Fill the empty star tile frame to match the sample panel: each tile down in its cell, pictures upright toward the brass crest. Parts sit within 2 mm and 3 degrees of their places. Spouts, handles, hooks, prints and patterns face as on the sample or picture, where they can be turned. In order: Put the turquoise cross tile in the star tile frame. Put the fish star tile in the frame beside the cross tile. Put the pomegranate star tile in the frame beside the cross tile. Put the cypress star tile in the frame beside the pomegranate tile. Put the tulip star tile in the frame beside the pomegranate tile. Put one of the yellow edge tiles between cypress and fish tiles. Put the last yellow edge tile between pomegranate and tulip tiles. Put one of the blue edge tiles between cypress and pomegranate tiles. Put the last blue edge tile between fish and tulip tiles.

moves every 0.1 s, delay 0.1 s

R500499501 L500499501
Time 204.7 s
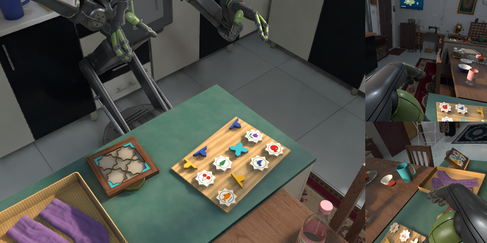C545 R468659484566563460444507417096t515488623i521606624m504606625r487607622l472604602e375624524 L554686532489564424413530538096t515512623i521394624m504394625r487393622l472396602e551728617

R500496501 L500496501
R500489501e500491500 L500489501e500490500
R500481501e500481500 L500481501e500482500
R500476501e500477500 L500476501e500478500
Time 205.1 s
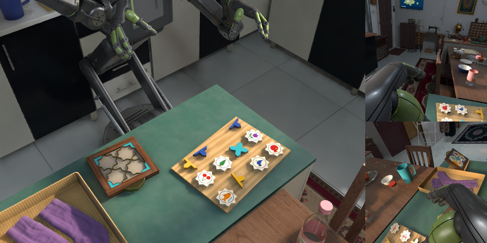C545 R468655483567563460444507417096t515488623i521606624m504606625r487607622l472604602e375620525 L554681532489565424413530539096t515512623i521394624m504394625r487393622l472396602e552723616

R500476502e500478501 L500477501e500478500
R500479502e500479500 L500480501e499480501
R500487501e500485499 L499487502e499487503
hold
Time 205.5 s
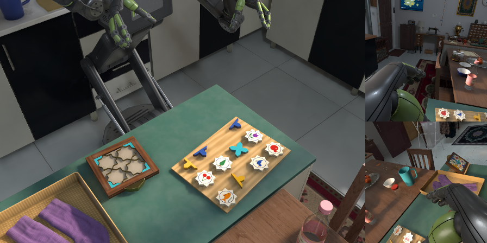C545 R468647483566563460444507417096t515488623i521606624m504606625r487607622l472604602e375612524 L554673532489565424413530539096t515512623i521394624m504394625r487393622l472396602e552715617

L500499501
R499499502 L500499501
hold
hold
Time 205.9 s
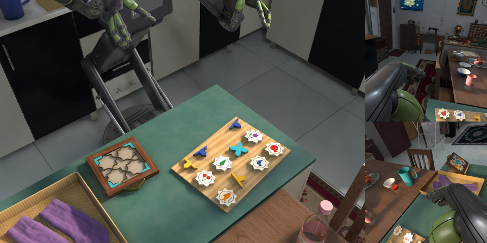C545 R468647483566563460444507417096t515488623i521606624m504606625r487607622l472604602e375612524 L554673532489565425413530539096t515512623i521394624m504394625r487393622l472396602e552715617

B501498498
B505490491
B511478480
B517466468
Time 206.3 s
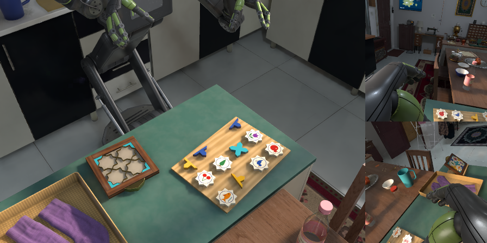C545 R465646482566563459443506418096t515488623i521606624m504606625r487607622l472604602e373612524 L552673529487564424413530540096t515512623i521394624m504394625r487393622l472396602e551715614

B521457459
B524450453
B526445449
B526443447
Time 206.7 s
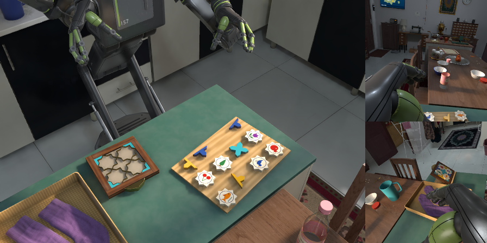C545 R435647456559563450431507428096t515488623i521606624m504606625r487607622l472604602e350612512 L528673489476565428420530553096t515512623i521394624m504394625r487393622l472396602e540715573

B525445448
B523450452
B520456459
B516466468
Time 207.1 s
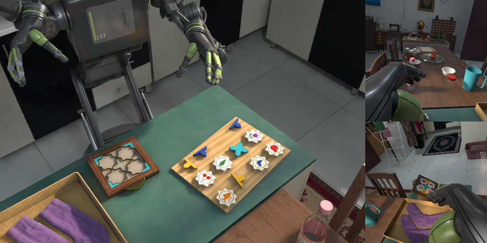C545 R402647436551563442422507438096t515488623i521606624m504606625r487607622l472604602e327612505 L499673456466565432429530564096t515512623i521394624m504394625r487393622l472396602e523715538

B512477478
B506489489
hold
hold
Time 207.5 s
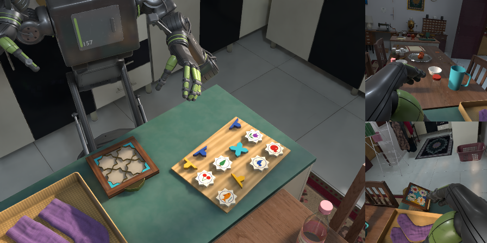C545 R393647432549563440419507442096t515488623i521606624m504606625r487607622l472604602e320611503 L491673448463565433431530566096t515512623i521394624m504394625r487393622l472396602e518715529

hold
hold
hold
hold
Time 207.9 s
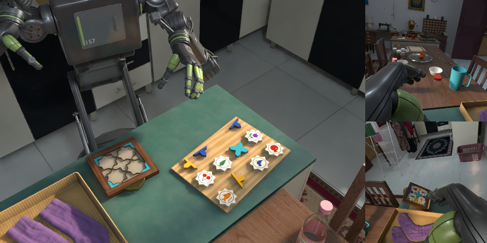C545 R393647433549563440419507442096t515488623i521606624m504606625r487607622l472604602e320612503 L491673449463565433431530566096t515512623i521394624m504394625r487393622l472396602e518715529

hold
hold
hold
Lm500503500
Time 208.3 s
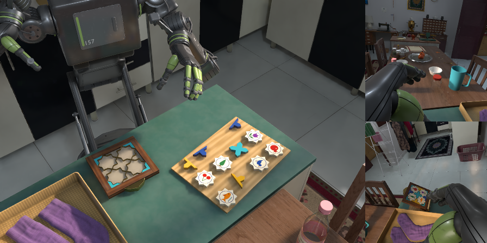C545 R393647433549563440419507442096t515488623i521606624m504606625r487607622l472604602e320612503 L491673448463565433431530566096t515512623i521394624m504394625r487393622l472396602e518715529

R500499501 Li498500500m500520498r500513502l500503502
Li496500500m500547483r501546492l502524507
Li495500500m502556459r502561468l506556494
Lm502540454r502551450l507561465
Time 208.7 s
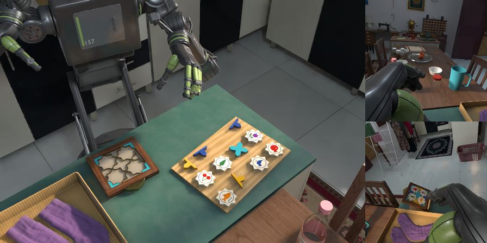C545 R393647432549563440419507442096t515488623i521606624m504606625r487607622l472604602e320612503 L491673448463565433431530566079t515512623i517394624m504440608r488438613l474423609e518715529

Li498500500m502516466r501521456l504539454
Lr501505475l502511464
Ll500500488
Lt500498501i499502501r501500496l501499494
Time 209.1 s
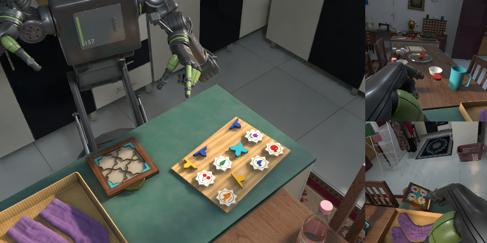C545 R393647433549563440419507442096t515488623i521606624m504606625r487607622l472604602e320612503 L491673448463565433431530566072t515512623i516395624m506456575r490460568l478462563e518715529

L503503505501498501500t500488501i500511501
L508508510502496502500i500512501
L513514516503493503500t500487501i500512500r500500499
L518519521504490504500i500505500
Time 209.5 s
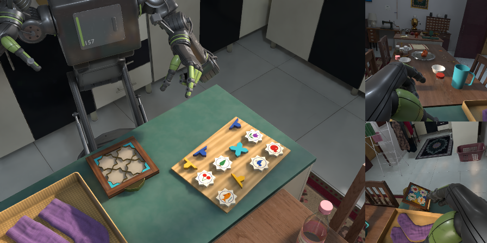C545 R393647432549563440419507442096t515488623i521606624m504606625r487607622l472604602e320612503 L494677452465566433427526563052t515499626i515408625m506456574r490460566l479461559e518717532

L521522525505488505500t500500499
L522525526505487505500t500493500i500513500m500500498r500500499l500500499
L523526527505487505500t499500500i500502500m500501500r499500500l500500501
L522526527506487506500t500490500i500510500m500500498r500500499l500500499
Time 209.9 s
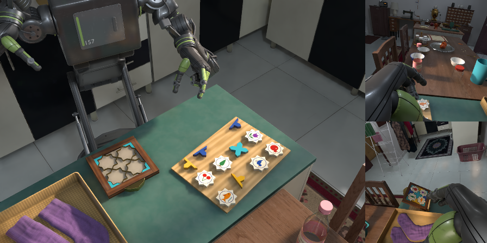C545 R393647433549563440419507442096t515488623i521606624m504606625r487607622l472604602e320612503 L504688462473568432415516549042t515494625i515417626m506456573r490460566l479461559e519724543

L522526526506487506500t500501499i500493500m500500501r500500501l500500501
L523526526506487505500i500495500e501509528
L523526526506486505500e501508529
L523526526506486505500
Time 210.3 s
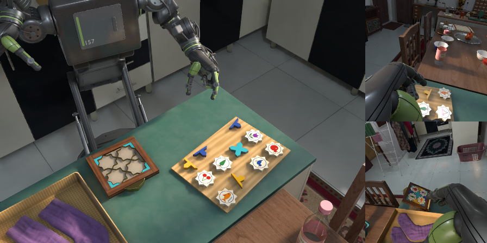C545 R393647433549563440419507442096t515488623i521606624m504606625r487607622l472604602e320612503 L514700474481572433405504532045t515495624i515411626m506456574r490460566l479461560e519728555

L523526526506487505500t500501500
L522526526506487506500
L523526526506487506500
L523525526506487505500
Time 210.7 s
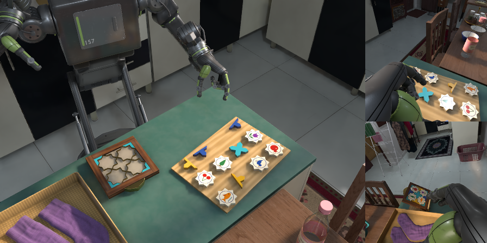C545 R393647433549563440419507442096t515488623i521606624m504606625r487607622l472604602e320612503 L523710484486576436401495515047t515496624i515411626m506456574r490460567l479461560e517731564

L522525525506487505500
L520524523506488505500e496503522
L517519519505490504500
L513514514503492503500
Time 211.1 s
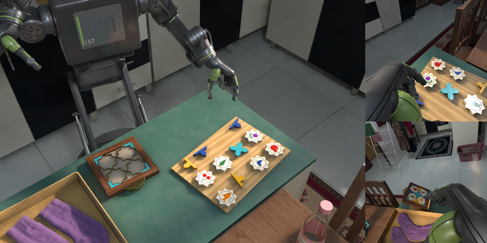C545 R393647433549563440419507442096t515488623i521606624m504606625r487607622l472604602e320612503 L533722495492580441401487495047t515496624i515411626m506456574r490460567l479461560e514734577

L508508508502495501500
L503503503501498500500
hold
hold
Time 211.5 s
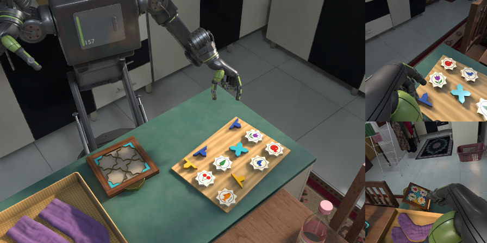C545 R393647433549563440419507442096t515488623i521606624m504606625r487607622l472604602e320612503 L535724497494581442402486490047t515496624i515411626m506456574r490460567l479461560e513734579

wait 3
L500498500
hold
hold
L500492497500499500500t500497500i500502500
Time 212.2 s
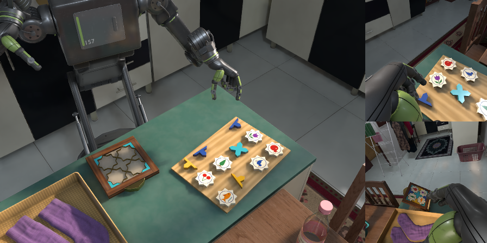C545 R393647433549563440419507442096t515488623i521606624m504606625r487607622l472604602e320612503 L535724497494581442402486490047t515496624i515411626m506456574r490460567l479461560e513734578

L501487493499497499500t500494500i500510500
L504494484498493497500
L507505476498490496500t500495500i500504500
L508515472499488496500t500495500i500502500
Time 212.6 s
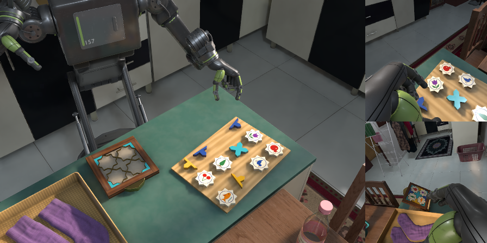C545 R393647433549563440419507442096t515488623i521606624m504606625r487607622l472604602e320612503 L537722491502580440402489481037t515490624i515420626m506456574r490460567l479461560e514734570

L508523471499488496500e492504480
L508528471500488496500t500501500i500501500e491504481
L508530472501488496500t500495500i500507499m500500499r500500499l500500499e489504480
L507532473501489497500t500501500i500501500m501500500e487503479
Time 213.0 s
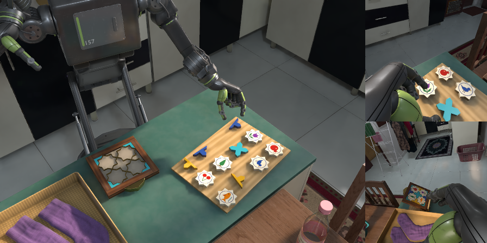C545 R393647433549563440419507442096t515488623i521606624m504606625r487607622l472604602e320612503 L541734478518580443407495464033t515487624i515422625m506456574r490460566l478461560e510736561

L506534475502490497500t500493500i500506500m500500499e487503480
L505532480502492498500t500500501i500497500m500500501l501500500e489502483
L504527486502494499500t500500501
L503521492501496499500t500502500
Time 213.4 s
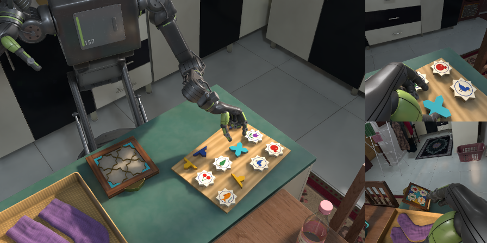C545 R393647433549563440419507442096t515488623i521606624m504606625r487607622l472604602e320612503 L544746470527581447412499453029t515484625i515424625m506456574r490460566l479461559e506736555

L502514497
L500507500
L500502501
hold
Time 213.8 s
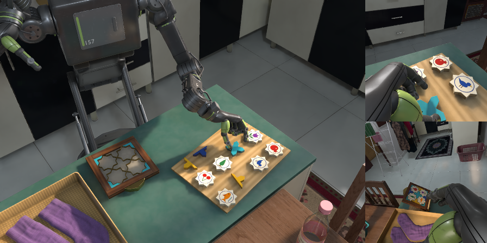C545 R393647433549563440419507442096t515488623i521606624m504606625r487607622l472604602e320612503 L544752468529581449413500451031t515485624i515421625m506456575r490460566l479461559e504737553

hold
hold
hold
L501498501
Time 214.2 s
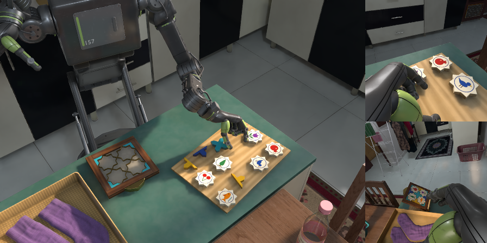C545 R393647433549563440419507442096t515488623i521606624m504606625r487607622l472604602e320612503 L544752468528581449413500451031t515485624i515421625m506456575r490460566l479461559e504737553

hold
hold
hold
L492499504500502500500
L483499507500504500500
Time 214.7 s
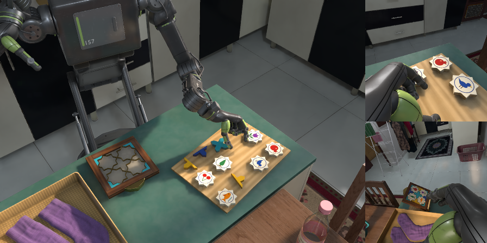C545 R393647433549563440419507442096t515488623i521606624m504606625r487607622l472604602e320612503 L545752468528581449413500451031t515485624i515421625m506456575r490460566l479461559e504737553

L474499511500507500500
L469499512500508500500
L472499511500508500500e497504516
L479499508500506500500
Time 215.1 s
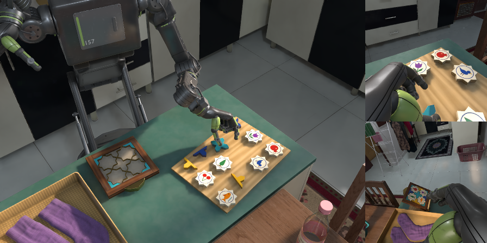C545 R393647433549563440419507442096t515488623i521606624m504606625r487607622l472604602e320612503 L533751472523581446408500461031t515486624i515421625m506456575r490460566l479461559e501740561

L489499505
hold
hold
hold
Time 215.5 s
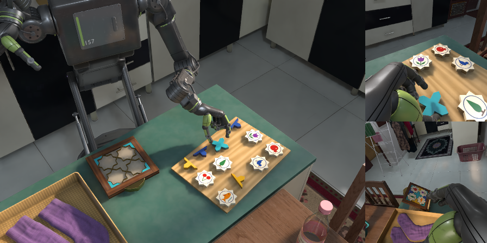C545 R393647433549563440419507442096t515488623i521606624m504606625r487607622l472604602e320612503 L528751474521581445407500464031t515486624i515421625m506456575r490460566l479461559e501740562

hold
L502509499
L503516497
L502514497
L500507499
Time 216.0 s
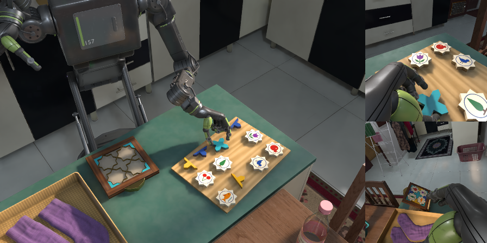C545 R393647433549563440419507442096t515488623i521606624m504606625r487607622l472604602e320612503 L529755473521581445407500464031t515486624i515421625m506456575r490460566l479461559e500740563

L500503501
hold
hold
hold
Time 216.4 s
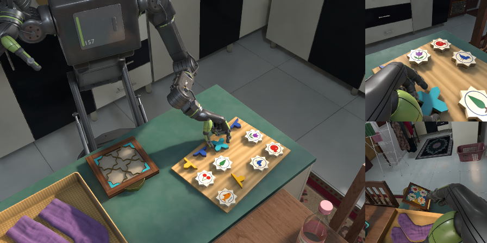C545 R393647433549563440419507442096t515488623i521606624m504606625r487607622l472604602e320612503 L529757473521581445407500464031t515486624i515421625m506456575r490460566l479461559e500741563

Lt500494500i500505500
L500499500
Li500505500
Lt500496500i500504500
Lt500496500i500504500
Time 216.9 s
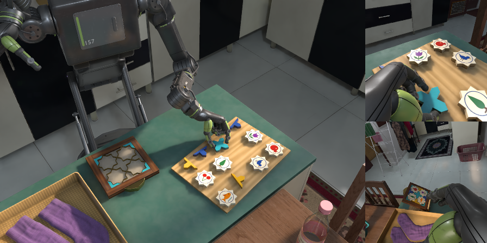C545 R393647433549563440419507442096t515488623i521606624m504606625r487607622l472604602e320612503 L529757473521581445407500464023t515480624i515427625m506456575r490460566l479461559e500741563

Lt500496500i500504500
Lt500496500i500504500
Lt500495500i500504500
Lt500499500i500501500
Lt500495499i500505499m500500499
Lt500493498i500508498m500500497r500500497l500500497
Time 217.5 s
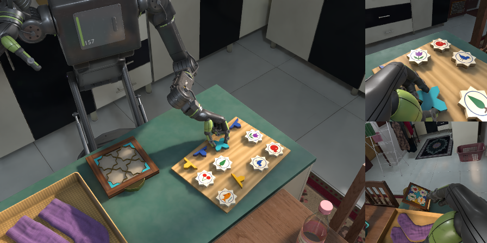C545 R393647433549563440419507442096t515488623i521606624m504606625r487607622l472604602e320612503 L529757473521581445407500464018t515476625i515430626m506456575r490460566l479461559e500741563

hold
L499496500t500492498i501508498m500500497r500500497
L497491500i501507499m500500497r500500497l501499498
L490486498499502500500m500500497l501499498
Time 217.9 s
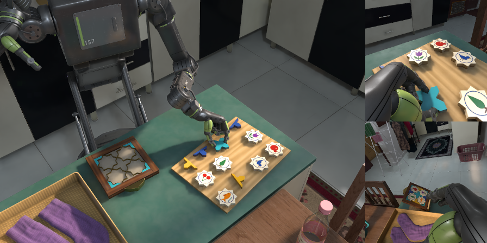C545 R393647433549563440419507442096t515488623i521606624m504606625r487607622l472604602e320612503 L529756472521581445407500464016t515475624i515432625m506456571r490460563l479461556e500741563

L480483496499504500500m500500497r500500497l501499498e498500495
L468482493498507499500t501493499m500500497r500500497l500500498e495501493
L458483491498509499500e489502491
L452487489498510500500i501508498m500500497r500499498l500499498e484503490
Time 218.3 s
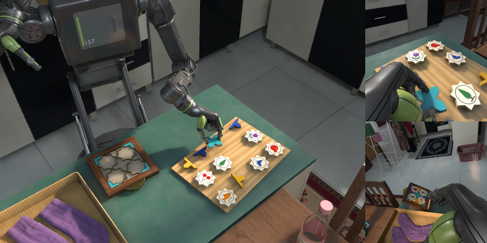C545 R393647433549563440419507442096t515488623i521606624m504606625r487607622l472604602e320612503 L518749470517580442404500472016t515475624i515431625m506456567r490460559l479460554e497741560

L450490488498510500500e483503489
L449493488498510500500e482503488
L449494488499510500500i501507499m500499498r499499499l500499499e481503488
L449496488499511500500e480502487
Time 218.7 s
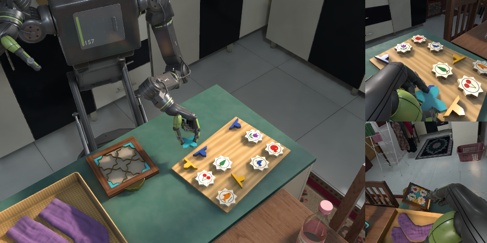C545 R393647433549563440419507442096t515488623i521606624m504606625r487607622l472604602e320612503 L495745465509578438401500486016t515475624i515432625m506456565r491459558l479459552e489742554

L448497488500511500500e479501487
L449498488500511500500e478499486
L449500488501510501500e478498486
L449502488502510501500e480497484
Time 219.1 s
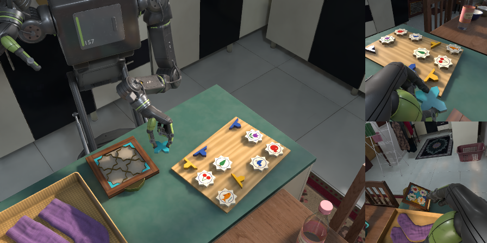C545 R393647433549563440419507442096t515488623i521606624m504606625r487607622l472604602e320611503 L472745459499578438400500502016t515475624i515432625m506455563r490458557l478458552e479742548

L449503488502511500500t501491498i501508498r500499499e489494478
L452506489502510500500e499490474
L459508490502509500500e502488474
L470509492502507500500t501490498i501509498e504490479
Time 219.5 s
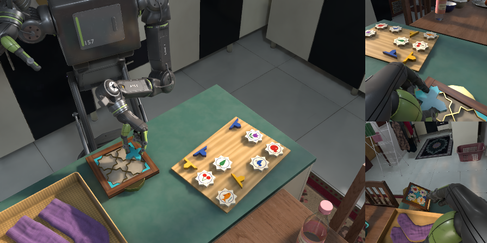C545 R393647433549563440419507442096t515488623i521606624m504606625r487607622l472604602e320611503 L450747454491580441401500517016t515475624i515432625m506455563r490458557l478458551e477738538

L482510496501504501500t501488497i501511497e506493485
L491508499500502501500t501486497i502513497m500500499r500499499e505495492
Lt501488497i502511497e503498497
L500500501t501493499i501507499
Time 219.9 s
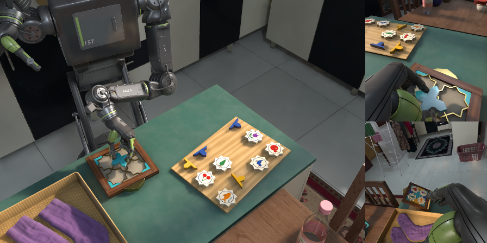C545 R393647433549563440419507442096t515488623i521606624m504606625r487607622l472604602e320611503 L443751452488581442402500521015t515474624i515432625m506455563r490458556l478458551e478736534

hold
Lm500500501
L501500501
L501502502498498500500e502499499
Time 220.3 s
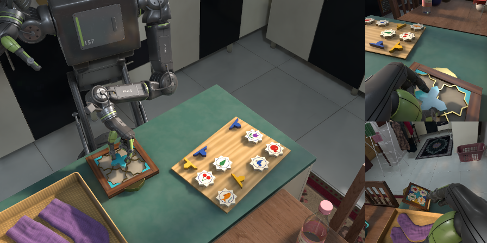C545 R393647433549563440419507442096t515488623i521606624m504606625r487607622l472604602e320611503 L443751452487581442402500522016t515475624i515432625m507455563r490457556l478458551e479736534

L502505502498497500500e503498498
L501507502e504498498
L501507501e504499498
L501504500e502499499
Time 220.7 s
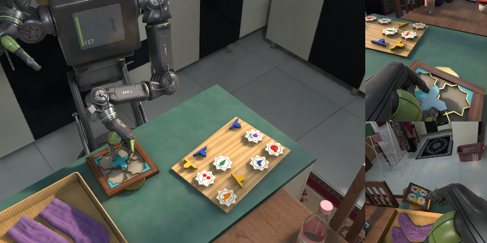C545 R393647433549563440419507442096t515488623i521606624m504606625r487607622l472604602e320611503 L443754453489580441402500519016t515475625i515432625m506455563r490457556l478458551e480736533

L500502501
L500500501
hold
hold
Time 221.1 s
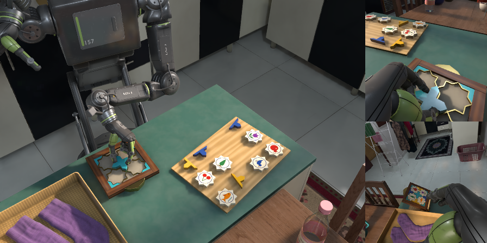C545 R393647433549563440419507442096t515488623i521606624m504606625r487607622l472604602e320611503 L443755453489580441402500519016t515475625i515432626m506455563r490457556l478458551e480736533

Lt500494499i500505499r500500501
Lt500498500i500502500r500500501
Lt500501500i500499500r500500499
Lt500503500i500497500r500500499
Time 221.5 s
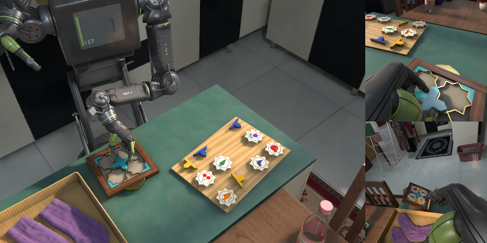C545 R393647433549563440419507442096t515488623i521606624m504606625r487607622l472604602e320611503 L443755453489580441402500519017t515475625i515431626m506455563r490457557l478458551e481736533

Lt500505500i500495500
Lt500506500i500494500m500501505r500501502l500501501
Lt500504500i500497500m500500506r500502506l501502505
Lm500500506r500501505l500501504
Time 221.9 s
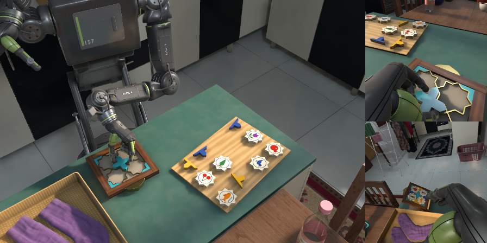C545 R393647433549563440419507442096t515488623i521606624m504606625r487607622l472604602e320611503 L443755453489580441402500519024t515480625i515425626m506456566r490458557l478459552e480736533

Lm500500506r500501503l500501503
Lm500501505r500500502l500500502
Lr500500502
Lr500500502l500500502
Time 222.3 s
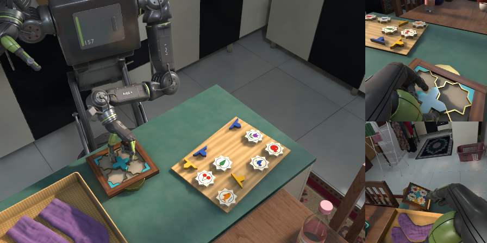C545 R393647433549563440419507442096t515488623i521606624m504606625r487607622l472604602e320611503 L443755453489580441402500519025t515482625i515425626m506457574r490459562l478460557e480736533

Lt500499500r500500502l500500502
L501498501t500505500i500495500r500500502
L502494500499499500500t500515500i500485500r500500502
L505490499l501500501
L514485496500497500500r500501501
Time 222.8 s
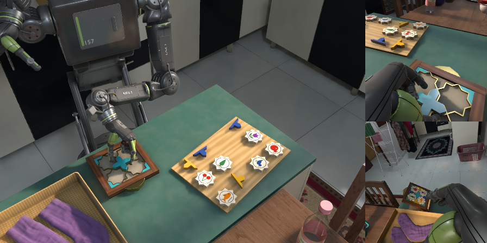C545 R393647433549563440419507442096t515488623i521606624m504606625r487607622l472604602e320611503 L444753452489579440402501519038t515490625i515416626m506457574r490459565l478460558e481735533

L524483492500495500500l500501501
L534485487499493500500
L542487484499491500500e516492491
L546489483499490500500e517491491
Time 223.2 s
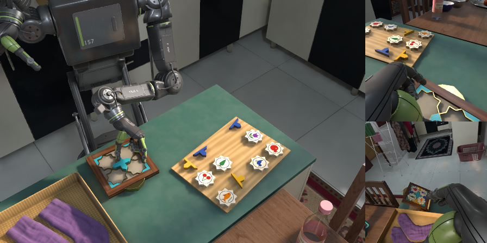C545 R393647433549563440419507442096t515488623i521606624m504606625r487607622l472604602e320611503 L458747447495579439400501508048t515497625i515410626m506457574r490460566l478461560e486733530

L546492483499490500500l501500500e515491492
L546495483500490500500
L546495483500490500500
L546496483500490500500
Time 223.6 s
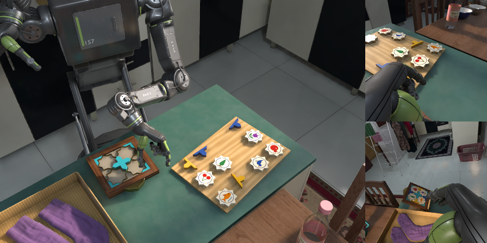C545 R393647433549563440419507442096t515488623i521606624m504606625r487607622l472604602e320611503 L475744440503579439400500495048t515497625i515410626m506457574r490460566l479461560e491730528

L546498483500490500500
L546499483500490500500e511488489
L546500483500490500500e510486487
L546500483501490500500e507485486
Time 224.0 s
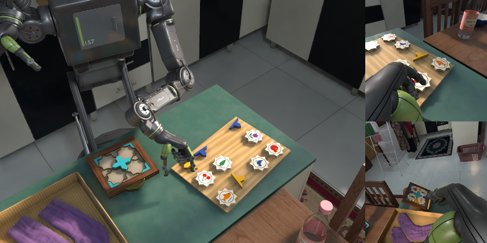C545 R393647432549563440419507442096t515488623i521606624m504606625r487607622l472604602e320612503 L498744431513579440402500478048t515497625i515410626m506457574r490460566l479461560e496724522

L546502483501490500500e505484485
L546504483501490500500e503482483
L544506483501490501500e501480482
L539507485501491501500
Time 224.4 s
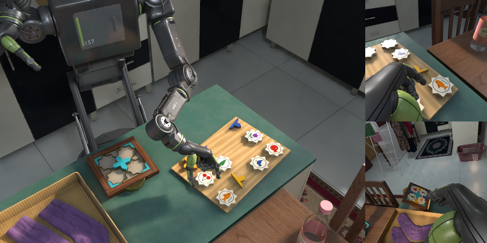C545 R393647432549563440419507442096t515488623i521606624m504606625r487607622l472604602e320612503 L519746423521581445407500464048t515497625i515410626m506457574r490460566l479461560e498716515

L532509488501493500500
L521509493500495500500
L512509497
L505505499500499500500
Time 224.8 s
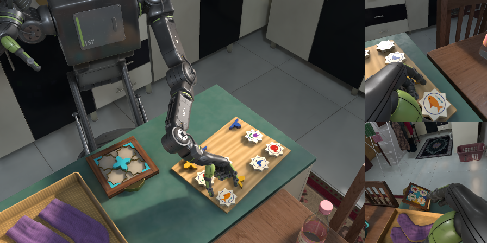C545 R393647432549563440419507442096t515488623i521606624m504606625r487607622l472604602e320612503 L529751419525581447410500457048t515497625i515410626m506457574r490460566l479461560e496710510

hold
hold
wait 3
L500499502
hold
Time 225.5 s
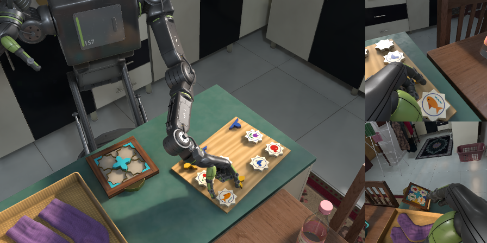C545 R393647433549563440419507442096t515488623i521606624m504606625r487607622l472604602e320612503 L529751419526581448410500456048t515497625i515410626m506457574r490460566l479461560e495710509

hold
hold
L502508498t500496500i500503500
L504516495
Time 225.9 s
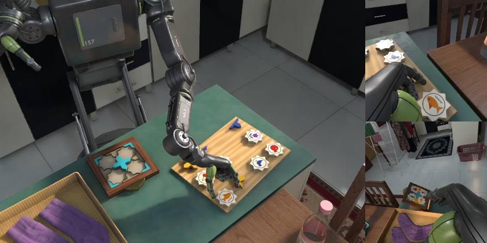C545 R393647433549563440419507442096t515488623i521606624m504606625r487607622l472604602e320612503 L530753418526581448410500456047t515496625i515411626m506457574r490460566l479461560e495710509

L502513496i500503500
L501506498t500497500i500503500
Lt500497500i500503500
Lt500497500i500504500
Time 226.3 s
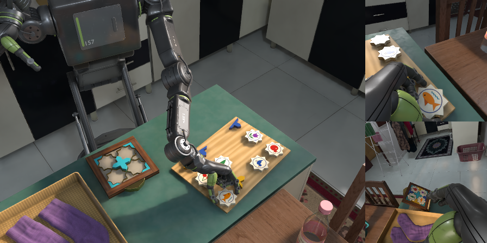C545 R393647432549563440419507442096t515488623i521606624m504606625r487607622l472604602e320612503 L530757417526581448410500456041t515492625i515415626m506457574r490460566l479461560e492708507

Lt500497500i500504500
Lt500497500i500504500
Lt500497500i500504500
L500498502t500497500i500505500
L500494502500501500500t500497500i500505500e507499502
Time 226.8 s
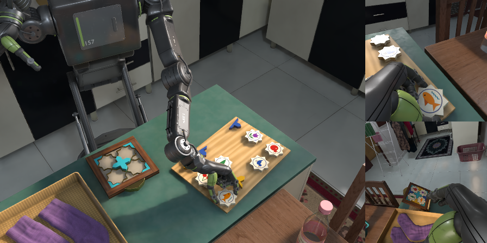C545 R393647432549563440419507442096t515488623i521606624m504606625r487607622l472604602e320612503 L530757417526581448410500456035t515488625i515420626m506457574r490460566l479461560e492708507

L498491503500503500500t500498500i500503500e513502508
L495488505499507500500t501491499i501509499m500500498r500500498l500500498
L491489508499512500500t502484498i502515497m500500497r500500497
L489489509499516500500t502483498i502517497m500500497l501500497
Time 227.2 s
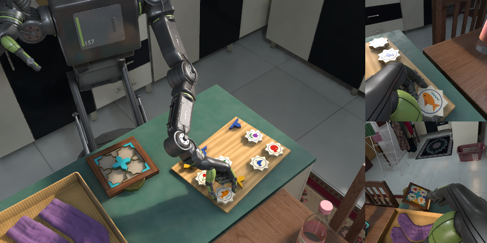C545 R393647432549563440419507442096t515488623i521606624m504606625r487607622l472604602e320612503 L528753418522581445407500463033t515487625i515422626m506457573r490460565l479461559e497710510

L487490510499518500500t501481497i501519496m500500497r500500497
L486491511499519500500i501518497m500500497r500500497l501499497
L486492510499519500500m500500497
L486493510498519500500m500500497r500500497l500500498
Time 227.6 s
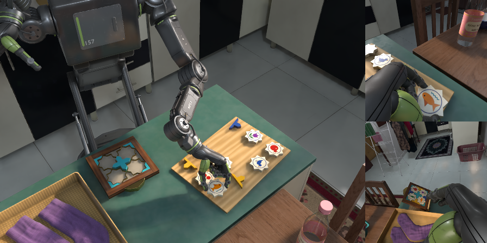C545 R393647433549563440419507442096t515488623i521606624m504606625r487607622l472604602e320612503 L522750422506580441401500489031t515486624i514423625m507456569r490460561l479460555e507718522

L486494510498519500500m500500497l500500498
L486495510499519500500m500500497r500499497l500500498
L486495510499519500500
L486495510499519500500m500499497l500499498
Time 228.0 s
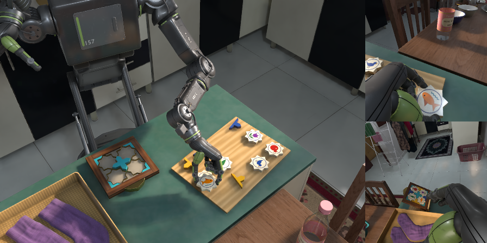C545 R393647433549563440419507442096t515488623i521606624m504606625r487607622l472604602e320612503 L514748426487579440402500521031t515486624i514422625m507456565r491459558l479460553e516721534

L486496509499519501500
L487496509499519501500r499499499
L487497509499519500500
L486497509499519500500r499499499l500499499
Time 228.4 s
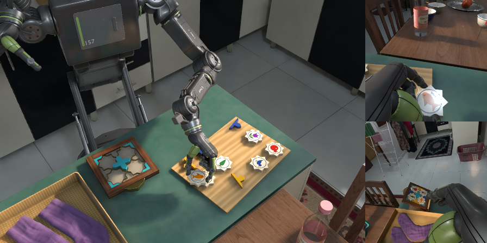C545 R393647433549563440419507442096t515488623i521606624m504606625r487607622l472604602e320612503 L507747430470579446412500548032t515486624i514422625m507455563r490459557l479459551e522720541

L486496509499519501500
L486496509500519501500
L486497509500519500500r500499499
L485497509499519500500e515486506
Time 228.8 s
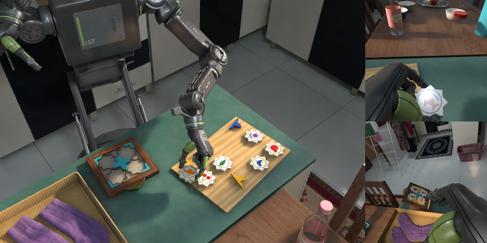C545 R393647433549563440419507442096t515488623i521606624m504606625r487607622l472604602e320612503 L501746434457578455427500568032t515486624i514422625m507455563r490458556l478458551e527717545

L485497509499519501500
L486497508500519501500
L485498508500519500500
L485497508500519500500
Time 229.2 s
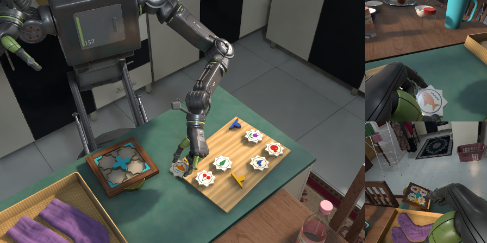C545 R393647433549563440419507442096t515488623i521606624m504606625r487607622l472604602e320612503 L494745437446578468449500586032t515486624i514422625m507455563r490457556l478458551e533712547

L485498509500519500500
L485498509500519500500
L484498508500519500500
L484498508500519500500
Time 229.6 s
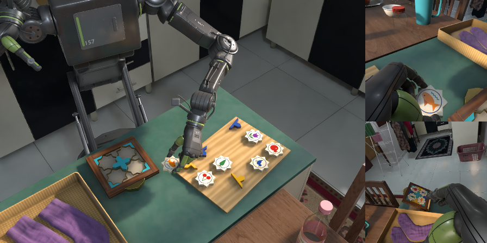C545 R393647433549563440419507442096t515488623i521606624m504606625r487607622l472604602e320612503 L487745442439578486478500598032t515486624i514422625m507455563r490457556l478458550e536706545

L483498508500519500500
L484498508500519500500
L484498508500519500500
L483499508500520500500
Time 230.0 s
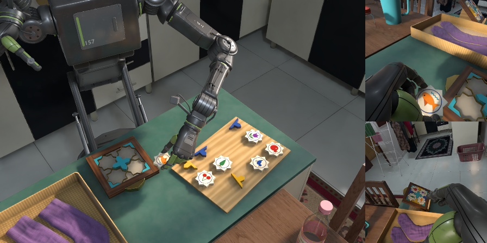C545 R393647433549563440419507442096t515488623i521606624m504606625r487607622l472604602e320612503 L480745445437578502503500600032t515486624i514422625m507455563r490457556l478458550e535705542

L483499508499520499500
L483499508499519499500
L483499509500519500500
L483500509500519500500
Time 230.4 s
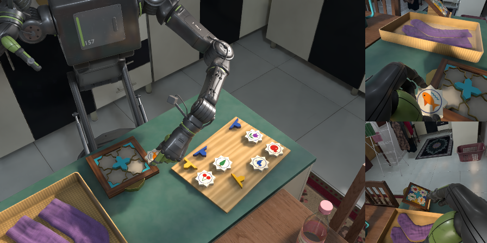C545 R393647433549563440419507442096t515488623i521606624m504606625r487607622l472604602e320612503 L472745449442578522535500594032t515486624i514422625m507455563r490457556l478458550e529707534

L484500508500519499500
L483500508499519499500
L483500508499519499500
L483500509500519499500
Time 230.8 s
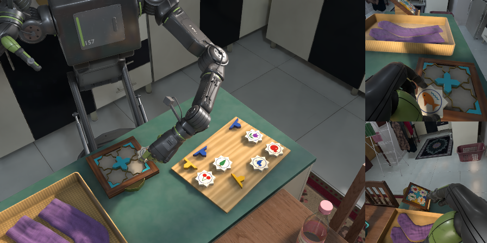C545 R393647433549563440419507442096t515488623i521606624m504606625r487607622l472604602e320612503 L465745453451579537560500580032t515486624i514422625m507455563r490457556l478458550e523707526

L483500509500518499500
L482501509499519499500
L483501509499519499500
L483501509499519499500
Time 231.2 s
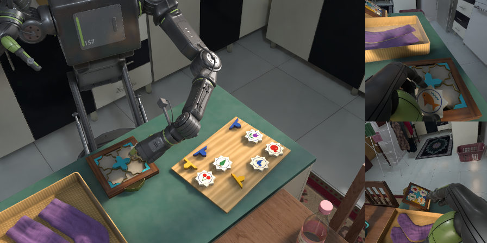C545 R393647433549563440419507442096t515488623i521606624m504606625r487607622l472604602e320612503 L459746457463580547578500562032t515486624i514422625m507455563r490457556l478458550e518706520

L482502509499519500500e481493481
L482503509499519500500e481491481
L483503509499518499500e479493483
L485504509499516499500e479496486
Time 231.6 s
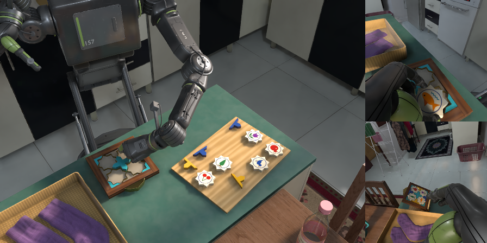C545 R393647432549563440419507442096t515488623i521606624m504606625r487607622l472604602e320612503 L451748461480581555594500535032t515486624i514422625m507455563r490457556l478458550e507703511

L487505508499514500500e480498488
L491507506499510500500t500482497i503519496r500499500
L494506504499506500500
L498503503500503500500
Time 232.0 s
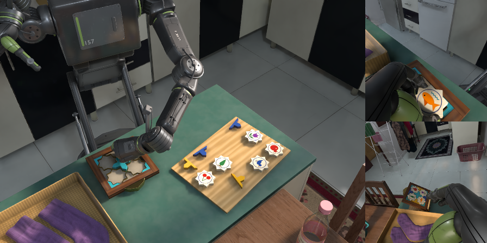C545 R393647432549563440419507442096t515488623i521606624m504606625r487607622l472604602e320611503 L447751463489582557598500519032t514486624i516423625m507455563r490457556l478458551e501703507

hold
hold
hold
L499501500500498499500
L498502500501496498500t503482498i501518497
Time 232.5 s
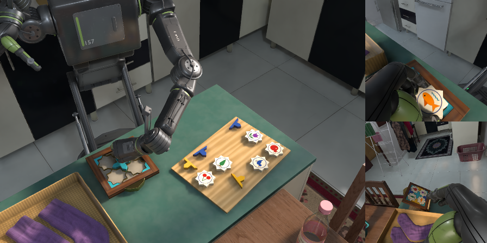C545 R393647433549563440419507442096t515488623i521606624m504606625r487607622l472604602e320611503 L446751463489581557598500519032t513486624i516423625m507455563r490457556l478458551e500703507

L499505501501497498500
L501506501
L500505501
L500502501
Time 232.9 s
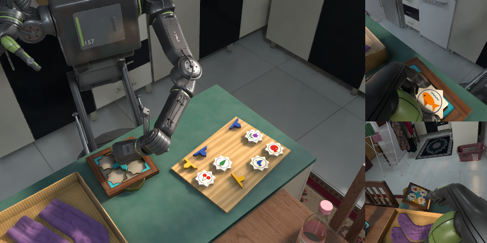C545 R393647433549563440419507442096t515488623i521606624m504606625r487607622l472604602e320611503 L446753463489581558598497522032t514486624i515423625m507455563r490457556l478458551e500704507

hold
hold
L500499501t501486498i501513498
Lt500495500i500505500
Lt500501500i500499500
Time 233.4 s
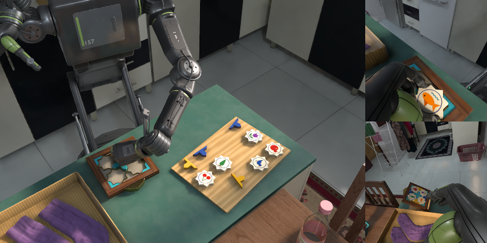C545 R393647433549563440419507442096t515488623i521606624m504606625r487607622l472604602e320611503 L446754463489581558598497522033t514487624i515422625m507455563r490457556l478458551e500704507

Lt500503500i500497500
Lt500505500i500495500
hold
Li500498500
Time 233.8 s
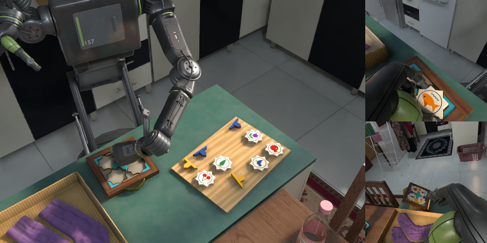C545 R393647432549563440419507442096t515488623i521606624m504606625r487607622l472604602e320611503 L446754463489581558598497522037t514490624i515418626m507455563r490457556l478458551e500704507

Lt501503500
hold
Lt501503500
hold
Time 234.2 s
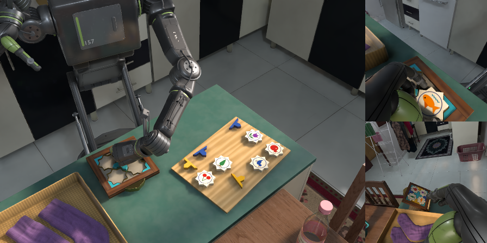C545 R393647432549563440419507442096t515488623i521606624m504606625r487607622l472604602e320611503 L446754463489581558598497522039t514491625i515418626m507455563r490457556l478458551e499704507

hold
L504495502500498500500t501510499i500492500m500501505r500501502l500501501
L508490502500497500500t501510499m500500506r500502506l500502505
L517486502501494500500t501505500i500494500m500500506r500502504l500502504
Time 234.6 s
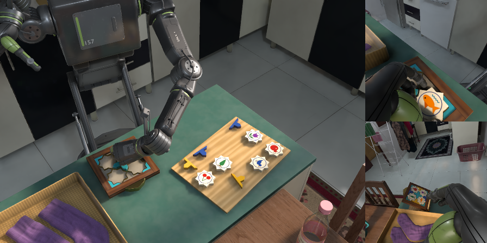C545 R393647432549563440419507442096t515488623i521606624m504606625r487607622l472604602e320611503 L447753463488581558597497524049t515499624i515412626m507456567r490458558l478459552e502704508

L527485502501490501500t500499501m500500506r500501507l501501506
L537487502501486501500t500497501m500501505r500501505
L544489503501484501500t500497500r500501505l501500504e537497524
L547491503501483501500m500500502r500500502l500500502e536496526
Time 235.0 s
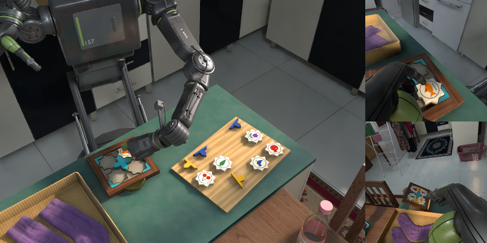C545 R393647433549563440419507442096t515488623i521606624m504606625r487607622l472604602e320611503 L462747464476580555591498542049t515497625i515410626m507457573r490460565l479461558e516703517

L547493503501482501500r500500501e532497527
L546494503501482501500
L546495503501483501500
L546496503501483501500
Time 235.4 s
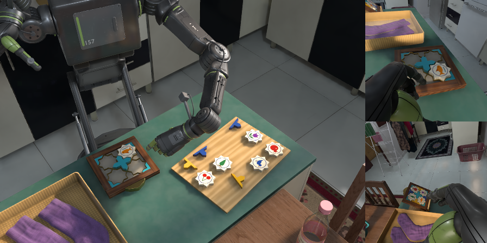C545 R393647433549563440419507442096t515488623i521606624m504606625r487607622l472604602e320612503 L479745464463579549578498562048t515497624i515410626m507456574r490460566l478461559e526702526

L546496503501482501500
L546497504500482501500
L546498503500483501500
L546498503500483500500e514493522
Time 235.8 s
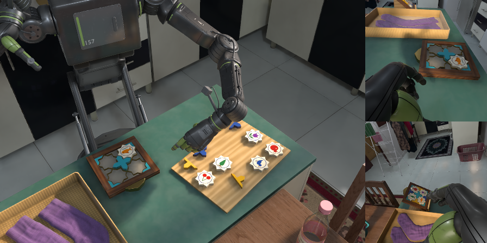C545 R393647433549563440419507442096t515488623i521606624m504606625r487607622l472604602e320612503 L501744465449578536557499582048t515497624i515410626m507456574r490460566l478461559e536701540

L546498503500482500500e513493523
L546498504500482500500e511494520
L545500504500483500500e509495518
L544500504499483500500
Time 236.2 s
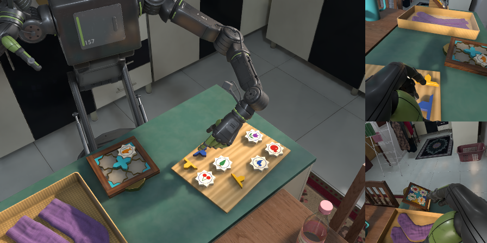C545 R393647433549563440419507442096t515488623i521606624m504606625r487607622l472604602e320612503 L519743465441578523536499593048t515497624i515410626m507456574r490460566l478461559e540699547

L545500503499482500500
L545500503500482499500
L544501504500483499500
L544502504500483499500
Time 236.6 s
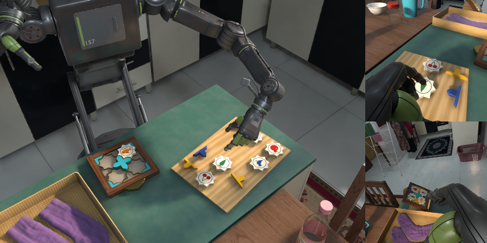C545 R393647433549563440419507442096t515488623i521606624m504606625r487607622l472604602e320612503 L541744466438578505507499600048t515497624i515410626m507456574r490460566l478461559e543697555

L544502503500482499500
L544502503500482498500
L543502503499483498500e502495503
L543504504500483498500
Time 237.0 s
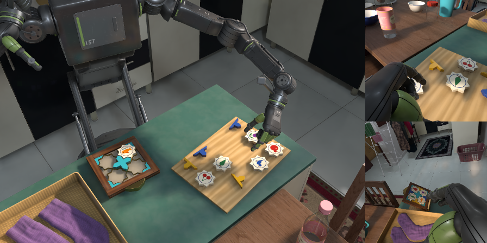C545 R393647433549563440419507442096t515488623i521606624m504606625r487607622l472604602e320612503 L558745466439579490483500599048t515497624i515410626m507456574r490460566l478461559e544696557

L543505503500483498500
L537507503500484498500
L530507502500487498500
L521508502500491499500
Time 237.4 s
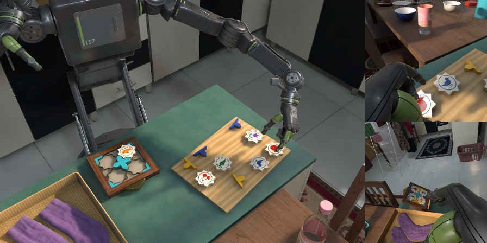C545 R394647433549563440419507442096t515488623i521606624m504606625r487607622l472604602e320612503 L576748467445580476460500592048t515497624i515410626m507456574r490460566l478461559e544695555

L513507501500494499500
L505504500
hold
hold
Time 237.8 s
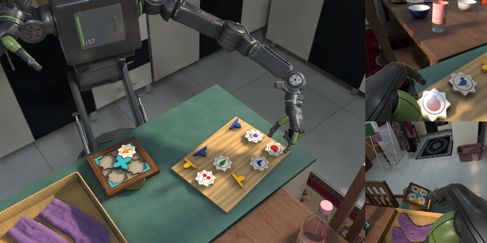C545 R394647433549563440419507442096t515488623i521606624m504606625r487607622l472604602e320612503 L581751467448581472454500589048t515497624i515410626m507456574r490460566l478461559e543696552

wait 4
L498498500
hold
hold
hold
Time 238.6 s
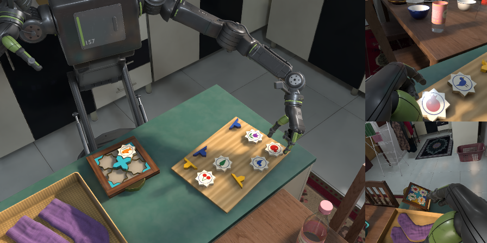C545 R393647433549563440419507442096t515488623i521606624m504606625r487607622l472604602e320612503 L581751467448581472454500589048t515497624i515410626m507456574r490460566l478461559e543696552

L496507498t500495500i500504500
L493514496
L494513497t500495500
L497507499t500495500i500504500
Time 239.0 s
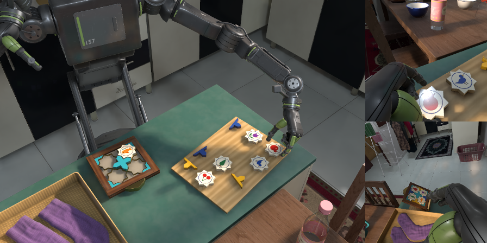C545 R394647433549563440419507442096t515488623i521606624m504606625r487607622l472604602e320612503 L579755466448581472454500589042t515493624i515413626m507456574r490460566l478461559e542698551

Li500504500
Lt500496500i500504500
Lt500496500i500504500
Li500504500
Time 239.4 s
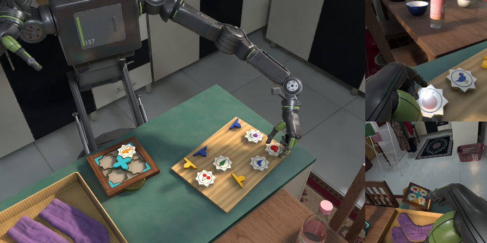C545 R393647433549563440419507442096t515488623i521606624m504606625r487607622l472604602e320612503 L579757466448581472454500589035t515487624i515418626m507456574r490460566l478461559e541699550

Lt500497500i500505500
L499498500t500498500i500503500
L497494500t500491499i501509499m500500498r500500498l501500499
L493489499t501485498i502515498m500500497r500500497l501500497
L484486498500498500500t501483497i502517497m500500497
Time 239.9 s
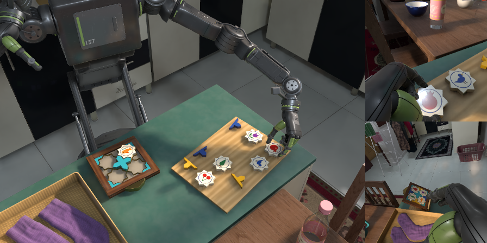C545 R394647433549563440419507442096t515488623i521606624m504606625r487607622l472604602e320612503 L578756465448581472454500589032t515486624i515421626m507456573r490460565l479461559e541699551

L473484496500497501500t501481497i501518497m500500497r500500497e510493532
L461484495499496502500m500500497r500500497l500500498e510490533
L453486493499496502500m500500497l500500498e508488528
L449489491499495501500i502518497m500500497r500500497l500499498
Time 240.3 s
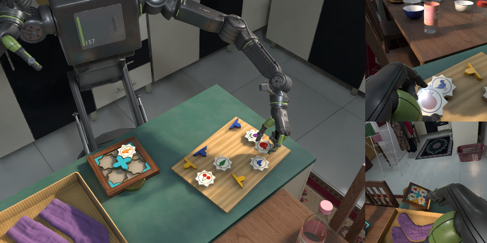C545 R394647433549563440419507442096t515488623i521606624m504606625r487607622l472604602e320612503 L563749463448580469449500586031t515485624i514421625m507456569r490460561l479460555e546694566

L448490490499495502500
L448491491499495502500m500500497r500499497l500499498
L448493491499495502500
L447494491499495502500m500500497r500499498l500499498
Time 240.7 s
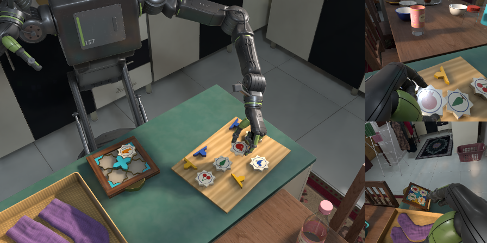C545 R393647433549563440419507442096t515488623i521606624m504606625r487607622l472604602e320612503 L544747459450579465443500582031t515485624i515421625m507456566r490459558l479459553e548690569

L448495491500495501500
L449495491500495501500
L450496491499495501500t502482497m500499499r499499499l500499499
L450497491499495500500
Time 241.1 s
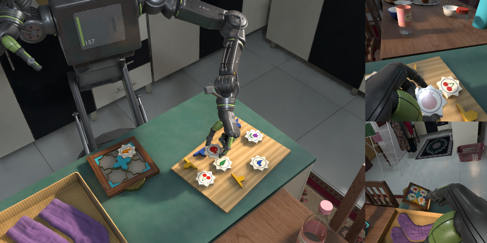C545 R393647433549563440419507442096t515488623i521606624m504606625r487607622l472604602e320612503 L519745454451578461437499578031t515485624i515421625m507456563r490459557l478458551e545697566

L450497491500494500500
L450497491500494500500
L450498491500495500500e480525474
L449499491500495500500e478524471
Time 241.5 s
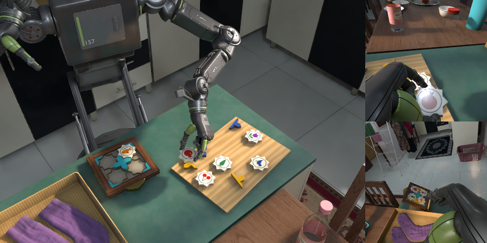C545 R393647433549563440419507442096t515488623i521606624m504606625r487607622l472604602e320612503 L500745451454578457431500573031t515485624i515421625m507455563r490458556l478458551e540706560

L449500491500495499500e473524468
L449501491501495499500e469524468
L449500491501495499500e466521467
L450501492501495499500e463519467
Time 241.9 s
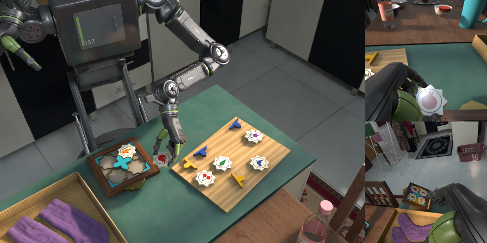C545 R393647433549563440419507442096t515488623i521606624m504606625r487607622l472604602e320612503 L475745446459579454425500567031t515485624i515421625m507455563r490458556l478458551e525719543

L450502492501495499500e460517469
L450504491501495499500e457514470
L451505492501495499500e456511472
L456506493501495499500e459508477
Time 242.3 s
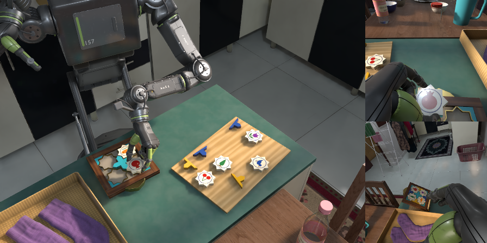C545 R393647432549563440419507442096t515488623i521606624m504606625r487607622l472604602e320612503 L456747442463580453421500561031t515485624i515421625m507455563r490458556l478458551e511724533

L464507494501496499500e465505483
L476508497
L486508499500499500500
L494504500
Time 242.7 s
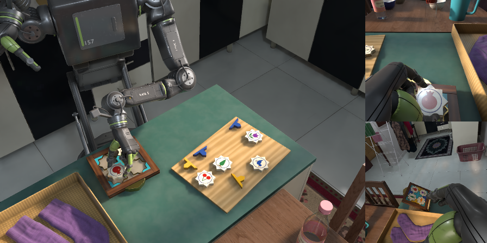C545 R393647432549563440419507442096t515488623i521606624m504606625r487607622l472604602e320611503 L441751439467581452418500557031t515485624i515421625m507455563r490458556l478458551e495727525

hold
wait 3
L501499501
L502499501
hold
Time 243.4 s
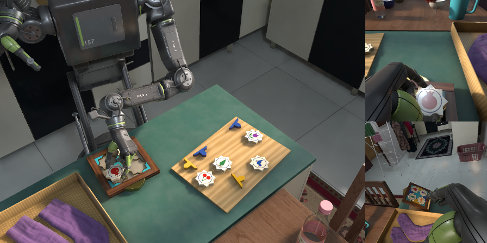C545 R393647432549563440419507442096t515488623i521606624m504606625r487607622l472604602e320611503 L441752439467581452418500557031t515485624i515421625m507455563r490458556l478458551e495727525

hold
hold
L501500503497500501500
L502502504495500501500
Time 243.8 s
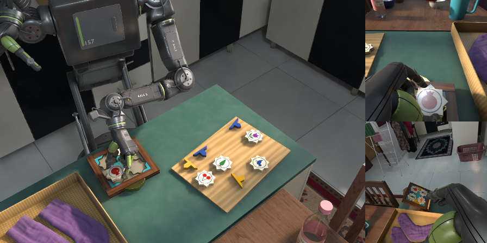C545 R393647432549563440419507442096t515488623i521606624m504606625r487607622l472604602e320611503 L441751439467581451418501557031t515485624i515421625m507455563r490458556l478458551e495727525

L502505503
L501507502
L500505501499500500500
L501502501
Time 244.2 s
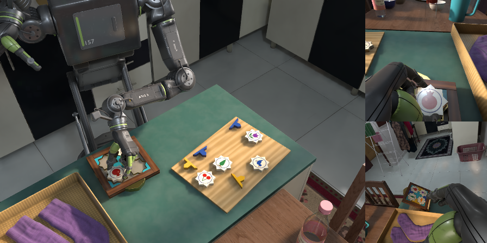C545 R393647433549563440419507442096t515488623i521606624m504606625r487607622l472604602e320611503 L441754440466579448418502557031t515485624i515421625m507455563r490458556l478458551e495729528

L501500501
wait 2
Lt500491499i501509499
Lt501500500i500501500
Lt500502500i500498500
Lt500504500i500496500
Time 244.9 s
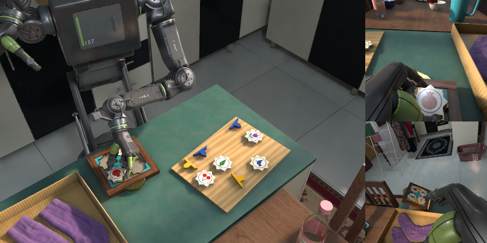C545 R393647433549563440419507442096t515488623i521606624m504606625r487607622l472604602e320611503 L442755440466578448418503557034t516487624i515420625m507455563r490458556l478458551e496729528

Li500496500
hold
Li500499500m500501505r500500502l500500502
Lm500501506r500501506l501502505
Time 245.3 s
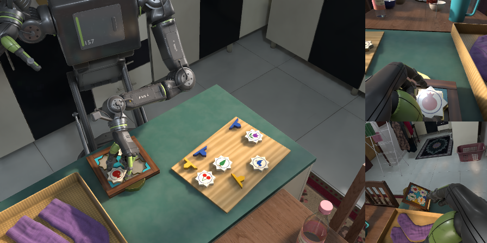C545 R393647433549563440419507442096t515488623i521606624m504606625r487607622l472604602e320611503 L442755440466578448418503557038t515489624i515416625m507455563r490458556l478458551e496729528

Lm500500506r500500505l501503506
Lm500500506r500501503l500502503
Lm500500505r500500502l500500502
Lm500500504r500500502l500500502
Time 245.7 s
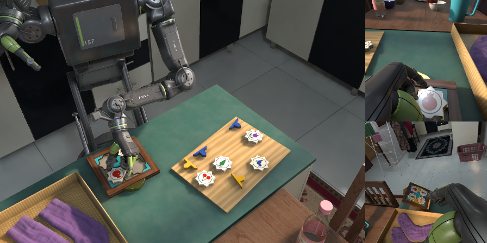C545 R393647433549563440419507442096t515488623i521606624m504606625r487607622l472604602e320611503 L442755440466578448418503557038t515490624i515416625m507456572r490459562l478460556e496729528

Lr500500502
L501496501t499507500i500494500r500500502
L503492502500499500500r500500502l501500501
L510487503500497500500t500505500r500500502
L520484504500493500500t500502500e509496499
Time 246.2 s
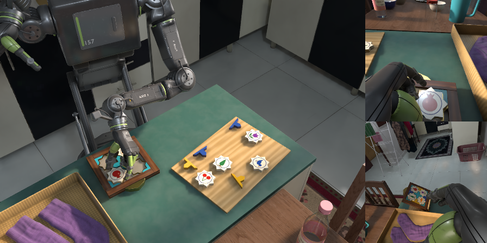C545 R393647433549563440419507442096t515488623i521606624m504606625r487607622l472604602e320611503 L442753440467578448417503556047t515496624i515411625m507456574r490459565l478460559e496729528

L530483505500489500500r500501501l500501501e511496500
L540485507501486500500e512497504
L544489508501484500500e512498507
L546492508501483500500e512499508
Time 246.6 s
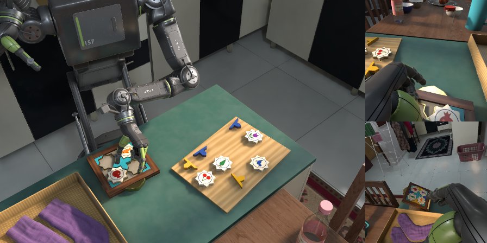C545 R393647433549563440419507442096t515488623i521606624m504606625r487607622l472604602e320611503 L457746442476579443409502541048t515497624i515411625m507456574r490460566l478461560e502727530

L546494508501483500500e512499507
L546495509501483500500e512499507
L545497508501483500500e511499507
L545498508501483500500e510498507
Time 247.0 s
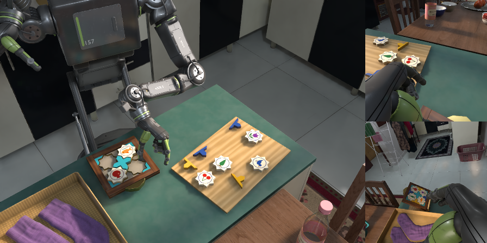C545 R393647433549563440419507442096t515488623i521606624m504606625r487607622l472604602e320612503 L477744445491580440402501517048t515497624i515411625m507456574r490460566l478461560e507727533

L546499508501483500500e510498507
L546500507500483500500e509498506
L546501507501483500500e509498505
L545502507501483501500e508497504
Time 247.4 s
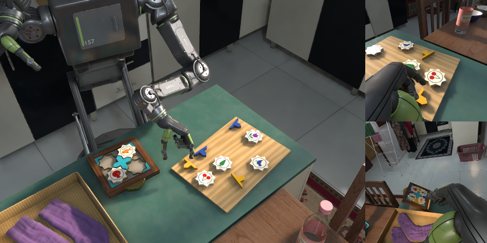C545 R393647433549563440419507442096t515488623i521606624m504606625r487607622l472604602e320612503 L498744448506580440400501492048t515497624i515411625m507456574r490460566l478461560e511726536

L546504508501483501500e508497504
L545505508501483500500e507497503
L542507507501485500500e506497502
L537508506501487500500e504497501
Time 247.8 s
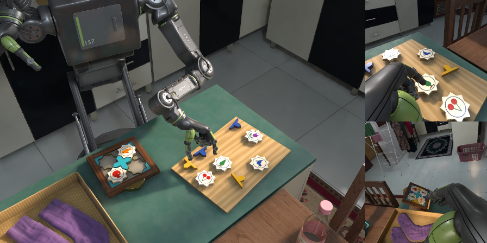C545 R393647433549563440419507442096t515488623i521606624m504606625r487607622l472604602e320612503 L515746451518581444405500470048t515497624i515411625m507456574r490460566l478461560e514725537

L528510505500490501500e502499501
L517510503500493500500
L509508502
L503503501500499500500
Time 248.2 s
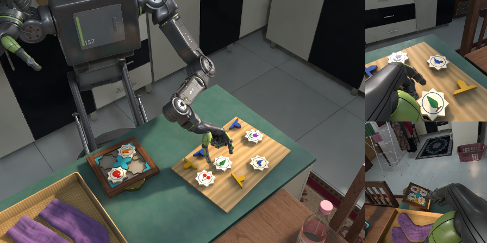C545 R393647433549563440419507442096t515488623i521606624m504606625r487607622l472604602e320612503 L528751453526582448411500455048t515497624i515411625m507456574r490460566l478461560e515724538

hold
L499499501
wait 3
L499499501
hold
hold
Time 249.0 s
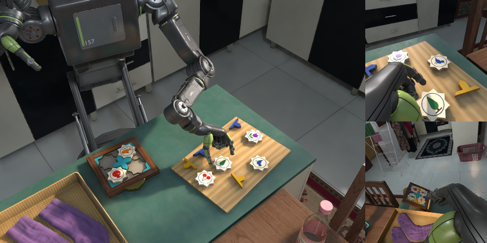C545 R393647433549563440419507442096t515488623i521606624m504606625r487607622l472604602e320612503 L529752453526582449411500455048t515497624i515411625m507456574r490460566l478461560e514724538

hold
L502508498
L503515496
L502514497
L501507499
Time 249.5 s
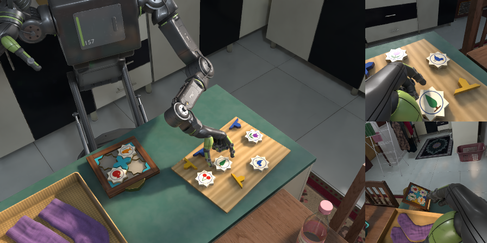C545 R393647433549563440419507442096t515488623i521606624m504606625r487607622l472604602e320612503 L529755451526582449411500455048t515497624i515411625m507456574r490460566l478461560e513725537

hold
hold
hold
Lt500494500i500505500
hold
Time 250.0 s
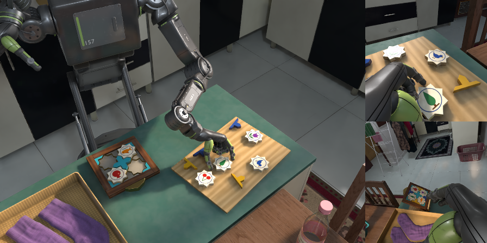C545 R393647433549563440419507442096t515488623i521606624m504606625r487607622l472604602e320612503 L530757451526582449411500455048t515497624i515411625m507456574r490460566l478461560e513726537

Li500505500
Lt500495500i500505500
Lt500496500i500505500
Lt500496500i500505500
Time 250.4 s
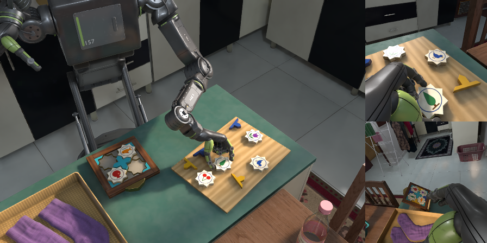C545 R393647432549563440419507442096t515488623i521606624m504606625r487607622l472604602e320612503 L530757451526582449411500455038t515490624i515417625m507456574r490460566l478461560e513725537

Lt500496500i500505500
Li501500500
Li501504500
Lt501490499i501510499m500500498r500500497l501499498
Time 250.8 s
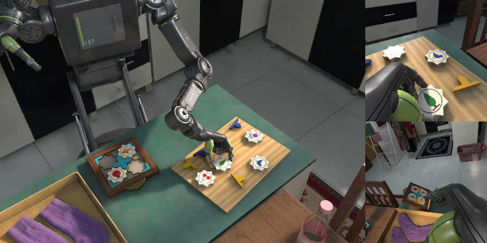C545 R393647433549563440419507442096t515488623i521606624m504606625r487607622l472604602e320612503 L530757451526582449411500455034t515488624i515420625m507456574r490460566l478461560e513725537

Lt501484498i501518497m500500497
Lt501484498m500500497r500500497l501499497
L500496501t502482498i502519497m500500497r500500497l501500497
L498492501500501500500i502518497m500500497r500500497
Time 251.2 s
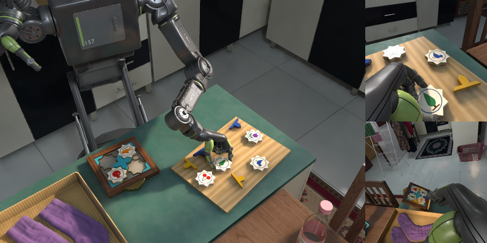C545 R393647432549563440419507442096t515488623i521606624m504606625r487607622l472604602e320612503 L530757451526582449411500455032t515486624i515422625m507456571r490460563l479460558e513725537

L495487501499504500500m500500497r500500497l500500498
L490485501499508499500m500500497r500500497l500500498
L484485502499512499500
L480487501498516500500t501482497m500500497r500499497l500499498e511498511
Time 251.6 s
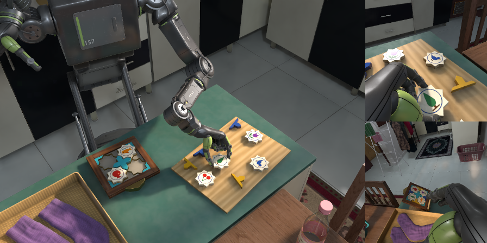C545 R393647433549563440419507442096t515488623i521606624m504606625r487607622l472604602e320612503 L526752451522581446407500462032t515486624i515423625m507456567r490460560l479460554e515725540

L479489501498518500500e512497513
L478491501498518500500m500500497l500499498e510498513
L477492501498518500500e509499512
L477494501498518500500m500499498r500499499l500499499e509498512
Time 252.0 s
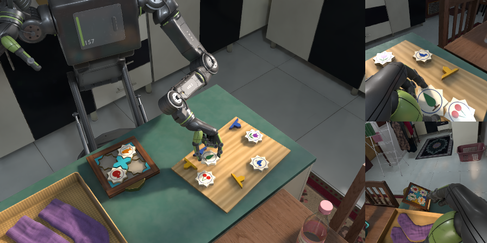C545 R393647433549563440419507442096t515488623i521606624m504606625r487607622l472604602e320612503 L516748451507580440401500487032t515486624i515423625m507456564r490459557l478459552e520724545

L477494501498518500500
L478495500499518500500
L478496500499518500500r500499499
L478496500499518500500
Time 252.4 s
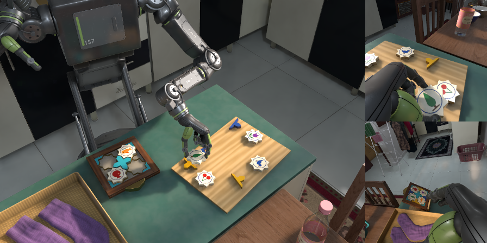C545 R393647433549563440419507442096t515488623i521606624m504606625r487607622l472604602e320611503 L506746450491579439401500515032t515486624i515423625m507455563r490458557l478458551e523723549

L478496500499518500500
L477497500499518501500e510493505
L477498500500518501500
L478497499500518500500
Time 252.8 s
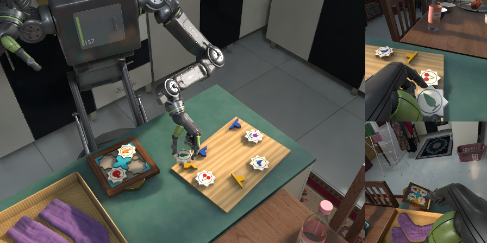C545 R393647433549563440419507442096t515488623i521606624m504606625r487607622l472604602e320612503 L495745450474578443409500541032t515486624i515423625m507455563r490458556l478458551e526721551

L478497499500518500500
L478499499500518500500
L477499499500519500500
L478499499500518500500
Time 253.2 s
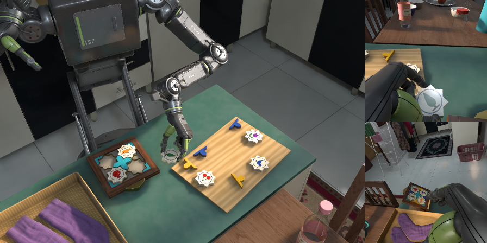C545 R393647433549563440419507442096t515488623i521606624m504606625r487607622l472604602e320612503 L484745450460578452423500564032t515486624i515423625m507455563r490458556l478458551e528719551

L478500499500518499500
L477500499501518499500
L477500499501518499500e504489489
L477501499500518499500e504489488
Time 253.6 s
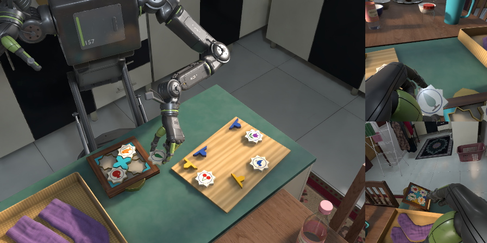C545 R393647433549563440419507442096t515488623i521606624m504606625r487607622l472604602e320612503 L475745450451579464440500580032t515486624i515423625m507455563r490458556l478458551e529716549

L477503498500518499500
L476504498501518499500
L478504499501517498500
L480505499500515498500
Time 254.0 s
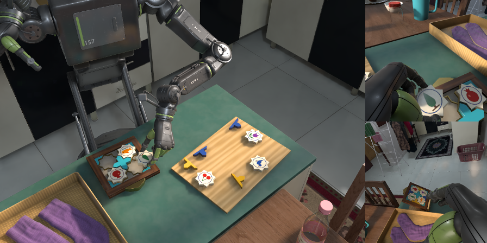C545 R393647433549563440419507442096t515488623i521606624m504606625r487607622l472604602e320612503 L464747449444581481467500594032t515486624i515423625m507455563r490458556l478458551e530712541

L485507500500511499500
L490508500500507499500
L495506501500504500500
hold
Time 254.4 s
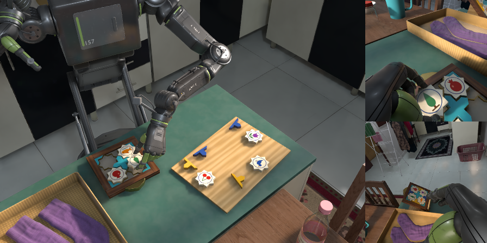C545 R393647432549563440419507442096t515488623i521606624m504606625r487607622l472604602e320612503 L458751449444582489482500598032t515486624i515423625m507455563r490458556l478458551e529711538

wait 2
L500499501
hold
L501500500
L501502500
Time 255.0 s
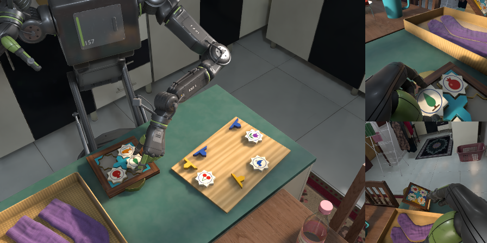C545 R393647433549563440419507442096t515488623i521606624m504606625r487607622l472604602e320612503 L458752449443582490482500598032t515486624i515423625m507455563r490458556l478458551e529711538

L501504501500500501500
L500506501
L500505501
L500502501500500500500
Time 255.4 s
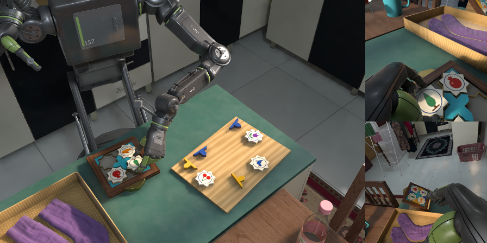C545 R393647433549563440419507442096t515488623i521606624m504606625r487607622l472604602e320612503 L458754449442581490482499598032t515486624i515423625m507455563r490458556l478458551e528712539

hold
hold
hold
L500499501t501491499i501509499
Lt500501500i500501500
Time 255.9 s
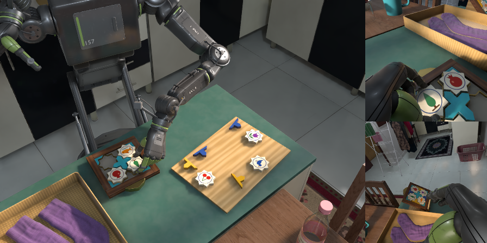C545 R393647433549563440419507442096t515488623i521606624m504606625r487607622l472604602e320612503 L458755449442581490482499598032t515486624i515423625m507455563r490458556l478458551e528712539

Lt500502500i500498500
Lt500504500i500496500
Lt500503500i500496500
hold
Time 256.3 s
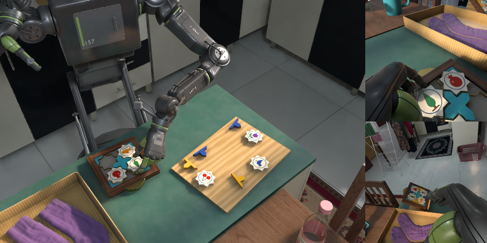C545 R393647433549563440419507442096t515488623i521606624m504606625r487607622l472604602e320612503 L458755449442581490482499598038t515490624i515419625m507455563r490458556l478458551e528712539

Lt500501500i500498500m500501504r500500503l500501501
Lm500501506r500501504l501503503
Lt500499500l501502505
Lm500501505r500503504
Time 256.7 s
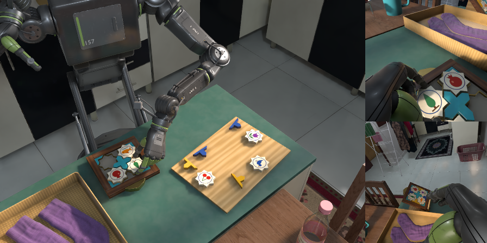C545 R393647433549563440419507442096t515488623i521606624m504606625r487607622l472604602e320612503 L458755449442581490482499598039t515491624i515417625m507456568r490459560l479461554e528712539

Lr500502503l500500503
Lr500500502
Lm500500501r500499501l500500501
L501496501t500506500i500493500m500500502r500500502l500500502
L503492502500499500500m500500503
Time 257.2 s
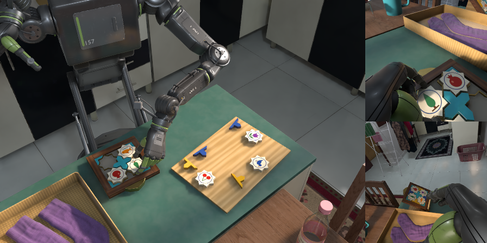C545 R393647433549563440419507442096t515488623i521606624m504606625r487607622l472604602e320612503 L458755449442581490482499598038t515490624i515417625m507457571r490460562l478461557e528712539

L510487504500497500500r500500502
L520485508500494501500r500500502
L530485512499491501500t500501500l501500501
L538487516499489502500e519490529
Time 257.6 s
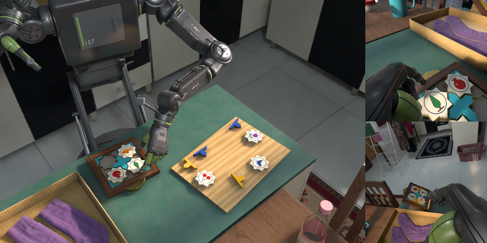C545 R393647432549563440419507442096t515488623i521606624m504606625r487607622l472604602e320612503 L464749450443581486476499597047t515496624i515410625m507457574r491460565l478461559e533710545

L543489517499487502500
L545491517499487502500
L545494517500487502500
L545495517500487501500
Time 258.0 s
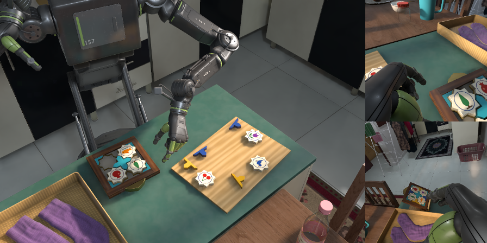C545 R393647433549563440419507442096t515488623i521606624m504606625r487607622l472604602e320612503 L480746456444579476460500592048t515497624i515410625m507457574r491460566l479461560e538707556

L545496517499487501500
L545497517499486501500e510484531
L544497517500486500500
L544498517500487500500
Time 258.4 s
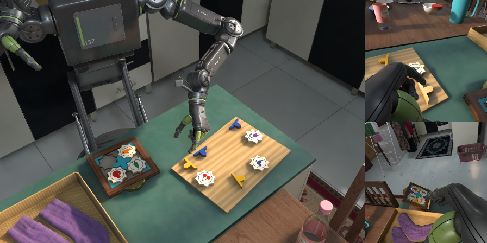C545 R393647433549563440419507442096t515488623i521606624m504606625r487607622l472604602e320611503 L503744464450578463440499580048t515497624i515410625m507457574r491460566l479461560e544699573

L544500517500487500500
L545500517500486499500
L544500516500486499500
L544501516500486500500
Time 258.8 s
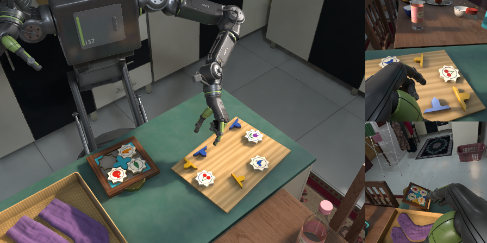C545 R393647433549563440419507442096t515488623i521606624m504606625r487607622l472604602e320612503 L520744470457578454427500568048t515497624i515410625m507457574r491460566l479461560e546694581

L544502516501487500500
L544503516501487499500
L544504515501486499500
L543506516502486499500e502488507
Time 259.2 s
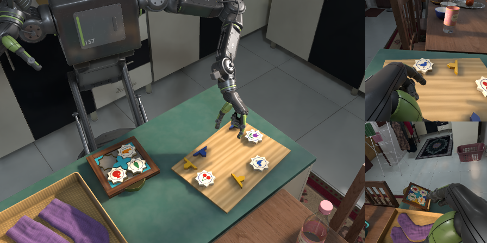C545 R393647433549563440419507442096t515488623i521606624m504606625r487607622l472604602e320612503 L543745477469579447413500550048t515497624i515410625m507457574r491460566l479461560e546688589

L540507515502487499500
L535508512502489499500
L526509509501492499500
L516509506501495499500
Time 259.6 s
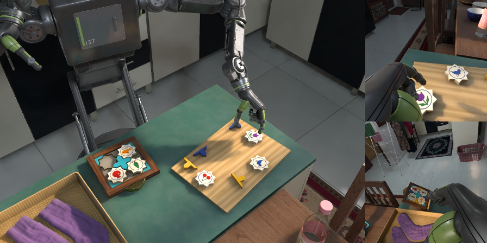C545 R393647433549563440419507442096t515488623i521606624m504606625r487607622l472604602e320612503 L558748483479580444406499535048t515497624i515410625m507457574r491460566l479461560e547685590

L508507503
L503503501
L499500500500499500500
hold
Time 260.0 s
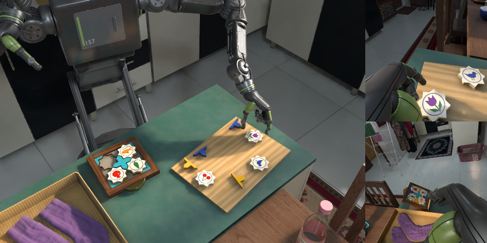C545 R393647433549563440419507442096t515488623i521606624m504606625r487607622l472604602e320612503 L563751484482581444405500531048t515497624i515410625m507457574r491460566l479461560e547686590

hold
L498507496t500495500i500506500
L497515493
L498514495t500495500
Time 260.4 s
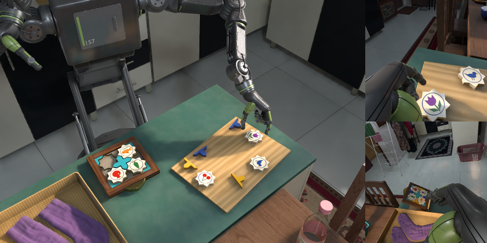C545 R393647433549563440419507442096t515488623i521606624m504606625r487607622l472604602e320612503 L563754483482581444405499530044t515494624i515413625m507457574r491460566l479461560e546690589

L499507498t500496500i500505500
Lt500496500i500505500
Lt500496500i500505500
Lt500496500i500505500
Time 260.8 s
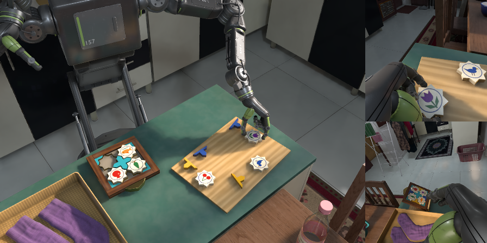C545 R393647433549563440419507442096t515488623i521606624m504606625r487607622l472604602e320612503 L562757482482581444405499530037t515490624i515419625m507457574r491460566l479461560e546691588

Lt500496500i500501500
Lt500495500i500505500l500500499
L499498500t501489499i501512499m500500497r500500498l500500498
L497494499t501484498i502518497r500500497l500500497
L493489498500501500500m500500497
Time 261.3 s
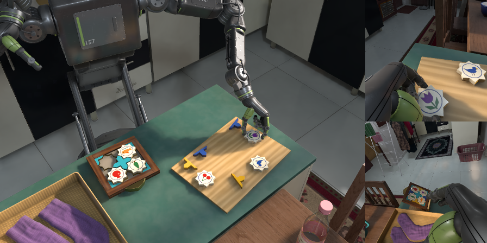C545 R393647433549563440419507442096t515488623i521606624m504606625r487607622l472604602e320612503 L562757482482581444405499530032t515487624i515422625m507457572r491460565l479461558e546691588

L483485496499504500500t501481498i502519497m500500497r500500497l501500497
L473484495499507500500t501481497m500500497r500500497
L462485492499509500500m500500497l501499498
L454487490498511500500t502481497m500500497r499500497l500500498
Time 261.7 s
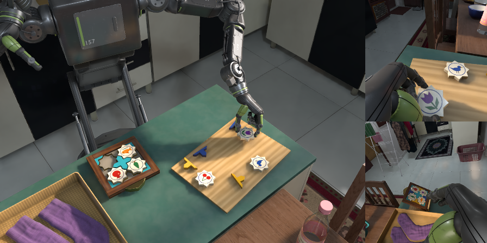C545 R393647433549563440419507442096t515488623i521606624m504606625r487607622l472604602e320612503 L551750480477580445408500538031t515486624i515423626m507457568r491460561l479461555e546689589

L450489489498512501500
L449491489499513501500m500500497r500499497l500500498
L449493489499513501500e499509489
L449495489499513501500e498511486
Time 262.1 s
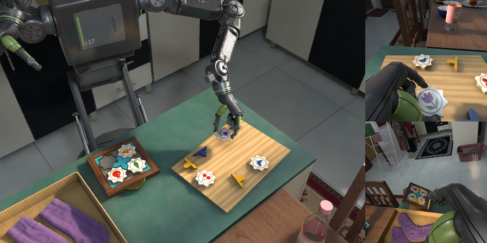C545 R393647433549563440419507442096t515488623i521606624m504606625r487607622l472604602e320612503 L531747476468579448415500553031t515486624i515422626m507457565r490460558l479460553e546692587

L449495488499513501500m500499498r499499499l500499499e497515484
L449496489499512501500e495518482
L449496489499512501500e494518480
L449496489500513500500m500499499r500499499l500499499
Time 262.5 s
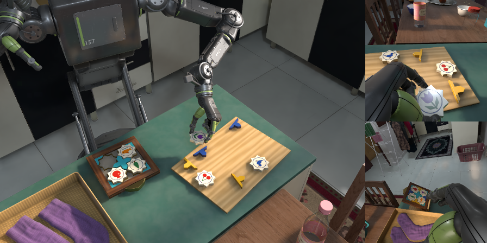C545 R393647433549563440419507442096t515488623i521606624m504606625r487607622l472604602e320612503 L509745471457578454426500568032t515486624i515422626m507456563r490459557l479459552e544699580

L449497488500513500500
L449498488500513500500
L450499489500513500500r500498499
L450499489500512500500e487516469
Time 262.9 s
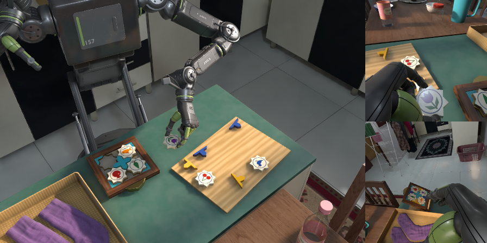C545 R393647433549563440419507442096t515488623i521606624m504606625r487607622l472604602e320612503 L486745466449578463441500581032t515486624i515422626m507455562r490458556l478458551e540707569

L449500489500512500500e485514466
L449500489500513499500
L449501489501513499500
L450502488501512499500
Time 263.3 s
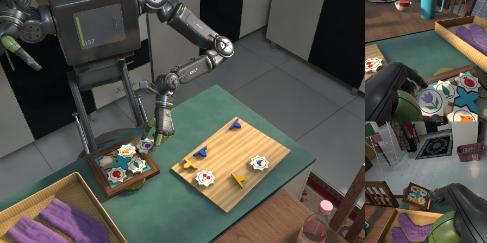C545 R393647433549563440419507442096t515488623i521606624m504606625r487607622l472604602e320612503 L464745461444579474458500591032t515486624i515422626m507455562r490457556l478458551e533714555

L450503489500512499500e476509464
L450505489500512498500e475506465
L456506490500511498500e476505470
L463507493500509499500e478504477
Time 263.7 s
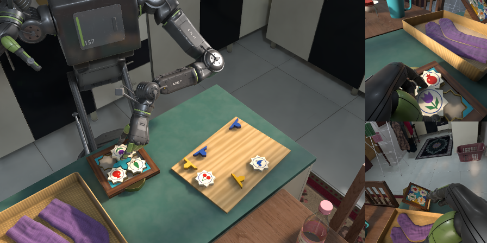C545 R393647433549563440419507442096t515488623i521606624m504606625r487607622l472604602e320612503 L442748456443581485475500597032t515486624i515422626m507455562r490457556l478458551e523718539

L475508496500506500500
L486507498500503500500
L495505500
hold
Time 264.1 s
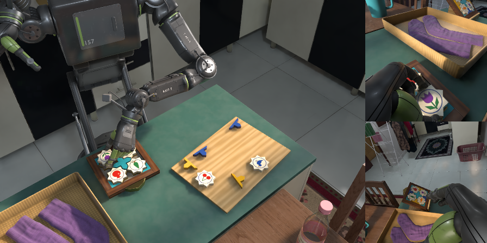C545 R393647432549563440419507442096t515488623i521606624m504606625r487607622l472604602e320611503 L432752455442581490482499598032t515486624i515422626m507455562r490457556l478458551e515720532

hold
hold
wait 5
L502500501499500501500
L503502500498500502500
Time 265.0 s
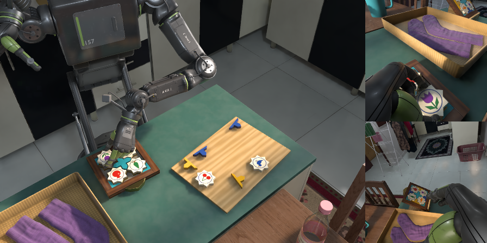C545 R393647433549563440419507442096t515488623i521606624m504606625r487607622l472604602e320612503 L432752455442581490482499598032t515486624i515422626m507455562r490457556l478458551e515720532

L502505500
L501506501
L500504501
L500502501
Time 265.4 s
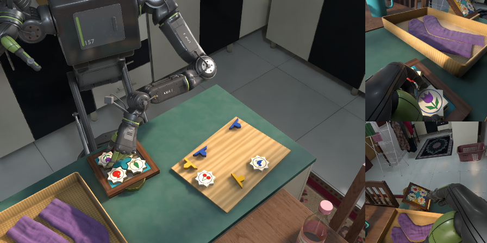C545 R393647433549563440419507442096t515488623i521606624m504606625r487607622l472604602e320612503 L432754454441580489482501598032t515486624i515422626m507455562r490457556l478458551e515722534

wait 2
L501499501
hold
Lt502487499i501514498
Lt500495500i500505500
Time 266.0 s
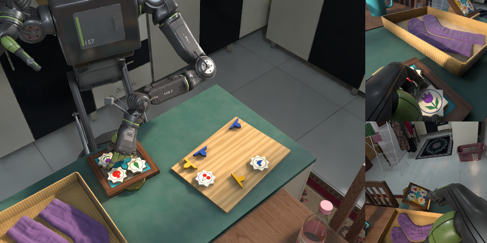C545 R393647433549563440419507442096t515488623i521606624m504606625r487607622l472604602e320612503 L432755454441580489482501598032t515486624i515422626m507455562r490457556l478458551e515722534

Lt500501500i500499500
Lt499503500i500497500
Lt500504500i500495500
hold
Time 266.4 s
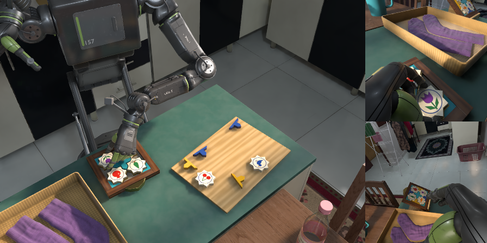C545 R393647433549563440419507442096t515488623i521606624m504606625r487607622l472604602e320612503 L432755454441580489482501598037t515489625i515419626m507455562r490457556l478458551e515722534

Lt500503500
Lt500503500
Lt500503500
Lt500504500
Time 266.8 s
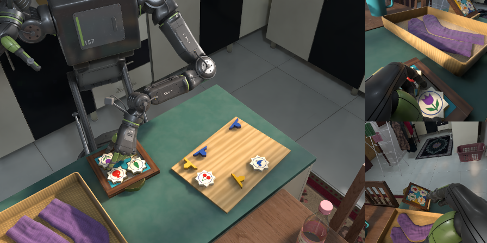C545 R393647432549563440419507442096t515488623i521606624m504606625r487607622l472604602e320612503 L433755454441580489482501598039t515490625i515417626m507455562r490457556l478458551e515722534

hold
Lt500504499
hold
Lt500507499i500496500m500501502r500501502l500501501
L501493501t500507500m500501507r500502504l500501503
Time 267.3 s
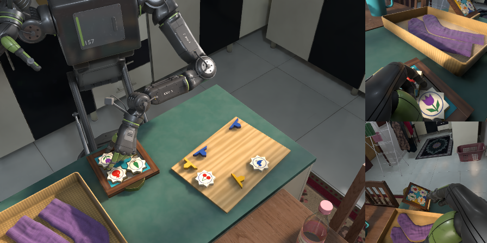C545 R393647432549563440419507442096t515488623i521606624m504606625r487607622l472604602e320612503 L433755454441580489482501598041t515492624i515417626m507455562r490457556l478458551e515722534

L503486502m500501509r500503505l500501503
L508483503t500501500m500501507r500502506l501501506
L513483503t500497500m500500505r500500504l500500504
L511489502t500496500m500500503r500500504l500500503
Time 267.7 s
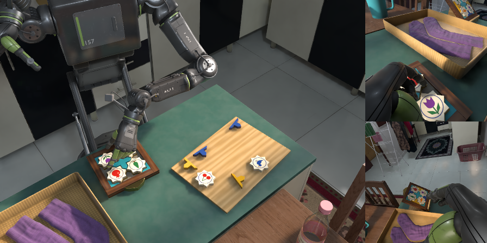C545 R393647432549563440419507442096t515488623i521606624m504606625r487607622l472604602e320612503 L434751455441580489482501598048t515498624i515413626m507457571r490460561l478460555e517720534

L505495502l500500502
Lr500500502
Lm500500501r500500502
hold
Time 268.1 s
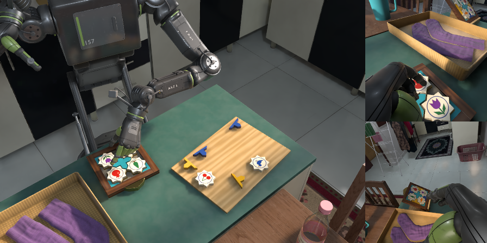C545 R393647433549563440419507442096t515488623i521606624m504606625r487607622l472604602e320612503 L437748455441580489482501598045t515495624i515413626m507457574r490460565l478460559e519718535

Lt500501501i500497500
Lt500506501i500492500
Lt500513500i500486499
Lt500515499i500485498l501501501
Lt500512498
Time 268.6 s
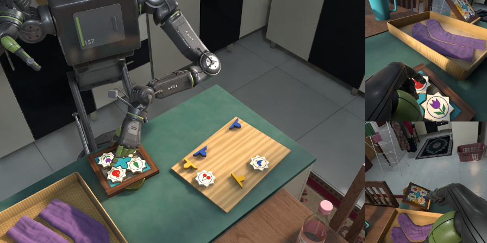C545 R393647433549563440419507442096t515488623i521606624m504606625r487607622l472604602e320612503 L437748455441580489482501598059t515504625i515401625m507457574r490460566l478460559e519718535

hold
hold
hold
L505491500500498500500t500496501i500504501
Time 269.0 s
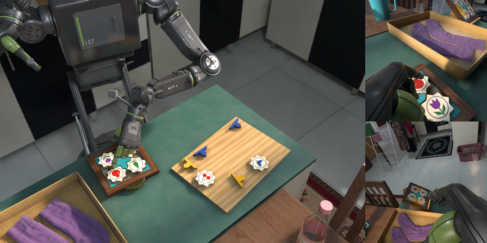C545 R393647433549563440419507442096t515488623i521606624m504606625r487607622l472604602e320612503 L437748455441580489482501598072t515512623i515395624m507457574r490460566l479461560e519718535

L512483500500497499500t500488502i500511502
L525482499500494498500t500488501i500514501e515488503
L537486499500491497500t500488499i500513496e519487508
L546492498501489496500t500490494i500511491
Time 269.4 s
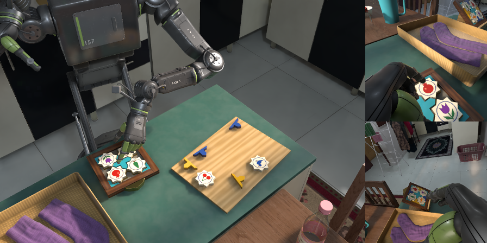C545 R393647432549563440419507442096t515488623i521606624m504606625r487607622l472604602e320612503 L447742454444581484473501596051t515499624i515410625m507457574r490460566l479461560e525714536

L549497498502488495500t500488487i501512483
L550502498502487495500t500489484i501510486
L549505498502488495500t501490487i501509491
L549507497502488494500t501488493i501510498e513491514
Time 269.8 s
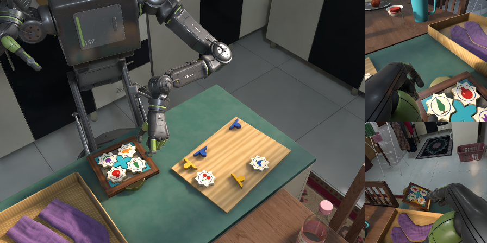C545 R393647433549563440419507442096t515488623i521606624m504606625r487607622l472604602e320612503 L466742453453585477458501591031t516486611i516423609m507457574r490460566l479461560e530712541

L548509497502488494500t501490498i500505500e511491511
L548511497503488494500t501496499i501505500
L546514497504488494500
L540516497503490494500t500501500
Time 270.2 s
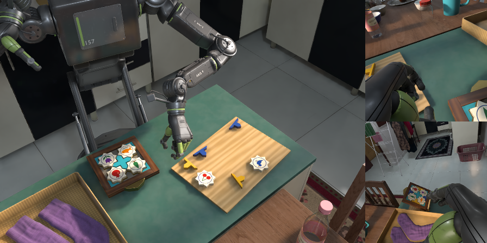C545 R393647433549563440419507442096t515488623i521606624m504606625r487607622l472604602e320612503 L490747451466590473441502581018t517477606i517431608m507457574r490460566l479461560e535708547

L532516498503492495500t500499500i500501500
L521515499502494497500t500497500
L511512500t500499500i500502500
L503507501500499499500t500497499i501505498m500500498r500500498l500500498
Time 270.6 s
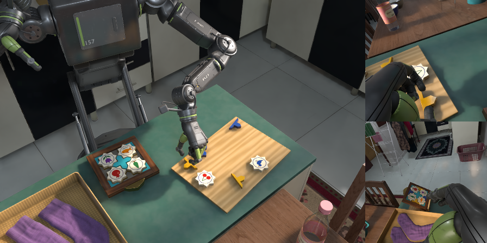C545 R393647433549563440419507442096t515488623i521606624m504606625r487607622l472604602e320612503 L500754450473593473434502575016t517475606i517432608m507457574r490460566l479461560e535709549

Lt500499500i500501500m499500500r500500499l500500499
L499499501t500499500i499498500l500500501
Li499497501m500500501r500500501l500500501
hold
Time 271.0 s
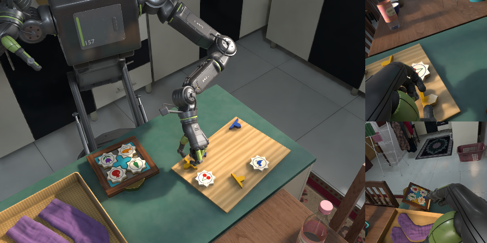C545 R393647433549563440419507442096t515488623i521606624m504606625r487607622l472604602e320612503 L500755450474593474434503575014t517474606i517432608m506457574r490460566l479461560e535710549

hold
hold
L499498500
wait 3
L500507499
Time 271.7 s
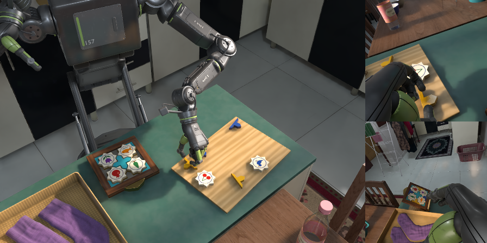C545 R393647433549563440419507442096t515488623i521606624m504606625r487607622l472604602e320612503 L500755450474593473434503575014t517474606i517432608m506457574r490460566l479461560e535710548

L499514496e496503496
L499513497
L500505499500499500500
L500502501
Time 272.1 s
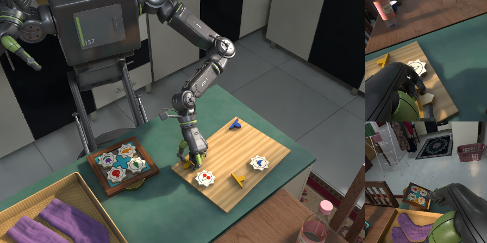C545 R393647433549563440419507442096t515488623i521606624m504606625r487607622l472604602e320612503 L500759448474593473434503575014t517474606i517432608m506457574r490460566l479461560e533710547

hold
hold
Lt501495500i501505500
hold
Li501505500
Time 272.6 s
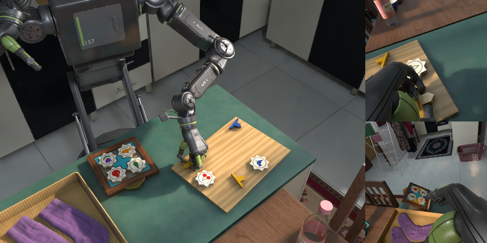C545 R393647433549563440419507442096t515488623i521606624m504606625r487607622l472604602e320612503 L500760448474593474433502575011t517472606i518435608m506457574r490460566l479461560e533711547

Lt500498500i500505500
Li500505500
Lt500498500i500505500
Lt500501499i500501499
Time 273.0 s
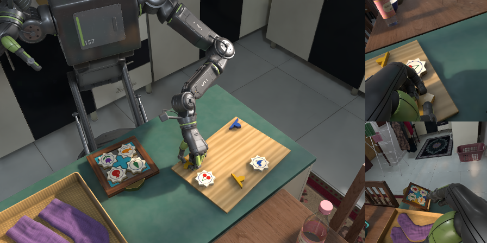C545 R393647433549563440419507442096t515488623i521606624m504606625r487607622l472604602e320612503 L500760448474593474433502575006t518469607i518440608m506457574r490460566l479461560e533711547

Lt500498498i500503498m500500499r500500499l500500499
Lt500495497i501505496m500500497r500500497l501500497
Lt501494498i501506497
Lt501493497i502508496m500500497r500500497
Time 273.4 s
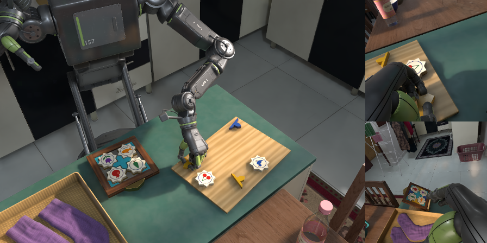C545 R393647433549563440419507442096t515488623i521606624m504606625r487607622l472604602e320612503 L500760448474593474433502575006t518469606i518439608m506457572r490460564l479461558e533711547

L499494501m500500497r500500497l501500497
L497489501499501501500t500496498i501506498m500500497
L490482503498502502500t499498498i500504498m500500497r500500497
L481478506497502503500m500500497l500499498
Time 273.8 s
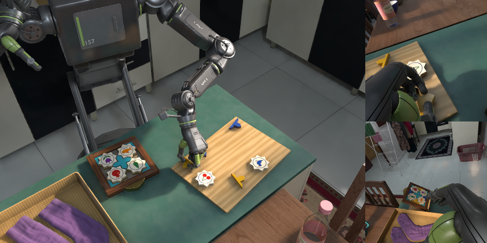C545 R393647433549563440419507442096t515488623i521606624m504606625r487607622l472604602e320612503 L499757448473592473434502575005t518469607i519440608m507456569r491460561l480461555e534710548

L469478509496503504500r499499498
L460483511496505505500m500499498
L454488512497506504500e492507494
L452493512499505502500e488509488
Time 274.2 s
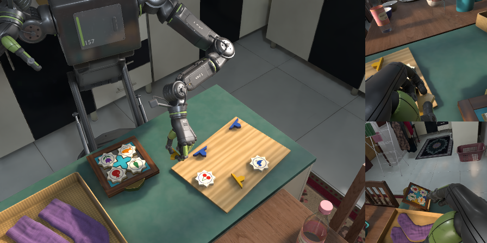C545 R393647433549563440419507442096t515488623i521606624m504606625r487607622l472604602e320612503 L487750451466589470438503578005t518468606i518439608m507456566r490460559l479460553e533712548

L452498511501505499500e482512482
L452503511503505497500e478513479
L458507510503505495500
L466510508503504495500
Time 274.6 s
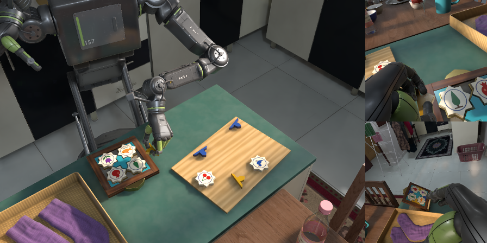C545 R393647433549563440419507442096t515488623i521606624m504606625r487607622l472604602e320611503 L463749457465590475445502583006t518468606i518439608m506455565r490459559l479460553e523718539

L479512505503502496500
L489511503502501498500
L497506502
hold
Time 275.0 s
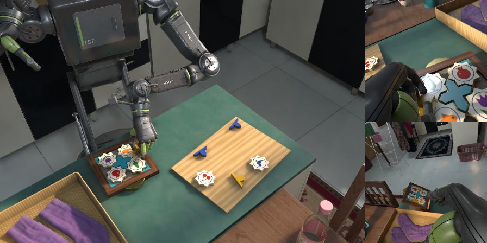C545 R393647432549563440419507442096t515488623i521606624m504606625r487607622l472604602e320612503 L455754459469593479447502585006t518468606i518439608m506455565r490459559l479460553e518720536

hold
hold
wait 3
L501500501
hold
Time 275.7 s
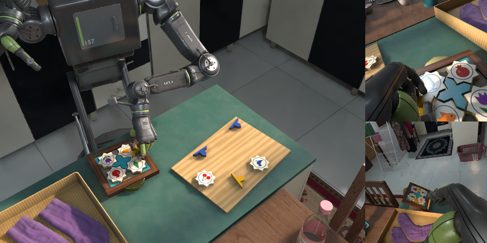C545 R393647433549563440419507442096t515488623i521606624m504606625r487607622l472604602e320612503 L455754459469593479447502585006t518468606i518439608m506455565r490459559l479460553e518720536

hold
hold
L501500501500501498500
L501501501500502497500
L500504501
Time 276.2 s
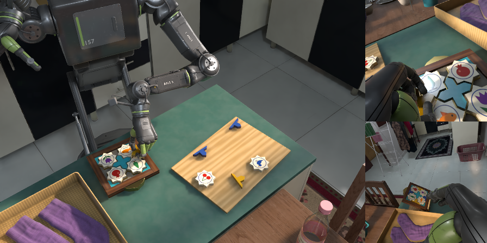C545 R393647433549563440419507442096t515488623i521606624m504606625r487607622l472604602e320612503 L455755459471593479448503586006t518468606i518439608m506455565r490459559l479460553e518720536

L500507501
L500506501
hold
L501500501
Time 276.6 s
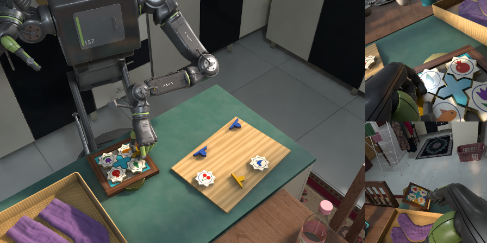C545 R393647433549563440419507442096t515488623i521606624m504606625r487607622l472604602e320612503 L455757459471594479449503586006t518468606i518439608m506455565r490459559l479460553e518721537

hold
hold
Lt500499500i501502499
Lt499500500i500501500
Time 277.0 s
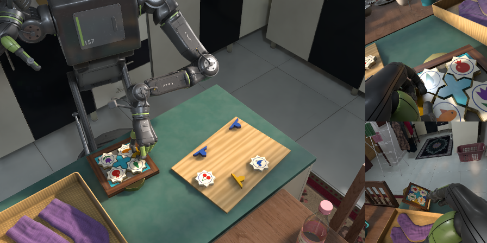C545 R393647433549563440419507442096t515488623i521606624m504606625r487607622l472604602e320612503 L455758459471594479449503586006t518468606i518439608m506455565r490459559l479460553e518721537

Lt500502500i500498500
Lt499505501i499495500
L500500501
hold
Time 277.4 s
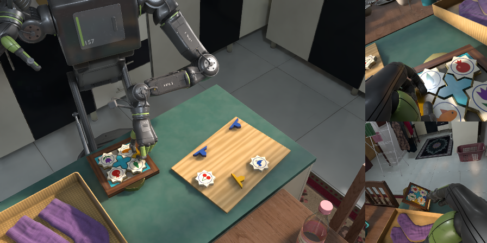C545 R393647433549563440419507442096t515488623i521606624m504606625r487607622l472604602e320612503 L456758459471594479449503586008t518470606i518437608m506455565r490459559l479460553e518721537

Lt500504500
hold
Lt499503500
Lt499503501
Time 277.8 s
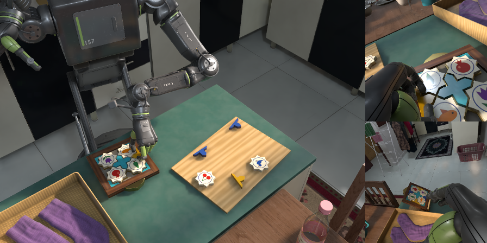C545 R393647433549563440419507442096t515488623i521606624m504606625r487607622l472604602e320612503 L456758459471594479449503586013t518473606i517434608m506455565r490459559l479460553e518721537

Lt499502501
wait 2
L502495501499500500500t499503501i500498499m500501504r500500502l500501502
L506490500m500500506r500500504l500502503
L515485497498500502500t500500501m500500506l500501505e514489503
L526483494497501504500t500498500m500500505r500500504
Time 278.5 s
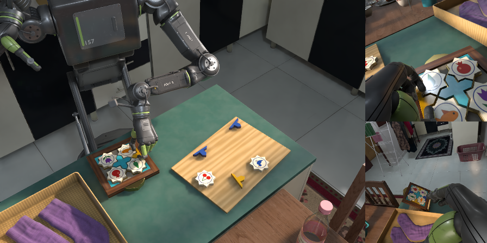C545 R393647433549563440419507442096t515488623i521606624m504606625r487607622l472604602e320612503 L457755459471593479449504586017t517477607i517433607m507456570r490460562l479461555e521719537

L538484491496501506500r500500502l500499503
L545487490496501507500r500500502l500500502
L549490489497502507500m500500501r500500502
L549492489497502506500
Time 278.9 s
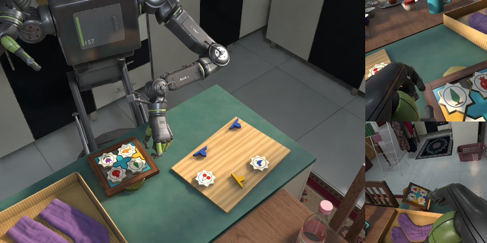C545 R393647433549563440419507442096t515488623i521606624m504606625r487607622l472604602e320612503 L473749454463589475450504586015t517474607i517432607m506456573r490460565l478461559e532711546

L549494488497501504500e521479517
L549496488498501503500
L549498488499501502500
L549499488499501501500
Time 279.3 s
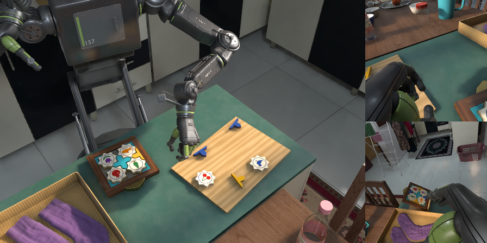C545 R393647433549563440419507442096t515488623i521606624m504606625r487607622l472604602e320612503 L492747449457586473451503587015t517474607i517432607m506456574r490460566l478461560e539705551

L549500488500501500500
L549500488501501498500
L547501487502501497500
L547503487502501496500
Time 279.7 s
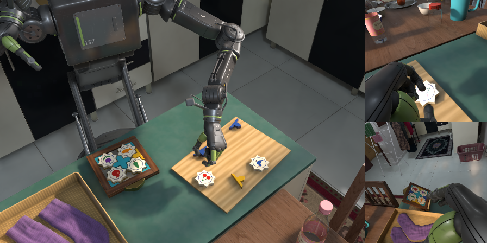C545 R393647433549563440419507442096t515488623i521606624m504606625r487607622l472604602e320612503 L516747443457586474453503588015t517474607i517432607m506456574r490460566l478461560e542697551

L547504487502501495500
L545506488503501494500
L539507490503500494500
L532509492503500494500
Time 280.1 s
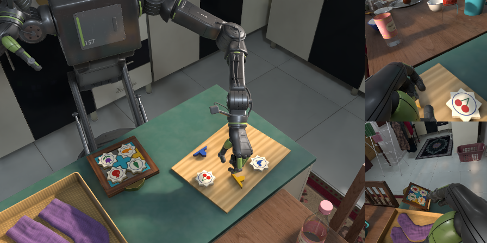C545 R393647433549563440419507442096t515488623i521606624m504606625r487607622l472604602e320612503 L534750438462590478454503589015t517474607i517432607m506456574r490460566l478461560e542695546

L522510495502500495500
L512509497
L505505499
L502501501500500499500
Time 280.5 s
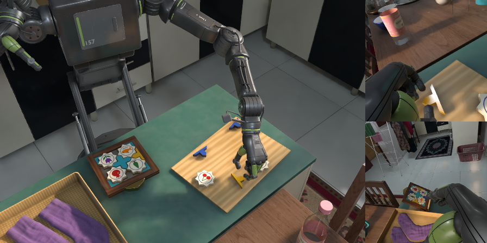C545 R393647433549563440419507442096t515488623i521606624m504606625r487607622l472604602e320612503 L545754435467592480455503589015t517474607i517432607m506456574r490460566l478461560e539696540

hold
L499499501
hold
hold
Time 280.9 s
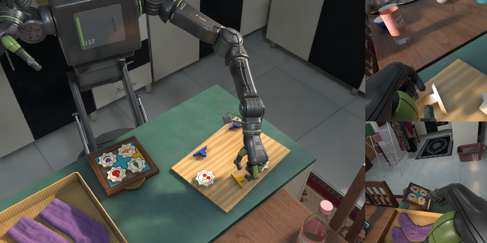C545 R393647433549563440419507442096t515488623i521606624m504606625r487607622l472604602e320612503 L545755435468593480455503589015t517474607i517432607m506456574r490460566l478461560e539696540

L499499500
L498499500e501496498
Le501496499
hold
hold
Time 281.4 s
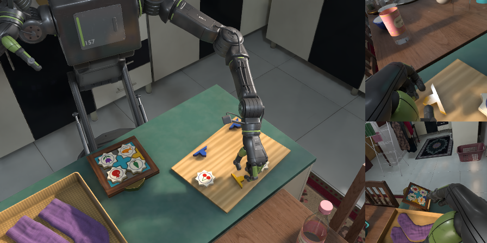C545 R393647433549563440419507442096t515488623i521606624m504606625r487607622l472604602e320612503 L545755435468593480455503589015t517474607i517432607m506456574r490460566l478461560e539695540

L498507499
L498513496
L498512497500501500500
L499506499
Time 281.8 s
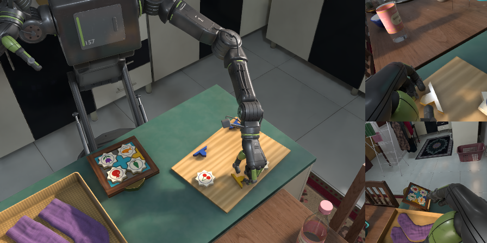C545 R393647433549563440419507442096t515488623i521606624m504606625r487607622l472604602e320612503 L545759434468593481455503589015t517474607i517432607m506456574r490460566l478461560e537697538

hold
hold
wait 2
Lt500495500i500504501
hold
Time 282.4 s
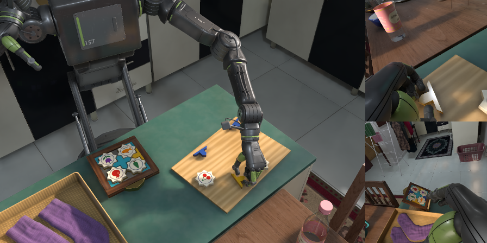C545 R393647433549563440419507442096t515488623i521606624m504606625r487607622l472604602e320612503 L544760433468593481456503590015t517474607i517432607m506456574r490460566l478461560e537698537

Li500505500
Li501506500
Lt501499500i501506500
Lt501498500i501505500
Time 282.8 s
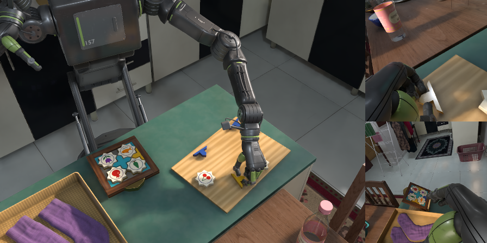C545 R393647433549563440419507442096t515488623i521606624m504606625r487607622l472604602e320612503 L544760433468593481455503589007t517469607i518438608m507456574r490460566l478461560e537698537

Lt500501499i500501499
Lt500498498i500503498m500500499r500500499l501499499
Lt500497498m500500497r500500497l501499498
L497494501t501496498i501504498l501500497
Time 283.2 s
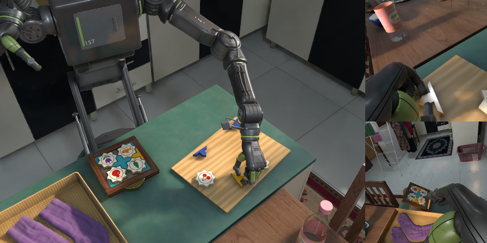C545 R393647433549563440419507442096t515488623i521606624m504606625r487607622l472604602e320612503 L544760433468593481455503589006t517470606i518440608m507456573r490460565l479461559e537698537

L493489501500499501500t500496498i501505498m500500497r500500497l500500497
L484485502499499502500t500495498i501507497m500500497r500500497
L472483504498500504500i501508497m500500497r500500497l500500498
L460483505497500505500t500494497i501508496m500500497r500500497l501499498
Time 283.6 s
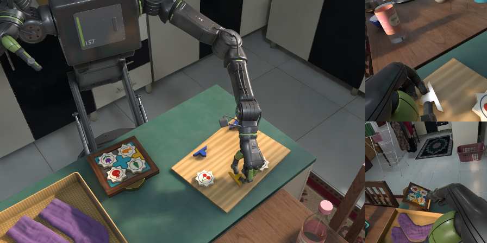C545 R393647433549563440419507442096t515488623i521606624m504606625r487607622l472604602e320612503 L539755434466592480455503589006t518469607i518440608m507456569r490460562l479461556e539696541

L452486506497499506500m500500497r500500497l501499498
L447489506497499506500t500496497i501505497m500500497l500499498
L447491506498499506500i501506497m500500497r500499498l500499498
L446493506498499505500t500495497i501507497e496509501
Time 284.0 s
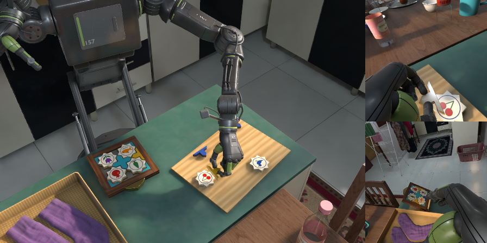C545 R393647433549563440419507442096t515488623i521606624m504606625r487607622l472604602e320612503 L518750436459588475453503588006t518469607i518440609m507456566r490460559l479460553e540698544

L446494506498499504500i501506497m500499498r500499498l500499498e493512498
L446496506499499503500r500499499e490515495
L446497506499499502500e487517491
L446497506500499500500i502507496r499499499e484517488
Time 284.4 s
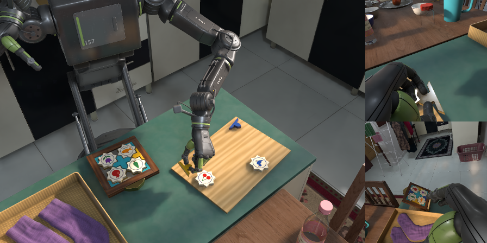C545 R393647433549563440419507442096t515488623i521606624m504606625r487607622l472604602e320612503 L495748438455585473452502588006t518469607i518440609m507455563r490458557l478458551e536704543

L446497506e481517484
L446498505501499499500e478517481
L445501506501498498500m500500499r500499500e474517478
L445500506502498497500t500498498i500505498e470515475
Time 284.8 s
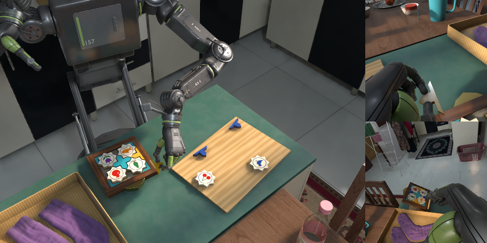C545 R393647433549563440419507442096t515488623i521606624m504606625r487607622l472604602e320612503 L474748440456586473451502587006t518469607i519440608m507455563r490458556l478458551e529710537

L446501506503499496500m500500501r500500501l500500501e466513474
L446503506503499495500m500500502r500500502e462511473
L447505506503499494500m500501503l501501502e459509473
L453507505503499494500e461507476
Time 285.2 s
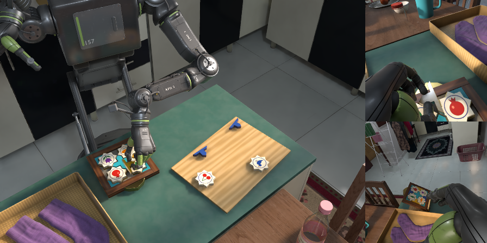C545 R393647432549563440419507442096t515488623i521606624m504606625r487607622l472604602e320611503 L450749442462589475449502586006t518469607i518440609m507455564r490458557l478458552e514716526

L461508504503499495500
L474509503502499497500
L485509503501500498500
L494505502
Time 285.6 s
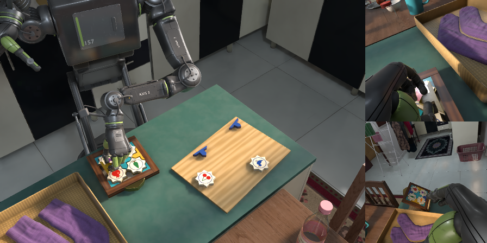C545 R393647432549563440419507442096t515488623i521606624m504606625r487607622l472604602e320611503 L433754444469593478448503585006t518469607i518440609m507456566r490457558l479459553e498719518

hold
hold
hold
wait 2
L502499501
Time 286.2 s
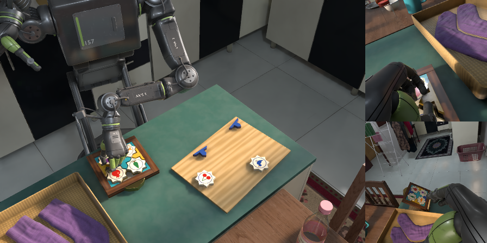C545 R393647432549563440419507442096t515488623i521606624m504606625r487607622l472604602e320611503 L432755444470593479448503585006t518469607i518440609m507456566r490457558l479459553e498719518

hold
hold
hold
L501499502500502498500
L501501503501504497500
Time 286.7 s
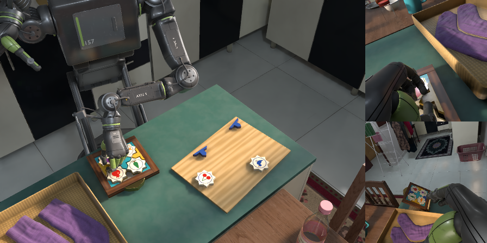C545 R393647433549563440419507442096t515488623i521606624m504606625r487607622l472604602e320611503 L432755444470593478448503585006t518469607i518440609m507456566r490457558l479459553e498719518

L501504502
L501507502500501499500
L501506502
L501503501
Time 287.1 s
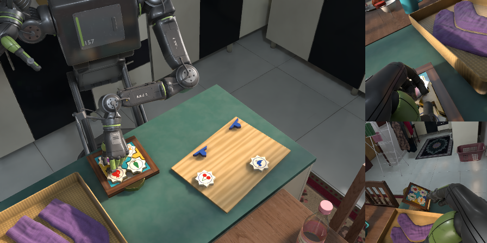C545 R393647432549563440419507442096t515488623i521606624m504606625r487607622l472604602e320611503 L433757445472594480451504587006t518469607i518440609m507456566r490457558l479459553e499719518

hold
Lt499497498i501506497
Lt499496498i501507497m500499499r500500499l500500499
Li501508496m500499498l500499499
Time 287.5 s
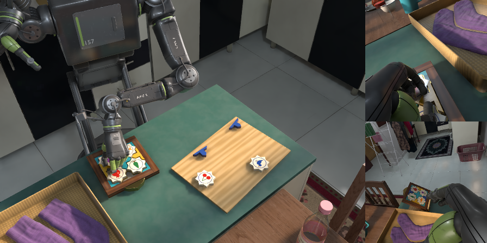C545 R393647433549563440419507442096t515488623i521606624m504606625r487607622l472604602e320611503 L433757445472594480451504587005t518469607i518440609m507456566r490457558l479459553e499719519

Li501506497
Lt500499499i501502499m500501500l500500501
Lt500501500i500499500m500501502r500500501
Lt500504501i500497500
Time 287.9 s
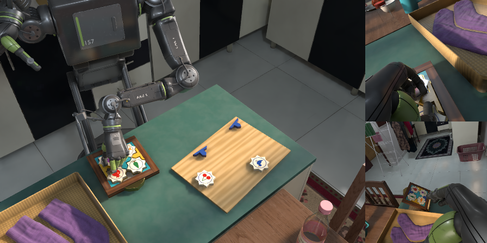C545 R393647433549563440419507442096t515488623i521606624m504606625r487607622l472604602e320611503 L432757445472594480451504587006t518469607i518440609m507455564r490458557l478459552e499719518

Lt500506501i499495500m500500501
hold
Lt499505501
hold
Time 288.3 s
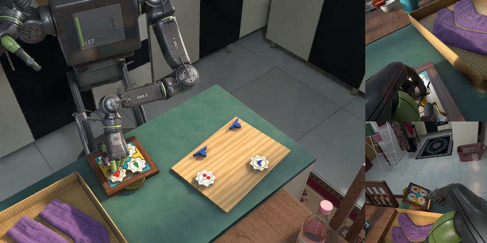C545 R393647433549563440419507442096t515488623i521606624m504606625r487607622l472604602e320611503 L433757444472594480451504587012t518473606i517435609m507456566r490458559l478459553e499719519

Lt499504501i500499500
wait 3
L502496503500499501500t499503500i500498499m500500502r500501502l500500501
L505491504499497501500t498503500m500500505r500502504
L513487507498494502500t499499500m500500506r500501504l501502503e509499504
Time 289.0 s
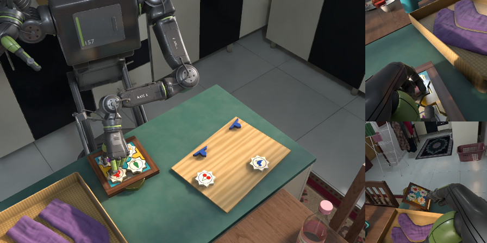C545 R393647432549563440419507442096t515488623i521606624m504606625r487607622l472604602e320611503 L433757445472594480451503587016t518476607i517433609m507456566r490458559l478459553e499719519

L520487511498491503500t500497500m500500505r500501505l501502503e514500508
L528488514497487504500m500500504r500501503l501501503e516504514
L533489517496484505500r500500502l500501502e517507519
L535491518496482505500r500500501l500500502e516507520
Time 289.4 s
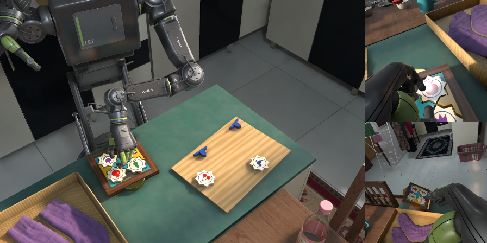C545 R393647433549563440419507442096t515488623i521606624m504606625r487607622l472604602e320612503 L443751449471591472437504577015t517474607i517432608m507456573r490460565l479461557e506721525

L535493518496482504500r500500501l500500502e514506520
L535495517496483503500e513506520
L535496517496483503500e512506520
L535497518496482503500e511505520
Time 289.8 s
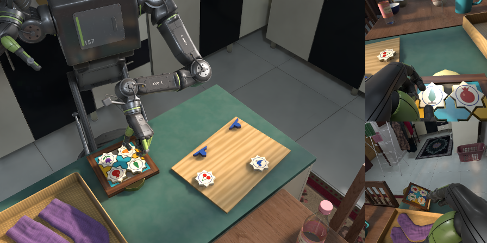C545 R393647433549563440419507442096t515488623i521606624m504606625r487607622l472604602e320612503 L456749455474588460421504561015t517474607i517432608m507456574r490460566l479461559e511723532

L535497518497482502500e510504519
L535497517497482501500e509503518
L535498517497482501500e508503518
L535499517497482501500e508503517
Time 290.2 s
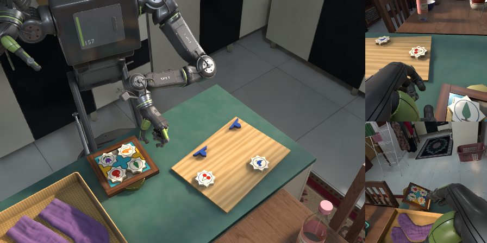C545 R393647433549563440419507442096t515488623i521606624m504606625r487607622l472604602e320612503 L474748463485585449406504534015t517474607i517432608m507456574r490460566l479461559e517725542

L534499517497482501500e507502516
L535499517498482500500e506501514
L535499517499482500500e506500513
L535500517499482500500e505500512
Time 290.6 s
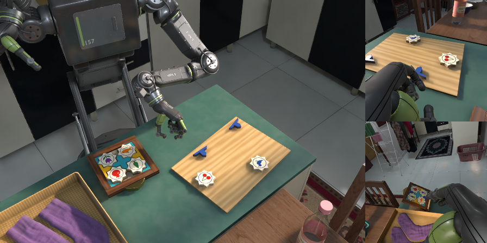C545 R393647433549563440419507442096t515488623i521606624m504606625r487607622l472604602e320612503 L490747470499582443400503507015t517474607i517432608m507456574r490460566l479461559e520725549

L534500516499481500500e503502513
L534500515500482500500e487516520
L535501515500482500500e470529526
L535502517501481500500e464530524
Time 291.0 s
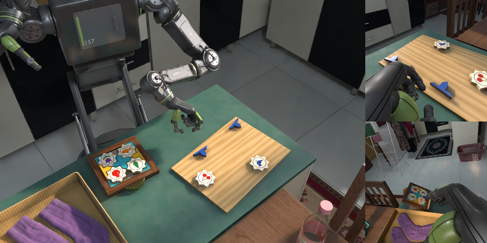C545 R393647433549563440419507442096t515488623i521606624m504606625r487607622l472604602e320612503 L505747477513582444402503480015t517474607i517432608m507456574r490460566l479461559e516732558

L535501517501481500500e466523516
L535502516502482500500e470516509
L535503515502482500500e473512503
L535503514502481501500e477509498
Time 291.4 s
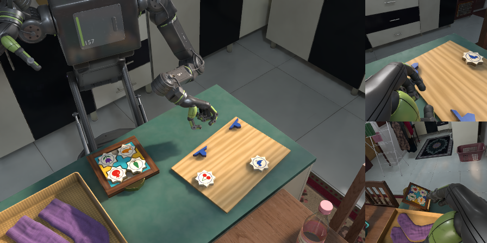C545 R393647433549563440419507442096t515488623i521606624m504606625r487607622l472604602e320612503 L521748484527583452411503454015t517474607i517432608m507456574r490460566l479461559e503739563

L535504514502482501500e481507494
L535505515502482502500e485505491
L534506515502482502500e489502489
L531506513502484502500e494500488
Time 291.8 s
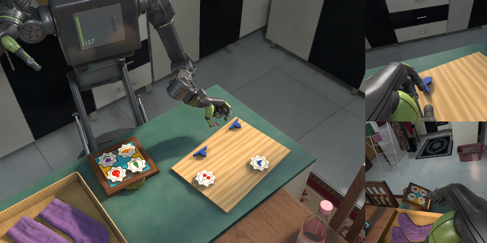C545 R393647433549563440419507442096t515488623i521606624m504606625r487607622l472604602e320612503 L536751490536586463427502432015t517474607i517432608m507456574r490460566l479461559e496742560

L526507510502487502500e498498490
L518508507502491501500
L511508505501494500500
L505505503500497500500
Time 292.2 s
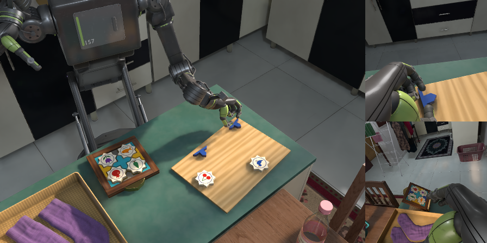C545 R393647433549563440419507442096t515488623i521606624m504606625r487607622l472604602e320611503 L546754495540588473439503420015t517474607i517432608m507456574r490460566l479461559e496741557

hold
hold
hold
hold
L503507501
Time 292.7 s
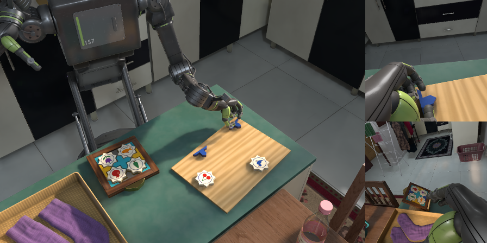C545 R393647433549563440419507442096t515488623i521606624m504606625r487607622l472604602e320611503 L547755495540588473441502419015t517474607i517432608m507456574r490460566l479461559e496741557

L505514501
L504513501
L501507501
L500502500
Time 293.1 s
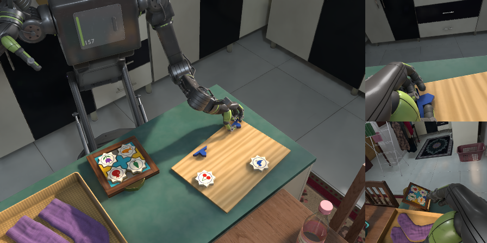C545 R393647433549563440419507442096t515488623i521606624m504606625r487607622l472604602e320611503 L548760495540588473441502419015t517474607i517432608m507456574r490460566l479461559e495741558

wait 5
L500500500
hold
hold
hold
Lt500495500i500505500
hold
Li500505500
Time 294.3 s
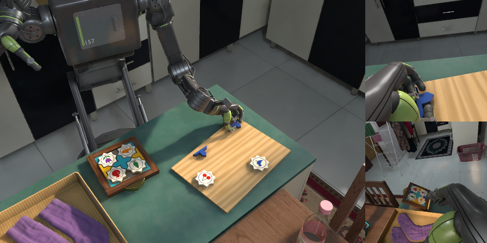C545 R393647433549563440419507442096t515488623i521606624m504606625r487607622l472604602e320611503 L548760495540588473441502420011t517472607i517434608m507456574r490460566l479461559e495741558

Li501505500
Lt500499500i501505500
Lt500503500i500503500
Lt500500499i500502499
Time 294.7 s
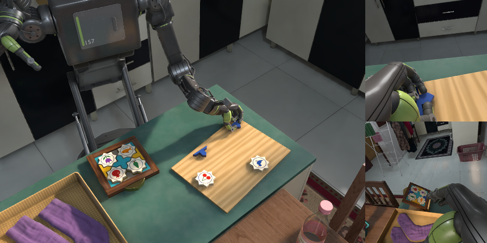C545 R393647433549563440419507442096t515488623i521606624m504606625r487607622l472604602e320611503 L548760495540588473441502419006t517469607i518439608m507456574r490460566l479461559e495741558

Lt500496497i500503497m500500497r500500498l500499498
Lt501493497i501505497r500500497l501500497
Lm500500497l501499497
L500497501500501500500t501494498i502508497m500500497r500500497l501499498
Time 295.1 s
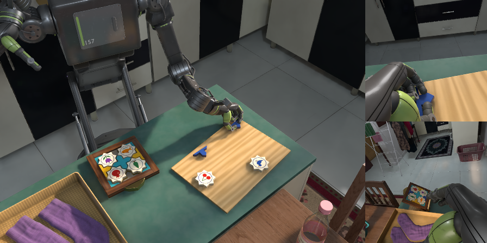C545 R393647433549563440419507442096t515488623i521606624m504606625r487607622l472604602e320611503 L548760495540588473441502420006t518469606i518439608m507456571r490460564l479461557e495741558

L498493500500502500500m500500497r500500497l500500498
L495490498500505499500t500494497m500500497l500500498
L491488496499509499500m500500497r500500497l500500498
L488489495498513499500
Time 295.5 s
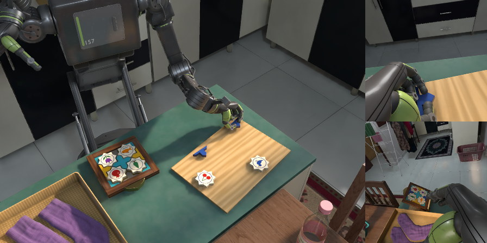C545 R393647433549563440419507442096t515488623i521606624m504606625r487607622l472604602e320611503 L547758494540587472438503422005t518469607i519440608m507456568r490460561l479460555e495741558

L485490493498517498500i500508496m500500497r500499497l500499498e490505514
L484492493498519498500
L483493492497519498500m500500497l500499498
L483494492497519498500m500499498r500499499
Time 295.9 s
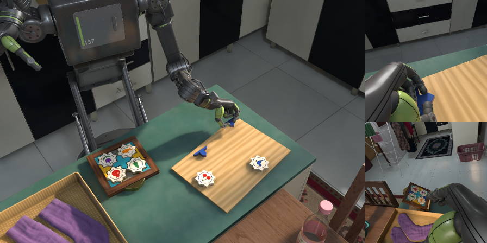C545 R393647433549563440419507442096t515488623i521606624m504606625r487607622l472604602e320612503 L540754490532585459419502441005t518468607i518439608m507456565r490459558l479459552e492743566

L483495492497518499500
L484495492497518499500
L484496491498519499500r499499499
L484496491498519499500e511497518
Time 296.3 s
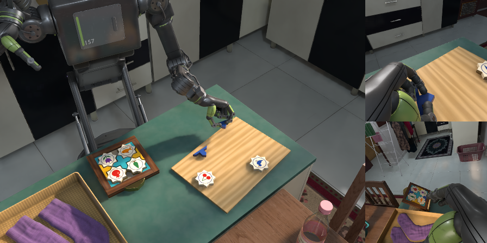C545 R393647433549563440419507442096t515488623i521606624m504606625r487607622l472604602e320612503 L532752486521583448406502466006t518468607i518439608m507455563r490458557l478459551e494743574

L484496491497519500500
L484497492497519500500
L484497491498519500500
L484497491498519500500
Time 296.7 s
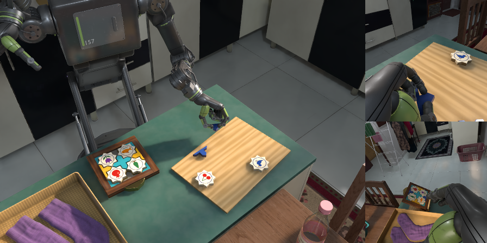C545 R393647433549563440419507442096t515488623i521606624m504606625r487607622l472604602e320612503 L524750482506581441400502494006t518468607i518439608m507455563r490458556l478459551e499741581

L484497491498519500500e516492512
L485497490498519500500e518491510
L485498490498519501500e518490508
L484498490499519501500e518490506
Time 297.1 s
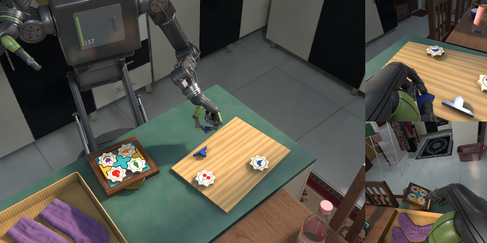C545 R393647433549563440419507442096t515488623i521606624m504606625r487607622l472604602e320612503 L517749478489579440402503522006t518468607i518439608m507455563r490458556l478459551e506737585

L484498490499519500500e519489504
L484498490499519500500
L484498490499519501500
L484498489499519501500
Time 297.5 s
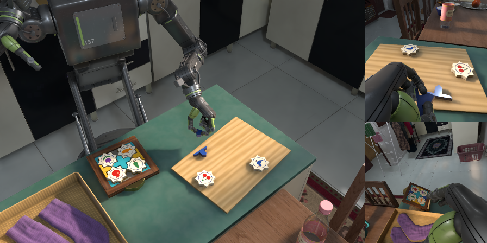C545 R393647433549563440419507442096t515488623i521606624m504606625r487607622l472604602e320611503 L509749473472578445413502548006t518468607i518439608m507455563r490458556l478459551e514733585

L484498489499519501500
L484498489499519500500
L484498489500519500500
L483498489500519500500
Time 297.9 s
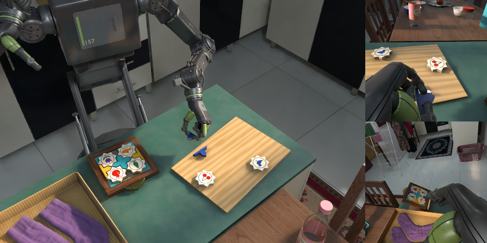C545 R393647433549563440419507442096t515488623i521606624m504606625r487607622l472604602e320612503 L502748470458578453427502569006t518468607i518439608m507455563r490458556l478459551e520729583

L483499489500519500500
L483499489500519500500
L484498489500519500500
L483498489500519500500
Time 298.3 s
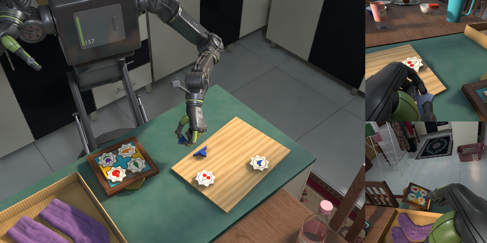C545 R393647433549563440419507442096t515488623i521606624m504606625r487607622l472604602e320611503 L493748465446578469453502588006t518468607i518439608m507455563r490458556l478459551e529722574

L482499489500519499500
L482499488500519499500
L482499488501519499500
L482499489500519499500
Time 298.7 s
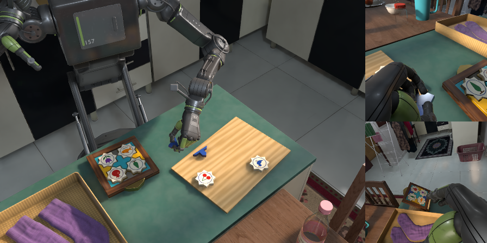C545 R393647433549563440419507442096t515488623i521606624m504606625r487607622l472604602e320611503 L486748460440579483476503597006t518468607i518439608m507455563r490458556l478459551e531719566

L482499489500519499500
L481500489500519498500
L481500489499519498500
L481500489499518498500
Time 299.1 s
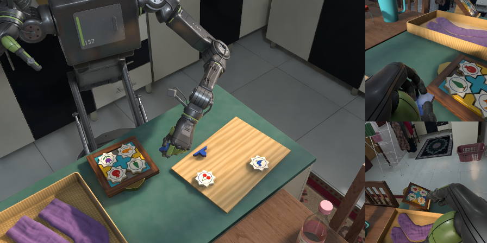C545 R393647433549563440419507442096t515488623i521606624m504606625r487607622l472604602e320611503 L478748456440580501505502600006t518468607i518439608m507455563r490458556l478459551e529718553

L481499489499518498500
L481499489499519498500
L482500489499519497500
L481501490499519497500
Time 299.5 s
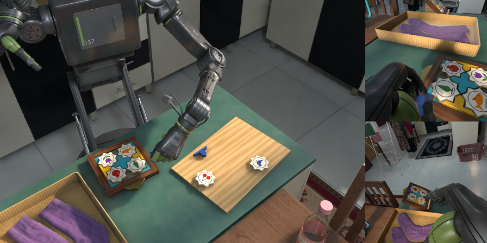C545 R393647433549563440419507442096t515488623i521606624m504606625r487607622l472604602e320611503 L470749451444581517532503595006t518468607i518439608m507455563r490458556l478459551e524717539

L481501490499518497500
L481501490498518498500
L481501490498519498500
L480502490498519497500
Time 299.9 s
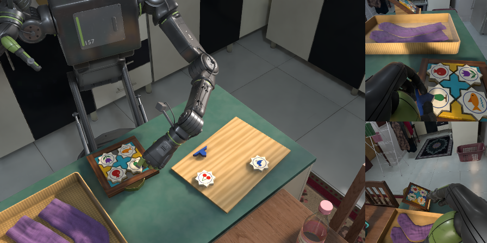C545 R393647432549563440419507442096t515488623i521606624m504606625r487607622l472604602e320611503 L462750447454584530557502582006t518468607i518439608m507455563r490458556l478459551e515714525

L480503490497518497500e474483468
L482504491497517498500
L485505492498515498500
L488506495498512499500
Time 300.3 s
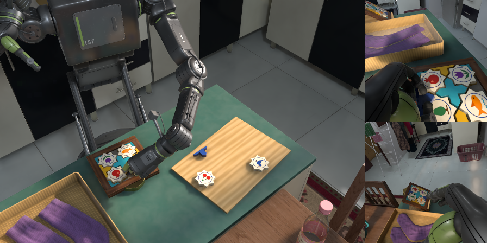C545 R393647432549563440419507442096t515488623i521606624m504606625r487607622l472604602e320611503 L453752442468586539580502561006t518468607i518439608m507455563r490458556l478459551e500705508

L493506497498508499500
L496504499499504499500
hold
L501500501
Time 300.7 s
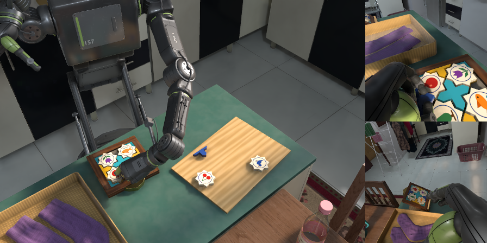C545 R393647432549563440419507442096t515488623i521606624m504606625r487607622l472604602e320611503 L450754441473587541586502552006t518468607i518439608m507455563r490458556l478459551e494703505

hold
hold
L500500500
L500501500500499501500
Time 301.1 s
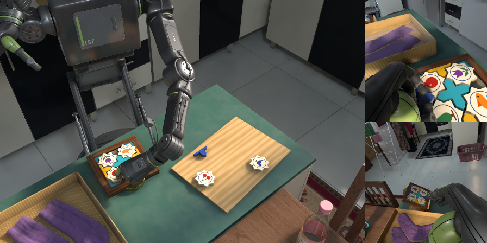C545 R393647433549563440419507442096t515488623i521606624m504606625r487607622l472604602e320611503 L451754441473587541585502552006t518468607i518439608m507455563r490458556l478459551e494703505

L500504501
L500507502
L500505501e498497498
L500502501e500496498
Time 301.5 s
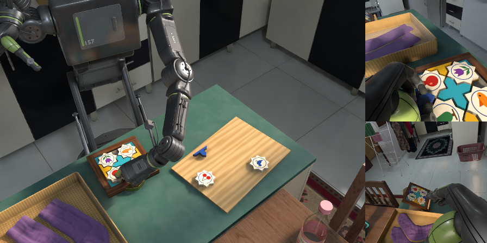C545 R393647432549563440419507442096t515488623i521606624m504606625r487607622l472604602e320611503 L450757441472587540585503553006t518468607i518439608m507455563r490458556l478459551e493703504

hold
Lt498494497r500499499
hold
hold
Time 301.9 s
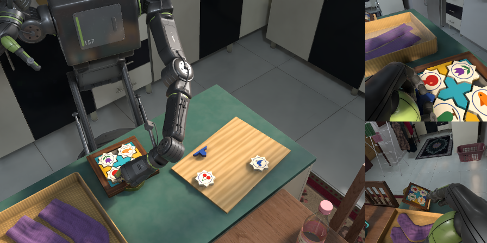C545 R393647433549563440419507442096t515488623i521606624m504606625r487607622l472604602e320611503 L450757440472587540585503553006t519468607i518439608m507455563r490457556l478459551e493702504

Lt499497499i501505498
Lt501500500i500501500r500501500
Lt500502500i500498500
Lt500505501i500495500
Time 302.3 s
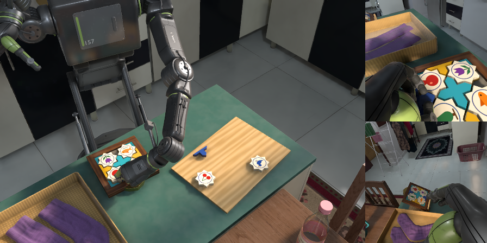C545 R393647432549563440419507442096t515488623i521606624m504606625r487607622l472604602e320611503 L450757440472587540585503553006t519469607i518439608m507455563r490458556l478459551e493702504

Lt499505500i499495500
hold
Lt499504500i499498500
hold
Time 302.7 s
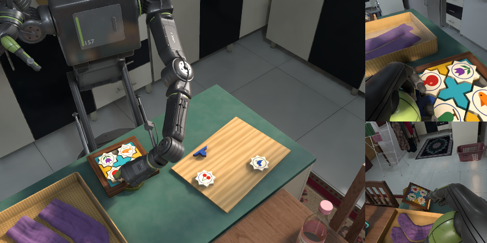C545 R393647433549563440419507442096t515488623i521606624m504606625r487607622l472604602e320611503 L450757440472587540585503553013t519473606i517435608m507455563r490458556l478459551e493702504

Li499498500
Lt499502501
Li500498500
hold
L501501502
L502498502t498503501i500499500m500501505r500501502l500500503
L503494503m500502507r500501506l500501503
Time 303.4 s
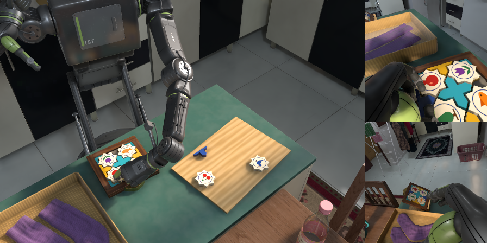C545 R393647433549563440419507442096t515488623i521606624m504606625r487607622l472604602e320611503 L451757440472587540585503553016t518475606i517432608m507456564r490458556l478459552e493702504

L509488505501500501500t498502501m500502508r500501505l501502506
L518483507503499502500t500498500m500500506
L529481510504498502500i500501500m499499504r500500502l500500503
L539484513504498503500r500500502l500500502
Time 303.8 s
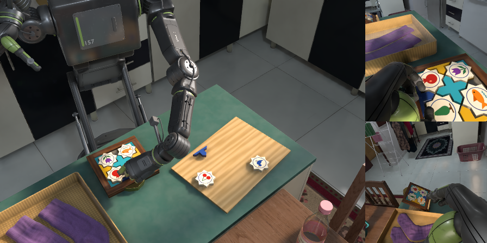C545 R393647432549563440419507442096t515488623i521606624m504606625r487607622l472604602e320611503 L456752442470586542584502554016t517476607i517432608m507457572r490459562l479461557e497702505

L545488515504498503500r500500502l500500502
L547492516503498502500t500499500m500500501r500500502
L547495517502498501500r500500502e527496514
L548497517500498500500r500500502
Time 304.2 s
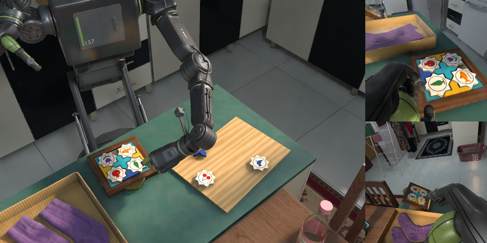C545 R393647433549563440419507442096t515488623i521606624m504606625r487607622l472604602e320612503 L477747449466582545582503557014t517474607i517432608m506456574r490459564l478461559e512701513

L548498517498498499500
L547500517496498497500
L546503517494497496500
L546506517493497495500
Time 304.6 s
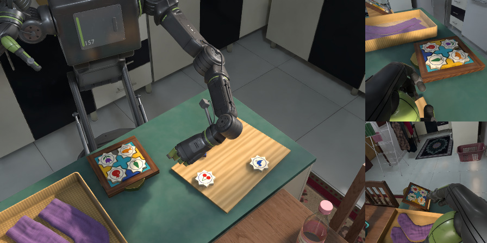C545 R393647433549563440419507442096t515488623i521606624m504606625r487607622l472604602e320612503 L496748455467585541580503559014t517474607i517432608m506457574r490460566l478460559e521701519

L542508516493498494500
L535510514493498494500
L526510510494498495500
L516511507496499497500
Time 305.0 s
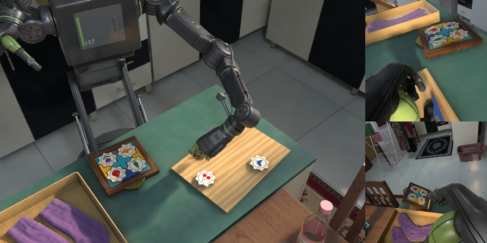C545 R393647433549563440419507442096t515488623i521606624m504606625r487607622l472604602e320612503 L513752461473591530578503562014t517474607i517433608m506457574r490460566l478460559e529702530

L506508503
L502504501
hold
L499499501500500499500
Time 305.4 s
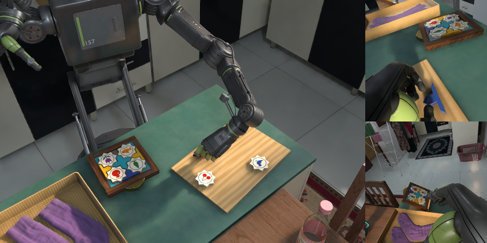C545 R393647433549563440419507442096t515488623i521606624m504606625r487607622l472604602e320612503 L516755461474592528578503562014t517474607i517433608m506457574r490460566l478460559e530703532

hold
hold
L497506502e500500500
L495513502
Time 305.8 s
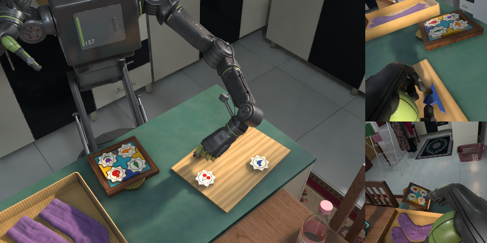C545 R393647433549563440419507442096t515488623i521606624m504606625r487607622l472604602e320612503 L516755462475593528578502562014t517474607i517433608m506457574r490460566l478460559e530703532

L496512502
L498506501
L500501501
hold
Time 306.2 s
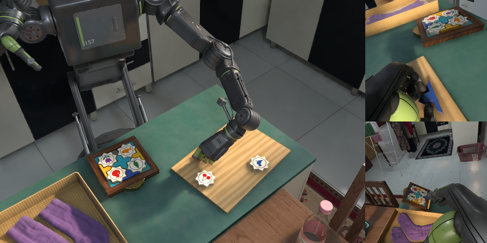C545 R393647433549563440419507442096t515488623i521606624m504606625r487607622l472604602e320612503 L514760462475593528578502562014t517474607i517433608m506457574r490459566l478460559e530704532

hold
L499499501
hold
L500499501t501495500i501505500
hold
Li500505500
Li500505500
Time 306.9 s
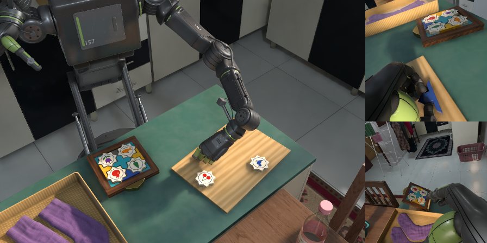C545 R393647433549563440419507442096t515488623i521606624m504606625r487607622l472604602e320612503 L514760462475593528578502562009t518471607i518436608m506457574r490459566l478460559e530704532

Li500505500
Li500501500
Lt500500498i501502498
Lt500497497i501504497m500500497r500500497l500500498
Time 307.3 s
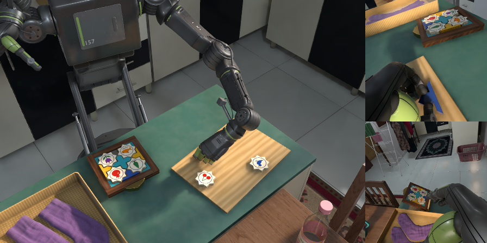C545 R393647433549563440419507442096t515488623i521606624m504606625r487607622l472604602e320612503 L514760462475593528578502562006t518469607i518439608m506457574r490460566l478460559e530704532

Lt500495497i501507496l501500497
Li501506497m500500497r500500497
L499497501t500494498i501508497m500500497r500500497l501499498
L497492501500500501500m500500497r500500497l501500498
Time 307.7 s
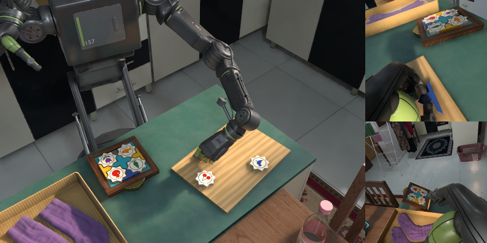C545 R393647433549563440419507442096t515488623i521606624m504606625r487607622l472604602e320612503 L514760462475593528578502562005t518469606i518439608m506456571r490460563l479460557e530704532

L491486501501501502500t500494497m500500497l500500498
L483482501503501502500m500500497r500500497l500500498
L472482500505501503500
L461483500506502505500m500500497r500499497l500499498
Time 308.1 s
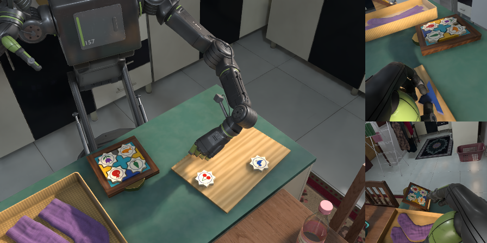C545 R393647433549563440419507442096t515488623i521606624m504606625r487607622l472604602e320612503 L507753462472591532579502562005t518469607i518440608m506456567r490460559l479460554e530704532

L455486501506503505500
L453490501505503504500m500500497l500499498
L452493501504502503500e491505493
L451494502503502503500m500499498r499499499l500499499e491505493
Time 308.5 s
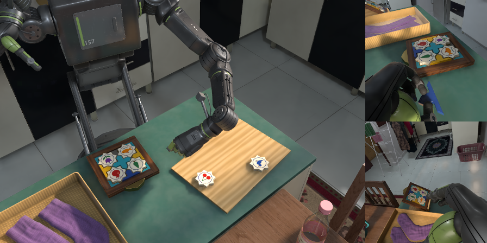C545 R393647433549563440419507442096t515488623i521606624m504606625r487607622l472604602e320612503 L487749463469586540581502558005t518469607i518440608m506456563r490459557l478459552e526706529

L452495502502502502500
L452497502500502500500
L452498502498502499500
L451500502497503499500
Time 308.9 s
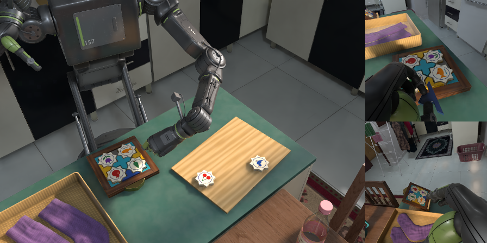C545 R393647433549563440419507442096t515488623i521606624m504606625r487607622l472604602e320612503 L468748463469585542583502556006t518469607i518440608m506455562r490458556l478458551e523708527

L451501503495502498500
L452503503494502496500
L456505503493502496500e486504491
L462507503493502497500e487504492
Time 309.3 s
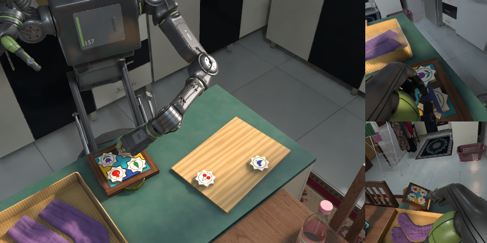C545 R393647433549563440419507442096t515488623i521606624m504606625r487607622l472604602e320612503 L447749464475589537585502552006t518469607i518440608m506455562r490458556l478458551e516712524

L472509502494501497500
L483510502
L492507501498500500500
L499503501499500500500
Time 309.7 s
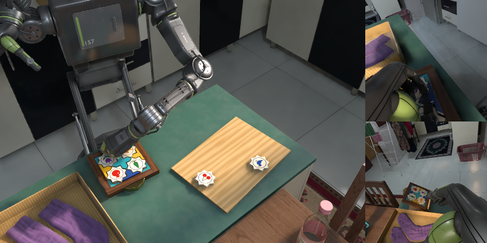C545 R393647432549563440419507442096t515488623i521606624m504606625r487607622l472604602e320612503 L436754464479592532586502551006t518469607i518440608m506455562r490458556l478458551e511714521

hold
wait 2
L500499501
L500500501
L500501500503500500500
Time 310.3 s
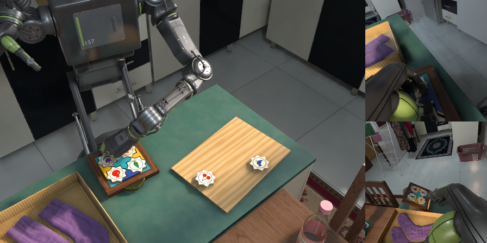C545 R393647432549563440419507442096t515488623i521606624m504606625r487607622l472604602e320612503 L436754464479593531586502551006t518469607i518440608m506455562r490458556l478458551e511714521

L499503500506501501500
L499505500
L500507501
L500505502500500500500
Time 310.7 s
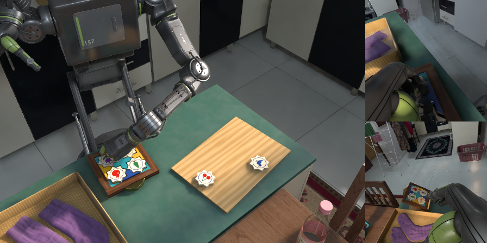C545 R393647432549563440419507442096t515488623i521606624m504606625r487607622l472604602e320612503 L436757464478591536586500550006t518469607i518440608m506455562r490458556l478458551e508715520

L500502501
L501501501
hold
hold
Lt500497498i501504498
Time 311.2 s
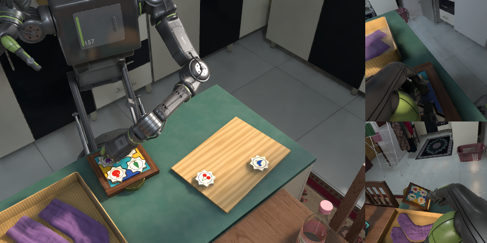C545 R393647433549563440419507442096t515488623i521606624m504606625r487607622l472604602e320612503 L436757464478591536586500550006t518469607i518440608m506455562r490458556l478458551e508715520

Lt499500500i500501500
Lt500502500i500498500
Lt499505500i499496500
Lt499506501i499495500
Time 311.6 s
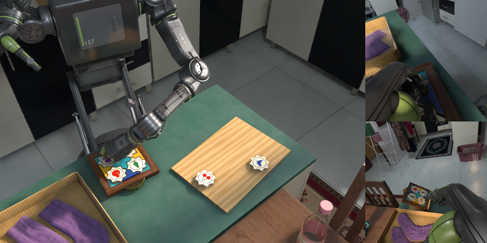C545 R393647433549563440419507442096t515488623i521606624m504606625r487607622l472604602e320612503 L436757464478591536586500550008t518470606i518438608m506455562r490458556l478458551e508715520

hold
Lt500503501i500496501
Lt500503500i500497500
hold
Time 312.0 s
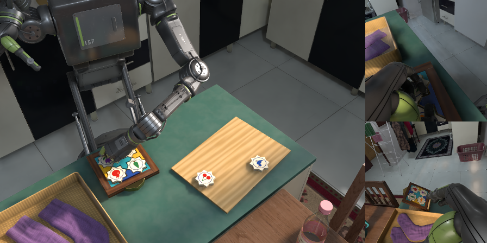C545 R393647432549563440419507442096t515488623i521606624m504606625r487607622l472604602e320612503 L436757464478591536586500550013t518473606i518435608m506455562r490458556l478458551e508715520

Lt499503501
Li499499501
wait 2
L501495501t498512501i498486500m500501505r500501504l501502502
L503487499500499500500t497514500i498484499m500501506l500501502
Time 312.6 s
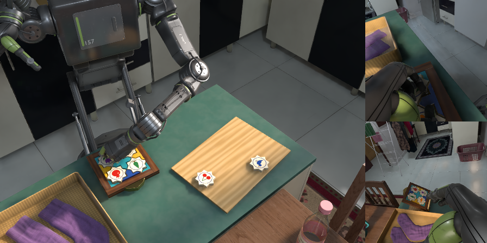C545 R393647433549563440419507442096t515488623i521606624m504606625r487607622l472604602e320612503 L436757464479591537586500550019t518477607i517431608m506456563r490458557l478458552e508715520

L507478494501498499500t498509499i499490499m500499507r500501507l501502505
L513472488502496498500t499500499i500500499m500500506l500501503
L521471480503494497500m500500505r500500504
L528474473504492497500m500501504l500500502
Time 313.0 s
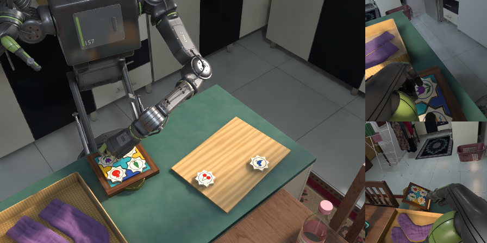C545 R393647433549563440419507442096t515488623i521606624m504606625r487607622l472604602e320612503 L441746458479590538583496555030t516484607i516422607m506456572r490459564l478460556e510709516

L531477469505491496500r500500502
L532479469505491496500
L532481468505491496500l500500502
L532482469505490497500
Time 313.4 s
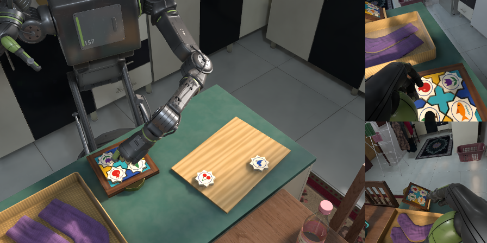C545 R393647432549563440419507442096t515488623i521606624m504606625r487607622l472604602e320612503 L453738446478588541576489564029t516484607i516423607m506457574r490459565l478460558e510701511

L528484473505491497500
L525486477504493497500l501500501
L518489483502495498500
L512493489501497498500
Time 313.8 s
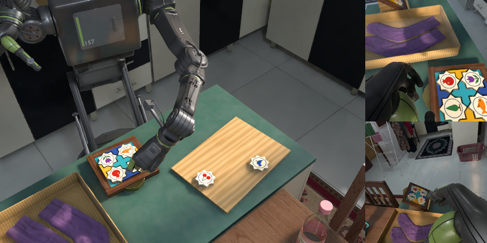C545 R393647432549563440419507442096t515488623i521606624m504606625r487607622l472604602e320612503 L465732434476586545566481573029t516484607i516423607m506457574r490460566l479461559e504689502

L506497495501498499500
hold
hold
hold
L501499502
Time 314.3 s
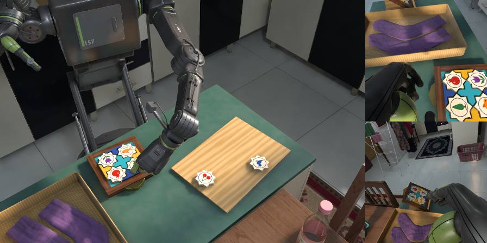C545 R393647433549563440419507442096t515488623i521606624m504606625r487607622l472604602e320612503 L467731432476586545565479573029t516484607i516423607m506457574r490459566l479461559e502687501

hold
hold
hold
hold
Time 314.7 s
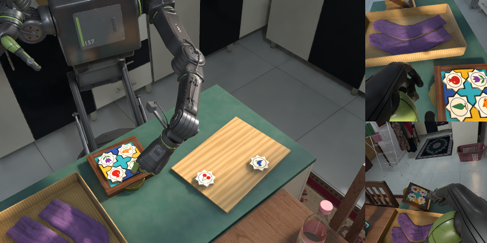C545 R393647432549563440419507442096t515488623i521606624m504606625r487607622l472604602e320612503 L467731432476586545565479573029t516484607i516423607m506457574r490459566l479461559e502687501

hold
hold
hold
hold
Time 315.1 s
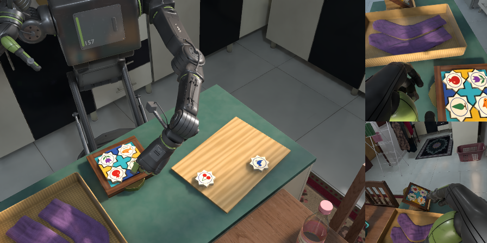C545 R393647432549563440419507442096t515488623i521606624m504606625r487607622l472604602e320612503 L467731432476586545565479573029t516484607i516423607m506457574r490459566l479461559e502687501

hold
hold
hold
hold
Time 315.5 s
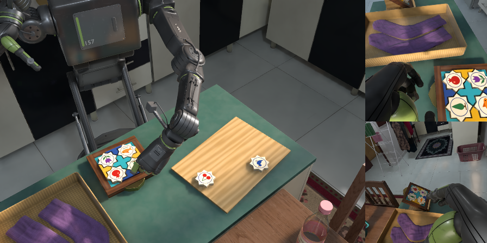C545 R393647432549563440419507442096t515488623i521606624m504606625r487607622l472604602e320612503 L467731432476586545565479573029t516484607i516423607m506457574r490459566l479461559e502687501

done
